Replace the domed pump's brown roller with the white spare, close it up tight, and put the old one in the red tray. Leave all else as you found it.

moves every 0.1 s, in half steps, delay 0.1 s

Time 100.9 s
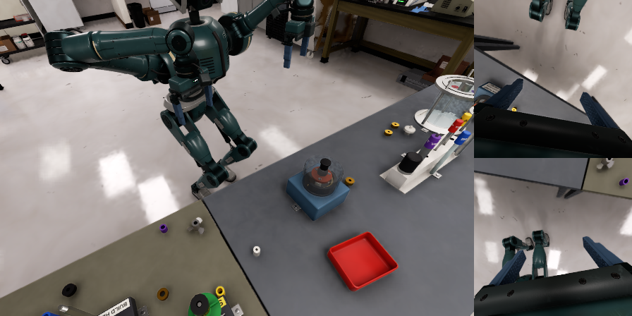C545 R465600399500600501442501419110e390551398 L547586453499600500559500581110e549542528

hold
R500496500 L500496500
R500486500e500484500 L500484500e500484500
R500470500e500468500 L500470500e500468500
R500456500e500458500 L500456500e500456500
R500448500e500454502 L500448500e498454498
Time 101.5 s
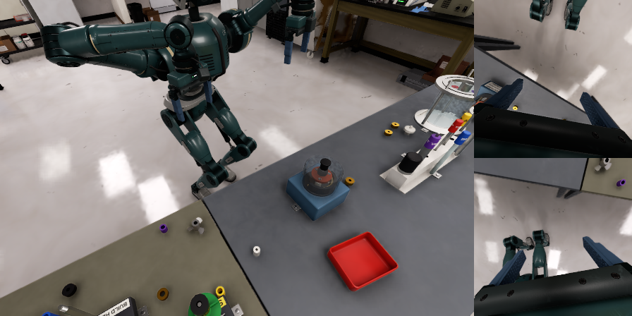C545 R465594399500600501442501419110e390545398 L547580453499600500559500581110e549537528

R500448500e500454502 L500446500e498454498
R500454500e500456502 L500454500e500458500
R500458500e500458500 L500460500e500460500
R500460500e500460500 L500462500e500460500
R500460500e500460500 L500462500e500460500
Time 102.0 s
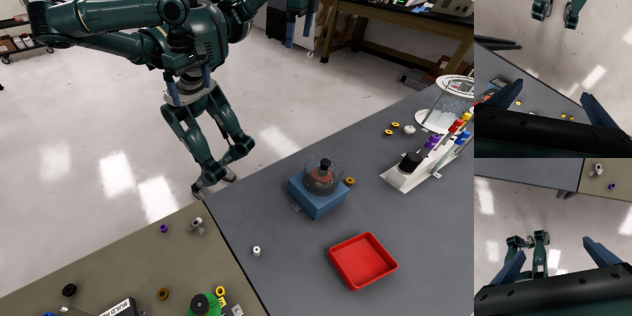C545 R465582399500600501442501419110e390534398 L547568453499600501559500581110e549526527

R500460500e500460500 L500460500e500460500
R500462500e500460500 L500460500e500460500
R500460500e500460500 L500460500e500460500
R500464500e500462498 L500464500e502460500
R500472500e499464496 L500472500e504462501
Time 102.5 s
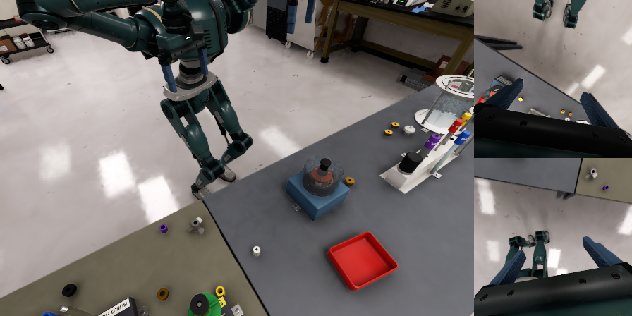C545 R465571399500600501442501419110e390523398 L547557453499600500559500581110e549515527

R500488500
L500498500
hold
hold
hold
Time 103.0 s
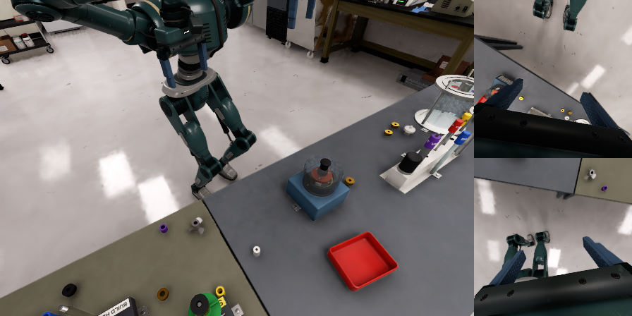C545 R465570399500600501442501419110e390521398 L547556453499600500559500581110e549512528

hold
B503500495
B508499486
B514497475
B520495464
B526494453
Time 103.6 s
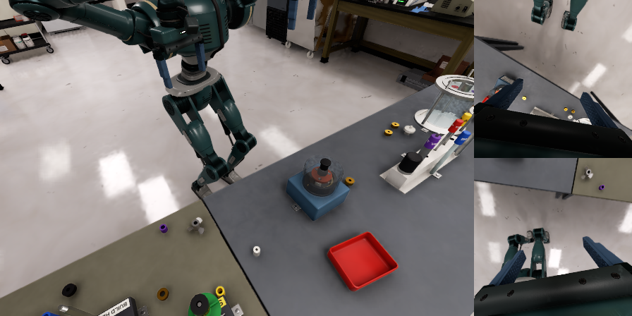C545 R462570396500600501438501422110e387521398 L547556446499600500563500578110e554512517

B531493444
B536492436
B539491430
B542490425
B544489421
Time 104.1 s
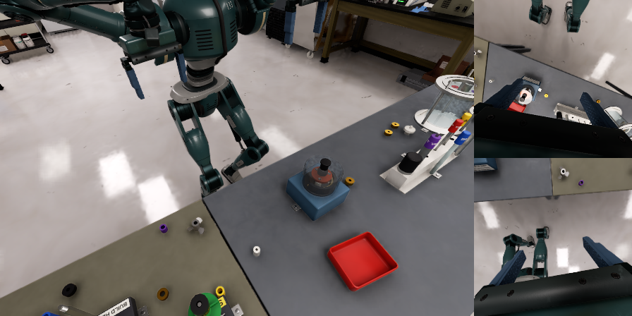C545 R448570380501600501422501438110e374521400 L542556410499600501579500562110e564512476

B545488418
B545488418
B545489419
B543489422
B541490426
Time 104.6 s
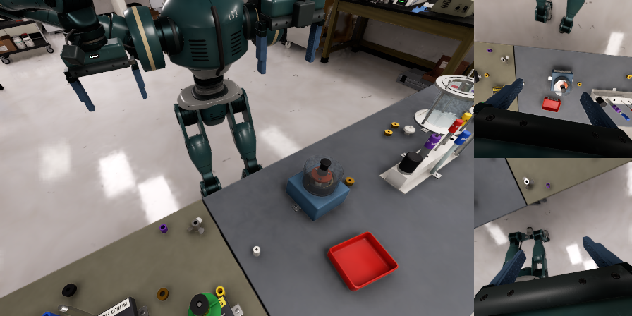C545 R424570366501600501407501463110e359521407 L522556367500600501593500536110e563512424

B537491432
B533492439
B529493447
B524495457
B519496467
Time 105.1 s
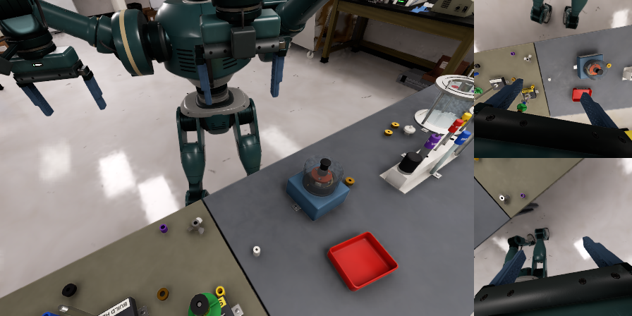C545 R403570360501600500401501485110e349521414 L499556339500600501599500514110e553512388

B513498478
B506499489
hold
hold
hold
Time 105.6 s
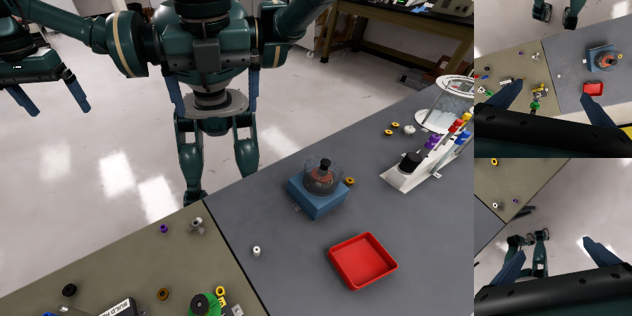C545 R398570360501600500400501491110e348521416 L493556334500600501600500509110e550512381

hold
hold
hold
L511508504500500500460
L526516508500498500460
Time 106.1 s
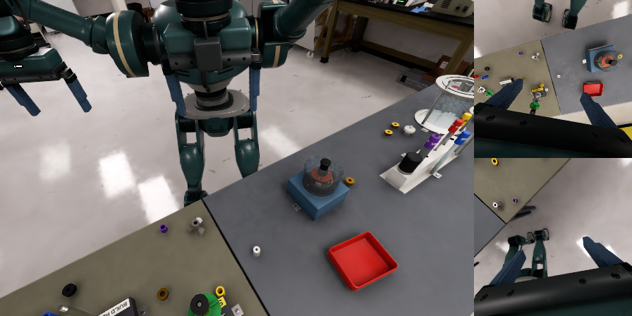C545 R398570360501600500400501491110e348521416 L493556334500600501600500509108e551513381

L551532516500496500460
L571544523500496500460
L584552527500496500460
L588556528500496500500e583526539
L590556530500496500500e580528543
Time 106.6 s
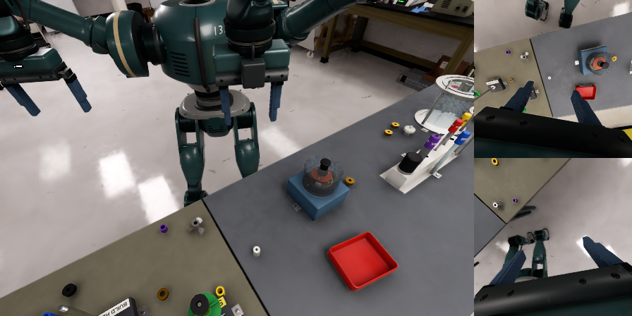C545 R398570360501600500400501491110e348521416 L512568340500600500599500512063e569518388

L590556530e577532546
L590558530500496500500
L588558528500496500500
L588560528500496500500
L585562526500496498500
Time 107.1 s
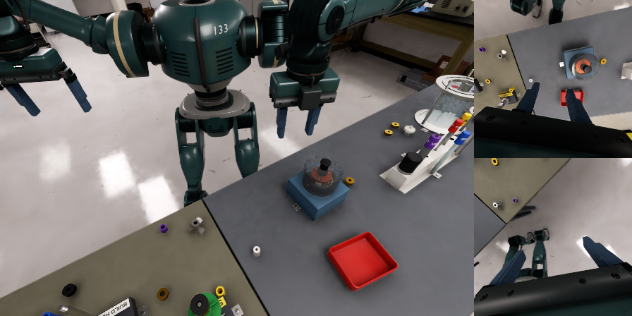C545 R398570360501600500400501491110e348521416 L535583347499600500599501515050e589529401

L582568527502496498500e550546555
L577572526502496500500e541544552
L566576521500496500500
L551576516
L532562509500496498500
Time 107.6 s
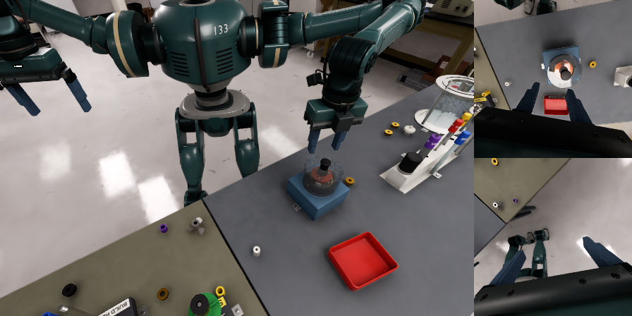C545 R398570360501600500400501491110e348521416 L553602354500600500598500519050e599541413

L513540504
L502520502500498500500
hold
hold
hold
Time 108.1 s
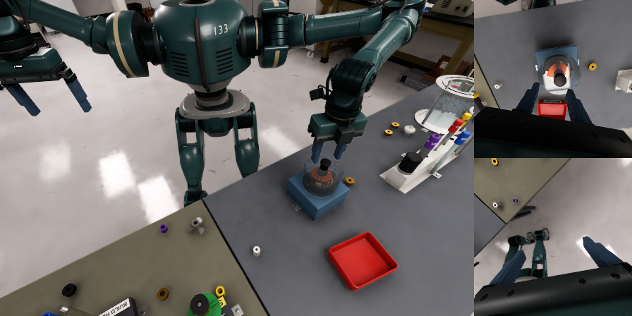C545 R398570360501600500400501491110e348521416 L555608354500600500598500520050e600544414

L505510505500500500489
L510524512502500500500
L513540518
L512550514
L506546509
L503532504
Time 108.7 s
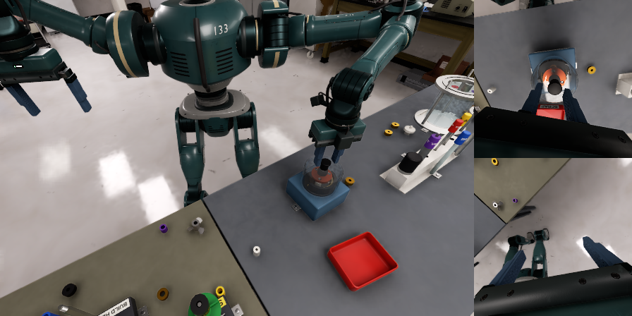C545 R398570360501600500400501491110e348521416 L558616358500600501598500520039e602548417

L500516500
hold
L500500500
hold
L500500500500500500461
hold
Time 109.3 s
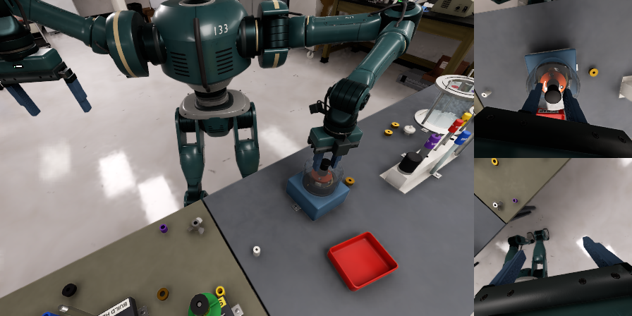C545 R398570360501600500400501491110e348521416 L558620358500600501598500520039e602548416

hold
hold
hold
hold
L500486500
L500470500
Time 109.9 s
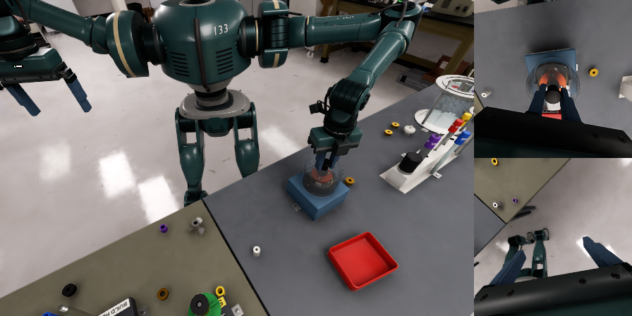C545 R398570360501600500400501491110e348521416 L558620358500600501598500520026e602548416

L500448500
L500424500
L498428502
L495440497
L470440493
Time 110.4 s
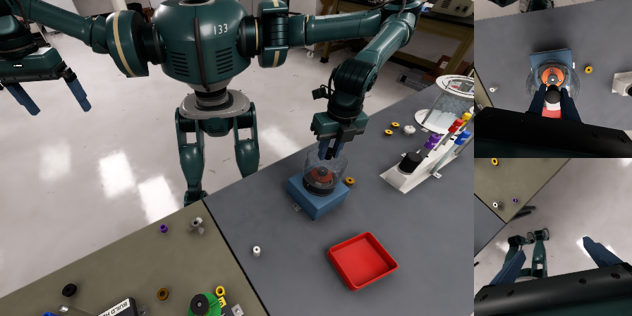C545 R398570360501600500400501491110e348521416 L558606358500600501598500520026e602546418

L442440491e477458461
L415456488e466450443
L400476484e456454430
L394498483e449462423
L394514483
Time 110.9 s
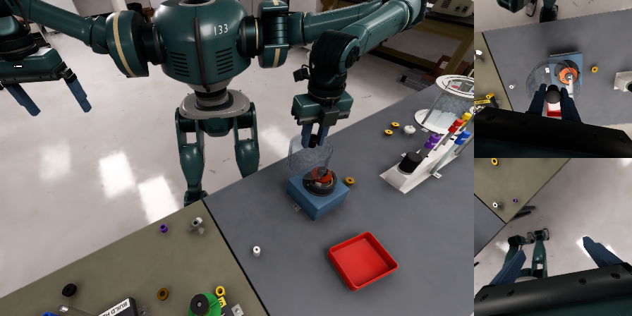C545 R398570360501600500400501491110e348521416 L539596354501600501598499520026e592534403

L406540483
L420566485
L443588489
L460600492e470532452
L477604496e475536462
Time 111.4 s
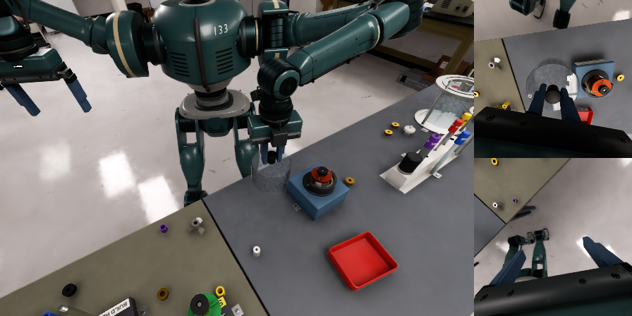C545 R398570360501600500400501491110e348521416 L518611351501600501598499520026e580537385

L489596498e483538470
L496572499
L500544500
L500520500
hold
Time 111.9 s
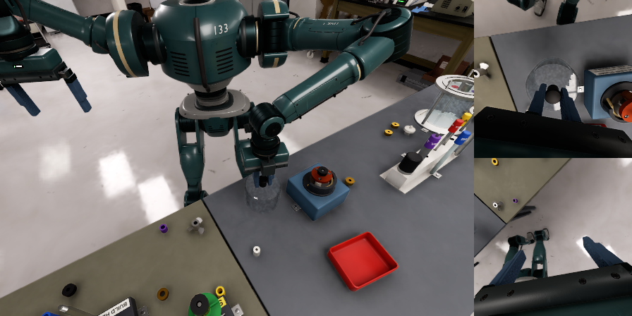C545 R398570360501600500400501491110e348521416 L516630351500600501598500520026e577544381

hold
hold
L502508500
L502516500
L500526500
L498528500
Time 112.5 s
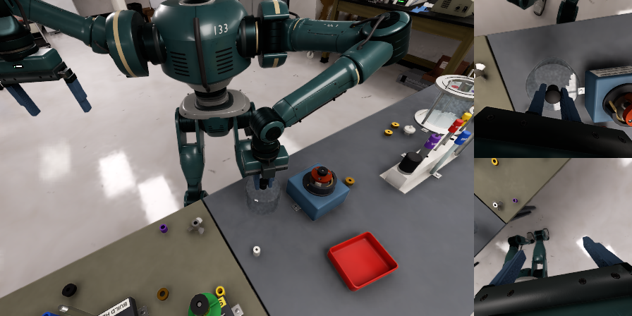C545 R398570360501600500400501491110e348521416 L516632350500600501598500520026e577546380

L500522500
L500514500
L500506500
hold
hold
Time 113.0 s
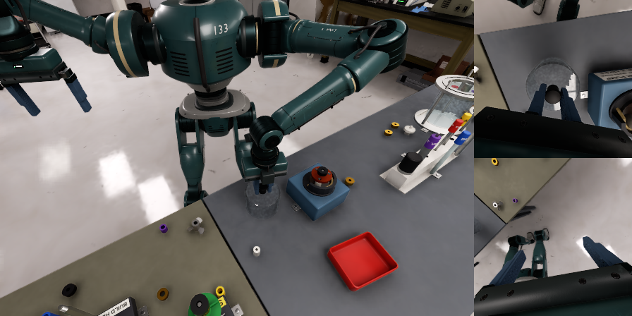C545 R398570360501600500400501491110e348521416 L516637351500600501598500520026e576548379

L500500500500500500513
hold
hold
hold
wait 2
L500486500
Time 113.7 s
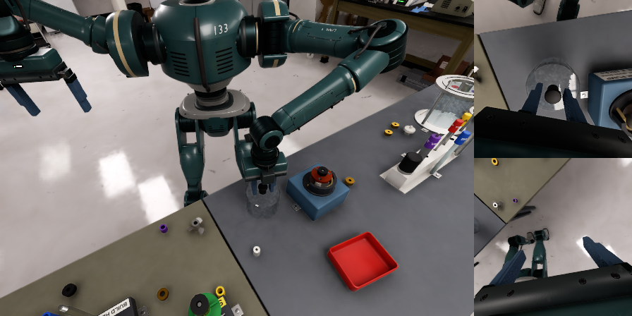C545 R398570360501600500400501491110e348521416 L516637351500600501598500520039e576548379

L500468500
L506440501500502500500
L519420505e521456531
L546420509
L573432512500502500500
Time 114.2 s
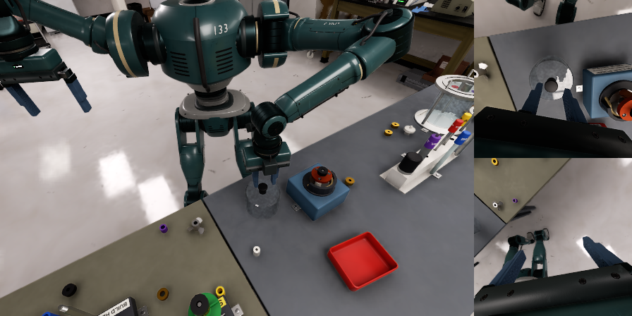C545 R398570360501600500400501491110e348521416 L518623351500600501598500519039e582540386

L594456515
L602474517
L607490519
L607498519500502500500e551520589
L596506516
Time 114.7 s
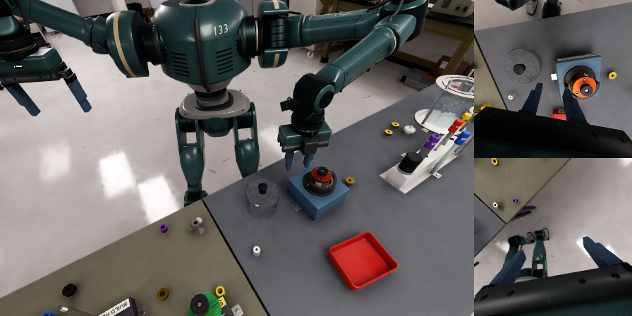C545 R398570360501600500400501491110e348521416 L544615355500600501598500518039e598543409

L579512513500502498500
L548518508
L521520503
L504514499
hold
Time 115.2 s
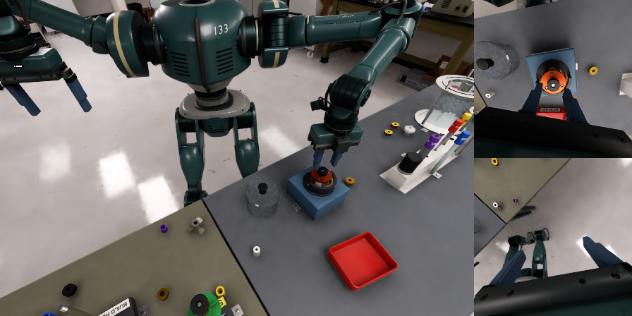C545 R398570360501600500400501491110e348521416 L558619358500600501599500517039e602548417

hold
hold
L500512500
L500526500
L500532500
L500528500
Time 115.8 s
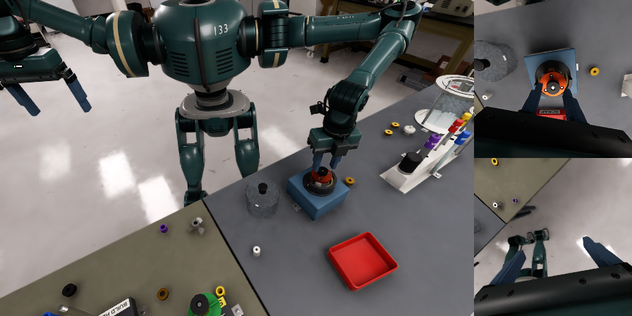C545 R398570360501600500400501491110e348521416 L558622358500600501599500517039e601549416

L500518500
hold
hold
hold
L500500500500500500461
hold
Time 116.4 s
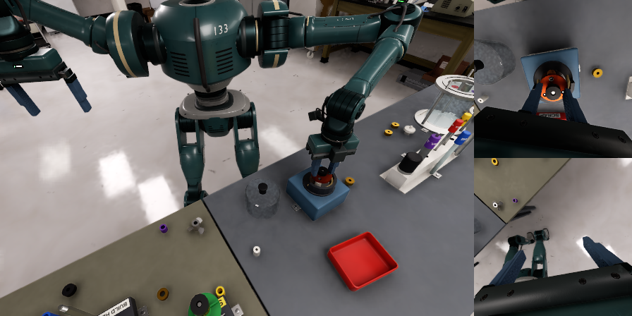C545 R398570360501600500400501491110e348521416 L558625358500600501599500517039e601549415

hold
hold
hold
hold
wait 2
L500500500500478500500
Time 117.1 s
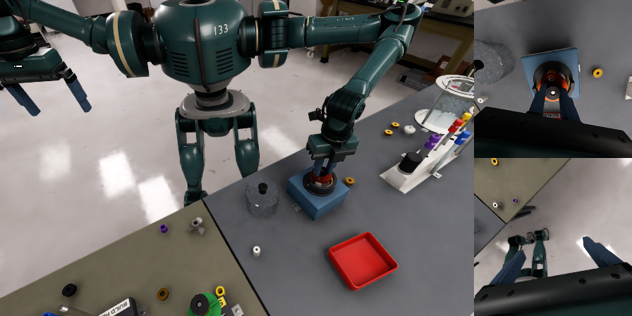C545 R398570360501600500400501491110e348521416 L558625358500600501599500517025e601549415

L500500500500450500500
L500500500500420500500
L500500500500398500500
L500500500500388500500
L500500500500386500500e500498500
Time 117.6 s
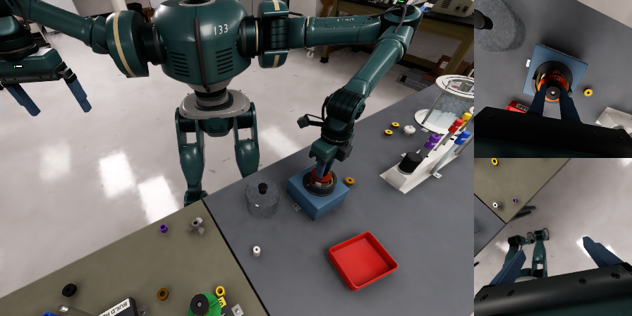C545 R398570360501600500400501491110e348521416 L558625358500600501562499578025e602550415

L500500500500384500500
L500500500498384500500
L500500500498384500500e500498502
L500500500498384500500
L500500500498384500500
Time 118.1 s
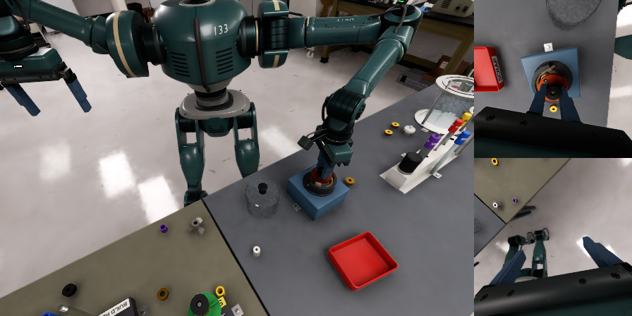C545 R398570360501600500400501491110e348521416 L558625358500600501464499593025e601550415

L500500500498384500500
L500500500498384500500e498498498
L500500498498384500500
L500500498498386500500e503510504
L500500498498386500500
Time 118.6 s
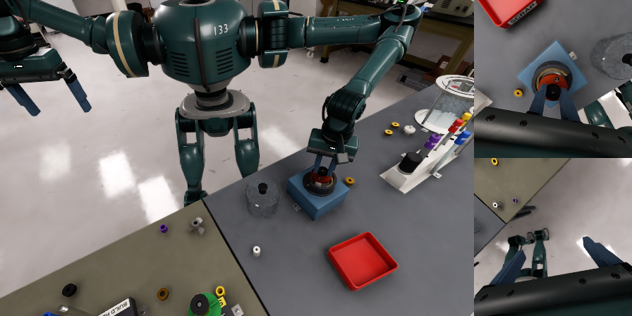C545 R398570360501600500400501491110e348521416 L558625358500600501401500516025e602551415

L500500500498384500500
L500500500498384500500
L500500500500384500500
L500500498500384500500e500494500
L500500500500384498500
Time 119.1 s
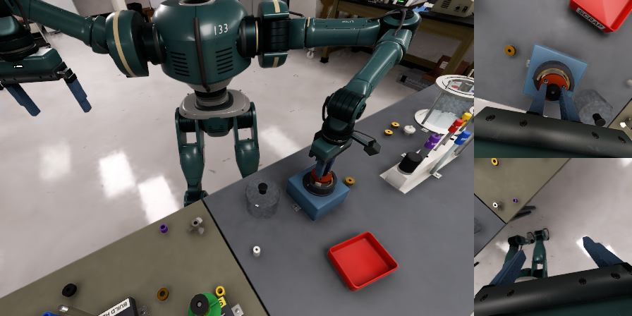C545 R398570360501600500400501491110e348521416 L558625358500600501437501423025e602552416

L500500500500384500500
L500500500500386500500
L500502500500390500500e500498500
L500502500500408500500
L500502500500432500500
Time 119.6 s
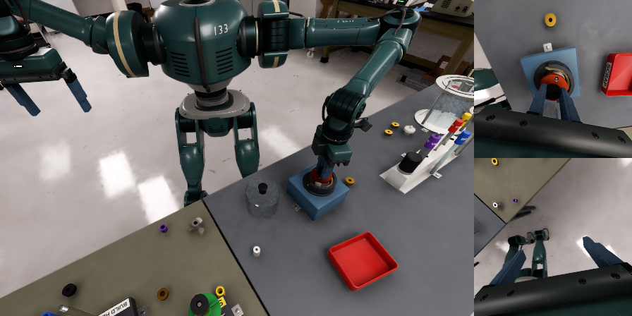C545 R398570360501600500400501491110e348521416 L558625358500600501528501404025e602552416

L500502500500462500500
hold
hold
hold
L500500500500502500510
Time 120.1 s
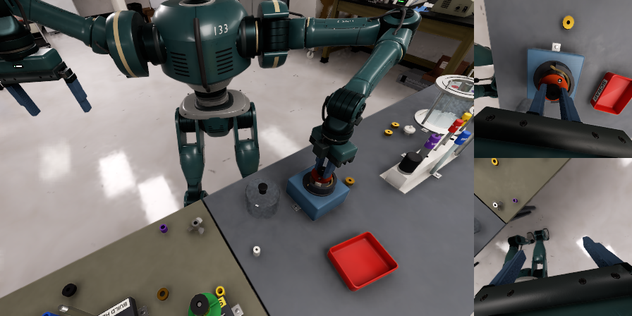C545 R398570360501600500400501491110e348521416 L558625358500600501544501410025e602552416

L500500500500506500508
L500500500500528500500
L500500500500554500500
L500500500500582500500
L500500500500604498500e500492500
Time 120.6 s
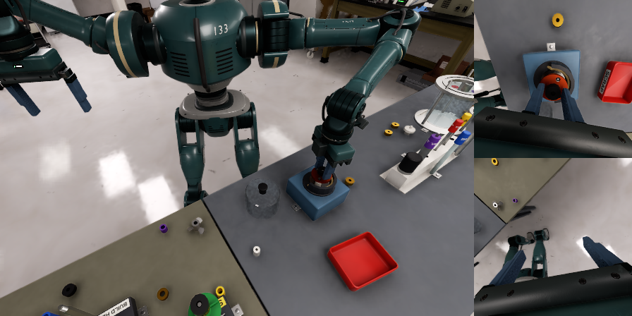C545 R398570360501600500400501491110e348521416 L558625358500600501510501400033e602552416

L500500500500614498500
L500500498500616500500
L500500500500616500500
L502500500500614500500
L500500500500616500500e500496500
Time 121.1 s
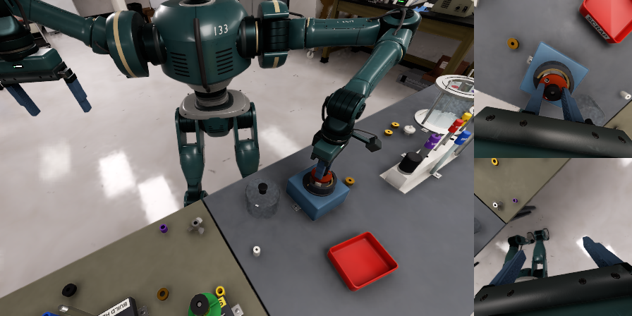C545 R398570360501600500400501491110e348521416 L558625358500600501414500449033e602552416

L500500500500616500500
L500500500500616500500
L500500500500616500500
L500500500500616500500e500496500
L500500500500616500500
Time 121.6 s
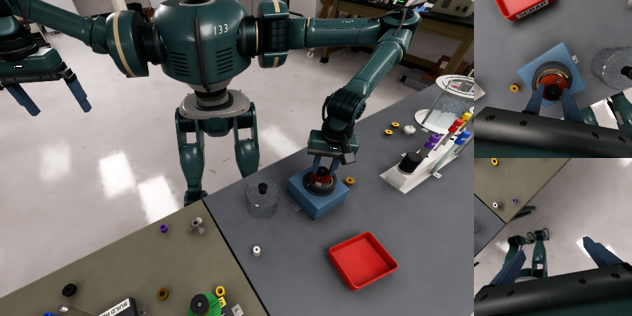C545 R398570360501600500400501491110e348521416 L558625358500600501408500540033e602552416

L500500500500616500500
L500500500500616500500
L500500500500616500500e500498500
L500500500500616500500
L500500500500616500500
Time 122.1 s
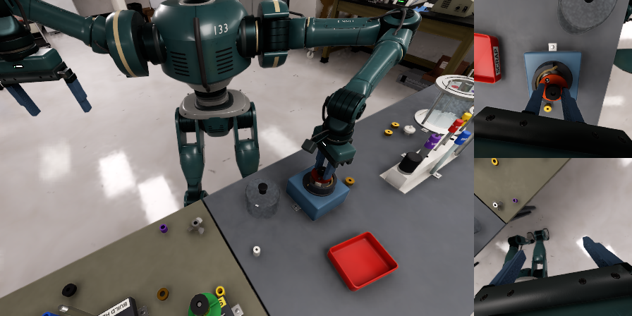C545 R398570360501600500400501491110e348521416 L558625358500600501489499599033e602552416

L500500500500616500500e500498500
L500500500500616500500
L500500500500616500500
L500500500500616500500
L500500500500616500500e500498500
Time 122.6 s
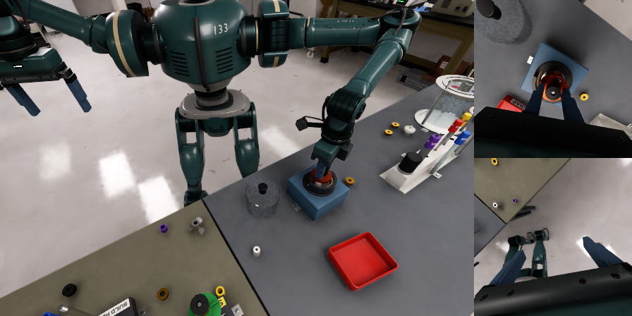C545 R398570360501600500400501491110e348521416 L558625358500600501580500559033e602552416

L500500500500616500500
L500500500500612500500
L500500500500594500500
L500500500500572500467e500492502
L500500500500542500500
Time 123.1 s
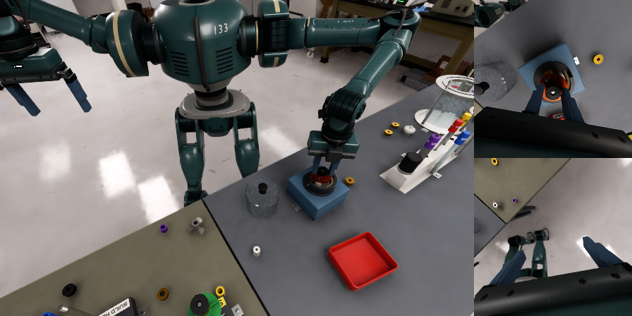C545 R398570360501600500400501491110e348521416 L558625358500600501597500475027e602552416

L500500500500512500500
L500498500500476500500
L500498500500446498500
L500498500500416500500
L500498500500396500500
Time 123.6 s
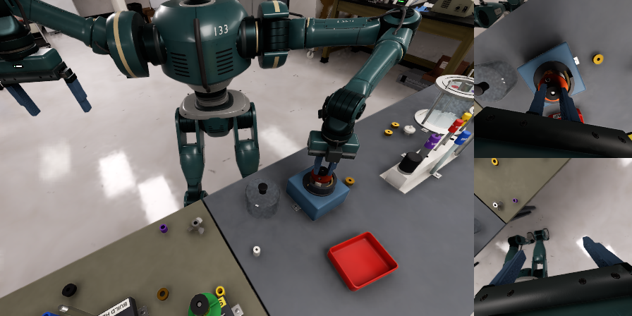C545 R398570360501600500400501491110e348521416 L558625358500600501600500503025e602552416

L500500500500386500500
L500500500500384500500e500494500
L500500500500384500500
L500500500500384500500
L500500500500384500500
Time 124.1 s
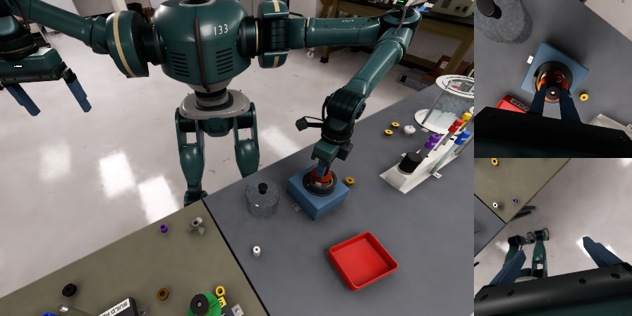C545 R398570360501600500400501491110e348521416 L558625358500600501549499587025e602552416

L500500500500384500500e500498500
L500500500500384500500
L500500500500384500500
L500500500500384500500
L500500500500384500500e500496500
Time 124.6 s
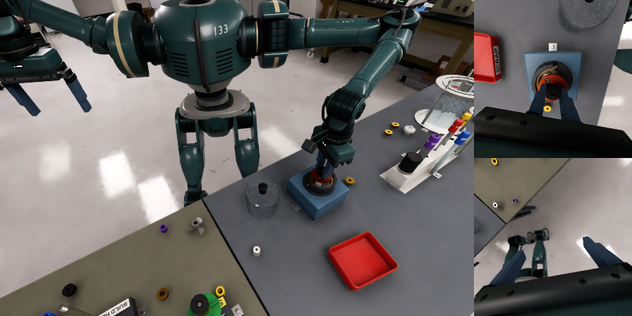C545 R398570360501600500400501491110e348521416 L558625358500600501449499586025e602552416

L500500500500384500500
L500500500500384500500
L500500500498384500500
L500500500498384500500e500498502
L500500500500384500500
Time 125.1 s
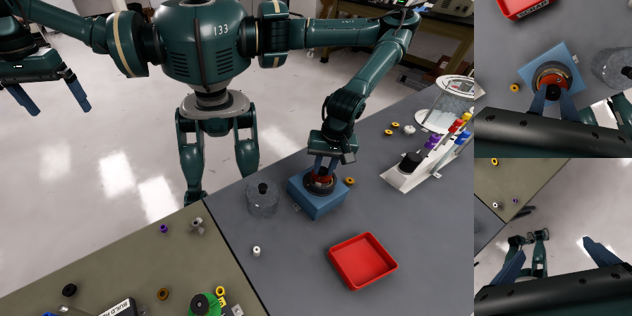C545 R398570360501600500400501491110e348521416 L558625358500600501400500499025e602552416

L500500500500384500500
L500500500498384500500e500498502
L500500500498384500500
L500500500500384500500
L500500500498384500500
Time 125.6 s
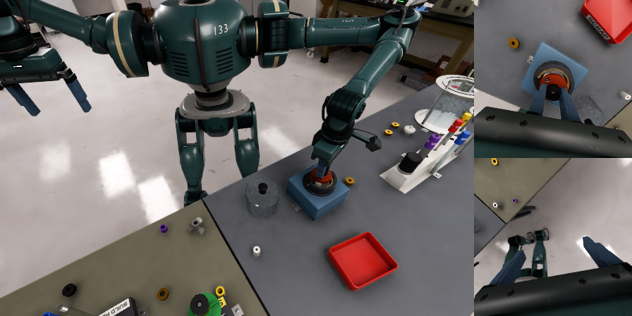C545 R398570360501600500400501491110e348521416 L558625358500600501451501413025e602552416

L500500500498384500500e498498498
L500500500498388500500
L500500500498404500500
L500500500500426500500
L500502500500458500500
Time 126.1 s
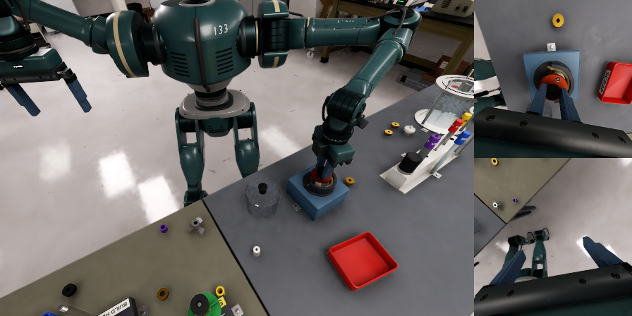C545 R398570360501600500400501491110e348521416 L558625358500600501538501407025e602552416

hold
hold
hold
L500500500500500500510
L500500500500506500508
L500498500498528500500
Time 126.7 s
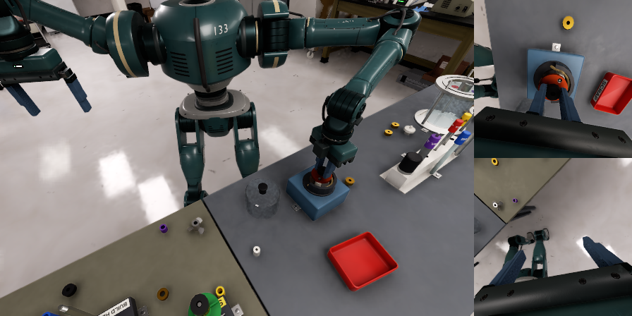C545 R398570360501600500400501491110e348521416 L558625358500600501544501410032e602552416

L500498500500554500500
L500500500500582500500e500496500
L500502498500604498500
L500500500500614498500
L500500500500616500500e500500500
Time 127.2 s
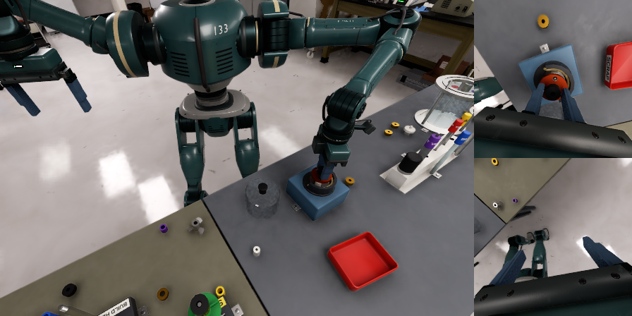C545 R398570360501600500400501491110e348521416 L558625358501600501469501405033e602552416

L500500500500616500500
L500500500500614500500
L500500500500616500500e500494502
L502500500500616500500
L500498500500616500500
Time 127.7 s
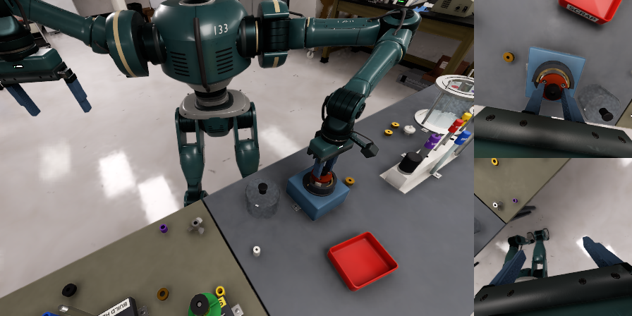C545 R398570360501600500400501491110e348521416 L558625358500600501405500469033e602551416

L500500500500616500500
L500500500500616500500
L500500500500616500500e500496500
L500500500500616500500
L500500500500616500500
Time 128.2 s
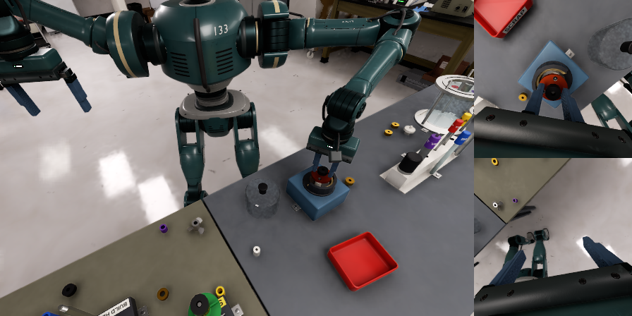C545 R398570360501600500400501491110e348521416 L558625358500600501425500566033e602551416

L500500500500616500500
L500500500500616500500e500496500
L500500500500616500500
L500500500500616500500
L500500500500616500500
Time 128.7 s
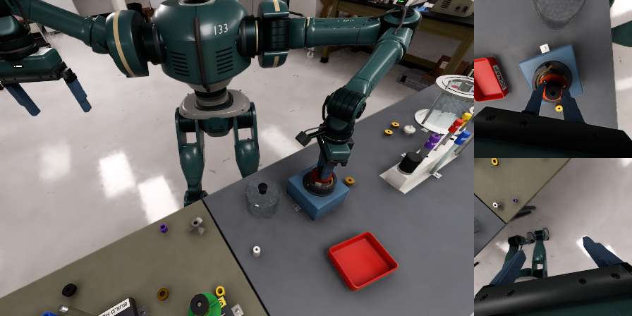C545 R398570360501600500400501491110e348521416 L558625358500600501520499598033e602552416

L500500500500616500500e497498496
L500500500500616498500
L500500500500614500500
L500500500500614500500
L500500500500612500500e500496500
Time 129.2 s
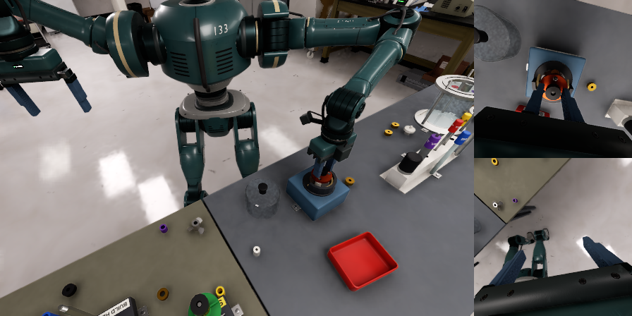C545 R398570360501600500400501491110e348521416 L558625358500600501595500532033e602552416

L500500500500596500500
L500500500500574500467
L500500500500542500500
L500500500500512500500
L500500500500476500500
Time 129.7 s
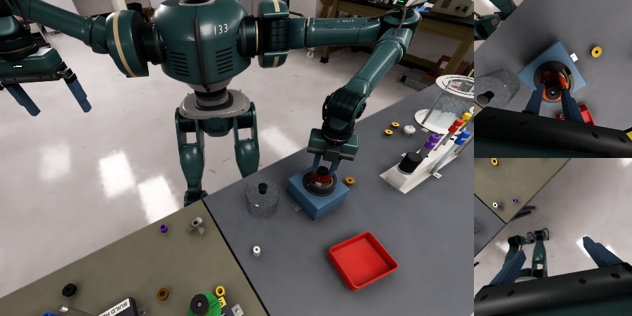C545 R398570360501600500400501491110e348521416 L558625358500600501595500468033e602552416

L500500500500446500500
L500500500500416500500
L500500500500396500500e497494496
L500500500500386500500
L500500500500384500500
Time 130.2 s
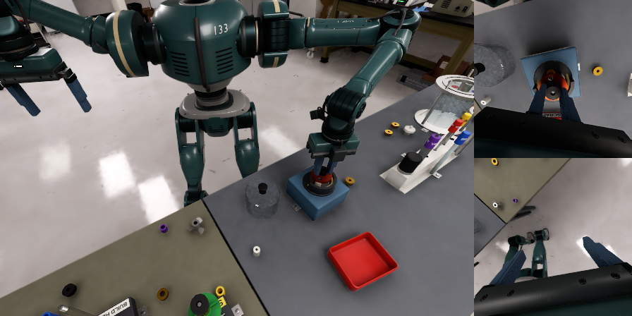C545 R398570360501600500400501491110e348521416 L558625358500600501591500542025e602551416

L500500500500384500500
L500500500500384500500e500498500
L500500500500384500500
L500502500500384500500
L500502500500384500500
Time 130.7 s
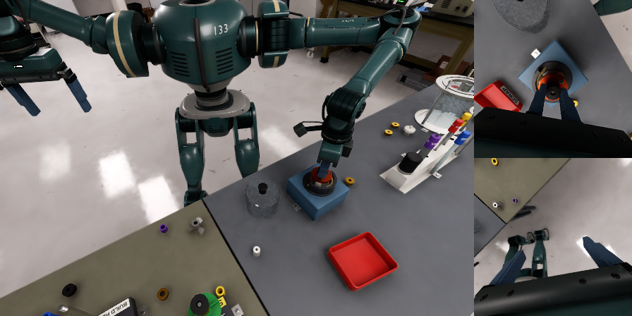C545 R398570360501600500400501491110e348521416 L558625358500600501519499598025e602552416

L500502500500384500500e500496500
L500502500500384500500
L500502500500384500500
L500502500498384500500
L500502500498384500500e500494502
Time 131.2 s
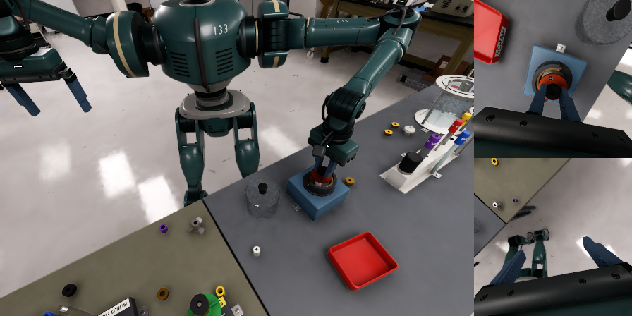C545 R398570360501600500400501491110e348521416 L558625358500600501425500566025e602552416

L500502500500384500500
L500502498500384500500
L500502498500384500500
L500502500498384500500
L500502500498384500500e500498502
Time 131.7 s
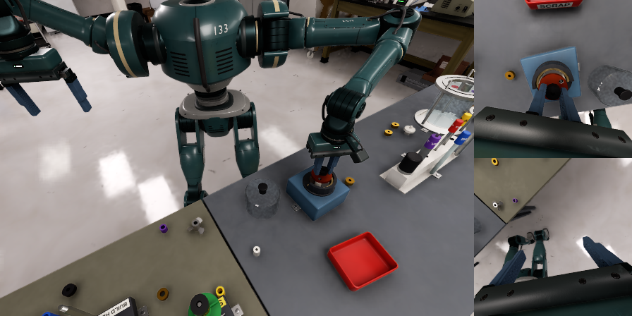C545 R398570360501600500400501491110e348521416 L558625358500600501405501468025e602552416

L500502500500384500500
L500502500500384500500
L500502500498384500500
L500502500498384500500e500498502
L500502500498388500500
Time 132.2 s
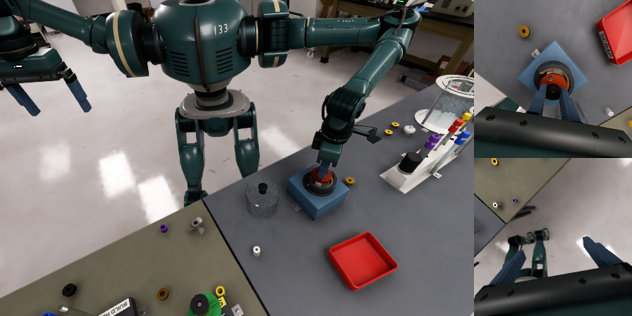C545 R398570360501600500400501491110e348521416 L558625358500600501480501402025e602552416

L500502500498404500500
L500502500498426500500
L500502500498458500500
L500502500498484500500
hold
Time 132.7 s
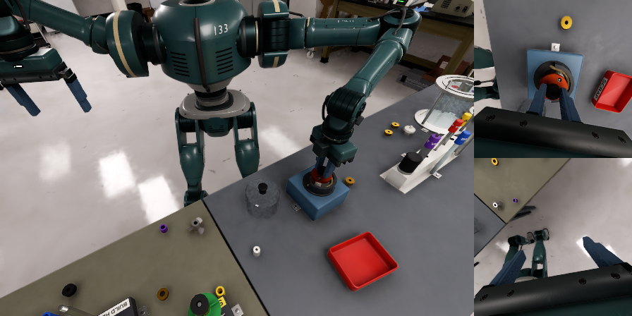C545 R398570360501600500400501491110e348521416 L558625358500600501544501410025e602552416

hold
L500502500500502500510
L500500500500506500507
L500500500498528500500
L500498500498554500500
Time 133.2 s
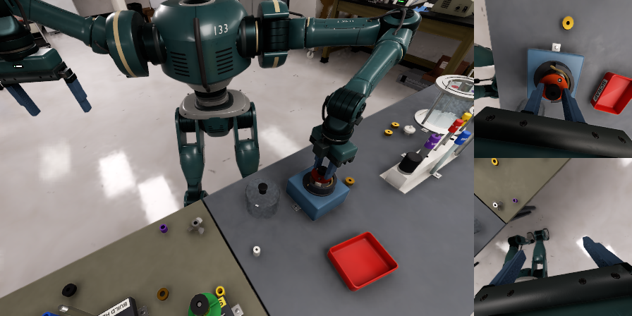C545 R398570360501600500400501491110e348521416 L558625358500600501541501409035e602552416

L500500500500582500500e500496500
L502500498500604500500
L500500498500614500500
L500500500500616500500e500498500
L500500502500616498500
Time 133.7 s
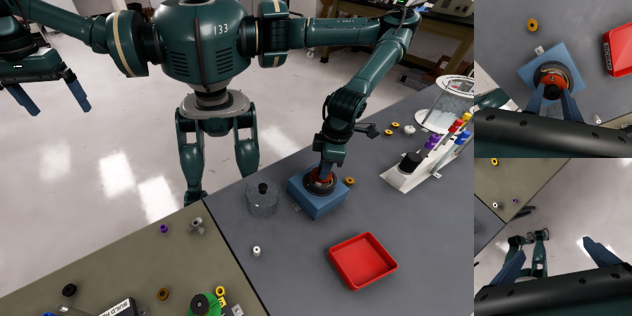C545 R398570360501600500400501491110e348521416 L558625358500600501460501408032e602552416

L500500500500616500500
L500500500500616500500
L500500500500616500500e500494502
L500500500500616500500
L500500500500616500500
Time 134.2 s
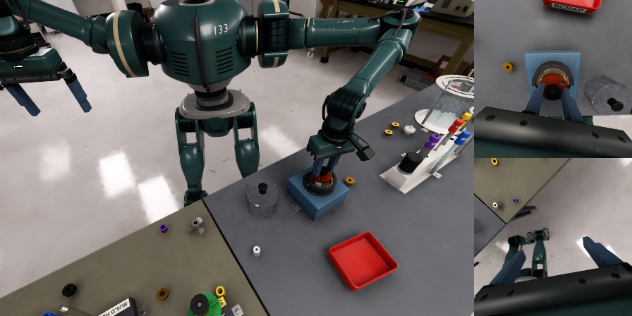C545 R398570360501600500400501491110e348521416 L558625358500600501401500489032e602551416

L500500500500616500500
L500500500500616500500e500498500
L500500500500616500500
L500500500500616500500
L500500500500614500500
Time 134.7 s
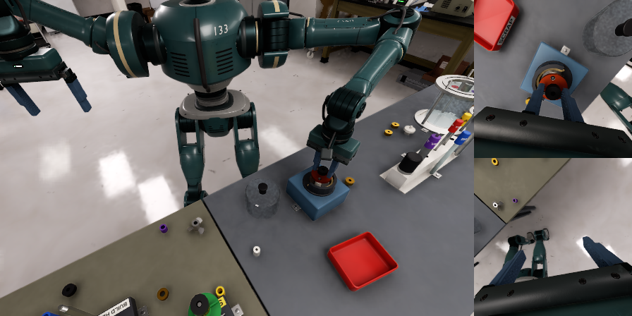C545 R398570360501600500400501491110e348521416 L558625358500600501441499581032e602552416

L500500500500616500500e500496500
L500500500500616500500
L500500500500616500500
L500500500500616500500
L500500500500616500500e497496496
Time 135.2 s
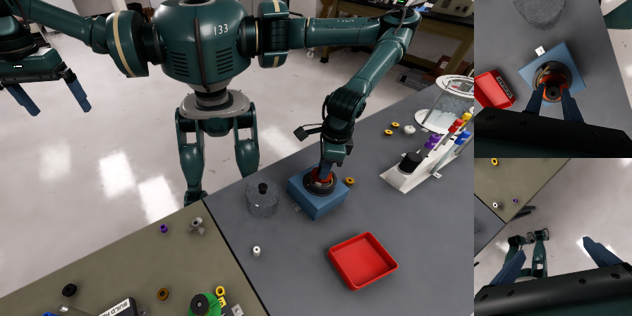C545 R398570360501600500400501491110e348521416 L558625358500600501540499592032e602552416

L500500500500616500500
L500500500500616500500
L500500500500616500500
L500500500500612498500e500496500
L500500500500594498500
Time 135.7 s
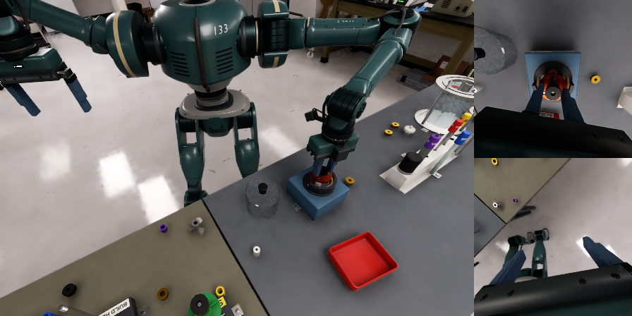C545 R398570360501600500400501491110e348521416 L558625358500600501599500512032e602552416

L500500500500572500467
L500500500500542500500
L500500500500512500500
L500500500500476500500
L500500500500446500500
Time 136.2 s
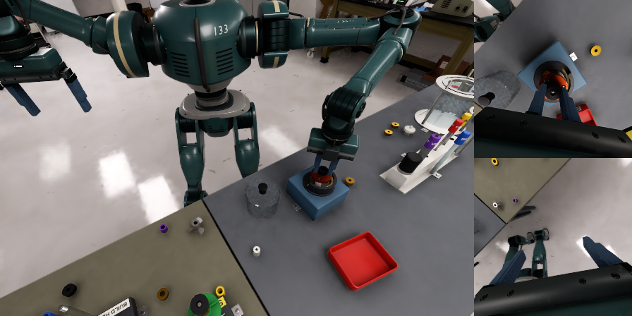C545 R398570360501600500400501491110e348521416 L558625358500600501596500471026e602552416

L500500500500416500500
L500500500500396500500e500494500
L500500500500386500500
L500500500500384500500
L500500500500384500500
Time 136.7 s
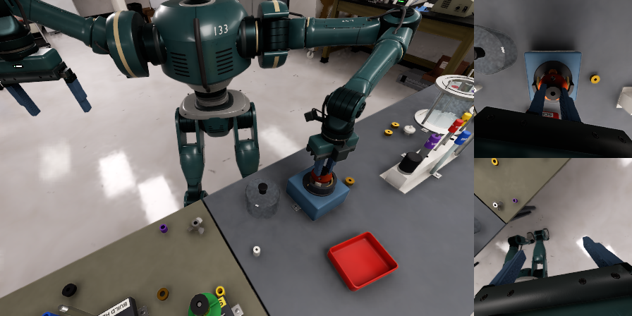C545 R398570360501600500400501491110e348521416 L558625358500600501586499552026e602552416

L500500500500384500500e500496500
L500500500500384500500
L500500500500384500500
L500500500498384500500
L500500500498384500500e500498502
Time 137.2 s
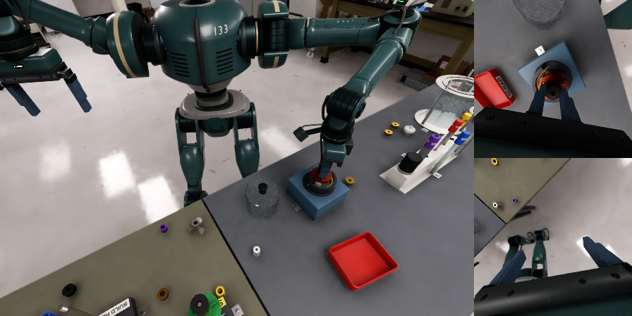C545 R398570360501600500400501491110e348521416 L558625358500600501498499600026e602552416

L500500500498384500500
L500500500498384500500
L500500500498384500500
L500500500498384500500e500498502
L500500500500384500500
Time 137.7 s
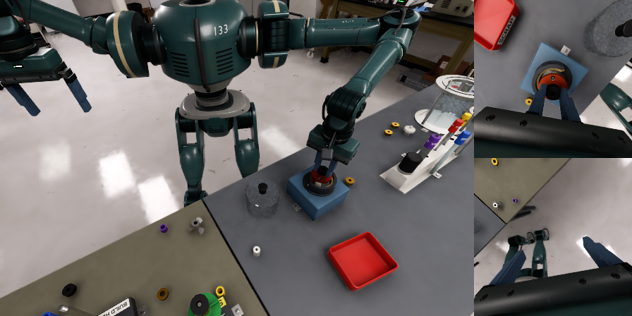C545 R398570360501600500400501491110e348521416 L558625358500600501413500549026e602552416

L500502500500384500500
L500502500500384500500
L500502500500384500500e500496500
L500502500500384500500
L500502500500384500500
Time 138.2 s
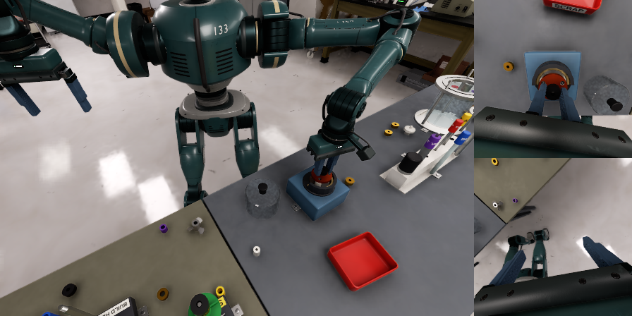C545 R398570360501600500400501491110e348521416 L558624358500600501414501449026e602551416

L500502500500384500500
L500502500500384500500e500496500
L500502500500384500500
L500502500500388500500
L500502500500404500500
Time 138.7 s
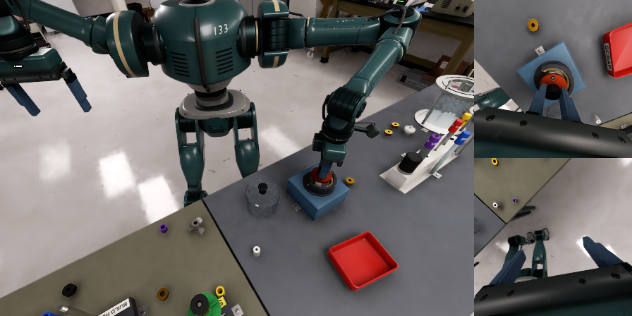C545 R398570360501600500400501491110e348521416 L558624358500600501501501400026e602552416

L500502500500426500500
L500502500500456500500
hold
hold
hold
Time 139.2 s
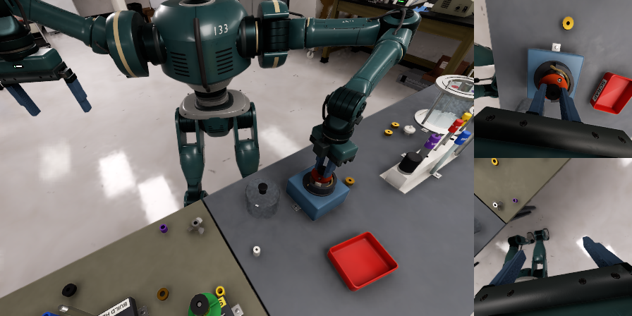C545 R398570360501600500400501491110e348521416 L558624358500600501544501410026e602552416

L500500500500502500510
L500500500500508500507
L500500500500532500500e500496500
L500500500500560500500
L500500500500588500500
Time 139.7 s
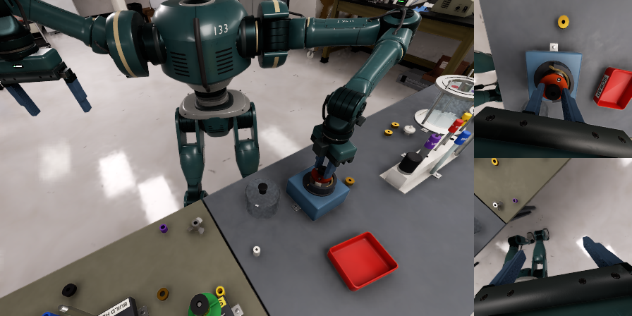C545 R398570360501600500400501491110e348521416 L558624358500600501524501403033e602552416

L500500500500604500500e500498500
L500500500500614500500
L500500498498616500500
L500500500500616500500e500498500
L500500500500616500500
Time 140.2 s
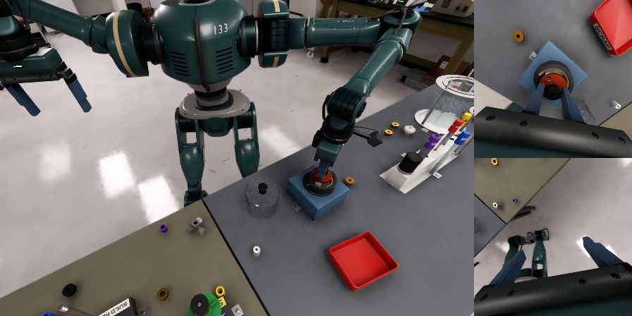C545 R398570360501600500400501491110e348521416 L558625358500600501431501427033e602552416

L500498498500616500500
L500500500500616500500
L500500500500616500500e500498500
L500500500500616500500
L500500500498616500500
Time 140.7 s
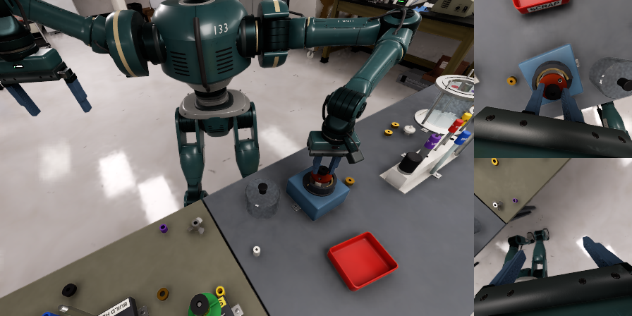C545 R398570360501600500400501491110e348521416 L558624358500600501403500523033e602552416

L500502502500616500500e500498502
L500500500500616500500
L500498498500616500500
L500500500500616500500
L502500500500614500500e500496500
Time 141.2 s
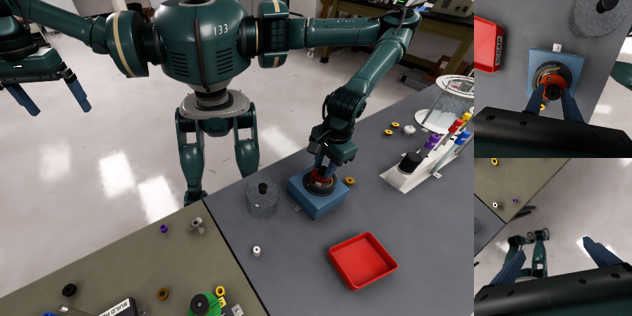C545 R398570360501600500400501491110e348521416 L558624358500600501471499596033e602552416

L500500500500616500500
L500500500500616500500
L500502500500616500500
L500500500500612500500e500494502
L500498500500598500500
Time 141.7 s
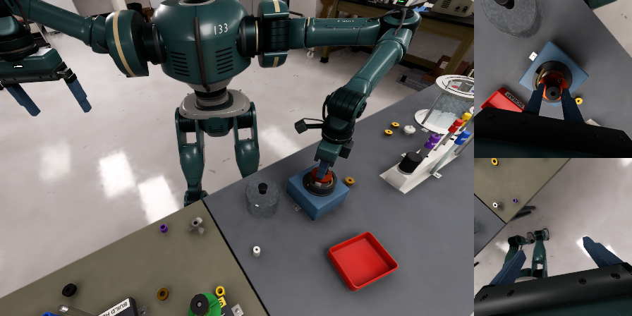C545 R398570360501600500400501491110e348521416 L558625358500600501568500574033e602552416

L500498500500578500500
L500500500500546500500
hold
hold
L500500500500500500467
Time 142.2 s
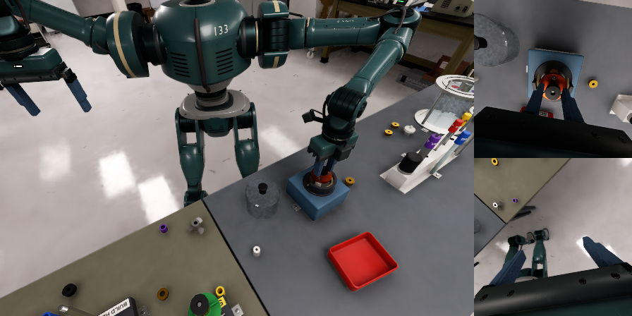C545 R398570360501600500400501491110e348521416 L558624358500600501590500544033e602551416

hold
hold
hold
L500500500500494500500
L500500500500472500500
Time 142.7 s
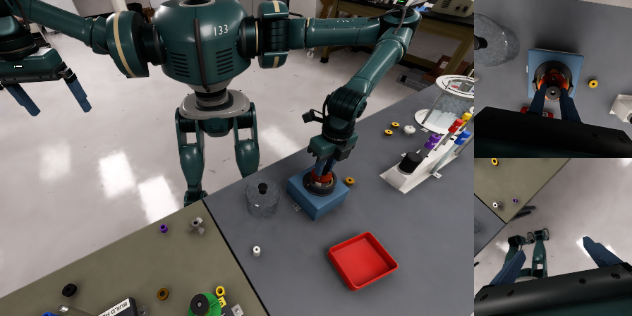C545 R398570360501600500400501491110e348521416 L558624358500600501589500545026e602551416

L500498500500444500500
L500498500500414500500
L500498500500394500500e500496500
L500496500500386500500
L500496500500384500500
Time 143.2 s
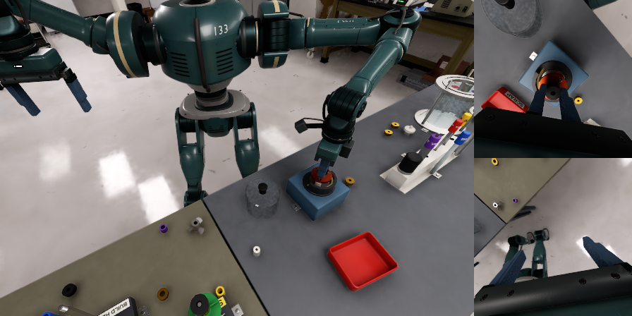C545 R398570360501600500400501491110e348521416 L558624358500600501533499594026e602551416

L500496500500384500500
L500496500500384500500e500496500
L500496500500384500500
L500496500500384500500
L500496500500384500500
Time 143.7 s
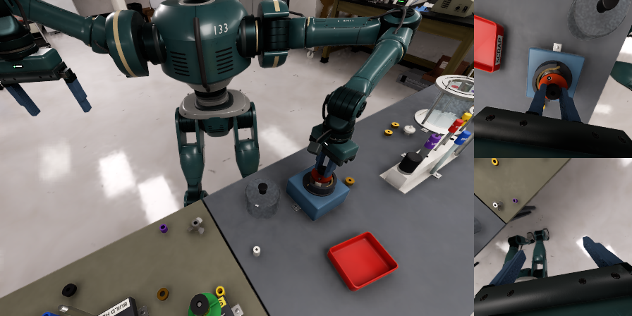C545 R398570360501600500400501491110e348521416 L558624358500600501435500576026e602552416

L500496498500384500500e500494500
L500496498500384500500
L500494498500384500500
L500494498498384500500
L500494498498384500500e500498502
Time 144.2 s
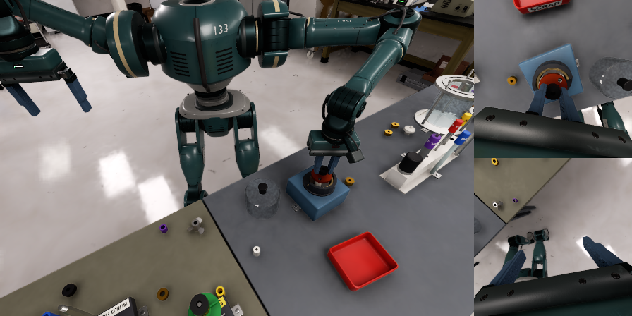C545 R398570360501600500400501491110e348521416 L558624358500600501402500482026e602552416

L500494498500384500500
L500494498498384500500
L500494498498384500500e500498502
L500494500500388500500
L500496500500402500500
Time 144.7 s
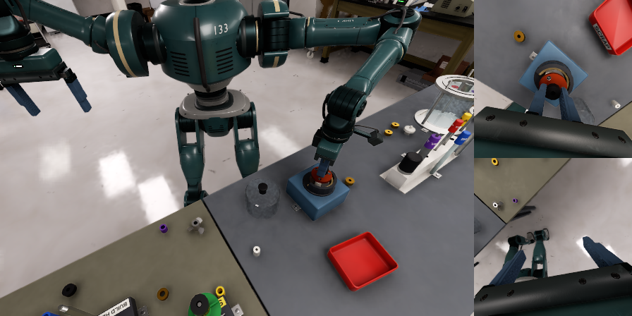C545 R398570360501600500400501491110e348520416 L558623358500600501465501406025e602551416

L500500500500422500500
L500502500500456500500
hold
L500500500500498500500
Le500492502
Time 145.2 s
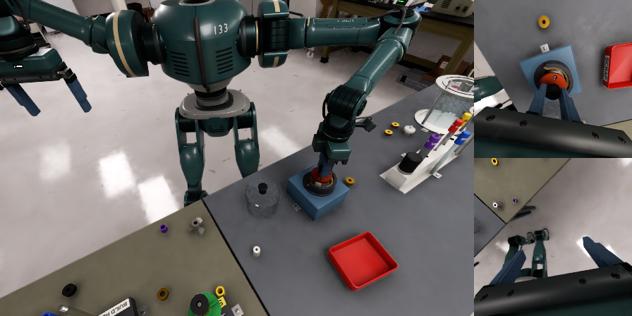C545 R398570360501600500400501491110e348521416 L558623358500600501501501400026e602552416

hold
hold
hold
L500490500500508500500
L503480504500516500500
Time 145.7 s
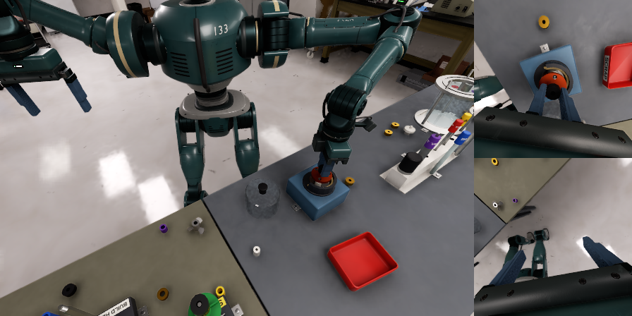C545 R398570360501600500400501491110e348521416 L558622358500600501499501400026e602551416

L515472520500524500500
L529472540500530500500
L543482562500534500500
L551492573500536500500
L555498576502534500500
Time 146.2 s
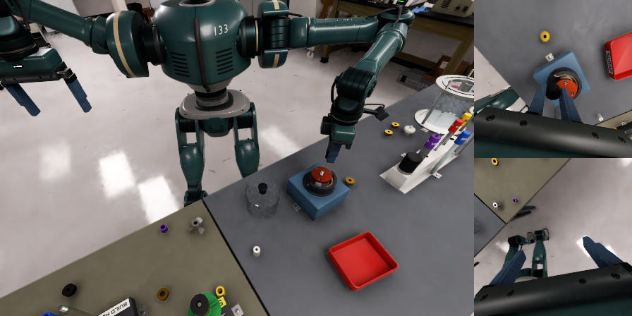C545 R398570360501600500400501491110e348521416 L567617371500600500469500405026e606556433

L555502576502534500500
L553516574500536498500
L548534571500536498500
L540554556502534500500e480540576
L531572541502534500500e483526554
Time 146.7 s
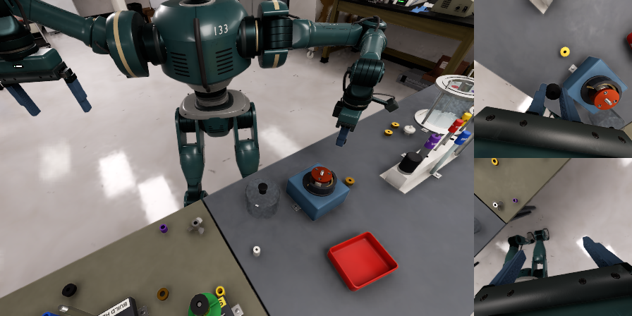C545 R398570360501600500400501491110e348521416 L579623388500600501444500417026e603568459

L523586527500536500500e489508534
L513590520500536500500e500482510
L508584509500536500500e508470488
L503574504500534498500e512470474
L502554502498528498500e510474472
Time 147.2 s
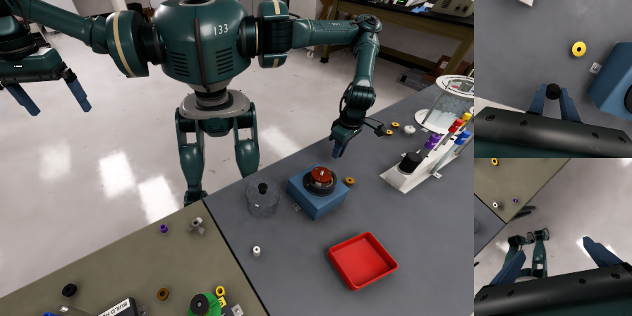C545 R398570360501600500400501491110e348521416 L583645393500600501421501439025e603565460

L500532502500520500500
L500514500
hold
L500500500500500500500
hold
L500500500
L500510500
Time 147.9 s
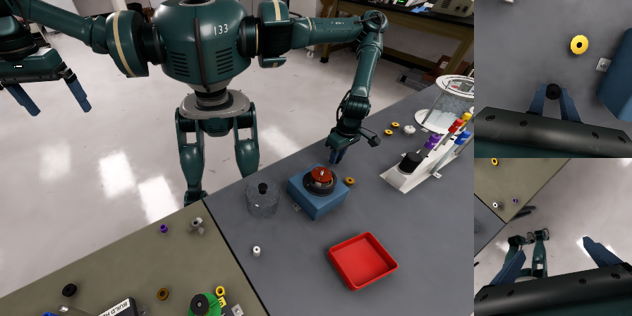C545 R398570360501600500400501491110e348521416 L583650393500600501415501447025e604563457

L500520500
L500522500
L500516498
L500510498
hold
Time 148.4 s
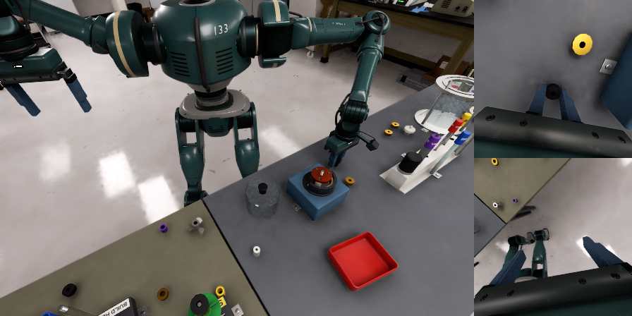C545 R398570360501600500400501491110e348521416 L583654393500600501415501447026e604562454

hold
hold
L500500502
L500500502500500500513
L500498500
hold
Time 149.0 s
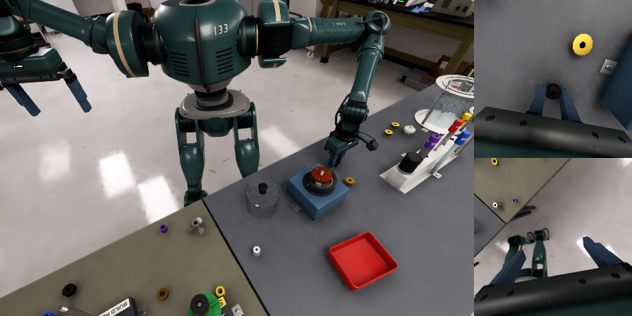C545 R398570360501600500400501491110e348521416 L583654393500600501415501447038e604562454

hold
hold
hold
L500488500
L500470500
L498444500
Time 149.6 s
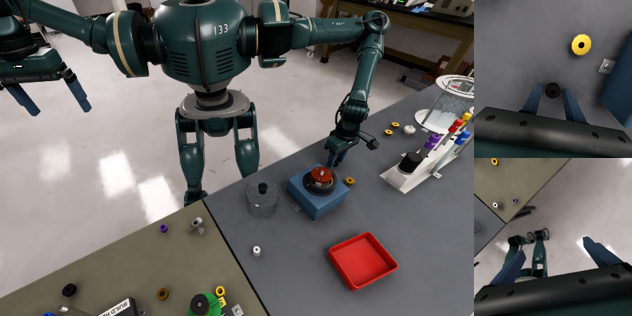C545 R398570360501600500400501491110e348521416 L583651393500600501415501447038e604562456

L498422498
L495406493
L489400486500500500529
L479404471
L468414457
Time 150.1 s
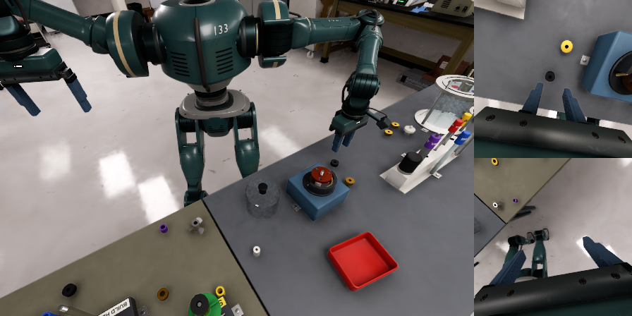C545 R398570360501600500400501491110e348521416 L580627389500600500415500447047e603562460

L455440438
L445464424
L439484415
L439496413
L440508417
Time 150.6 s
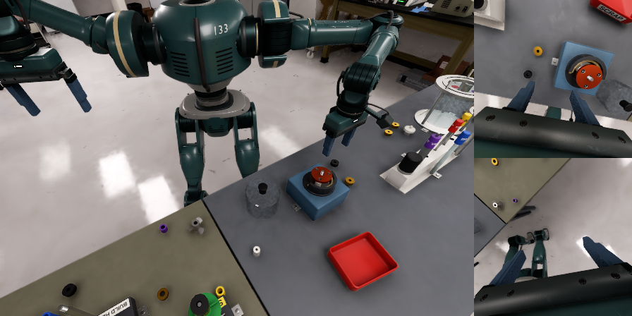C545 R398570360501600500400501491110e348521416 L566618370501600501415501447067e606558433

L445518424
L463530447
L481538473
L494536491
L500528498e497500496
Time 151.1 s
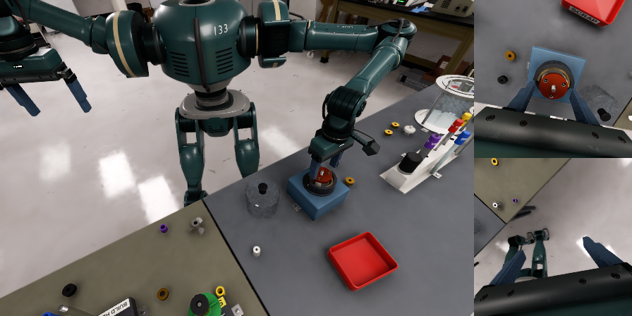C545 R398570360501600500400501491110e348521416 L558626358500600501416501447067e602558417

L500516500
L500506500
hold
hold
L500500500500500500460
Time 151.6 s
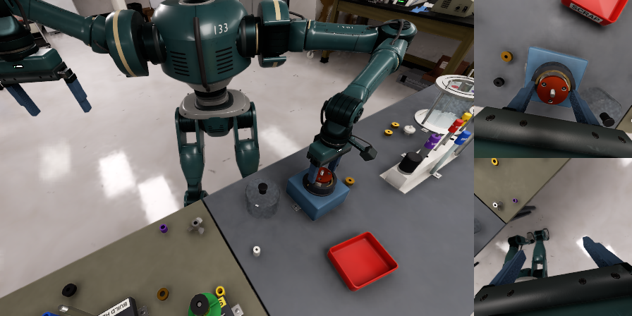C545 R398570360501600500400501491110e348520416 L558628358500600501415501447067e602558416

L500500500500500500460
L500500500500500500460
L500500500500500500460
L500500500500500500490
L500500500500500500490
L500500500500500500490
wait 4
L500488500
L500476500
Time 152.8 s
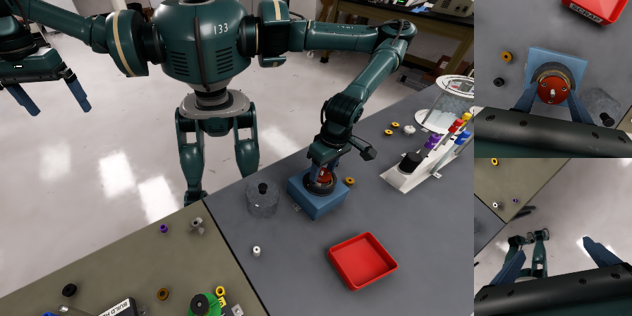C545 R398570360501600500400501491110e348520416 L558628358500600501416501447055e602558416

L502464500
L506460497
L528462485
L554472471
L576482459
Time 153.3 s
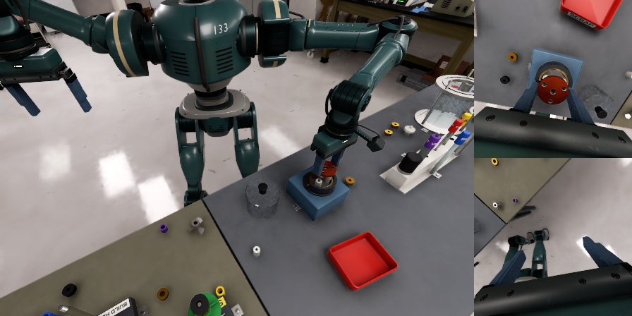C545 R398570360501600500400501491110e348520416 L562619356500600501415501447055e603556418

L589492453
L593504450
L589516453
L576542459
Re502500500 L559570466e492510475
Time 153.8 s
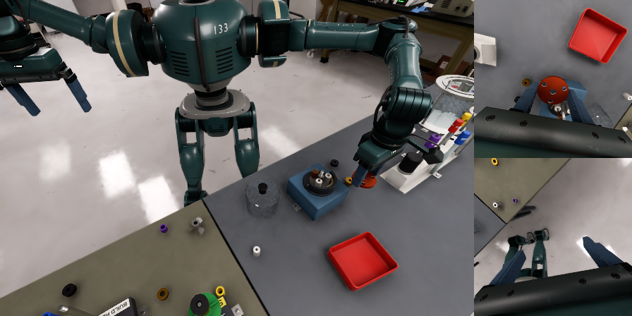C545 R398570360501600500400501491110e348520416 L584620344500600501416500446055e602557416

L542590475e491514473
L528596483
L515598491
L506590497
L502568498
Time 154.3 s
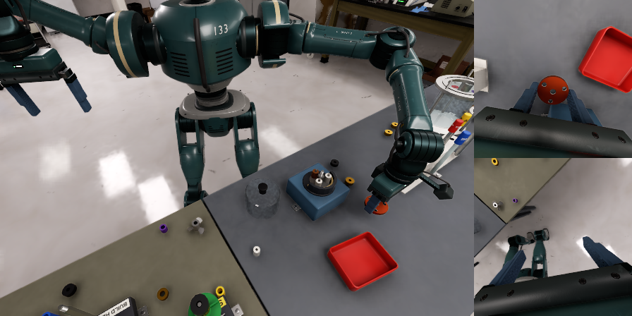C545 R398570360501600500400501491110e348521416 L593643339500600501416501446055e600563409

L500542500
L500518500
L500506500
hold
hold
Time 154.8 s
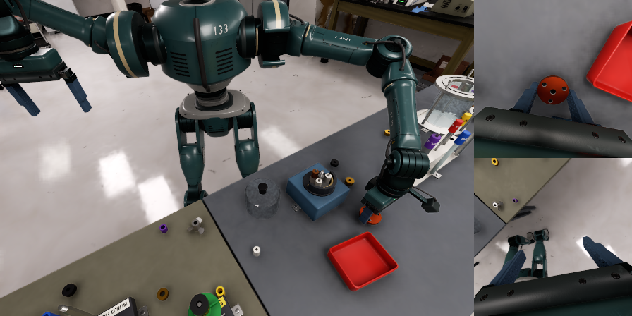C545 R398570360501600500400501491110e348521416 L593651339500600501415501447055e599565407

L500506500
L500512500
L500516500
L500512500
L500508500
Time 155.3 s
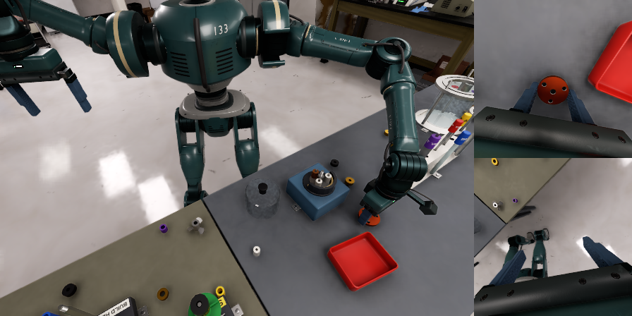C545 R398570360501600500400501491110e348521416 L593654339500600501415501447055e598566407

hold
hold
hold
L500500500500500500513
hold
hold
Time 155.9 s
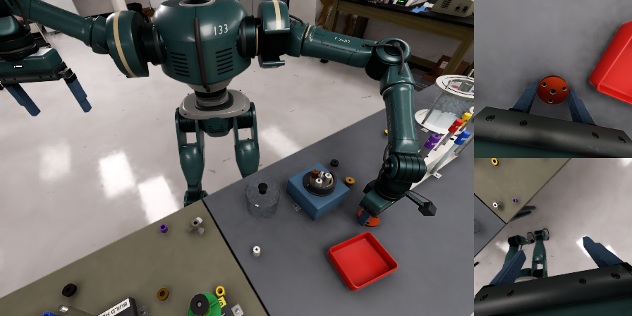C545 R398570360501600500400501491110e348521416 L593655339500600501415501447065e598567406

hold
hold
hold
L498484502
L498464502
L498432500
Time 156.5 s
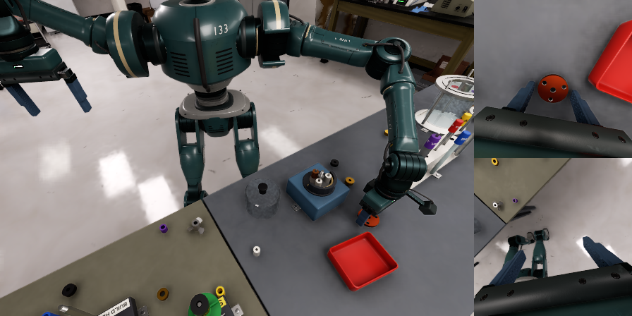C545 R398570360501600500400501491110e348521416 L593651339500600501415501447068e599565408

L496408503
L487394508
Re500500500 L474392516500500500461e511464529
L456404530
L438422541
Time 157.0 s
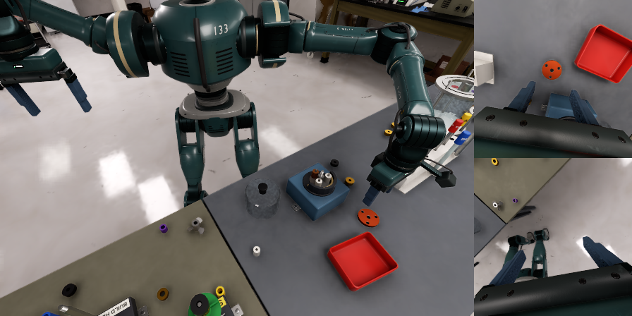C545 R398570360501600500400501491110e348521416 L587625343501600500415500447057e602557415

L419450550
L406476556
L401496561
L403506561
L415526553
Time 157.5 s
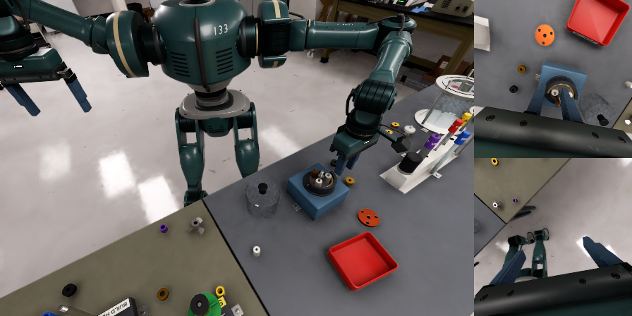C545 R398570360501600500400501491110e348521416 L564619357501600500415501447029e604557420

L434546539
L461554523
L485552509
L496544501e501506492
L500534500e499500492
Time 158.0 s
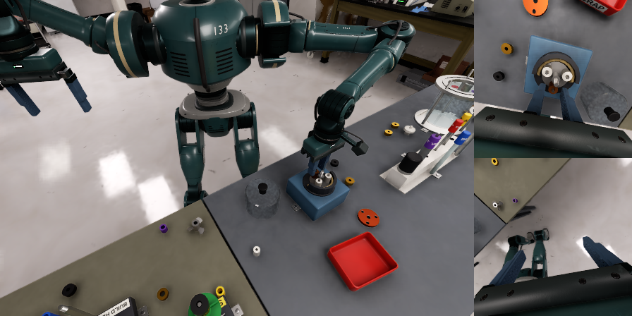C545 R398570360501600500400501491110e348521416 L555632363501600500415501447029e603559418

L500518500
hold
hold
hold
L500500500500500500471
hold
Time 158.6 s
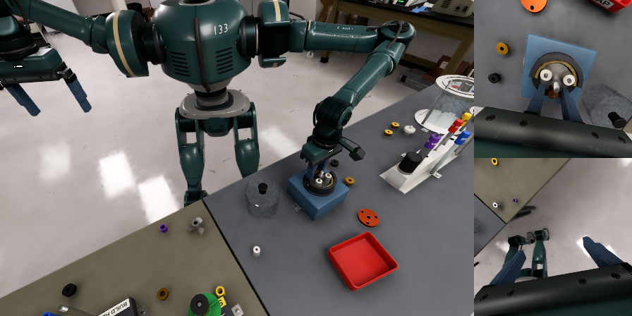C545 R398570360501600500400501491110e348520416 L555633363500600500415501447022e603559417

hold
hold
hold
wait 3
L500486500
L500468500
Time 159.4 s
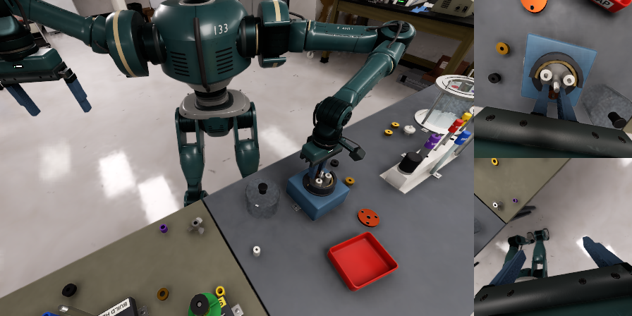C545 R398570360501600500400501491110e348520416 L555633363500600501415501447016e603559417

L500448500
L501436496
L509432478
L519440454
L528460426
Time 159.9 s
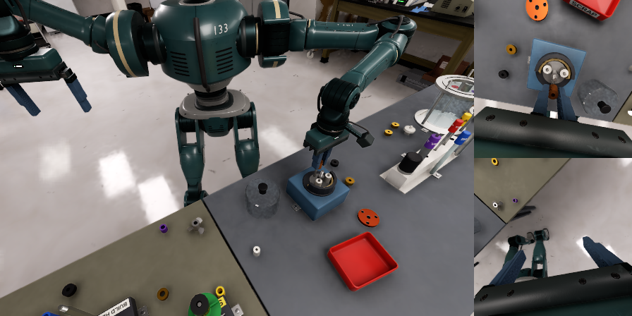C545 R398570360501600500400501491110e348520416 L556618359500600500415500447016e603556417

L537482403
L541498392e473492434
L541506392e468492432
L541516394e465498433
L541528396e458506428
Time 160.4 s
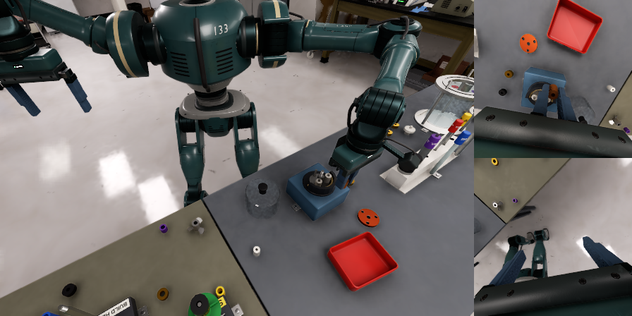C545 R398570360501600500400501491110e348521416 L566615334500600501415501447016e595554400

L538548400
L534564411
L526582435
L517590459
L509576480
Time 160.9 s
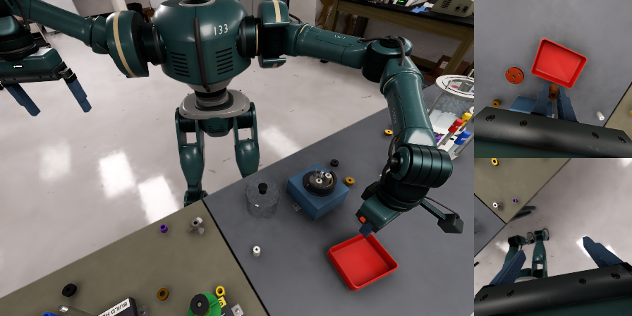C545 R398570360501600500400501491110e348521416 L574630313500600501416501447016e583562384

L505552491
L502526498
hold
hold
hold
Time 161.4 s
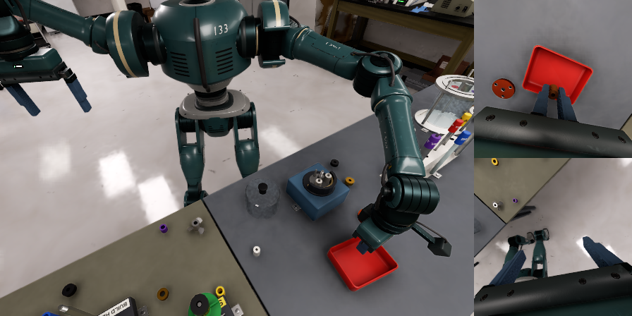C545 R398570360501600500400501491110e348521416 L575640311500600500415501447016e582565383

hold
L500516500
L500532500
L500548500
L500554500498500500500
L500546500
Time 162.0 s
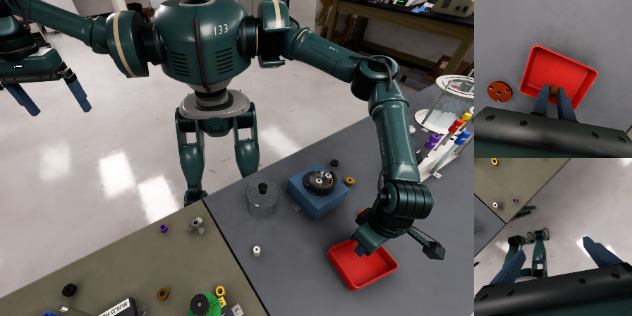C545 R398570360501600500400501491110e348521416 L575647311500600500415501447016e580570382

L500528500
L500510498
hold
L500500500
hold
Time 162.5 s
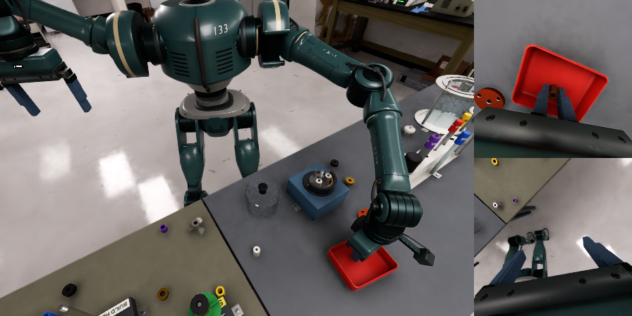C545 R398570360501600500400501491110e348521416 L575652311500600500416500447016e579572382

L500500500500500500512
hold
hold
hold
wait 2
L500486500
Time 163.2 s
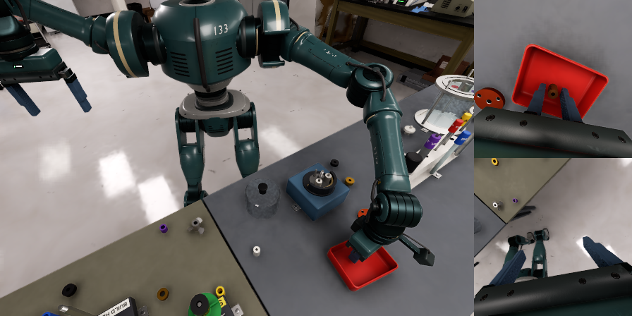C545 R398570360501600500400501491110e348521416 L575652311500600500416500447028e579572382

L496470501
L476450502
L452442504500500500506
L422454507
L400476509
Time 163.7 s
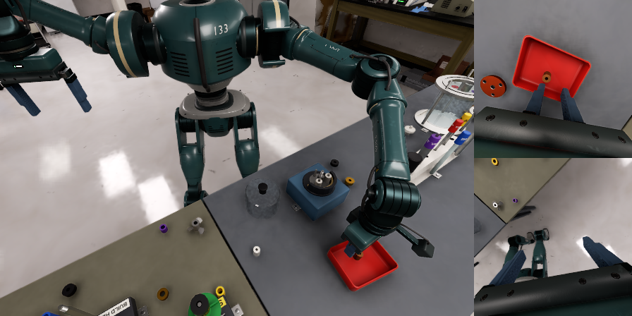C545 R398570360501600500400501491110e348521416 L566641311500600499415500447034e581566383

L390490508e478486479
L388496507
L388498507
L388500509502500500500
L388502509
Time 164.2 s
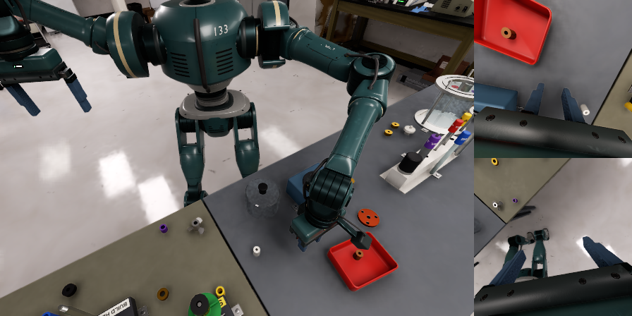C545 R398570360501600500400501491110e348521416 L536640313501600500415501447034e573564376

L390506508
L394510508500500502500
L406516506
L438522502
L472526501
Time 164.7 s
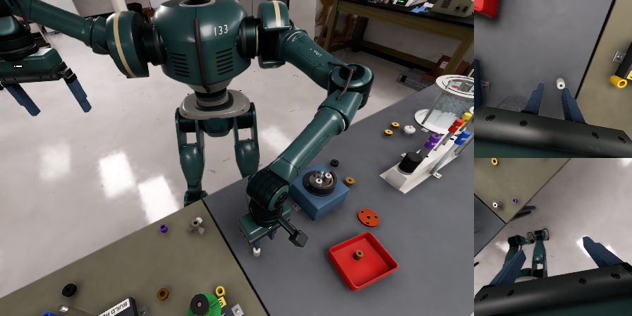C545 R398570360501600500400501491110e348521416 L512643315500600500415501447034e560567368

L494518501
hold
hold
hold
L499506494
L498516488
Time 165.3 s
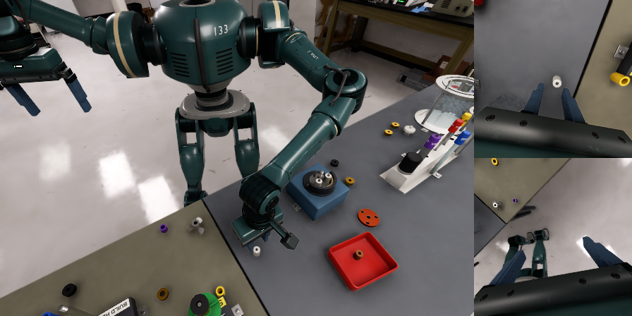C545 R398570360501600500400501491110e348521416 L511645315500600500416500446034e559568368

L498530486
L498536488
L501534494
L500524498
hold
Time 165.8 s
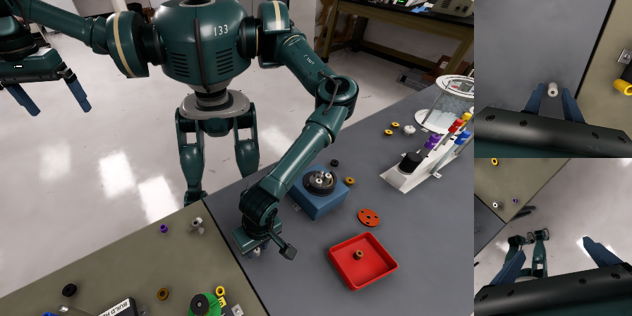C545 R398570360501600500400501491110e348521416 L510653312500600500415500447034e555573367

hold
hold
L502500500500500500465
hold
L500500500
hold
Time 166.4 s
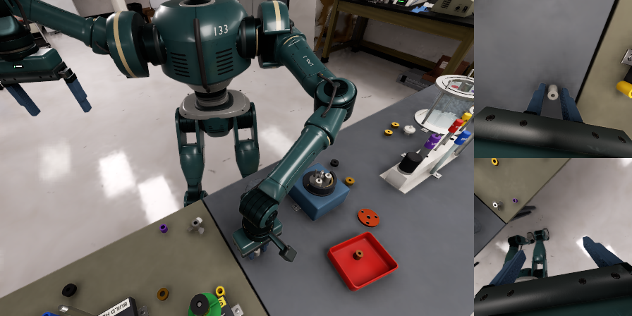C545 R398570360501600500400501491110e348521416 L510654312500600500415500447020e555573367

hold
hold
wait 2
L500486500
L500468500
L502438502
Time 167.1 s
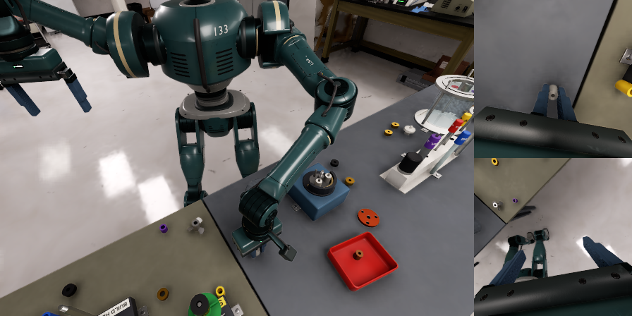C545 R398570360501600500400501491110e348521416 L510651312500600500416500446016e556571367

L505414507
L515400516e534438509
L525400528e548440518
L540408544e560446531
L550422557
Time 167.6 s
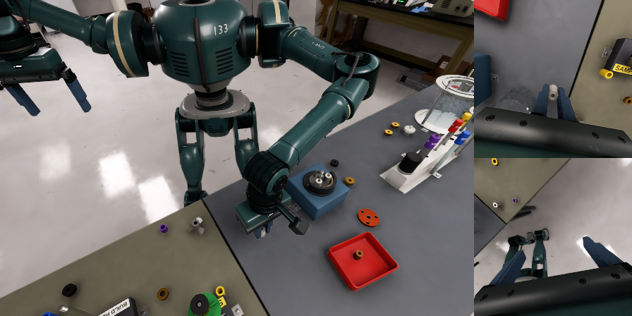C545 R398570360501600500400501491110e348521416 L515627318500600500416500447016e567557372

L560438567
L565454574
L570468580
L572478581
L575488583
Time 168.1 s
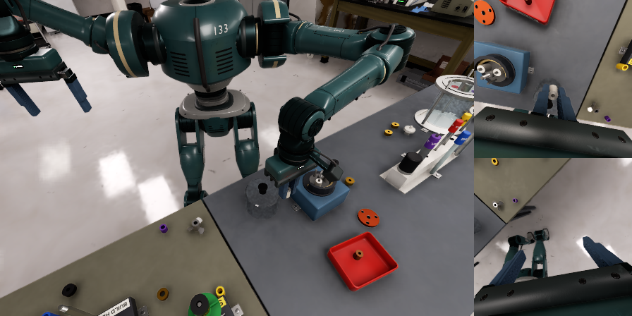C545 R398570360501600500400501491110e348521416 L532615337500600500416500446016e587552389

L577496583
L577502585
L574504581
L562514571
L550526555
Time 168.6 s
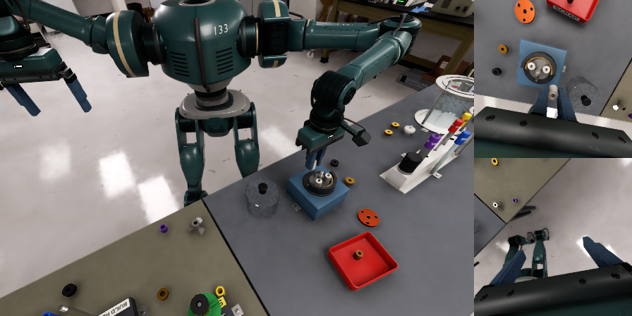C545 R398570360501600500400501491110e348521416 L552616360500600500416500446016e602555414

L530532532
L510526512
L500514502
hold
hold
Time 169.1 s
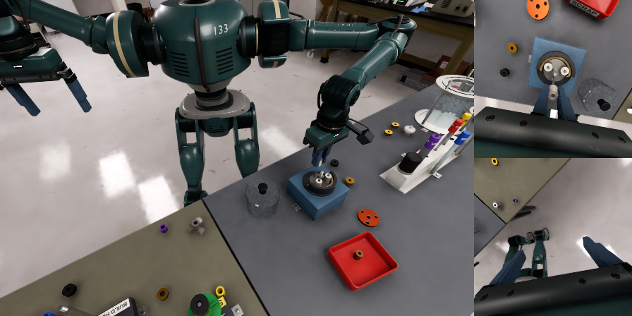C545 R398570360501600500400501491110e348521416 L555620363500600500415500447016e603557419

hold
L500512498
L500524498
L500530498
L500528498
L500526500
L500526500
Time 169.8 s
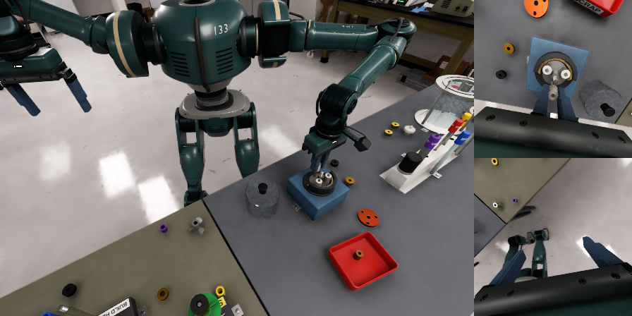C545 R398570360501600500400501491110e348521416 L555627362500600501415500447016e603558418

L500526500
L500524500e499498494
L500520500
L500518500
L500512500
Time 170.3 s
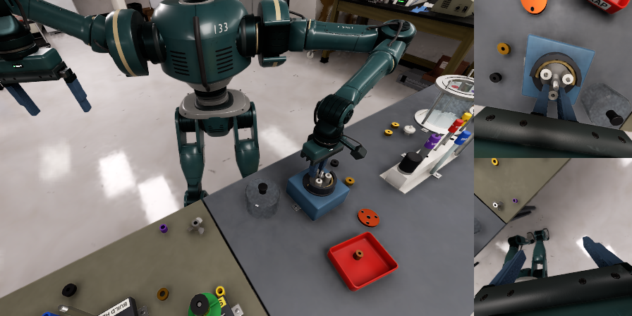C545 R398570360501600500400501491110e348520416 L555632362500600501416500447016e603559417

hold
hold
hold
L500500498500500500513
hold
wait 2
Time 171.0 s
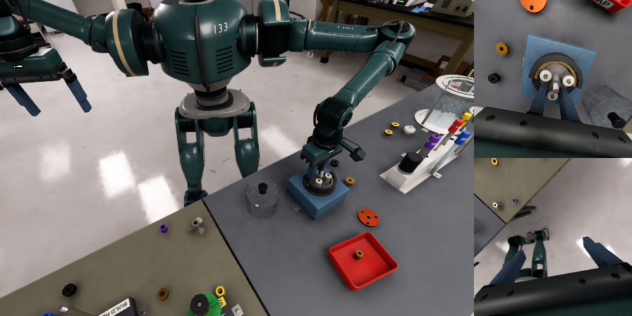C545 R398570360501600500400501491110e348520416 L555633362500600501416500446029e603559417

hold
hold
L500486500
L502468500
L515444491
L534434482500500500538
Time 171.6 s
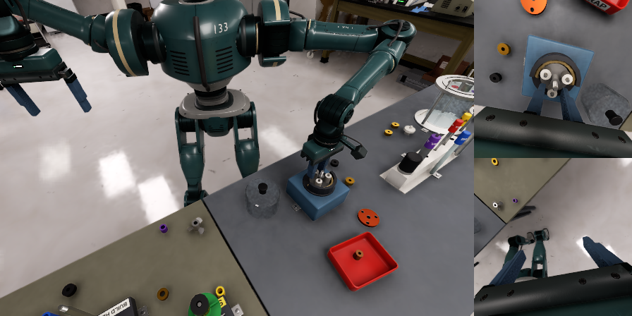C545 R398570360501600500400501491110e348520416 L555629362500600501415500447029e603558418

L561446464
L583468450
L594488442
L596502442
L590524444
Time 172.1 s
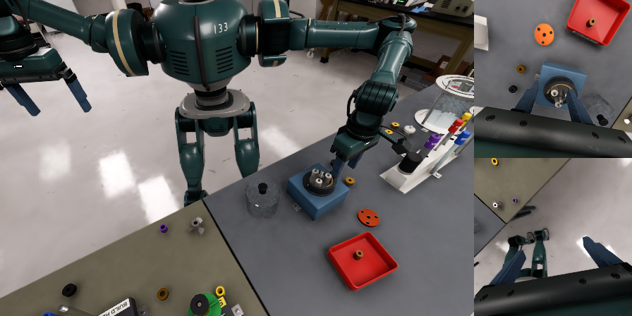C545 R398570360501600500400501491110e348520416 L574619350500600500416500446062e603556419

L583546450
Re502500500 L566574459e489510467
L550594469
L531600481
L516598489
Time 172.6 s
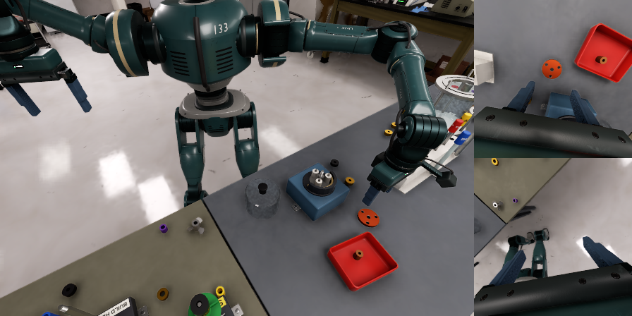C545 R398570360501600500400501491110e348520416 L592635340500600501416500446067e600560411

L505576495
L500550500
L498524500
hold
hold
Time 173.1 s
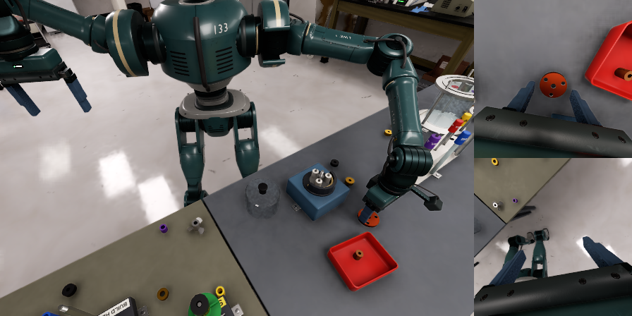C545 R398570360501600500400501491110e348520416 L593649339500600500415500447067e599564408

hold
L500510502
L500522502
L500528502
L500522500
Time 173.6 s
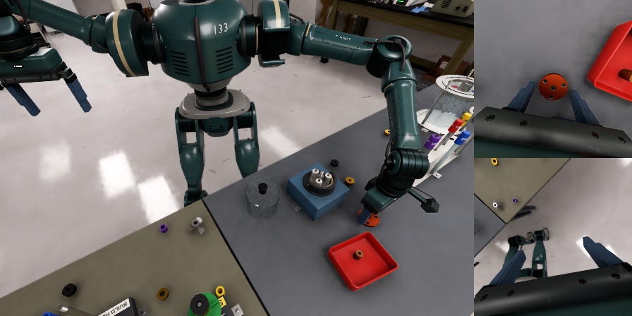C545 R398570360501600500400501491110e348520416 L593653339500600500415500447067e599566407

L500512500
hold
hold
L500500500500500500460
L500500500500500500460
L500500500500500500460
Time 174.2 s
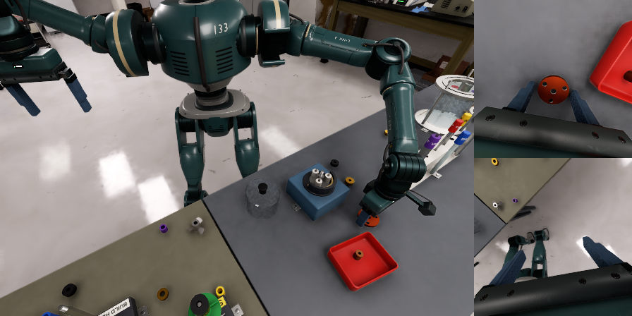C545 R398570360501600500400501491110e348520416 L593655339500600500415500447060e598566407

L500500500500500500460
L500500500500500500490
L500500500500500500490
L500500500500500500490
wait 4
L500486500
L500468500
L500438500
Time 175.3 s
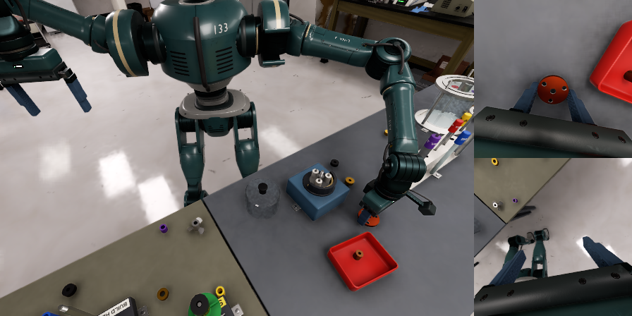C545 R398570360501600500400501491110e348520416 L593653339500600500415500447055e599565407

L498414502
L492396503e512462522
L483392509
L470396517
L456406526
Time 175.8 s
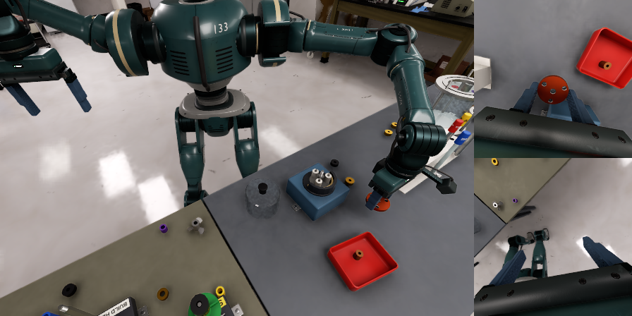C545 R398570360501600500400501491110e348520416 L591629340500600500415500447055e602557414

L435432537
L416460544
L405484550
L403498551
L411508547
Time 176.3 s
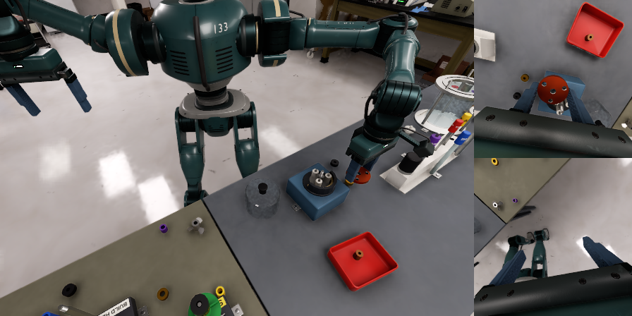C545 R398570360501600500400501491110e348520416 L571616351501600500415501447055e603556419

L426512541
L454516526
L479518510
L494514501
hold
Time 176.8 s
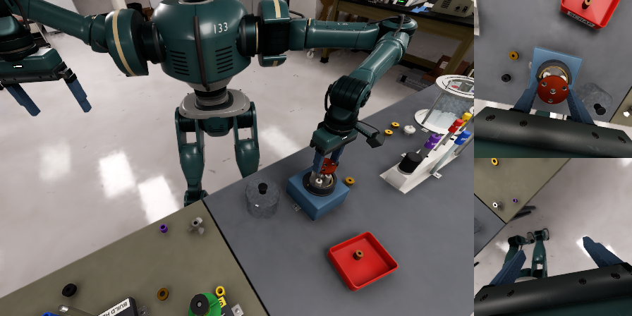C545 R398570360501600500400501491110e348520416 L558619358500600500415500447055e603557418

hold
hold
L500510500e498496498
L500520500e500494500
L500522500e500500498
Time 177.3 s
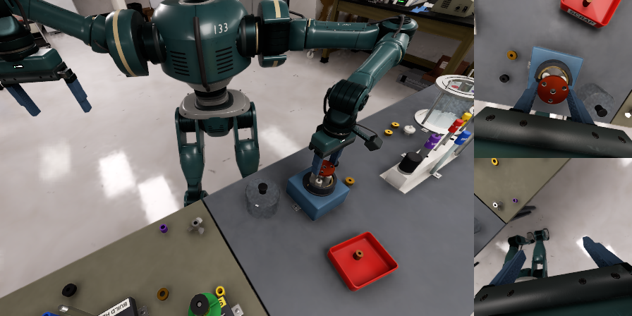C545 R398570360501600500400501491110e348521416 L558622358500600500415500447055e603556417

L500518500
L500520500
L500520500
L500518500
L500516500
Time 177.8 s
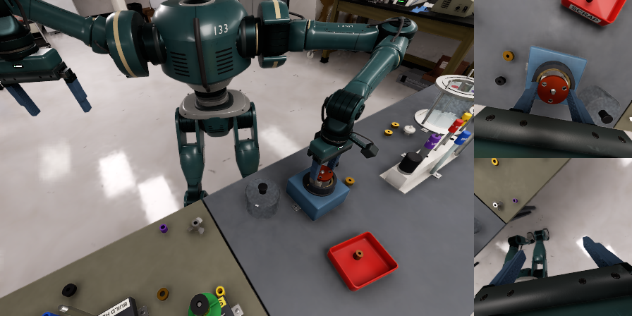C545 R398570360501600500400501491110e348520416 L558627358500600501415500447055e602557417

L500510500
hold
hold
L500502500500502500513
hold
L500502500500500500500
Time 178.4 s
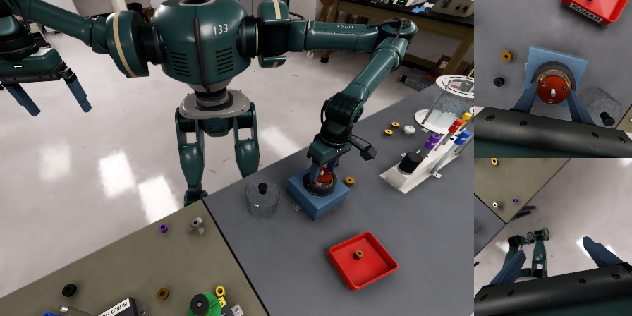C545 R398570360501600500400501491110e348520416 L558628358500600500415500447060e602558416

hold
hold
hold
L500484502
L503468506
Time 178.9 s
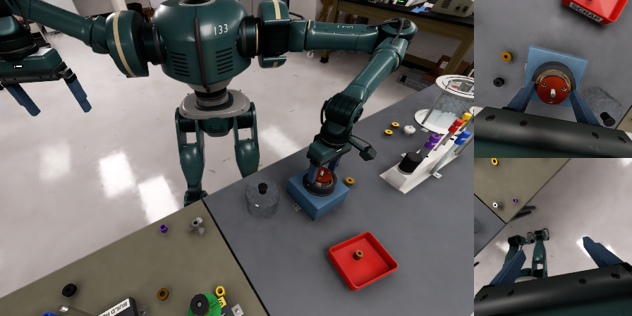C545 R398570360501600500400501491110e348520416 L558627358500600500415500447068e603557417

L521458531
L544458558500500500471
L560470581
L566488590
L568508592
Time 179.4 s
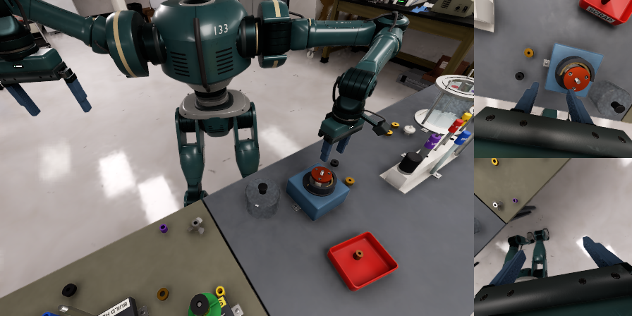C545 R398570360501600500400501491110e348520416 L569619374500600500415500447044e606559439

L565528588
L555556576e480522599
L544582558
L528598536
L516600522
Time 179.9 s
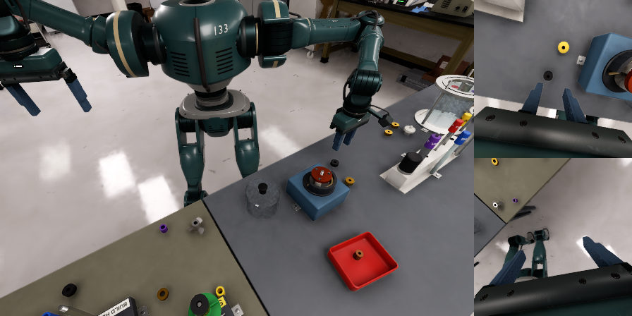C545 R398570360501600500400501491110e348521416 L582635391500600500415500447039e602563462

L507576507
L502550502
L500524500
hold
hold
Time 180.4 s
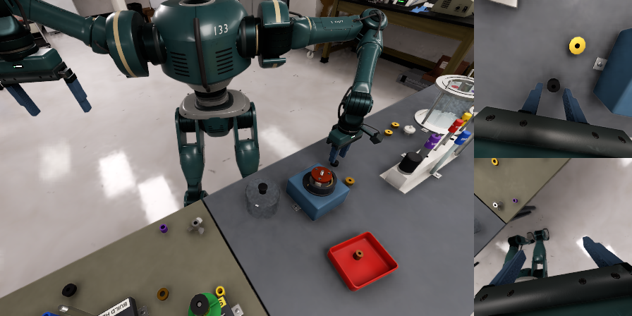C545 R398570360501600500400501491110e348520416 L583647393500600500415500447039e603562458

L500514498
L499528496
L498534498
L500528498
L500518500
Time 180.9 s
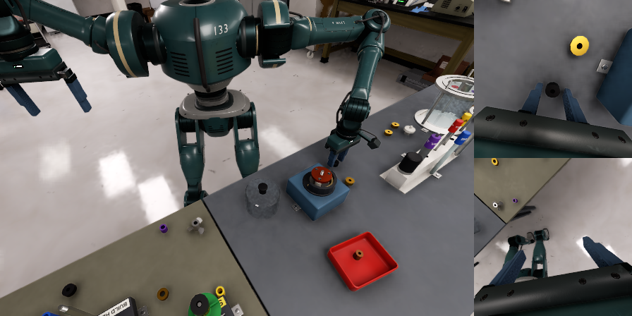C545 R398570360501600500400501491110e348520416 L583653392500600500415500447039e604562454

hold
hold
hold
L500500500500500500461
hold
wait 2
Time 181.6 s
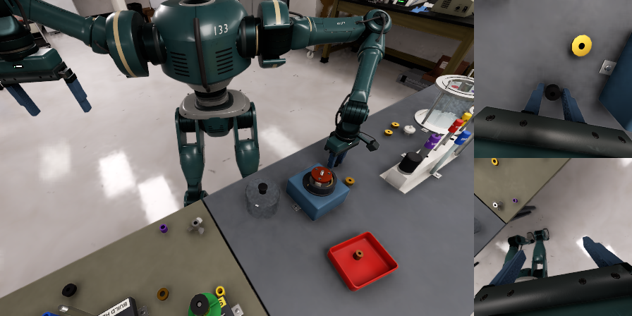C545 R398570360501600500400501491110e348520416 L583654392500600500415500447026e604562454

hold
hold
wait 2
L500488500500492500500
L500472500500482500500
L500446500500472500500e491508532
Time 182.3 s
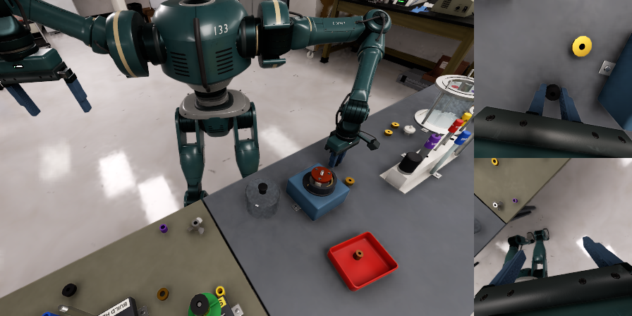C545 R398570360501600500400501491110e348520416 L583651392500600500419500442025e604561455

L500426500500464500500
L495410495500462500500
L492404491502460500500
L487404482502460500500
L479408473500460500500
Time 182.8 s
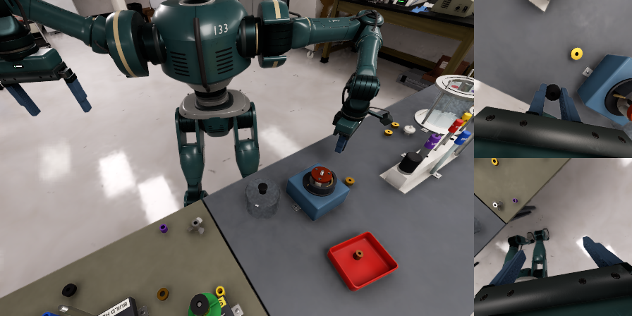C545 R398570360501600500400501491110e348520416 L581628390500600501443501418025e602563461

L466422455500462500500
L455440438500462502500
L447466428500460502500
L442486422500460500500
L440498419500460500500
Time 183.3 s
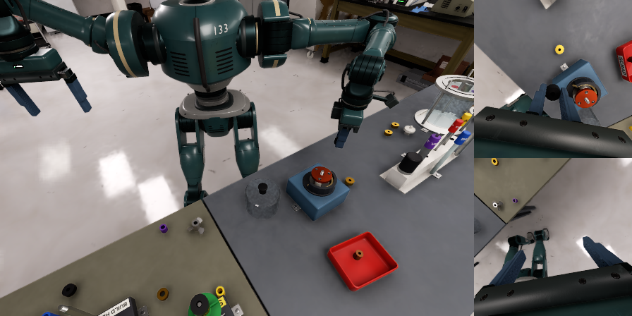C545 R398570360501600500400501491110e348520416 L570615374500600501475501403025e606559440

L442502418500460500500
L448506430498460500500e485480407
L459510446498462500500
L476514467498468500500
L492518487500476502500
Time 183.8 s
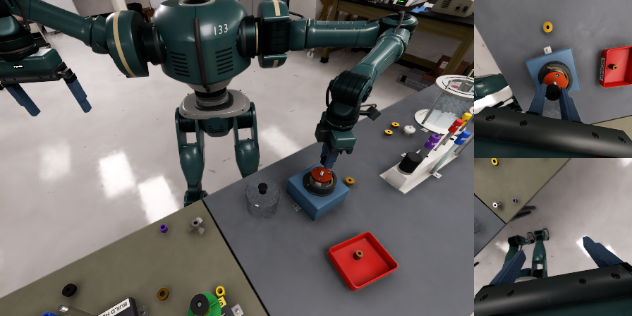C545 R398570360501600500400501491110e348520416 L558617358501600501509501400025e603555417

hold
hold
L500500500
hold
L500502500
L500510500
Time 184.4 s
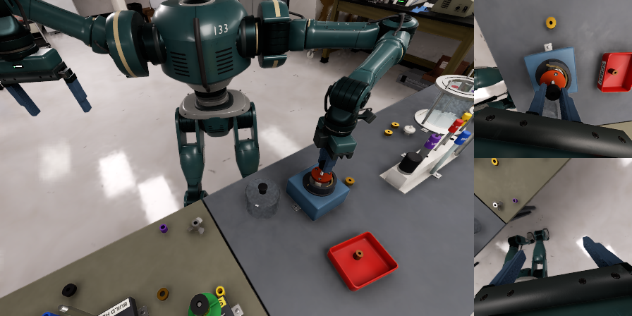C545 R398570360501600500400501491110e348520416 L558619358500600501514501401025e603555417

L502520502
L502524502
L502520500
L500516500
L500514500
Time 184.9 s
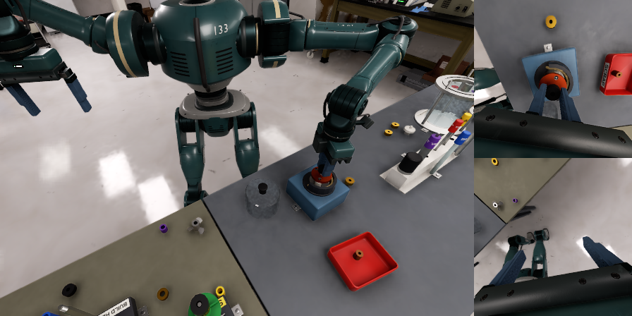C545 R398570360501600500400501491110e348520416 L558624358500600501514501401025e603557417

hold
hold
hold
L498506500500530500500
L498506500500564500500
L498506500500594500500
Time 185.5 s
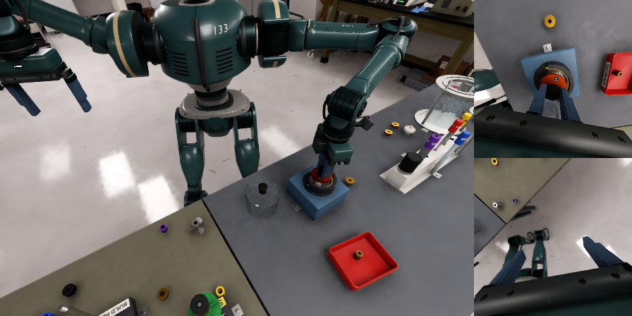C545 R398570360501600500400501491110e348520416 L558624358500600501500501400025e603557417

L498506500500608500500e498494498
L498506500500616500500
L498506500500618500500
L500506500500618500500
L500506502500618500500
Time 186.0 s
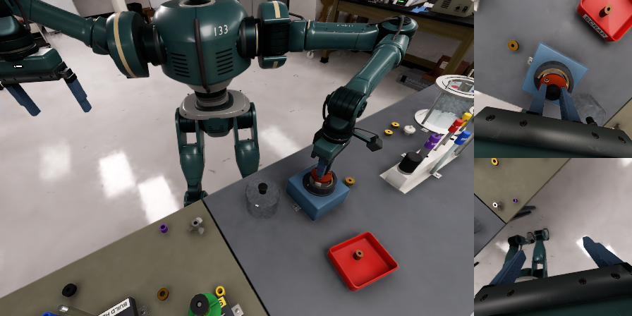C545 R398570360501600500400501491110e348521416 L558624358500600501417500444025e602557417

L500506502500618500500
L500506502500618500500e500498500
L500504502500616500500
L500504502500616498500
L500504502500618498500
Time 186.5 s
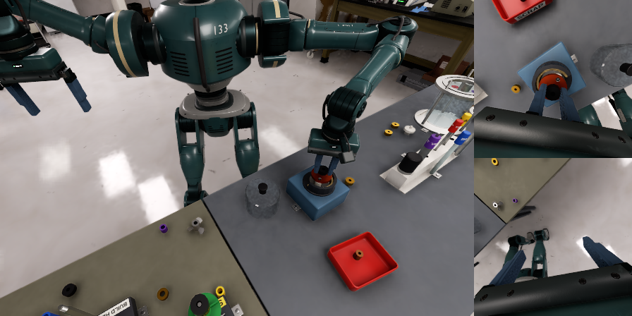C545 R398570360501600500400501491110e348520416 L558624358500600501415500552025e602557417

L502504502500618500500e498496500
L502504502500618500500
L502504502500618498500
L502504500500618498500
L502504500500616498500
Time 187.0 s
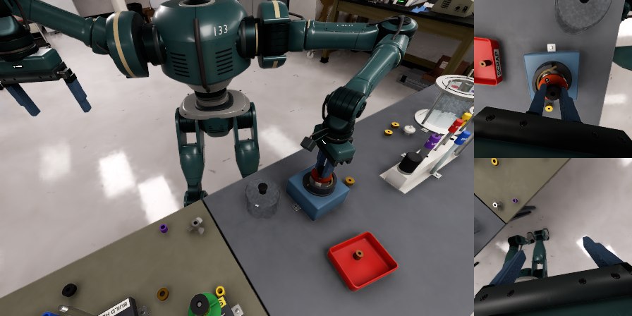C545 R398570360501600500400501491110e348521416 L557624358500600501493499600025e602556417

L502504500500616498500e500496500
L502504500500616500500
L502504500500618500500
L502504500498618500500
L502504498498618500500e498498498
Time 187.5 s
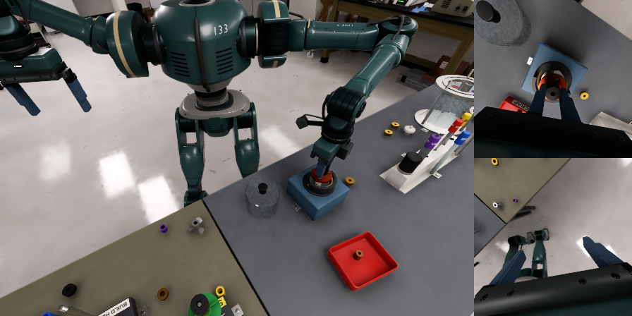C545 R398570360501600500400501491110e348521416 L558624358500600501583499556025e602556417

L502504498500614500500
L502504498500602500500
L502504498498584500500
L500504498498550500500
L500504498500520500500
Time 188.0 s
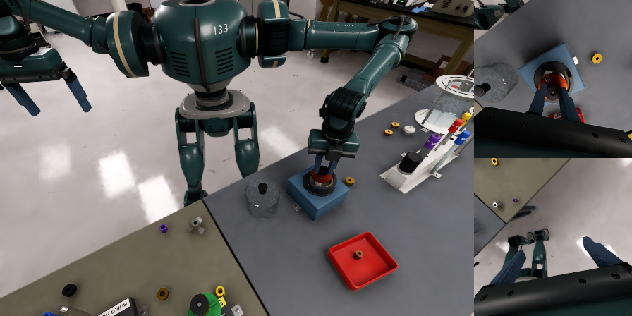C545 R398570360501600500400501491110e348521416 L558624358500600501596500473025e603556417

hold
hold
L500504498500500500510
L500504498500494500508
L500504498500472500500
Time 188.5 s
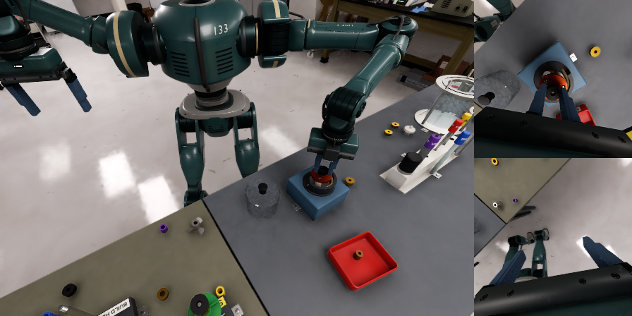C545 R398570360501600500400501491110e348521416 L558625358500600501595500470032e602556416

L500500500498446500500
L500498500498418500500e501492504
L500500500500398500500
L498500500500388500500
L498500500500384502500
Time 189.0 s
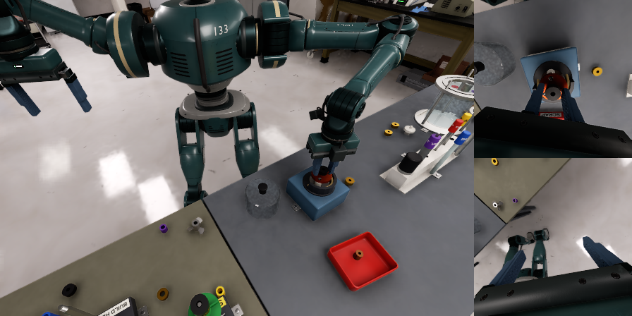C545 R398570360501600500400501491110e348521416 L558625358501600501594499534033e602556416

L500500500500384502500
L502500500500384500500
L500500500500384500500e500496500
L500500500500384500500
L500500500500384500500
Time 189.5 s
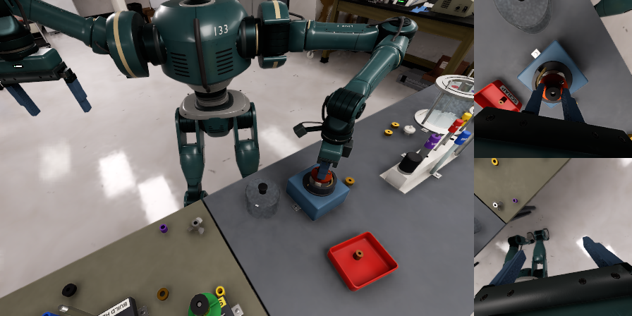C545 R398570360501600500400501491110e348520416 L558625358500600501518499598033e602556416

L500502500500384500500
L500500500500384500500
L500500500500384500500e500494502
L500500500500384500500
L500498500500384500500
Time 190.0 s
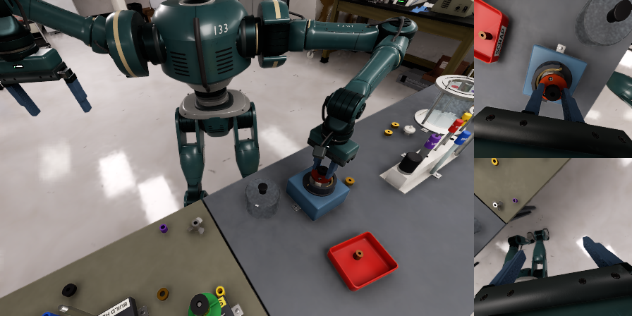C545 R398570360501600500400501491110e348521416 L558625358500600501424499565033e602556416

L500500500500384500500
L500500500500384500500
L500500500500384500500
L500500500500384500500e500494502
L500500500500384500500
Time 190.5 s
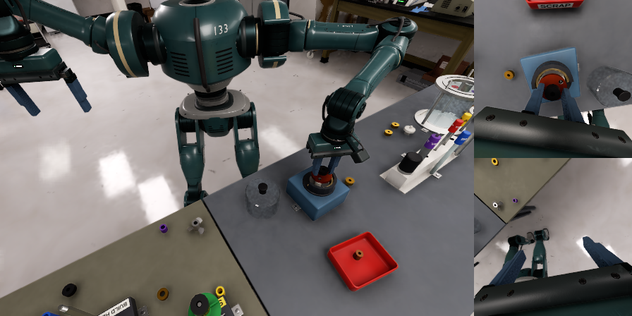C545 R398570360501600500400501491110e348521416 L558625358500600501406500466033e602557417

L500500500500384500500
L500502500500384500500
L500500500500384500500
L500500500500384500500
L500500500500388500500e497496496
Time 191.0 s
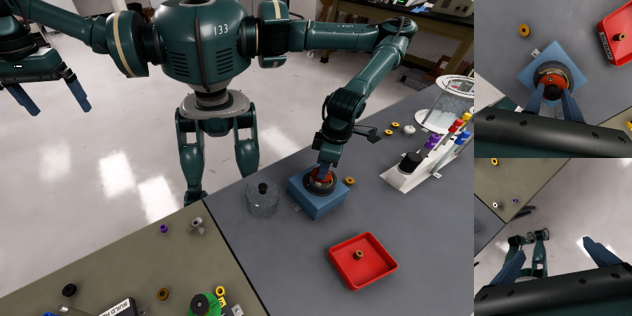C545 R398570360501600500400501491110e348521416 L558625358500600501482501402033e603557417

L500500500500406500500
L500500500500428500467
L500500500500458500500
L500500500500488500500
L500500500500524500500
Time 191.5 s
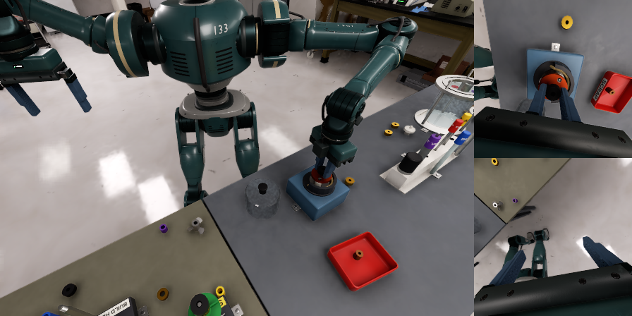C545 R398570360501600500400501491110e348520416 L558625358500600501545500411025e602557417

L500500500500554500500
L500500500500584500500
L500500500500604500500
L500500500500614500500e498496498
L500500500500616500500
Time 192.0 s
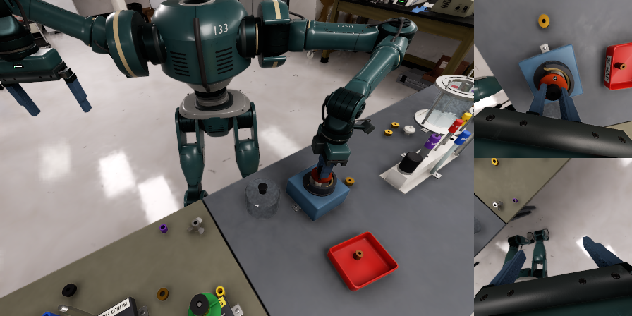C545 R398570360501600500400501491110e348520416 L558625358500600501481501402025e603557417

L500500500500616500500
L500498500500616498500
L500498500500616498500e497494496
L500498500500616498500
L500498500500616498500
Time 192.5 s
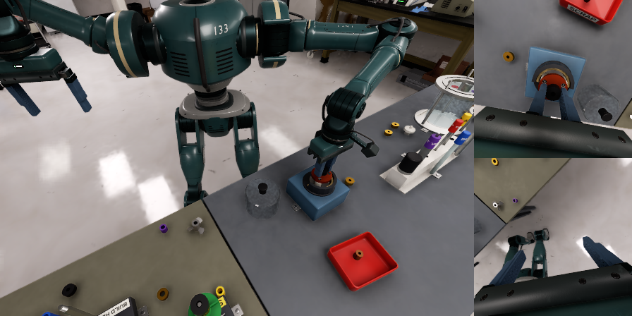C545 R398570360501600500400501491110e348520416 L558625358500600501406500467025e603556417

L500498498500616498500
L500498498500616500500
L500498498500616500500e500498500
L500498500500616498500
L498498500500616498500
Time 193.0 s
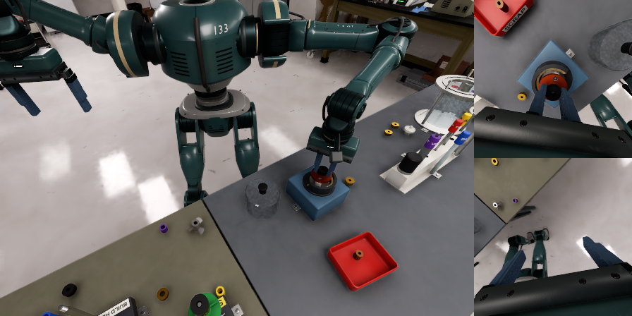C545 R398570360501600500400501491110e348521416 L558625358500600501424499565025e602557417

L498498500498616500500e498496498
L498498500498616500500
L498498500498616498500
L498498500498616500500
L498498500498616500500
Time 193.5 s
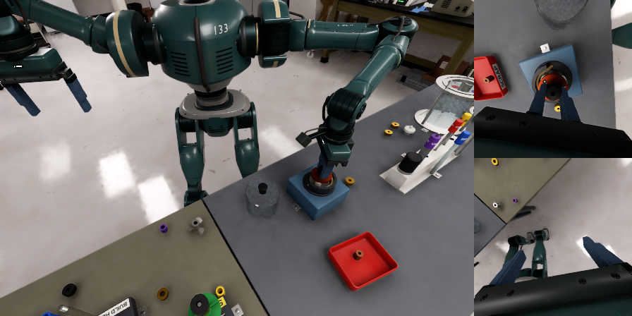C545 R398570360501600500400501491110e348520416 L558625358500600501518499598025e602557417

L498498500498616500500e498492500
L498498500498616500500
L498498500500616500500
L498498500500616500500
L498498500500612500500
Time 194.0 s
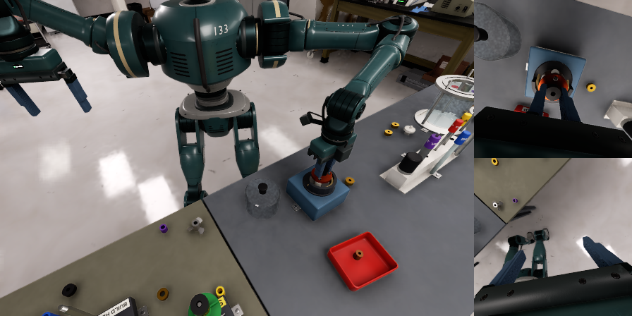C545 R398570360501600500400501491110e348521416 L558625358500600501594499534025e602556416

L498498500500596500500
L498498500500574500500
L500498500500542500500
L500498500500516502500
hold
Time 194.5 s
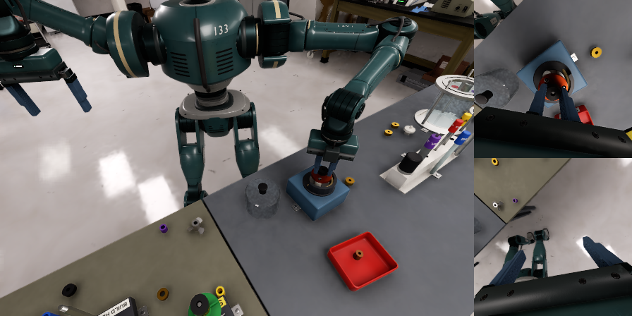C545 R398570360501600500400501491110e348521416 L558625358500600501595500469025e602557416

L500498500500500500500
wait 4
L500496502
hold
hold
hold
L500496502500498500510
L500498502500494500508
L500498502500472500500
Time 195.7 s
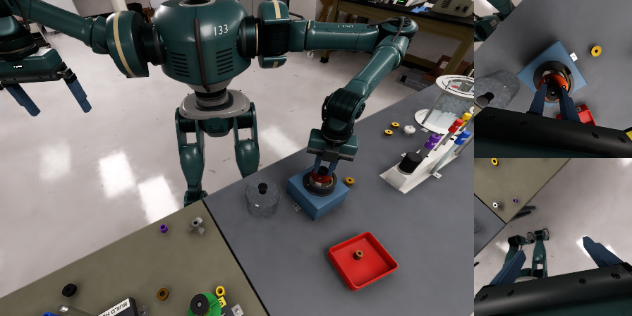C545 R398570360501600500400501491110e348521416 L558625358500600501595500470031e603557417

L500500500500448500500e500494500
L500500500500418500500
L500500500500396500500
L500502500500386502500
L500500500500384502500e498498498
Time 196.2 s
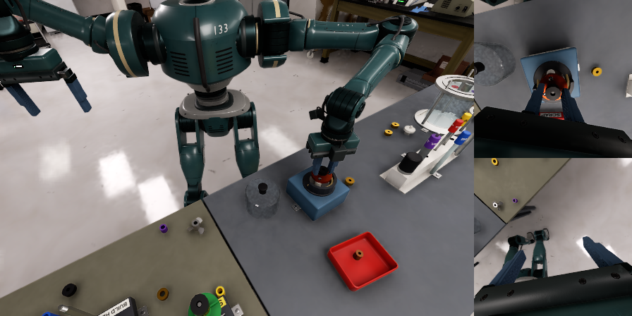C545 R398570360501600500400501491110e348520416 L558625358500600501594499534033e602557417

L500500500500384500500
L500500500500384500500
L498500500500386500500
L500500500500384500500
L500500500500384500500e500494502
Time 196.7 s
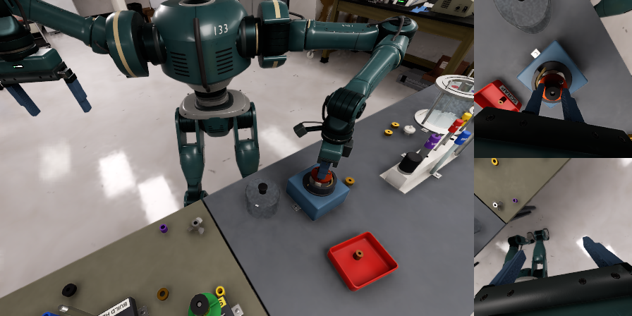C545 R398570360501600500400501491110e348520416 L558625358500600501518499598033e602557417

L500500500500384500500
L500500500498384500500
L500500500500384500500
L500500500500384500500
L500500498500384500500
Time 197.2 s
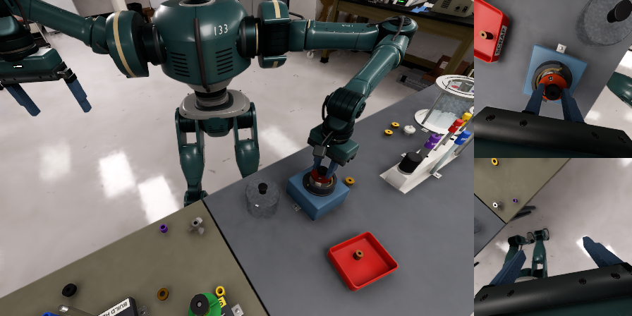C545 R398570360501600500400501491110e348521416 L558625358500600501424499564033e602557417

L500500500500386500500e500498500
L500500502500384500500
L500500500500384500500
L500502500500384500500
L500500500500384500500e498496498
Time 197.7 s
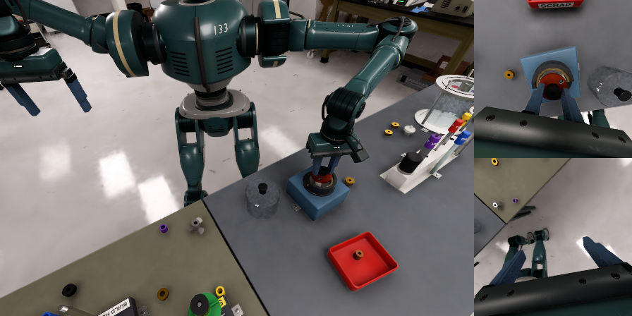C545 R398570360501600500400501491110e348520416 L558625358500600501406500466033e603557417

L500500500500384500500
L500498500500384500500
L500500500500384500500
L500500500500384500500
L500500500500388500500e498494498
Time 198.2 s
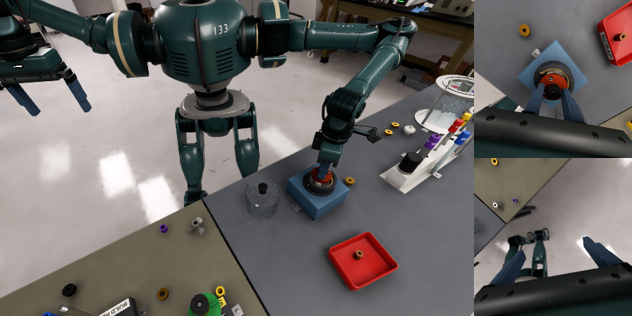C545 R398570360501600500400501491110e348520416 L558625358500600501482501402033e603557417

L500500500500406500500
L500498500500428500467
L500500500500458500500
L500500500500488500500
L500500500500524500500
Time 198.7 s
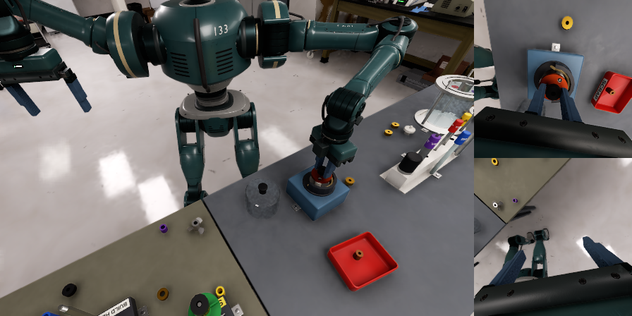C545 R398570360501600500400501491110e348521416 L558625358500600501545501411025e602557417

L500500500500554500500
L500500500500584500500
L500500500500604500500
L500500500500614500500e500498500
L500500500500616500500
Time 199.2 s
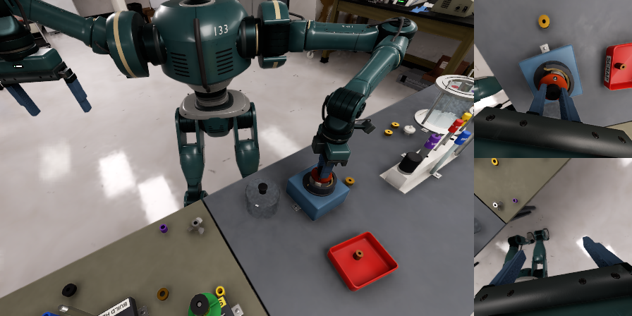C545 R398570360501600500400501491110e348520416 L558625358500600501481501402025e603557417

L500500500500616500500
L500500500500616500500
L500500500500616500500e498496498
L500500500500616500500
L500500500500616500500
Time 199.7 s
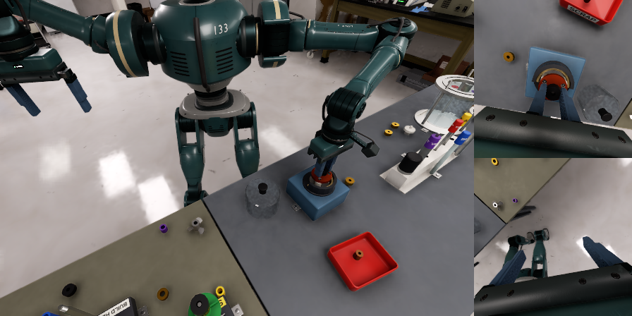C545 R398570360501600500400501491110e348520416 L558625358500600501406500467025e602557417

L500500500500616500500
L500500500500616498500e500496500
L500500500500616500500
L500500500500616500500
L500500500500616498500
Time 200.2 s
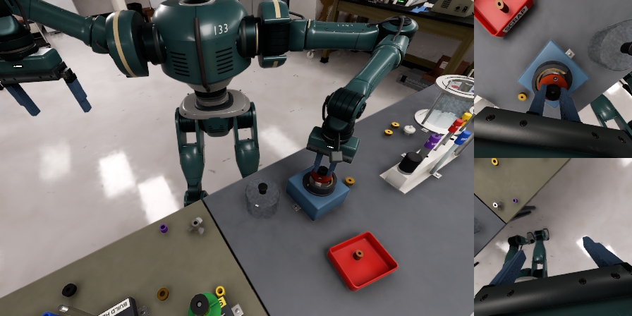C545 R398570360501600500400501491110e348520416 L558625358500600501424499565025e602557417

L500500500500616498500e500498500
L500500500500616500500
L500500500500616500500
L500500500498616500500e498494500
L500500500500616500500
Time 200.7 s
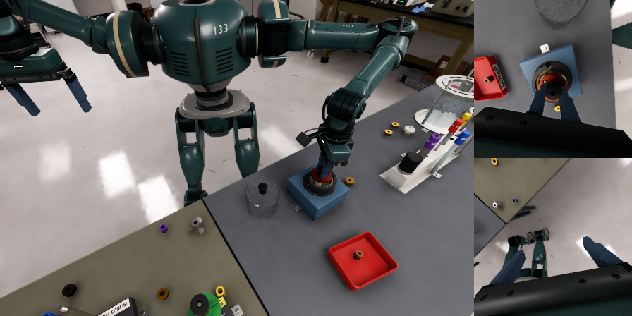C545 R398570360501600500400501491110e348521416 L558625358500600501518499598025e602556416

L500500500498616500500
L500500500498616500500
L500500500500616500500
L500498500500616500500
L500498500498612500500e501494504
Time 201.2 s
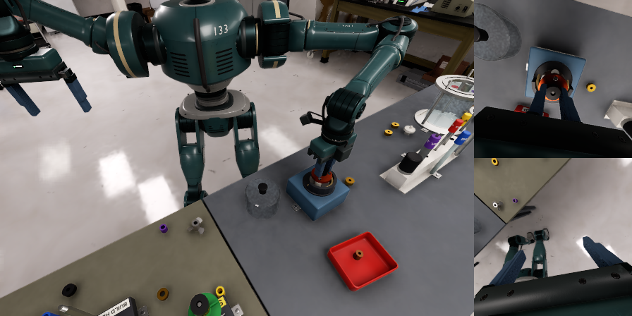C545 R398570360501600500400501491110e348521416 L558625358500600501594499534025e602557416

L500498500500596500500
L500498500500574500500
L500498500500542500500
L500498500500516500500
hold
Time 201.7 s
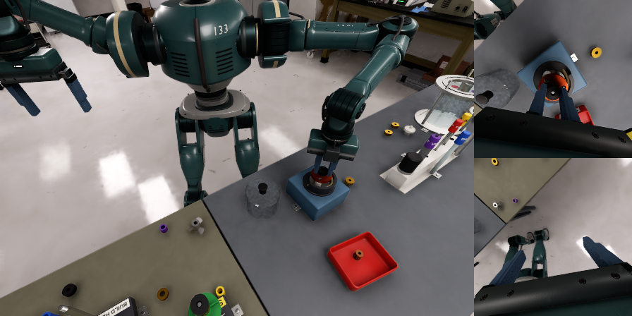C545 R398570360501600500400501491110e348521416 L558625358500600501595500469025e602556416

hold
L500500500500498500510
L500500500500494500508
L500500500500472500500
L500502502500446500500
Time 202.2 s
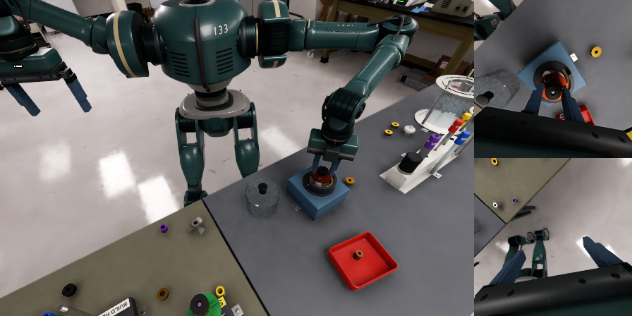C545 R398570360501600500400501491110e348521416 L558625358500600501597500477033e602556416

L500502502500418500500
L500500500500396500500
L500500500500386500500e500498500
L500500500498384500500
L500500500498384500500
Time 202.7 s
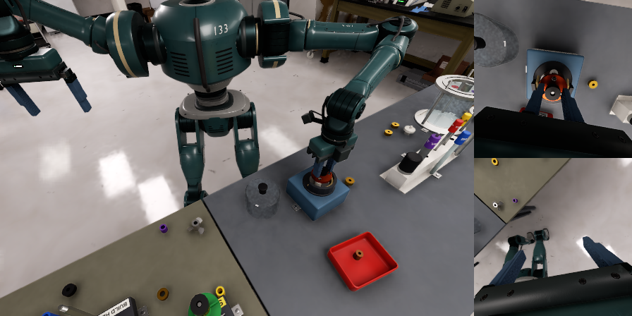C545 R398570360501600500400501491110e348520416 L558625358500600501579499561033e602556417

L500500500500384500500
L500500500500384502500e498496498
L500500500500384500500
L500500500500384500500
L498500500500384500500
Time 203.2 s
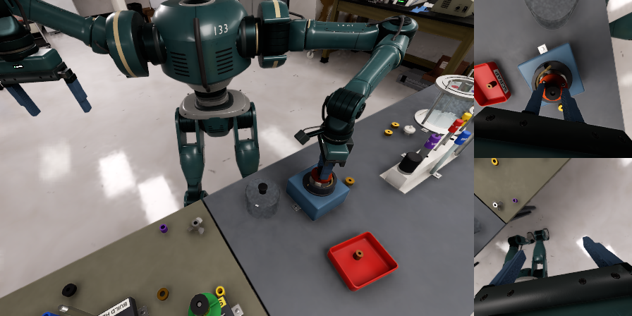C545 R398570360501600500400501491110e348520416 L558625358500600501486499599033e602556417

L500500500500384500500
L500500500500384500500e500494502
L500500500500384500500
L500498498498384500500
L500500500500384500500
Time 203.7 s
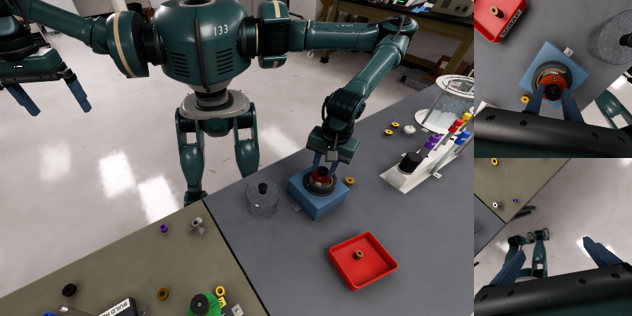C545 R398570360501600500400501491110e348521416 L558625358500600501407500538033e602556417

L500502502500384500500
L500500500500386500500
L500500500500384500500e500496500
L500500500500384500500
L500500500500384500500
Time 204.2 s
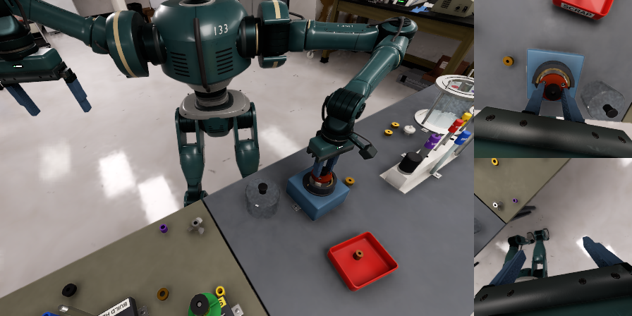C545 R398570360501600500400501491110e348520416 L558625358500600501421501439033e602556417

L500500500500384500500
L500500500500384500500
L500500500500384500500e498496498
L500500500500388500500
L500498500500406500500
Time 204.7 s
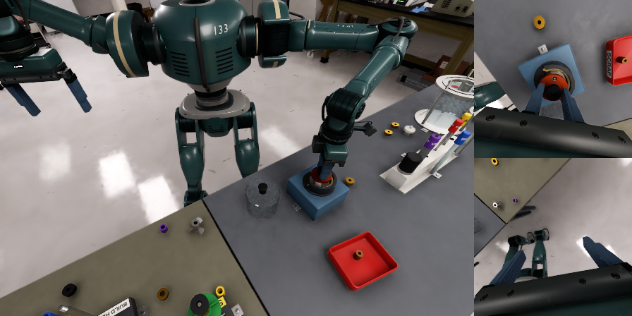C545 R398570360501600500400501491110e348521416 L558625358500600501512501401033e602557417

L500500500500428500467
L500502500500458500500
L500500500500488500500
L500500500500524500500
L500500500500554500500
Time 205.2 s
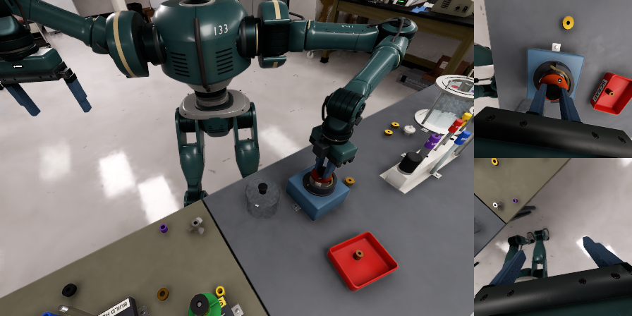C545 R398570360501600500400501491110e348521416 L558625358500600501539500408025e603557417

L500500500500584500500
L500500500500604500500e500494502
L500500500500614500500
L500500500500616500500
L500500500500616500500
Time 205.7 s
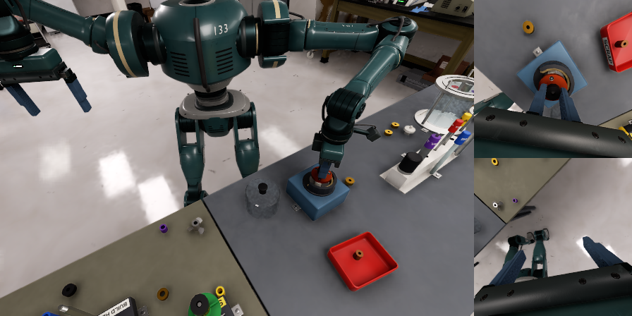C545 R398570360501600500400501491110e348520416 L558625358500600501451501413025e603557417

L500500500500616500500
L500500500500616500500e498494498
L500500500500616500500
L500500500500616500500
L500500500500614500500
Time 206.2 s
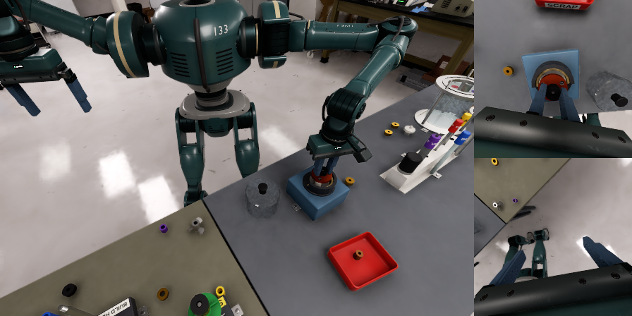C545 R398570360501600500400501491110e348521416 L558625358500600501400500498025e602557417

L500500500500616500500
L500500500500616500500e500496500
L500500500500616500500
L500500500500616500500
L500500500500616500500
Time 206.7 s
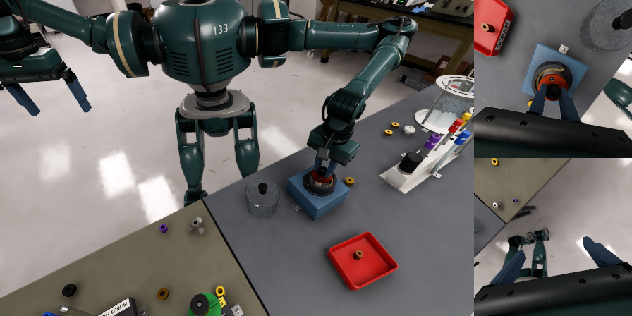C545 R398570360501600500400501491110e348520416 L558625358500600501448499585025e602557417

L500500500500616500500e500494502
L500500500500616500500
L500500500500616500500
L500498500500616500500
L500498500500616500500
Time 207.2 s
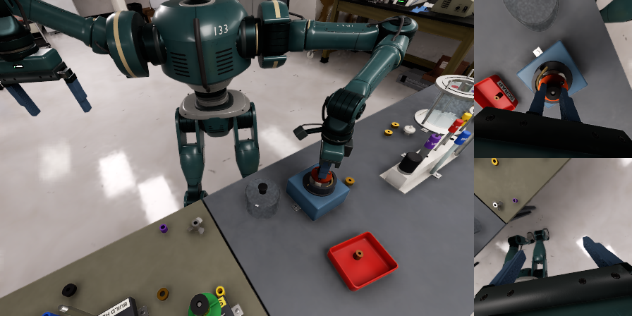C545 R398570360501600500400501491110e348521416 L558625358500600501548499588025e602556416

L500498500500616500500
L500498500500616500500e500496500
L500498500500616500500
L500498500500612500500
L500498500500596500500
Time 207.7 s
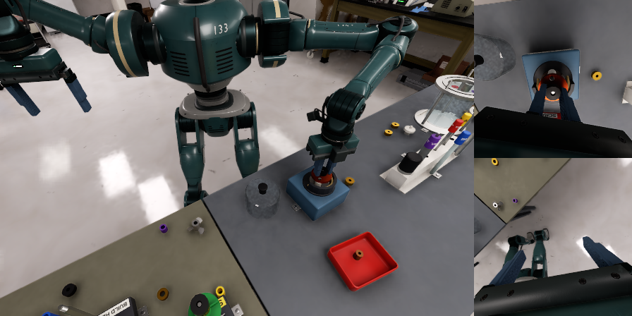C545 R398570360501600500400501491110e348520416 L558625358500600501600500504025e602557416

L500498502500574500500
L500498502500542500500
hold
hold
hold
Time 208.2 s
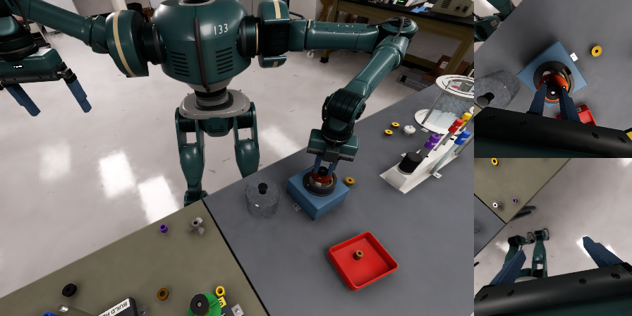C545 R398570360501600500400501491110e348520416 L558625358500600501595500469025e602557417

L500498500500498500510
L500500500500492500508e497492496
L500500502500468500500
L500500500500442500500
L500500500500414500500
L500500500500394500500
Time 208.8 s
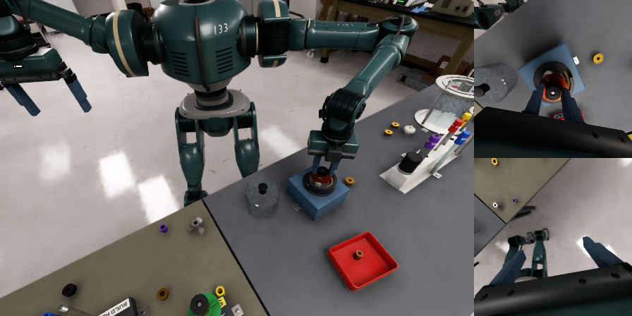C545 R398570360501600500400501491110e348520416 L558625358500600501600500498033e602556417

L500500500500386500500
L500500500500384500500e500496502
L500500500500384500500
L498500500500384500500
L500500500500384500500
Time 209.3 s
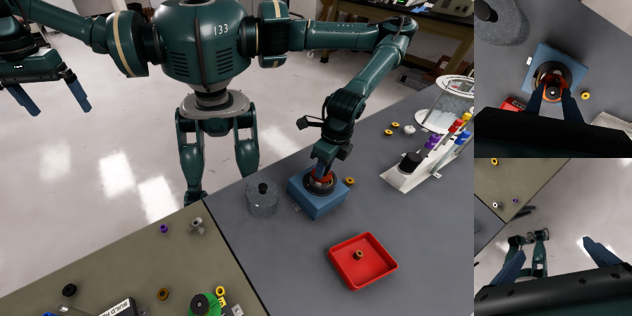C545 R398570360501600500400501491110e348520416 L558625358500600501553499585033e602556417

L500500500500384500500
L500500500500384500500e500498500
L500500500500384500500
L500500500498384500500
L500502500500384500500
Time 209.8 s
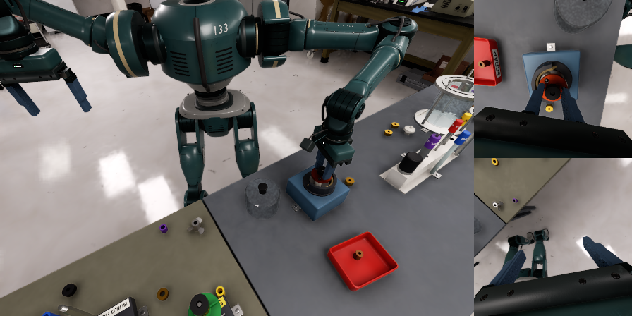C545 R398570360501600500400501491110e348520416 L558625358500600501454499589033e602557417

L500500500500384500500e500494502
L500500500500384500500
L500498500500384500500
L500500500500384500500
L500500500498384500500
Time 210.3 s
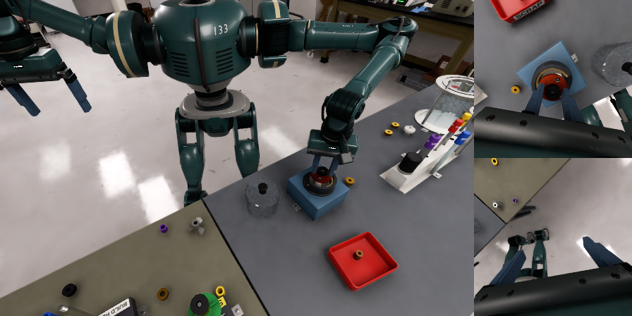C545 R398570360501600500400501491110e348521416 L558625358500600501400500504033e602557416

L500500500500384500500e500496502
L500500500500384500500
L500500500500388500500
L500500500500402500500
L500500500500422500500
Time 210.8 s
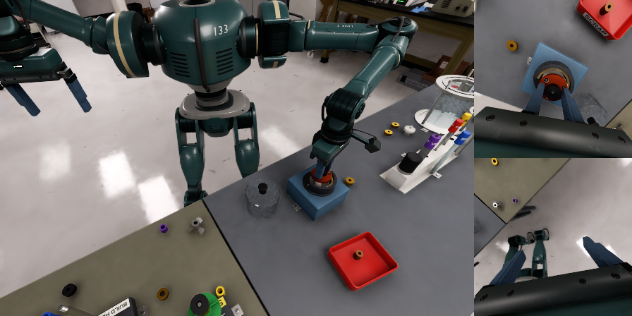C545 R398570360501600500400501491110e348521416 L558625358500600501444501417033e602557417

L500500500500456500500
L500500500500484500500
L500500500
L500500500500500500467
hold
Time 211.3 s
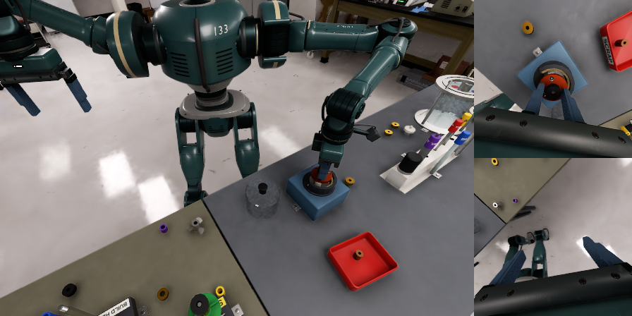C545 R398570360501600500400501491110e348521416 L558625358500600501469501405033e602557417

hold
hold
hold
hold
L500500500500504500500
L500500500500522500500
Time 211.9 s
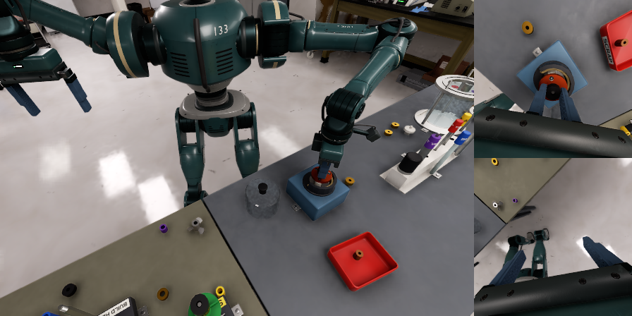C545 R398570360501600500400501491110e348521416 L558625358500600501469501405025e603557417

L500500500500546500500
L500500500500576500500e500496500
L500500500500598500500
L500500500500608500500
L500500500500610500500
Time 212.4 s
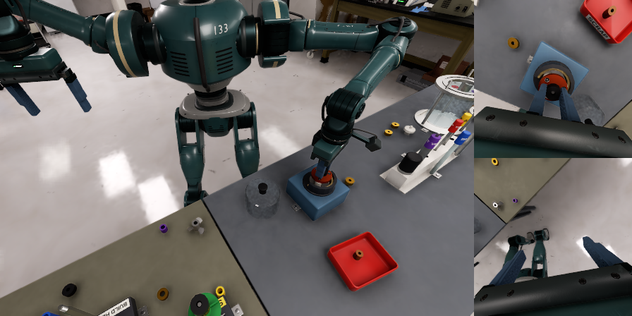C545 R398570360501600500400501491110e348520416 L558625358500600501421500439025e603557417

L500500500500612500500e498496498
L500500500500612500500
L500500500500610500500
L500500500500610500500
L500500500500612500500
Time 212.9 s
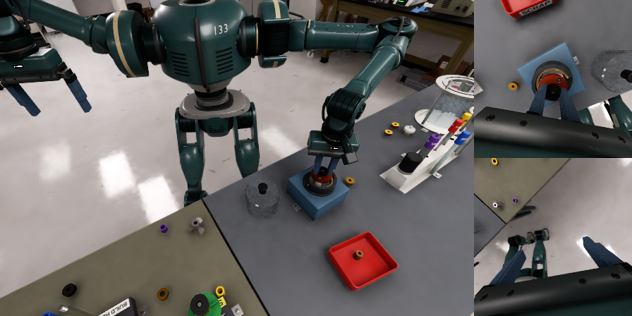C545 R398570360501600500400501491110e348520416 L558625358500600501406500534025e603557417

L500500500500612498500e497494496
L500500500500612498500
L498500500500612500500
L498500500500612500500
L498500500500610500500
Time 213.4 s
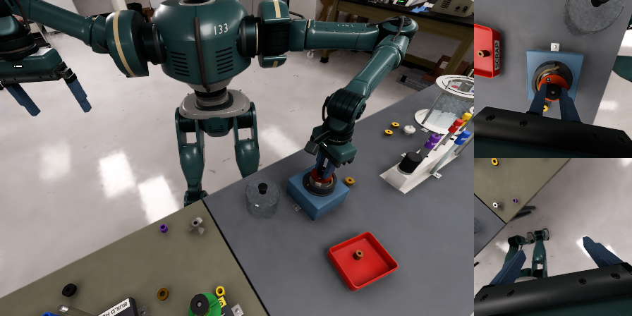C545 R398570360501600500400501491110e348520416 L558625358500600501479499598025e602557417

L498500500500612500500e500494502
L498500500500612500500
L498500500500612500500
L498500500500606500500
L498500502500588500500
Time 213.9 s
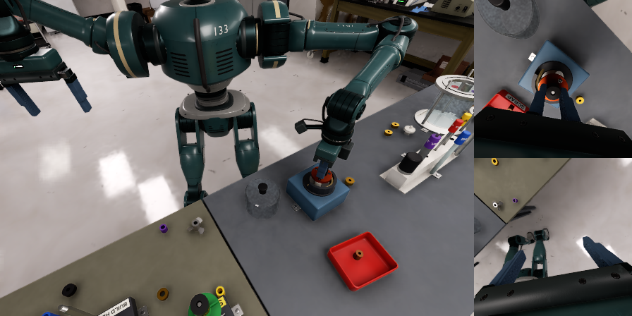C545 R398570360501600500400501491110e348521416 L558625358500600501570499571025e602557416

L498500502500568500500
L498500502500540500500
hold
L498500502500508500500
hold
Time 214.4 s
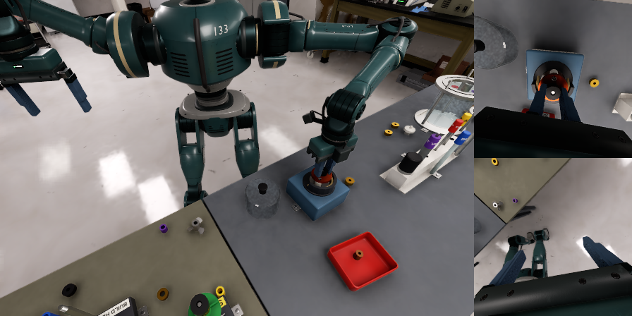C545 R398570360501600500400501491110e348521416 L558625358500600501592500540025e602557417

L498500502500506500514
hold
hold
hold
hold
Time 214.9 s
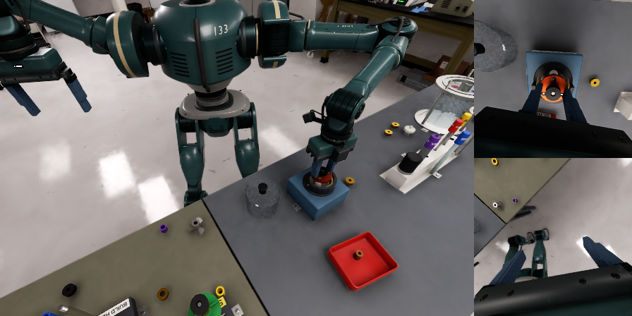C545 R398570360501600500400501491110e348521416 L558625358500600501593500538039e602557417

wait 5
L502492500
L500482498
L488468498
L471460497500498500500e493482481
L448466490500492500500e483478458
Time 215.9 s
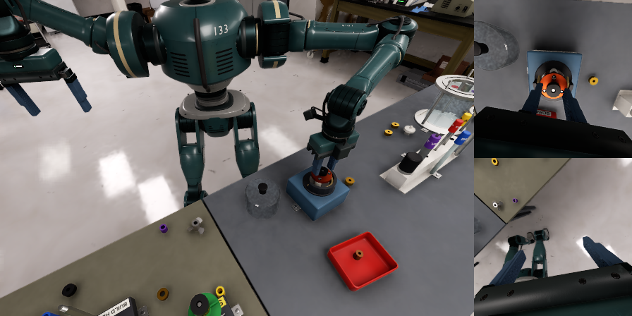C545 R398570360501600500400501491110e348520416 L556621358500600501593500538039e602555415

L427478486500486500500e476480441
L416490485500476500500e471486434
L413496486500468500500e464484429
L415502486500464500500
L415504486500464500500
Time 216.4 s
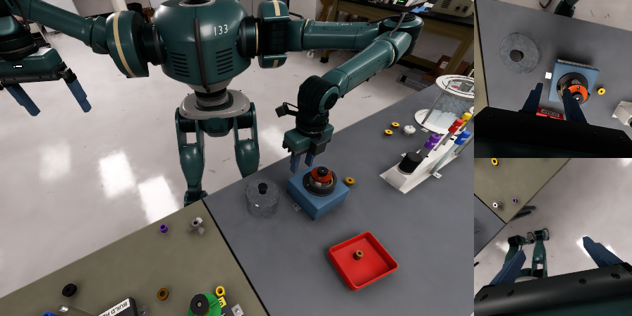C545 R398570360501600500400501491110e348520416 L534617354501600501582499558039e594551398

L416512485500464502500
L421524487500464502500
L439538488500464500500
L460544492498466500500
L481538497498472500500
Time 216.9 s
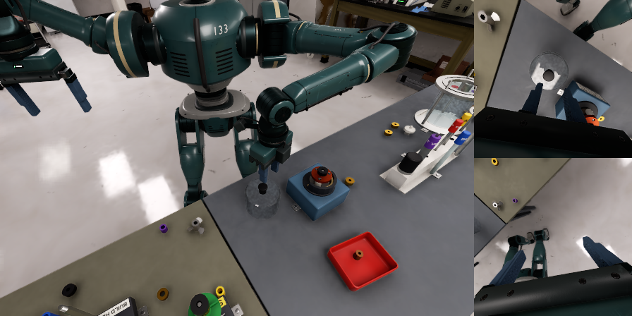C545 R398570360501600500400501491110e348521416 L517623351501600501561499579039e582553383

L496526499500480502500
L500512500500490502500
L502504500500496500500
hold
L500500500
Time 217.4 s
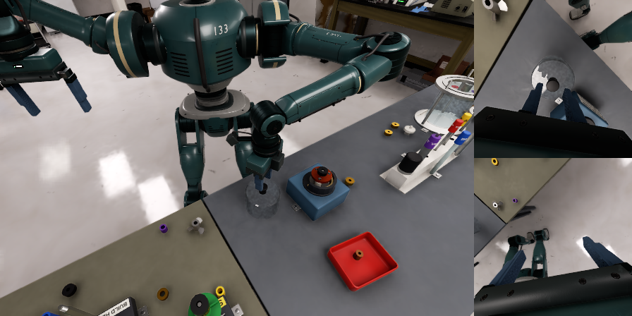C545 R398570360501600500400501491110e348521416 L516627351500600501551499586039e581555383

L500502500
L500510500
L500520500
L500534500
L500542500
L500538500
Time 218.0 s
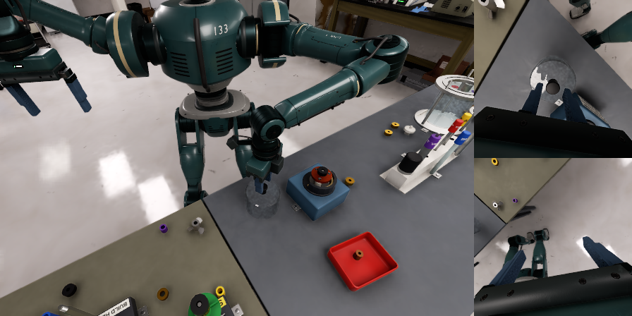C545 R398570360501600500400501491110e348521416 L516633351500600501551499586039e581558382

L500524500
L500512500
hold
L500500500
hold
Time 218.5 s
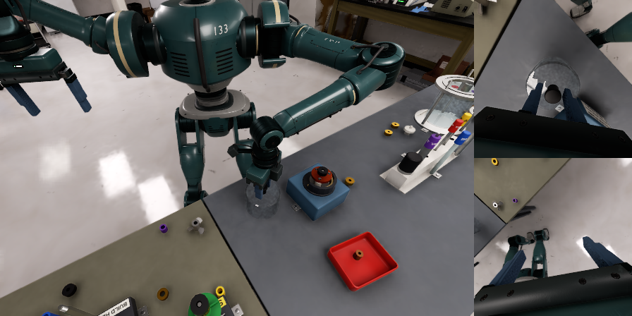C545 R398570360501600500400501491110e348521416 L516637351500600501551499586039e580560381

L500500500500500500461
hold
hold
hold
hold
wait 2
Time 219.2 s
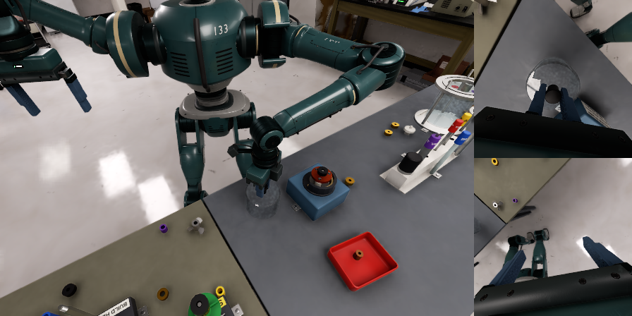C545 R398570360501600500400501491110e348521416 L516637351500600501551499586026e580560381

hold
L500486500e498486500
L500470500
L500440500
L502418502
L506400501
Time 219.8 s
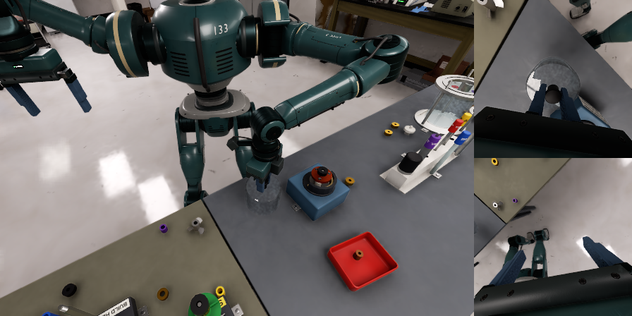C545 R398570360501600500400501491110e348520416 L516626351500600501551499586026e582554383

L511396504
L523396506
L536402506e524458537
L556418509e535470549
L573436514e543482562
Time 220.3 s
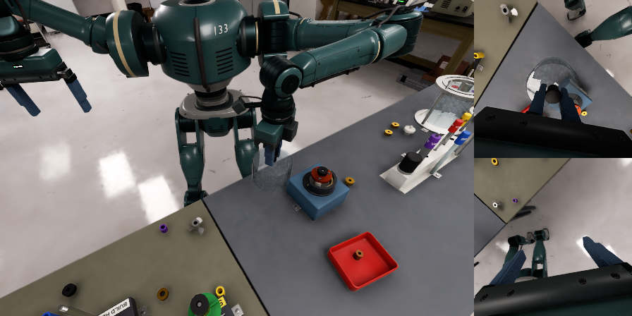C545 R398570360501600500400501491110e348520416 L524601352500600501551499586026e588544392

L592462517
L600486518
L604500517
L600508518
L584522515
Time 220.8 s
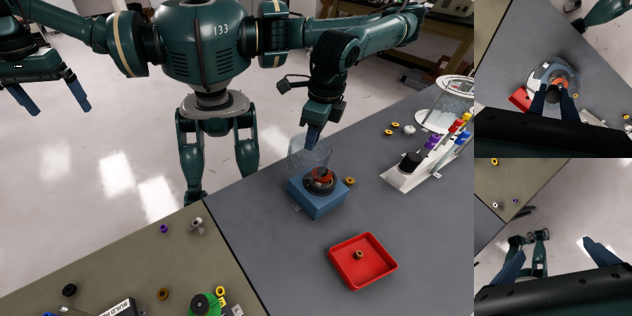C545 R398570360501600500400501491110e348521416 L549596357500600501551499586026e600548412

L560534510
L533534505
L510526500
L500514500
hold
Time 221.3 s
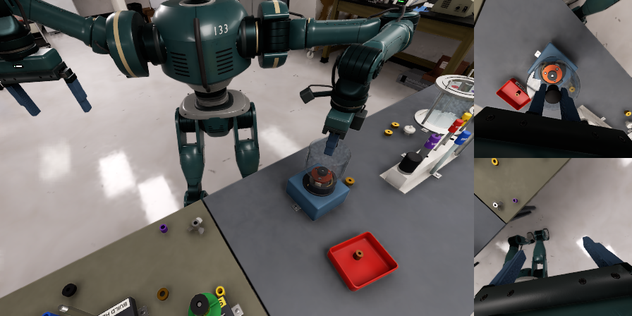C545 R398570360501600500400501491110e348521416 L558604358500600501551499586026e603552418

hold
hold
L500512498
L499528496
L500546498
L500556500498500500500e500510500
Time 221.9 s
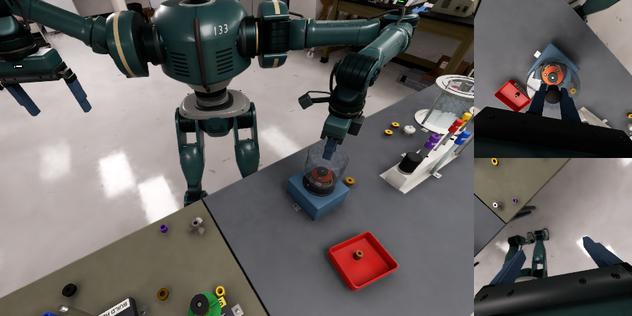C545 R398570360501600500400501491110e348521416 L558609358500600501551499586026e603553418

L500556500e500506500
L500546500
L500536500
L500530500
L500526500
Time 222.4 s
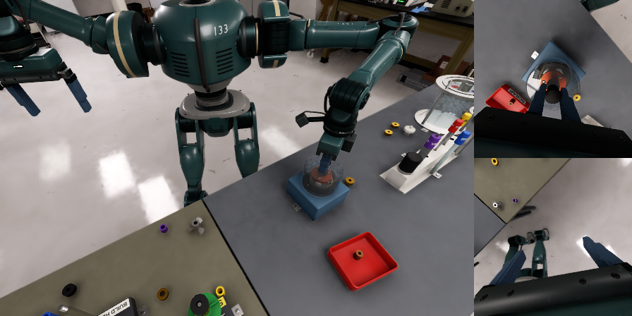C545 R398570360501600500400501491110e348520416 L558619358500600501551499586026e603555417

L500534500
L500536500
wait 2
L500538500
L500542500
hold
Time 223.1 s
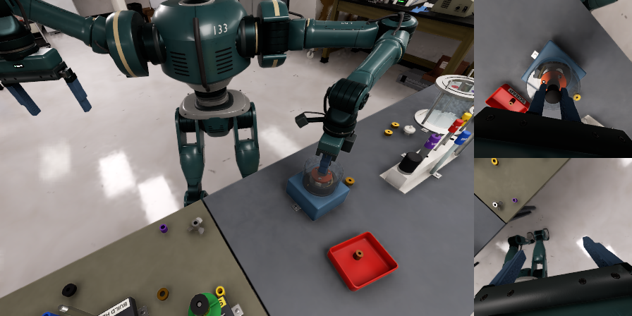C545 R398570361501600500400501491110e348521416 L558620358501600500551500586026e603555417

hold
L498530500
L498520500
L498506500
L498496500
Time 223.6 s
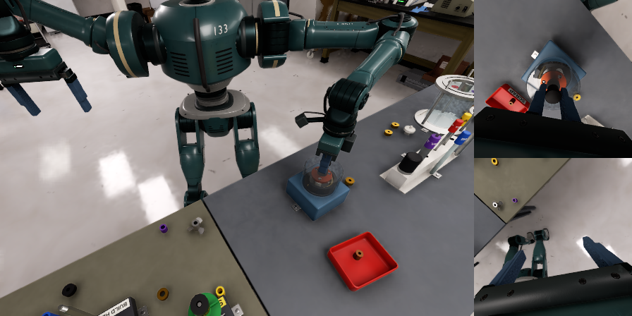C545 R398570360501600500400501491110e348521416 L558620358501600500551500586026e603555417

L498494500
hold
hold
hold
L498494500500500502516
hold
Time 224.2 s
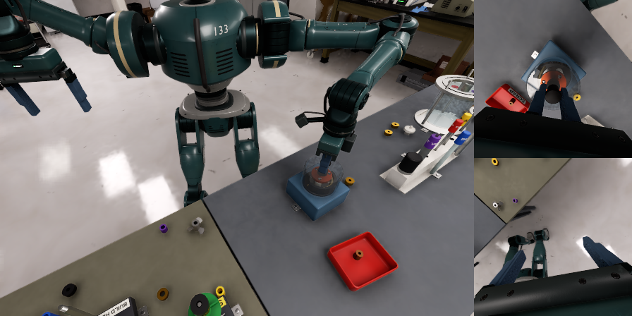C545 R398569360501600500400501491110e348520416 L558620358501600500551500586028e603555417

hold
hold
L502500500502500500518
L500488502
L498468502
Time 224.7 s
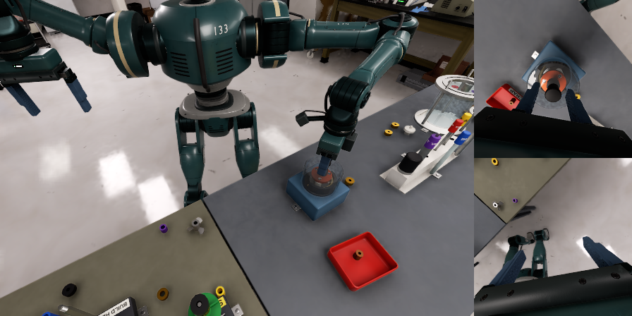C545 R398570360501600500400501491110e348521416 L558618358500600501551499586059e603555417

L499438504
L498414511
L490408528
L485416545
L485440543
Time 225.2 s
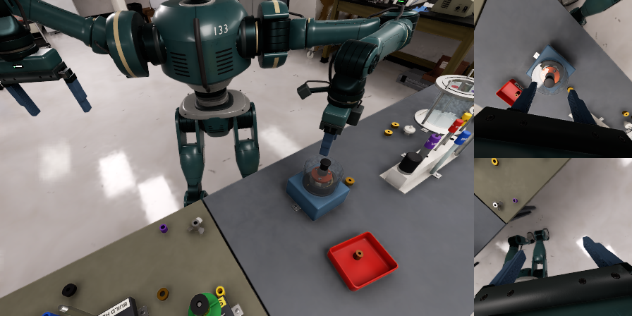C545 R398570360501600500400501491110e348521416 L556598363500600500551500586060e603551421

L489464530
L494486515
hold
hold
hold
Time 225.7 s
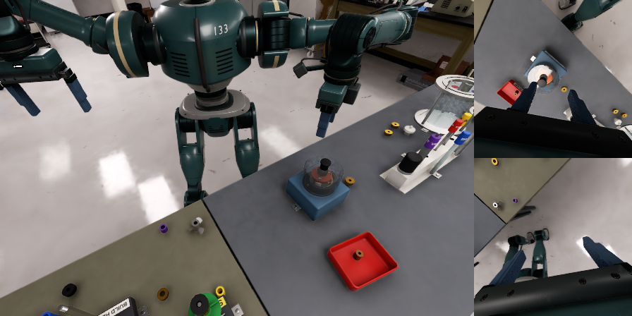C545 R398570360501600500400501491110e348521416 L554593367500600500551499586060e604551422

hold
hold
hold
hold
hold
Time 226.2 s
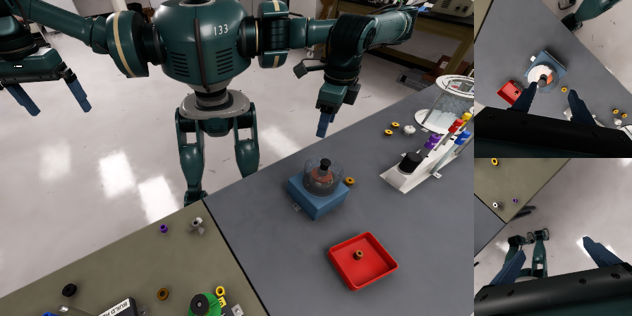C545 R398570360501600500400501491110e348521416 L554593367500600501551499586060e604551422

hold
hold
hold
hold
hold
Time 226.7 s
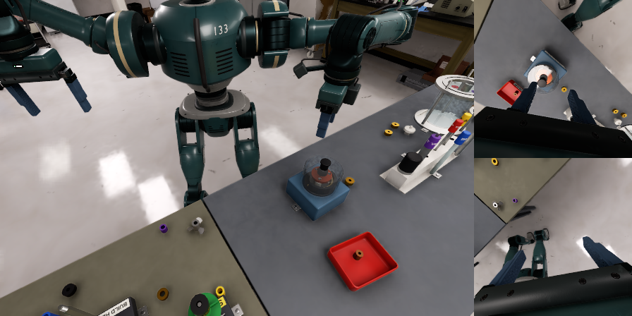C545 R398570360501600500400501491110e348521416 L554593367500600501551499586060e603551422

done
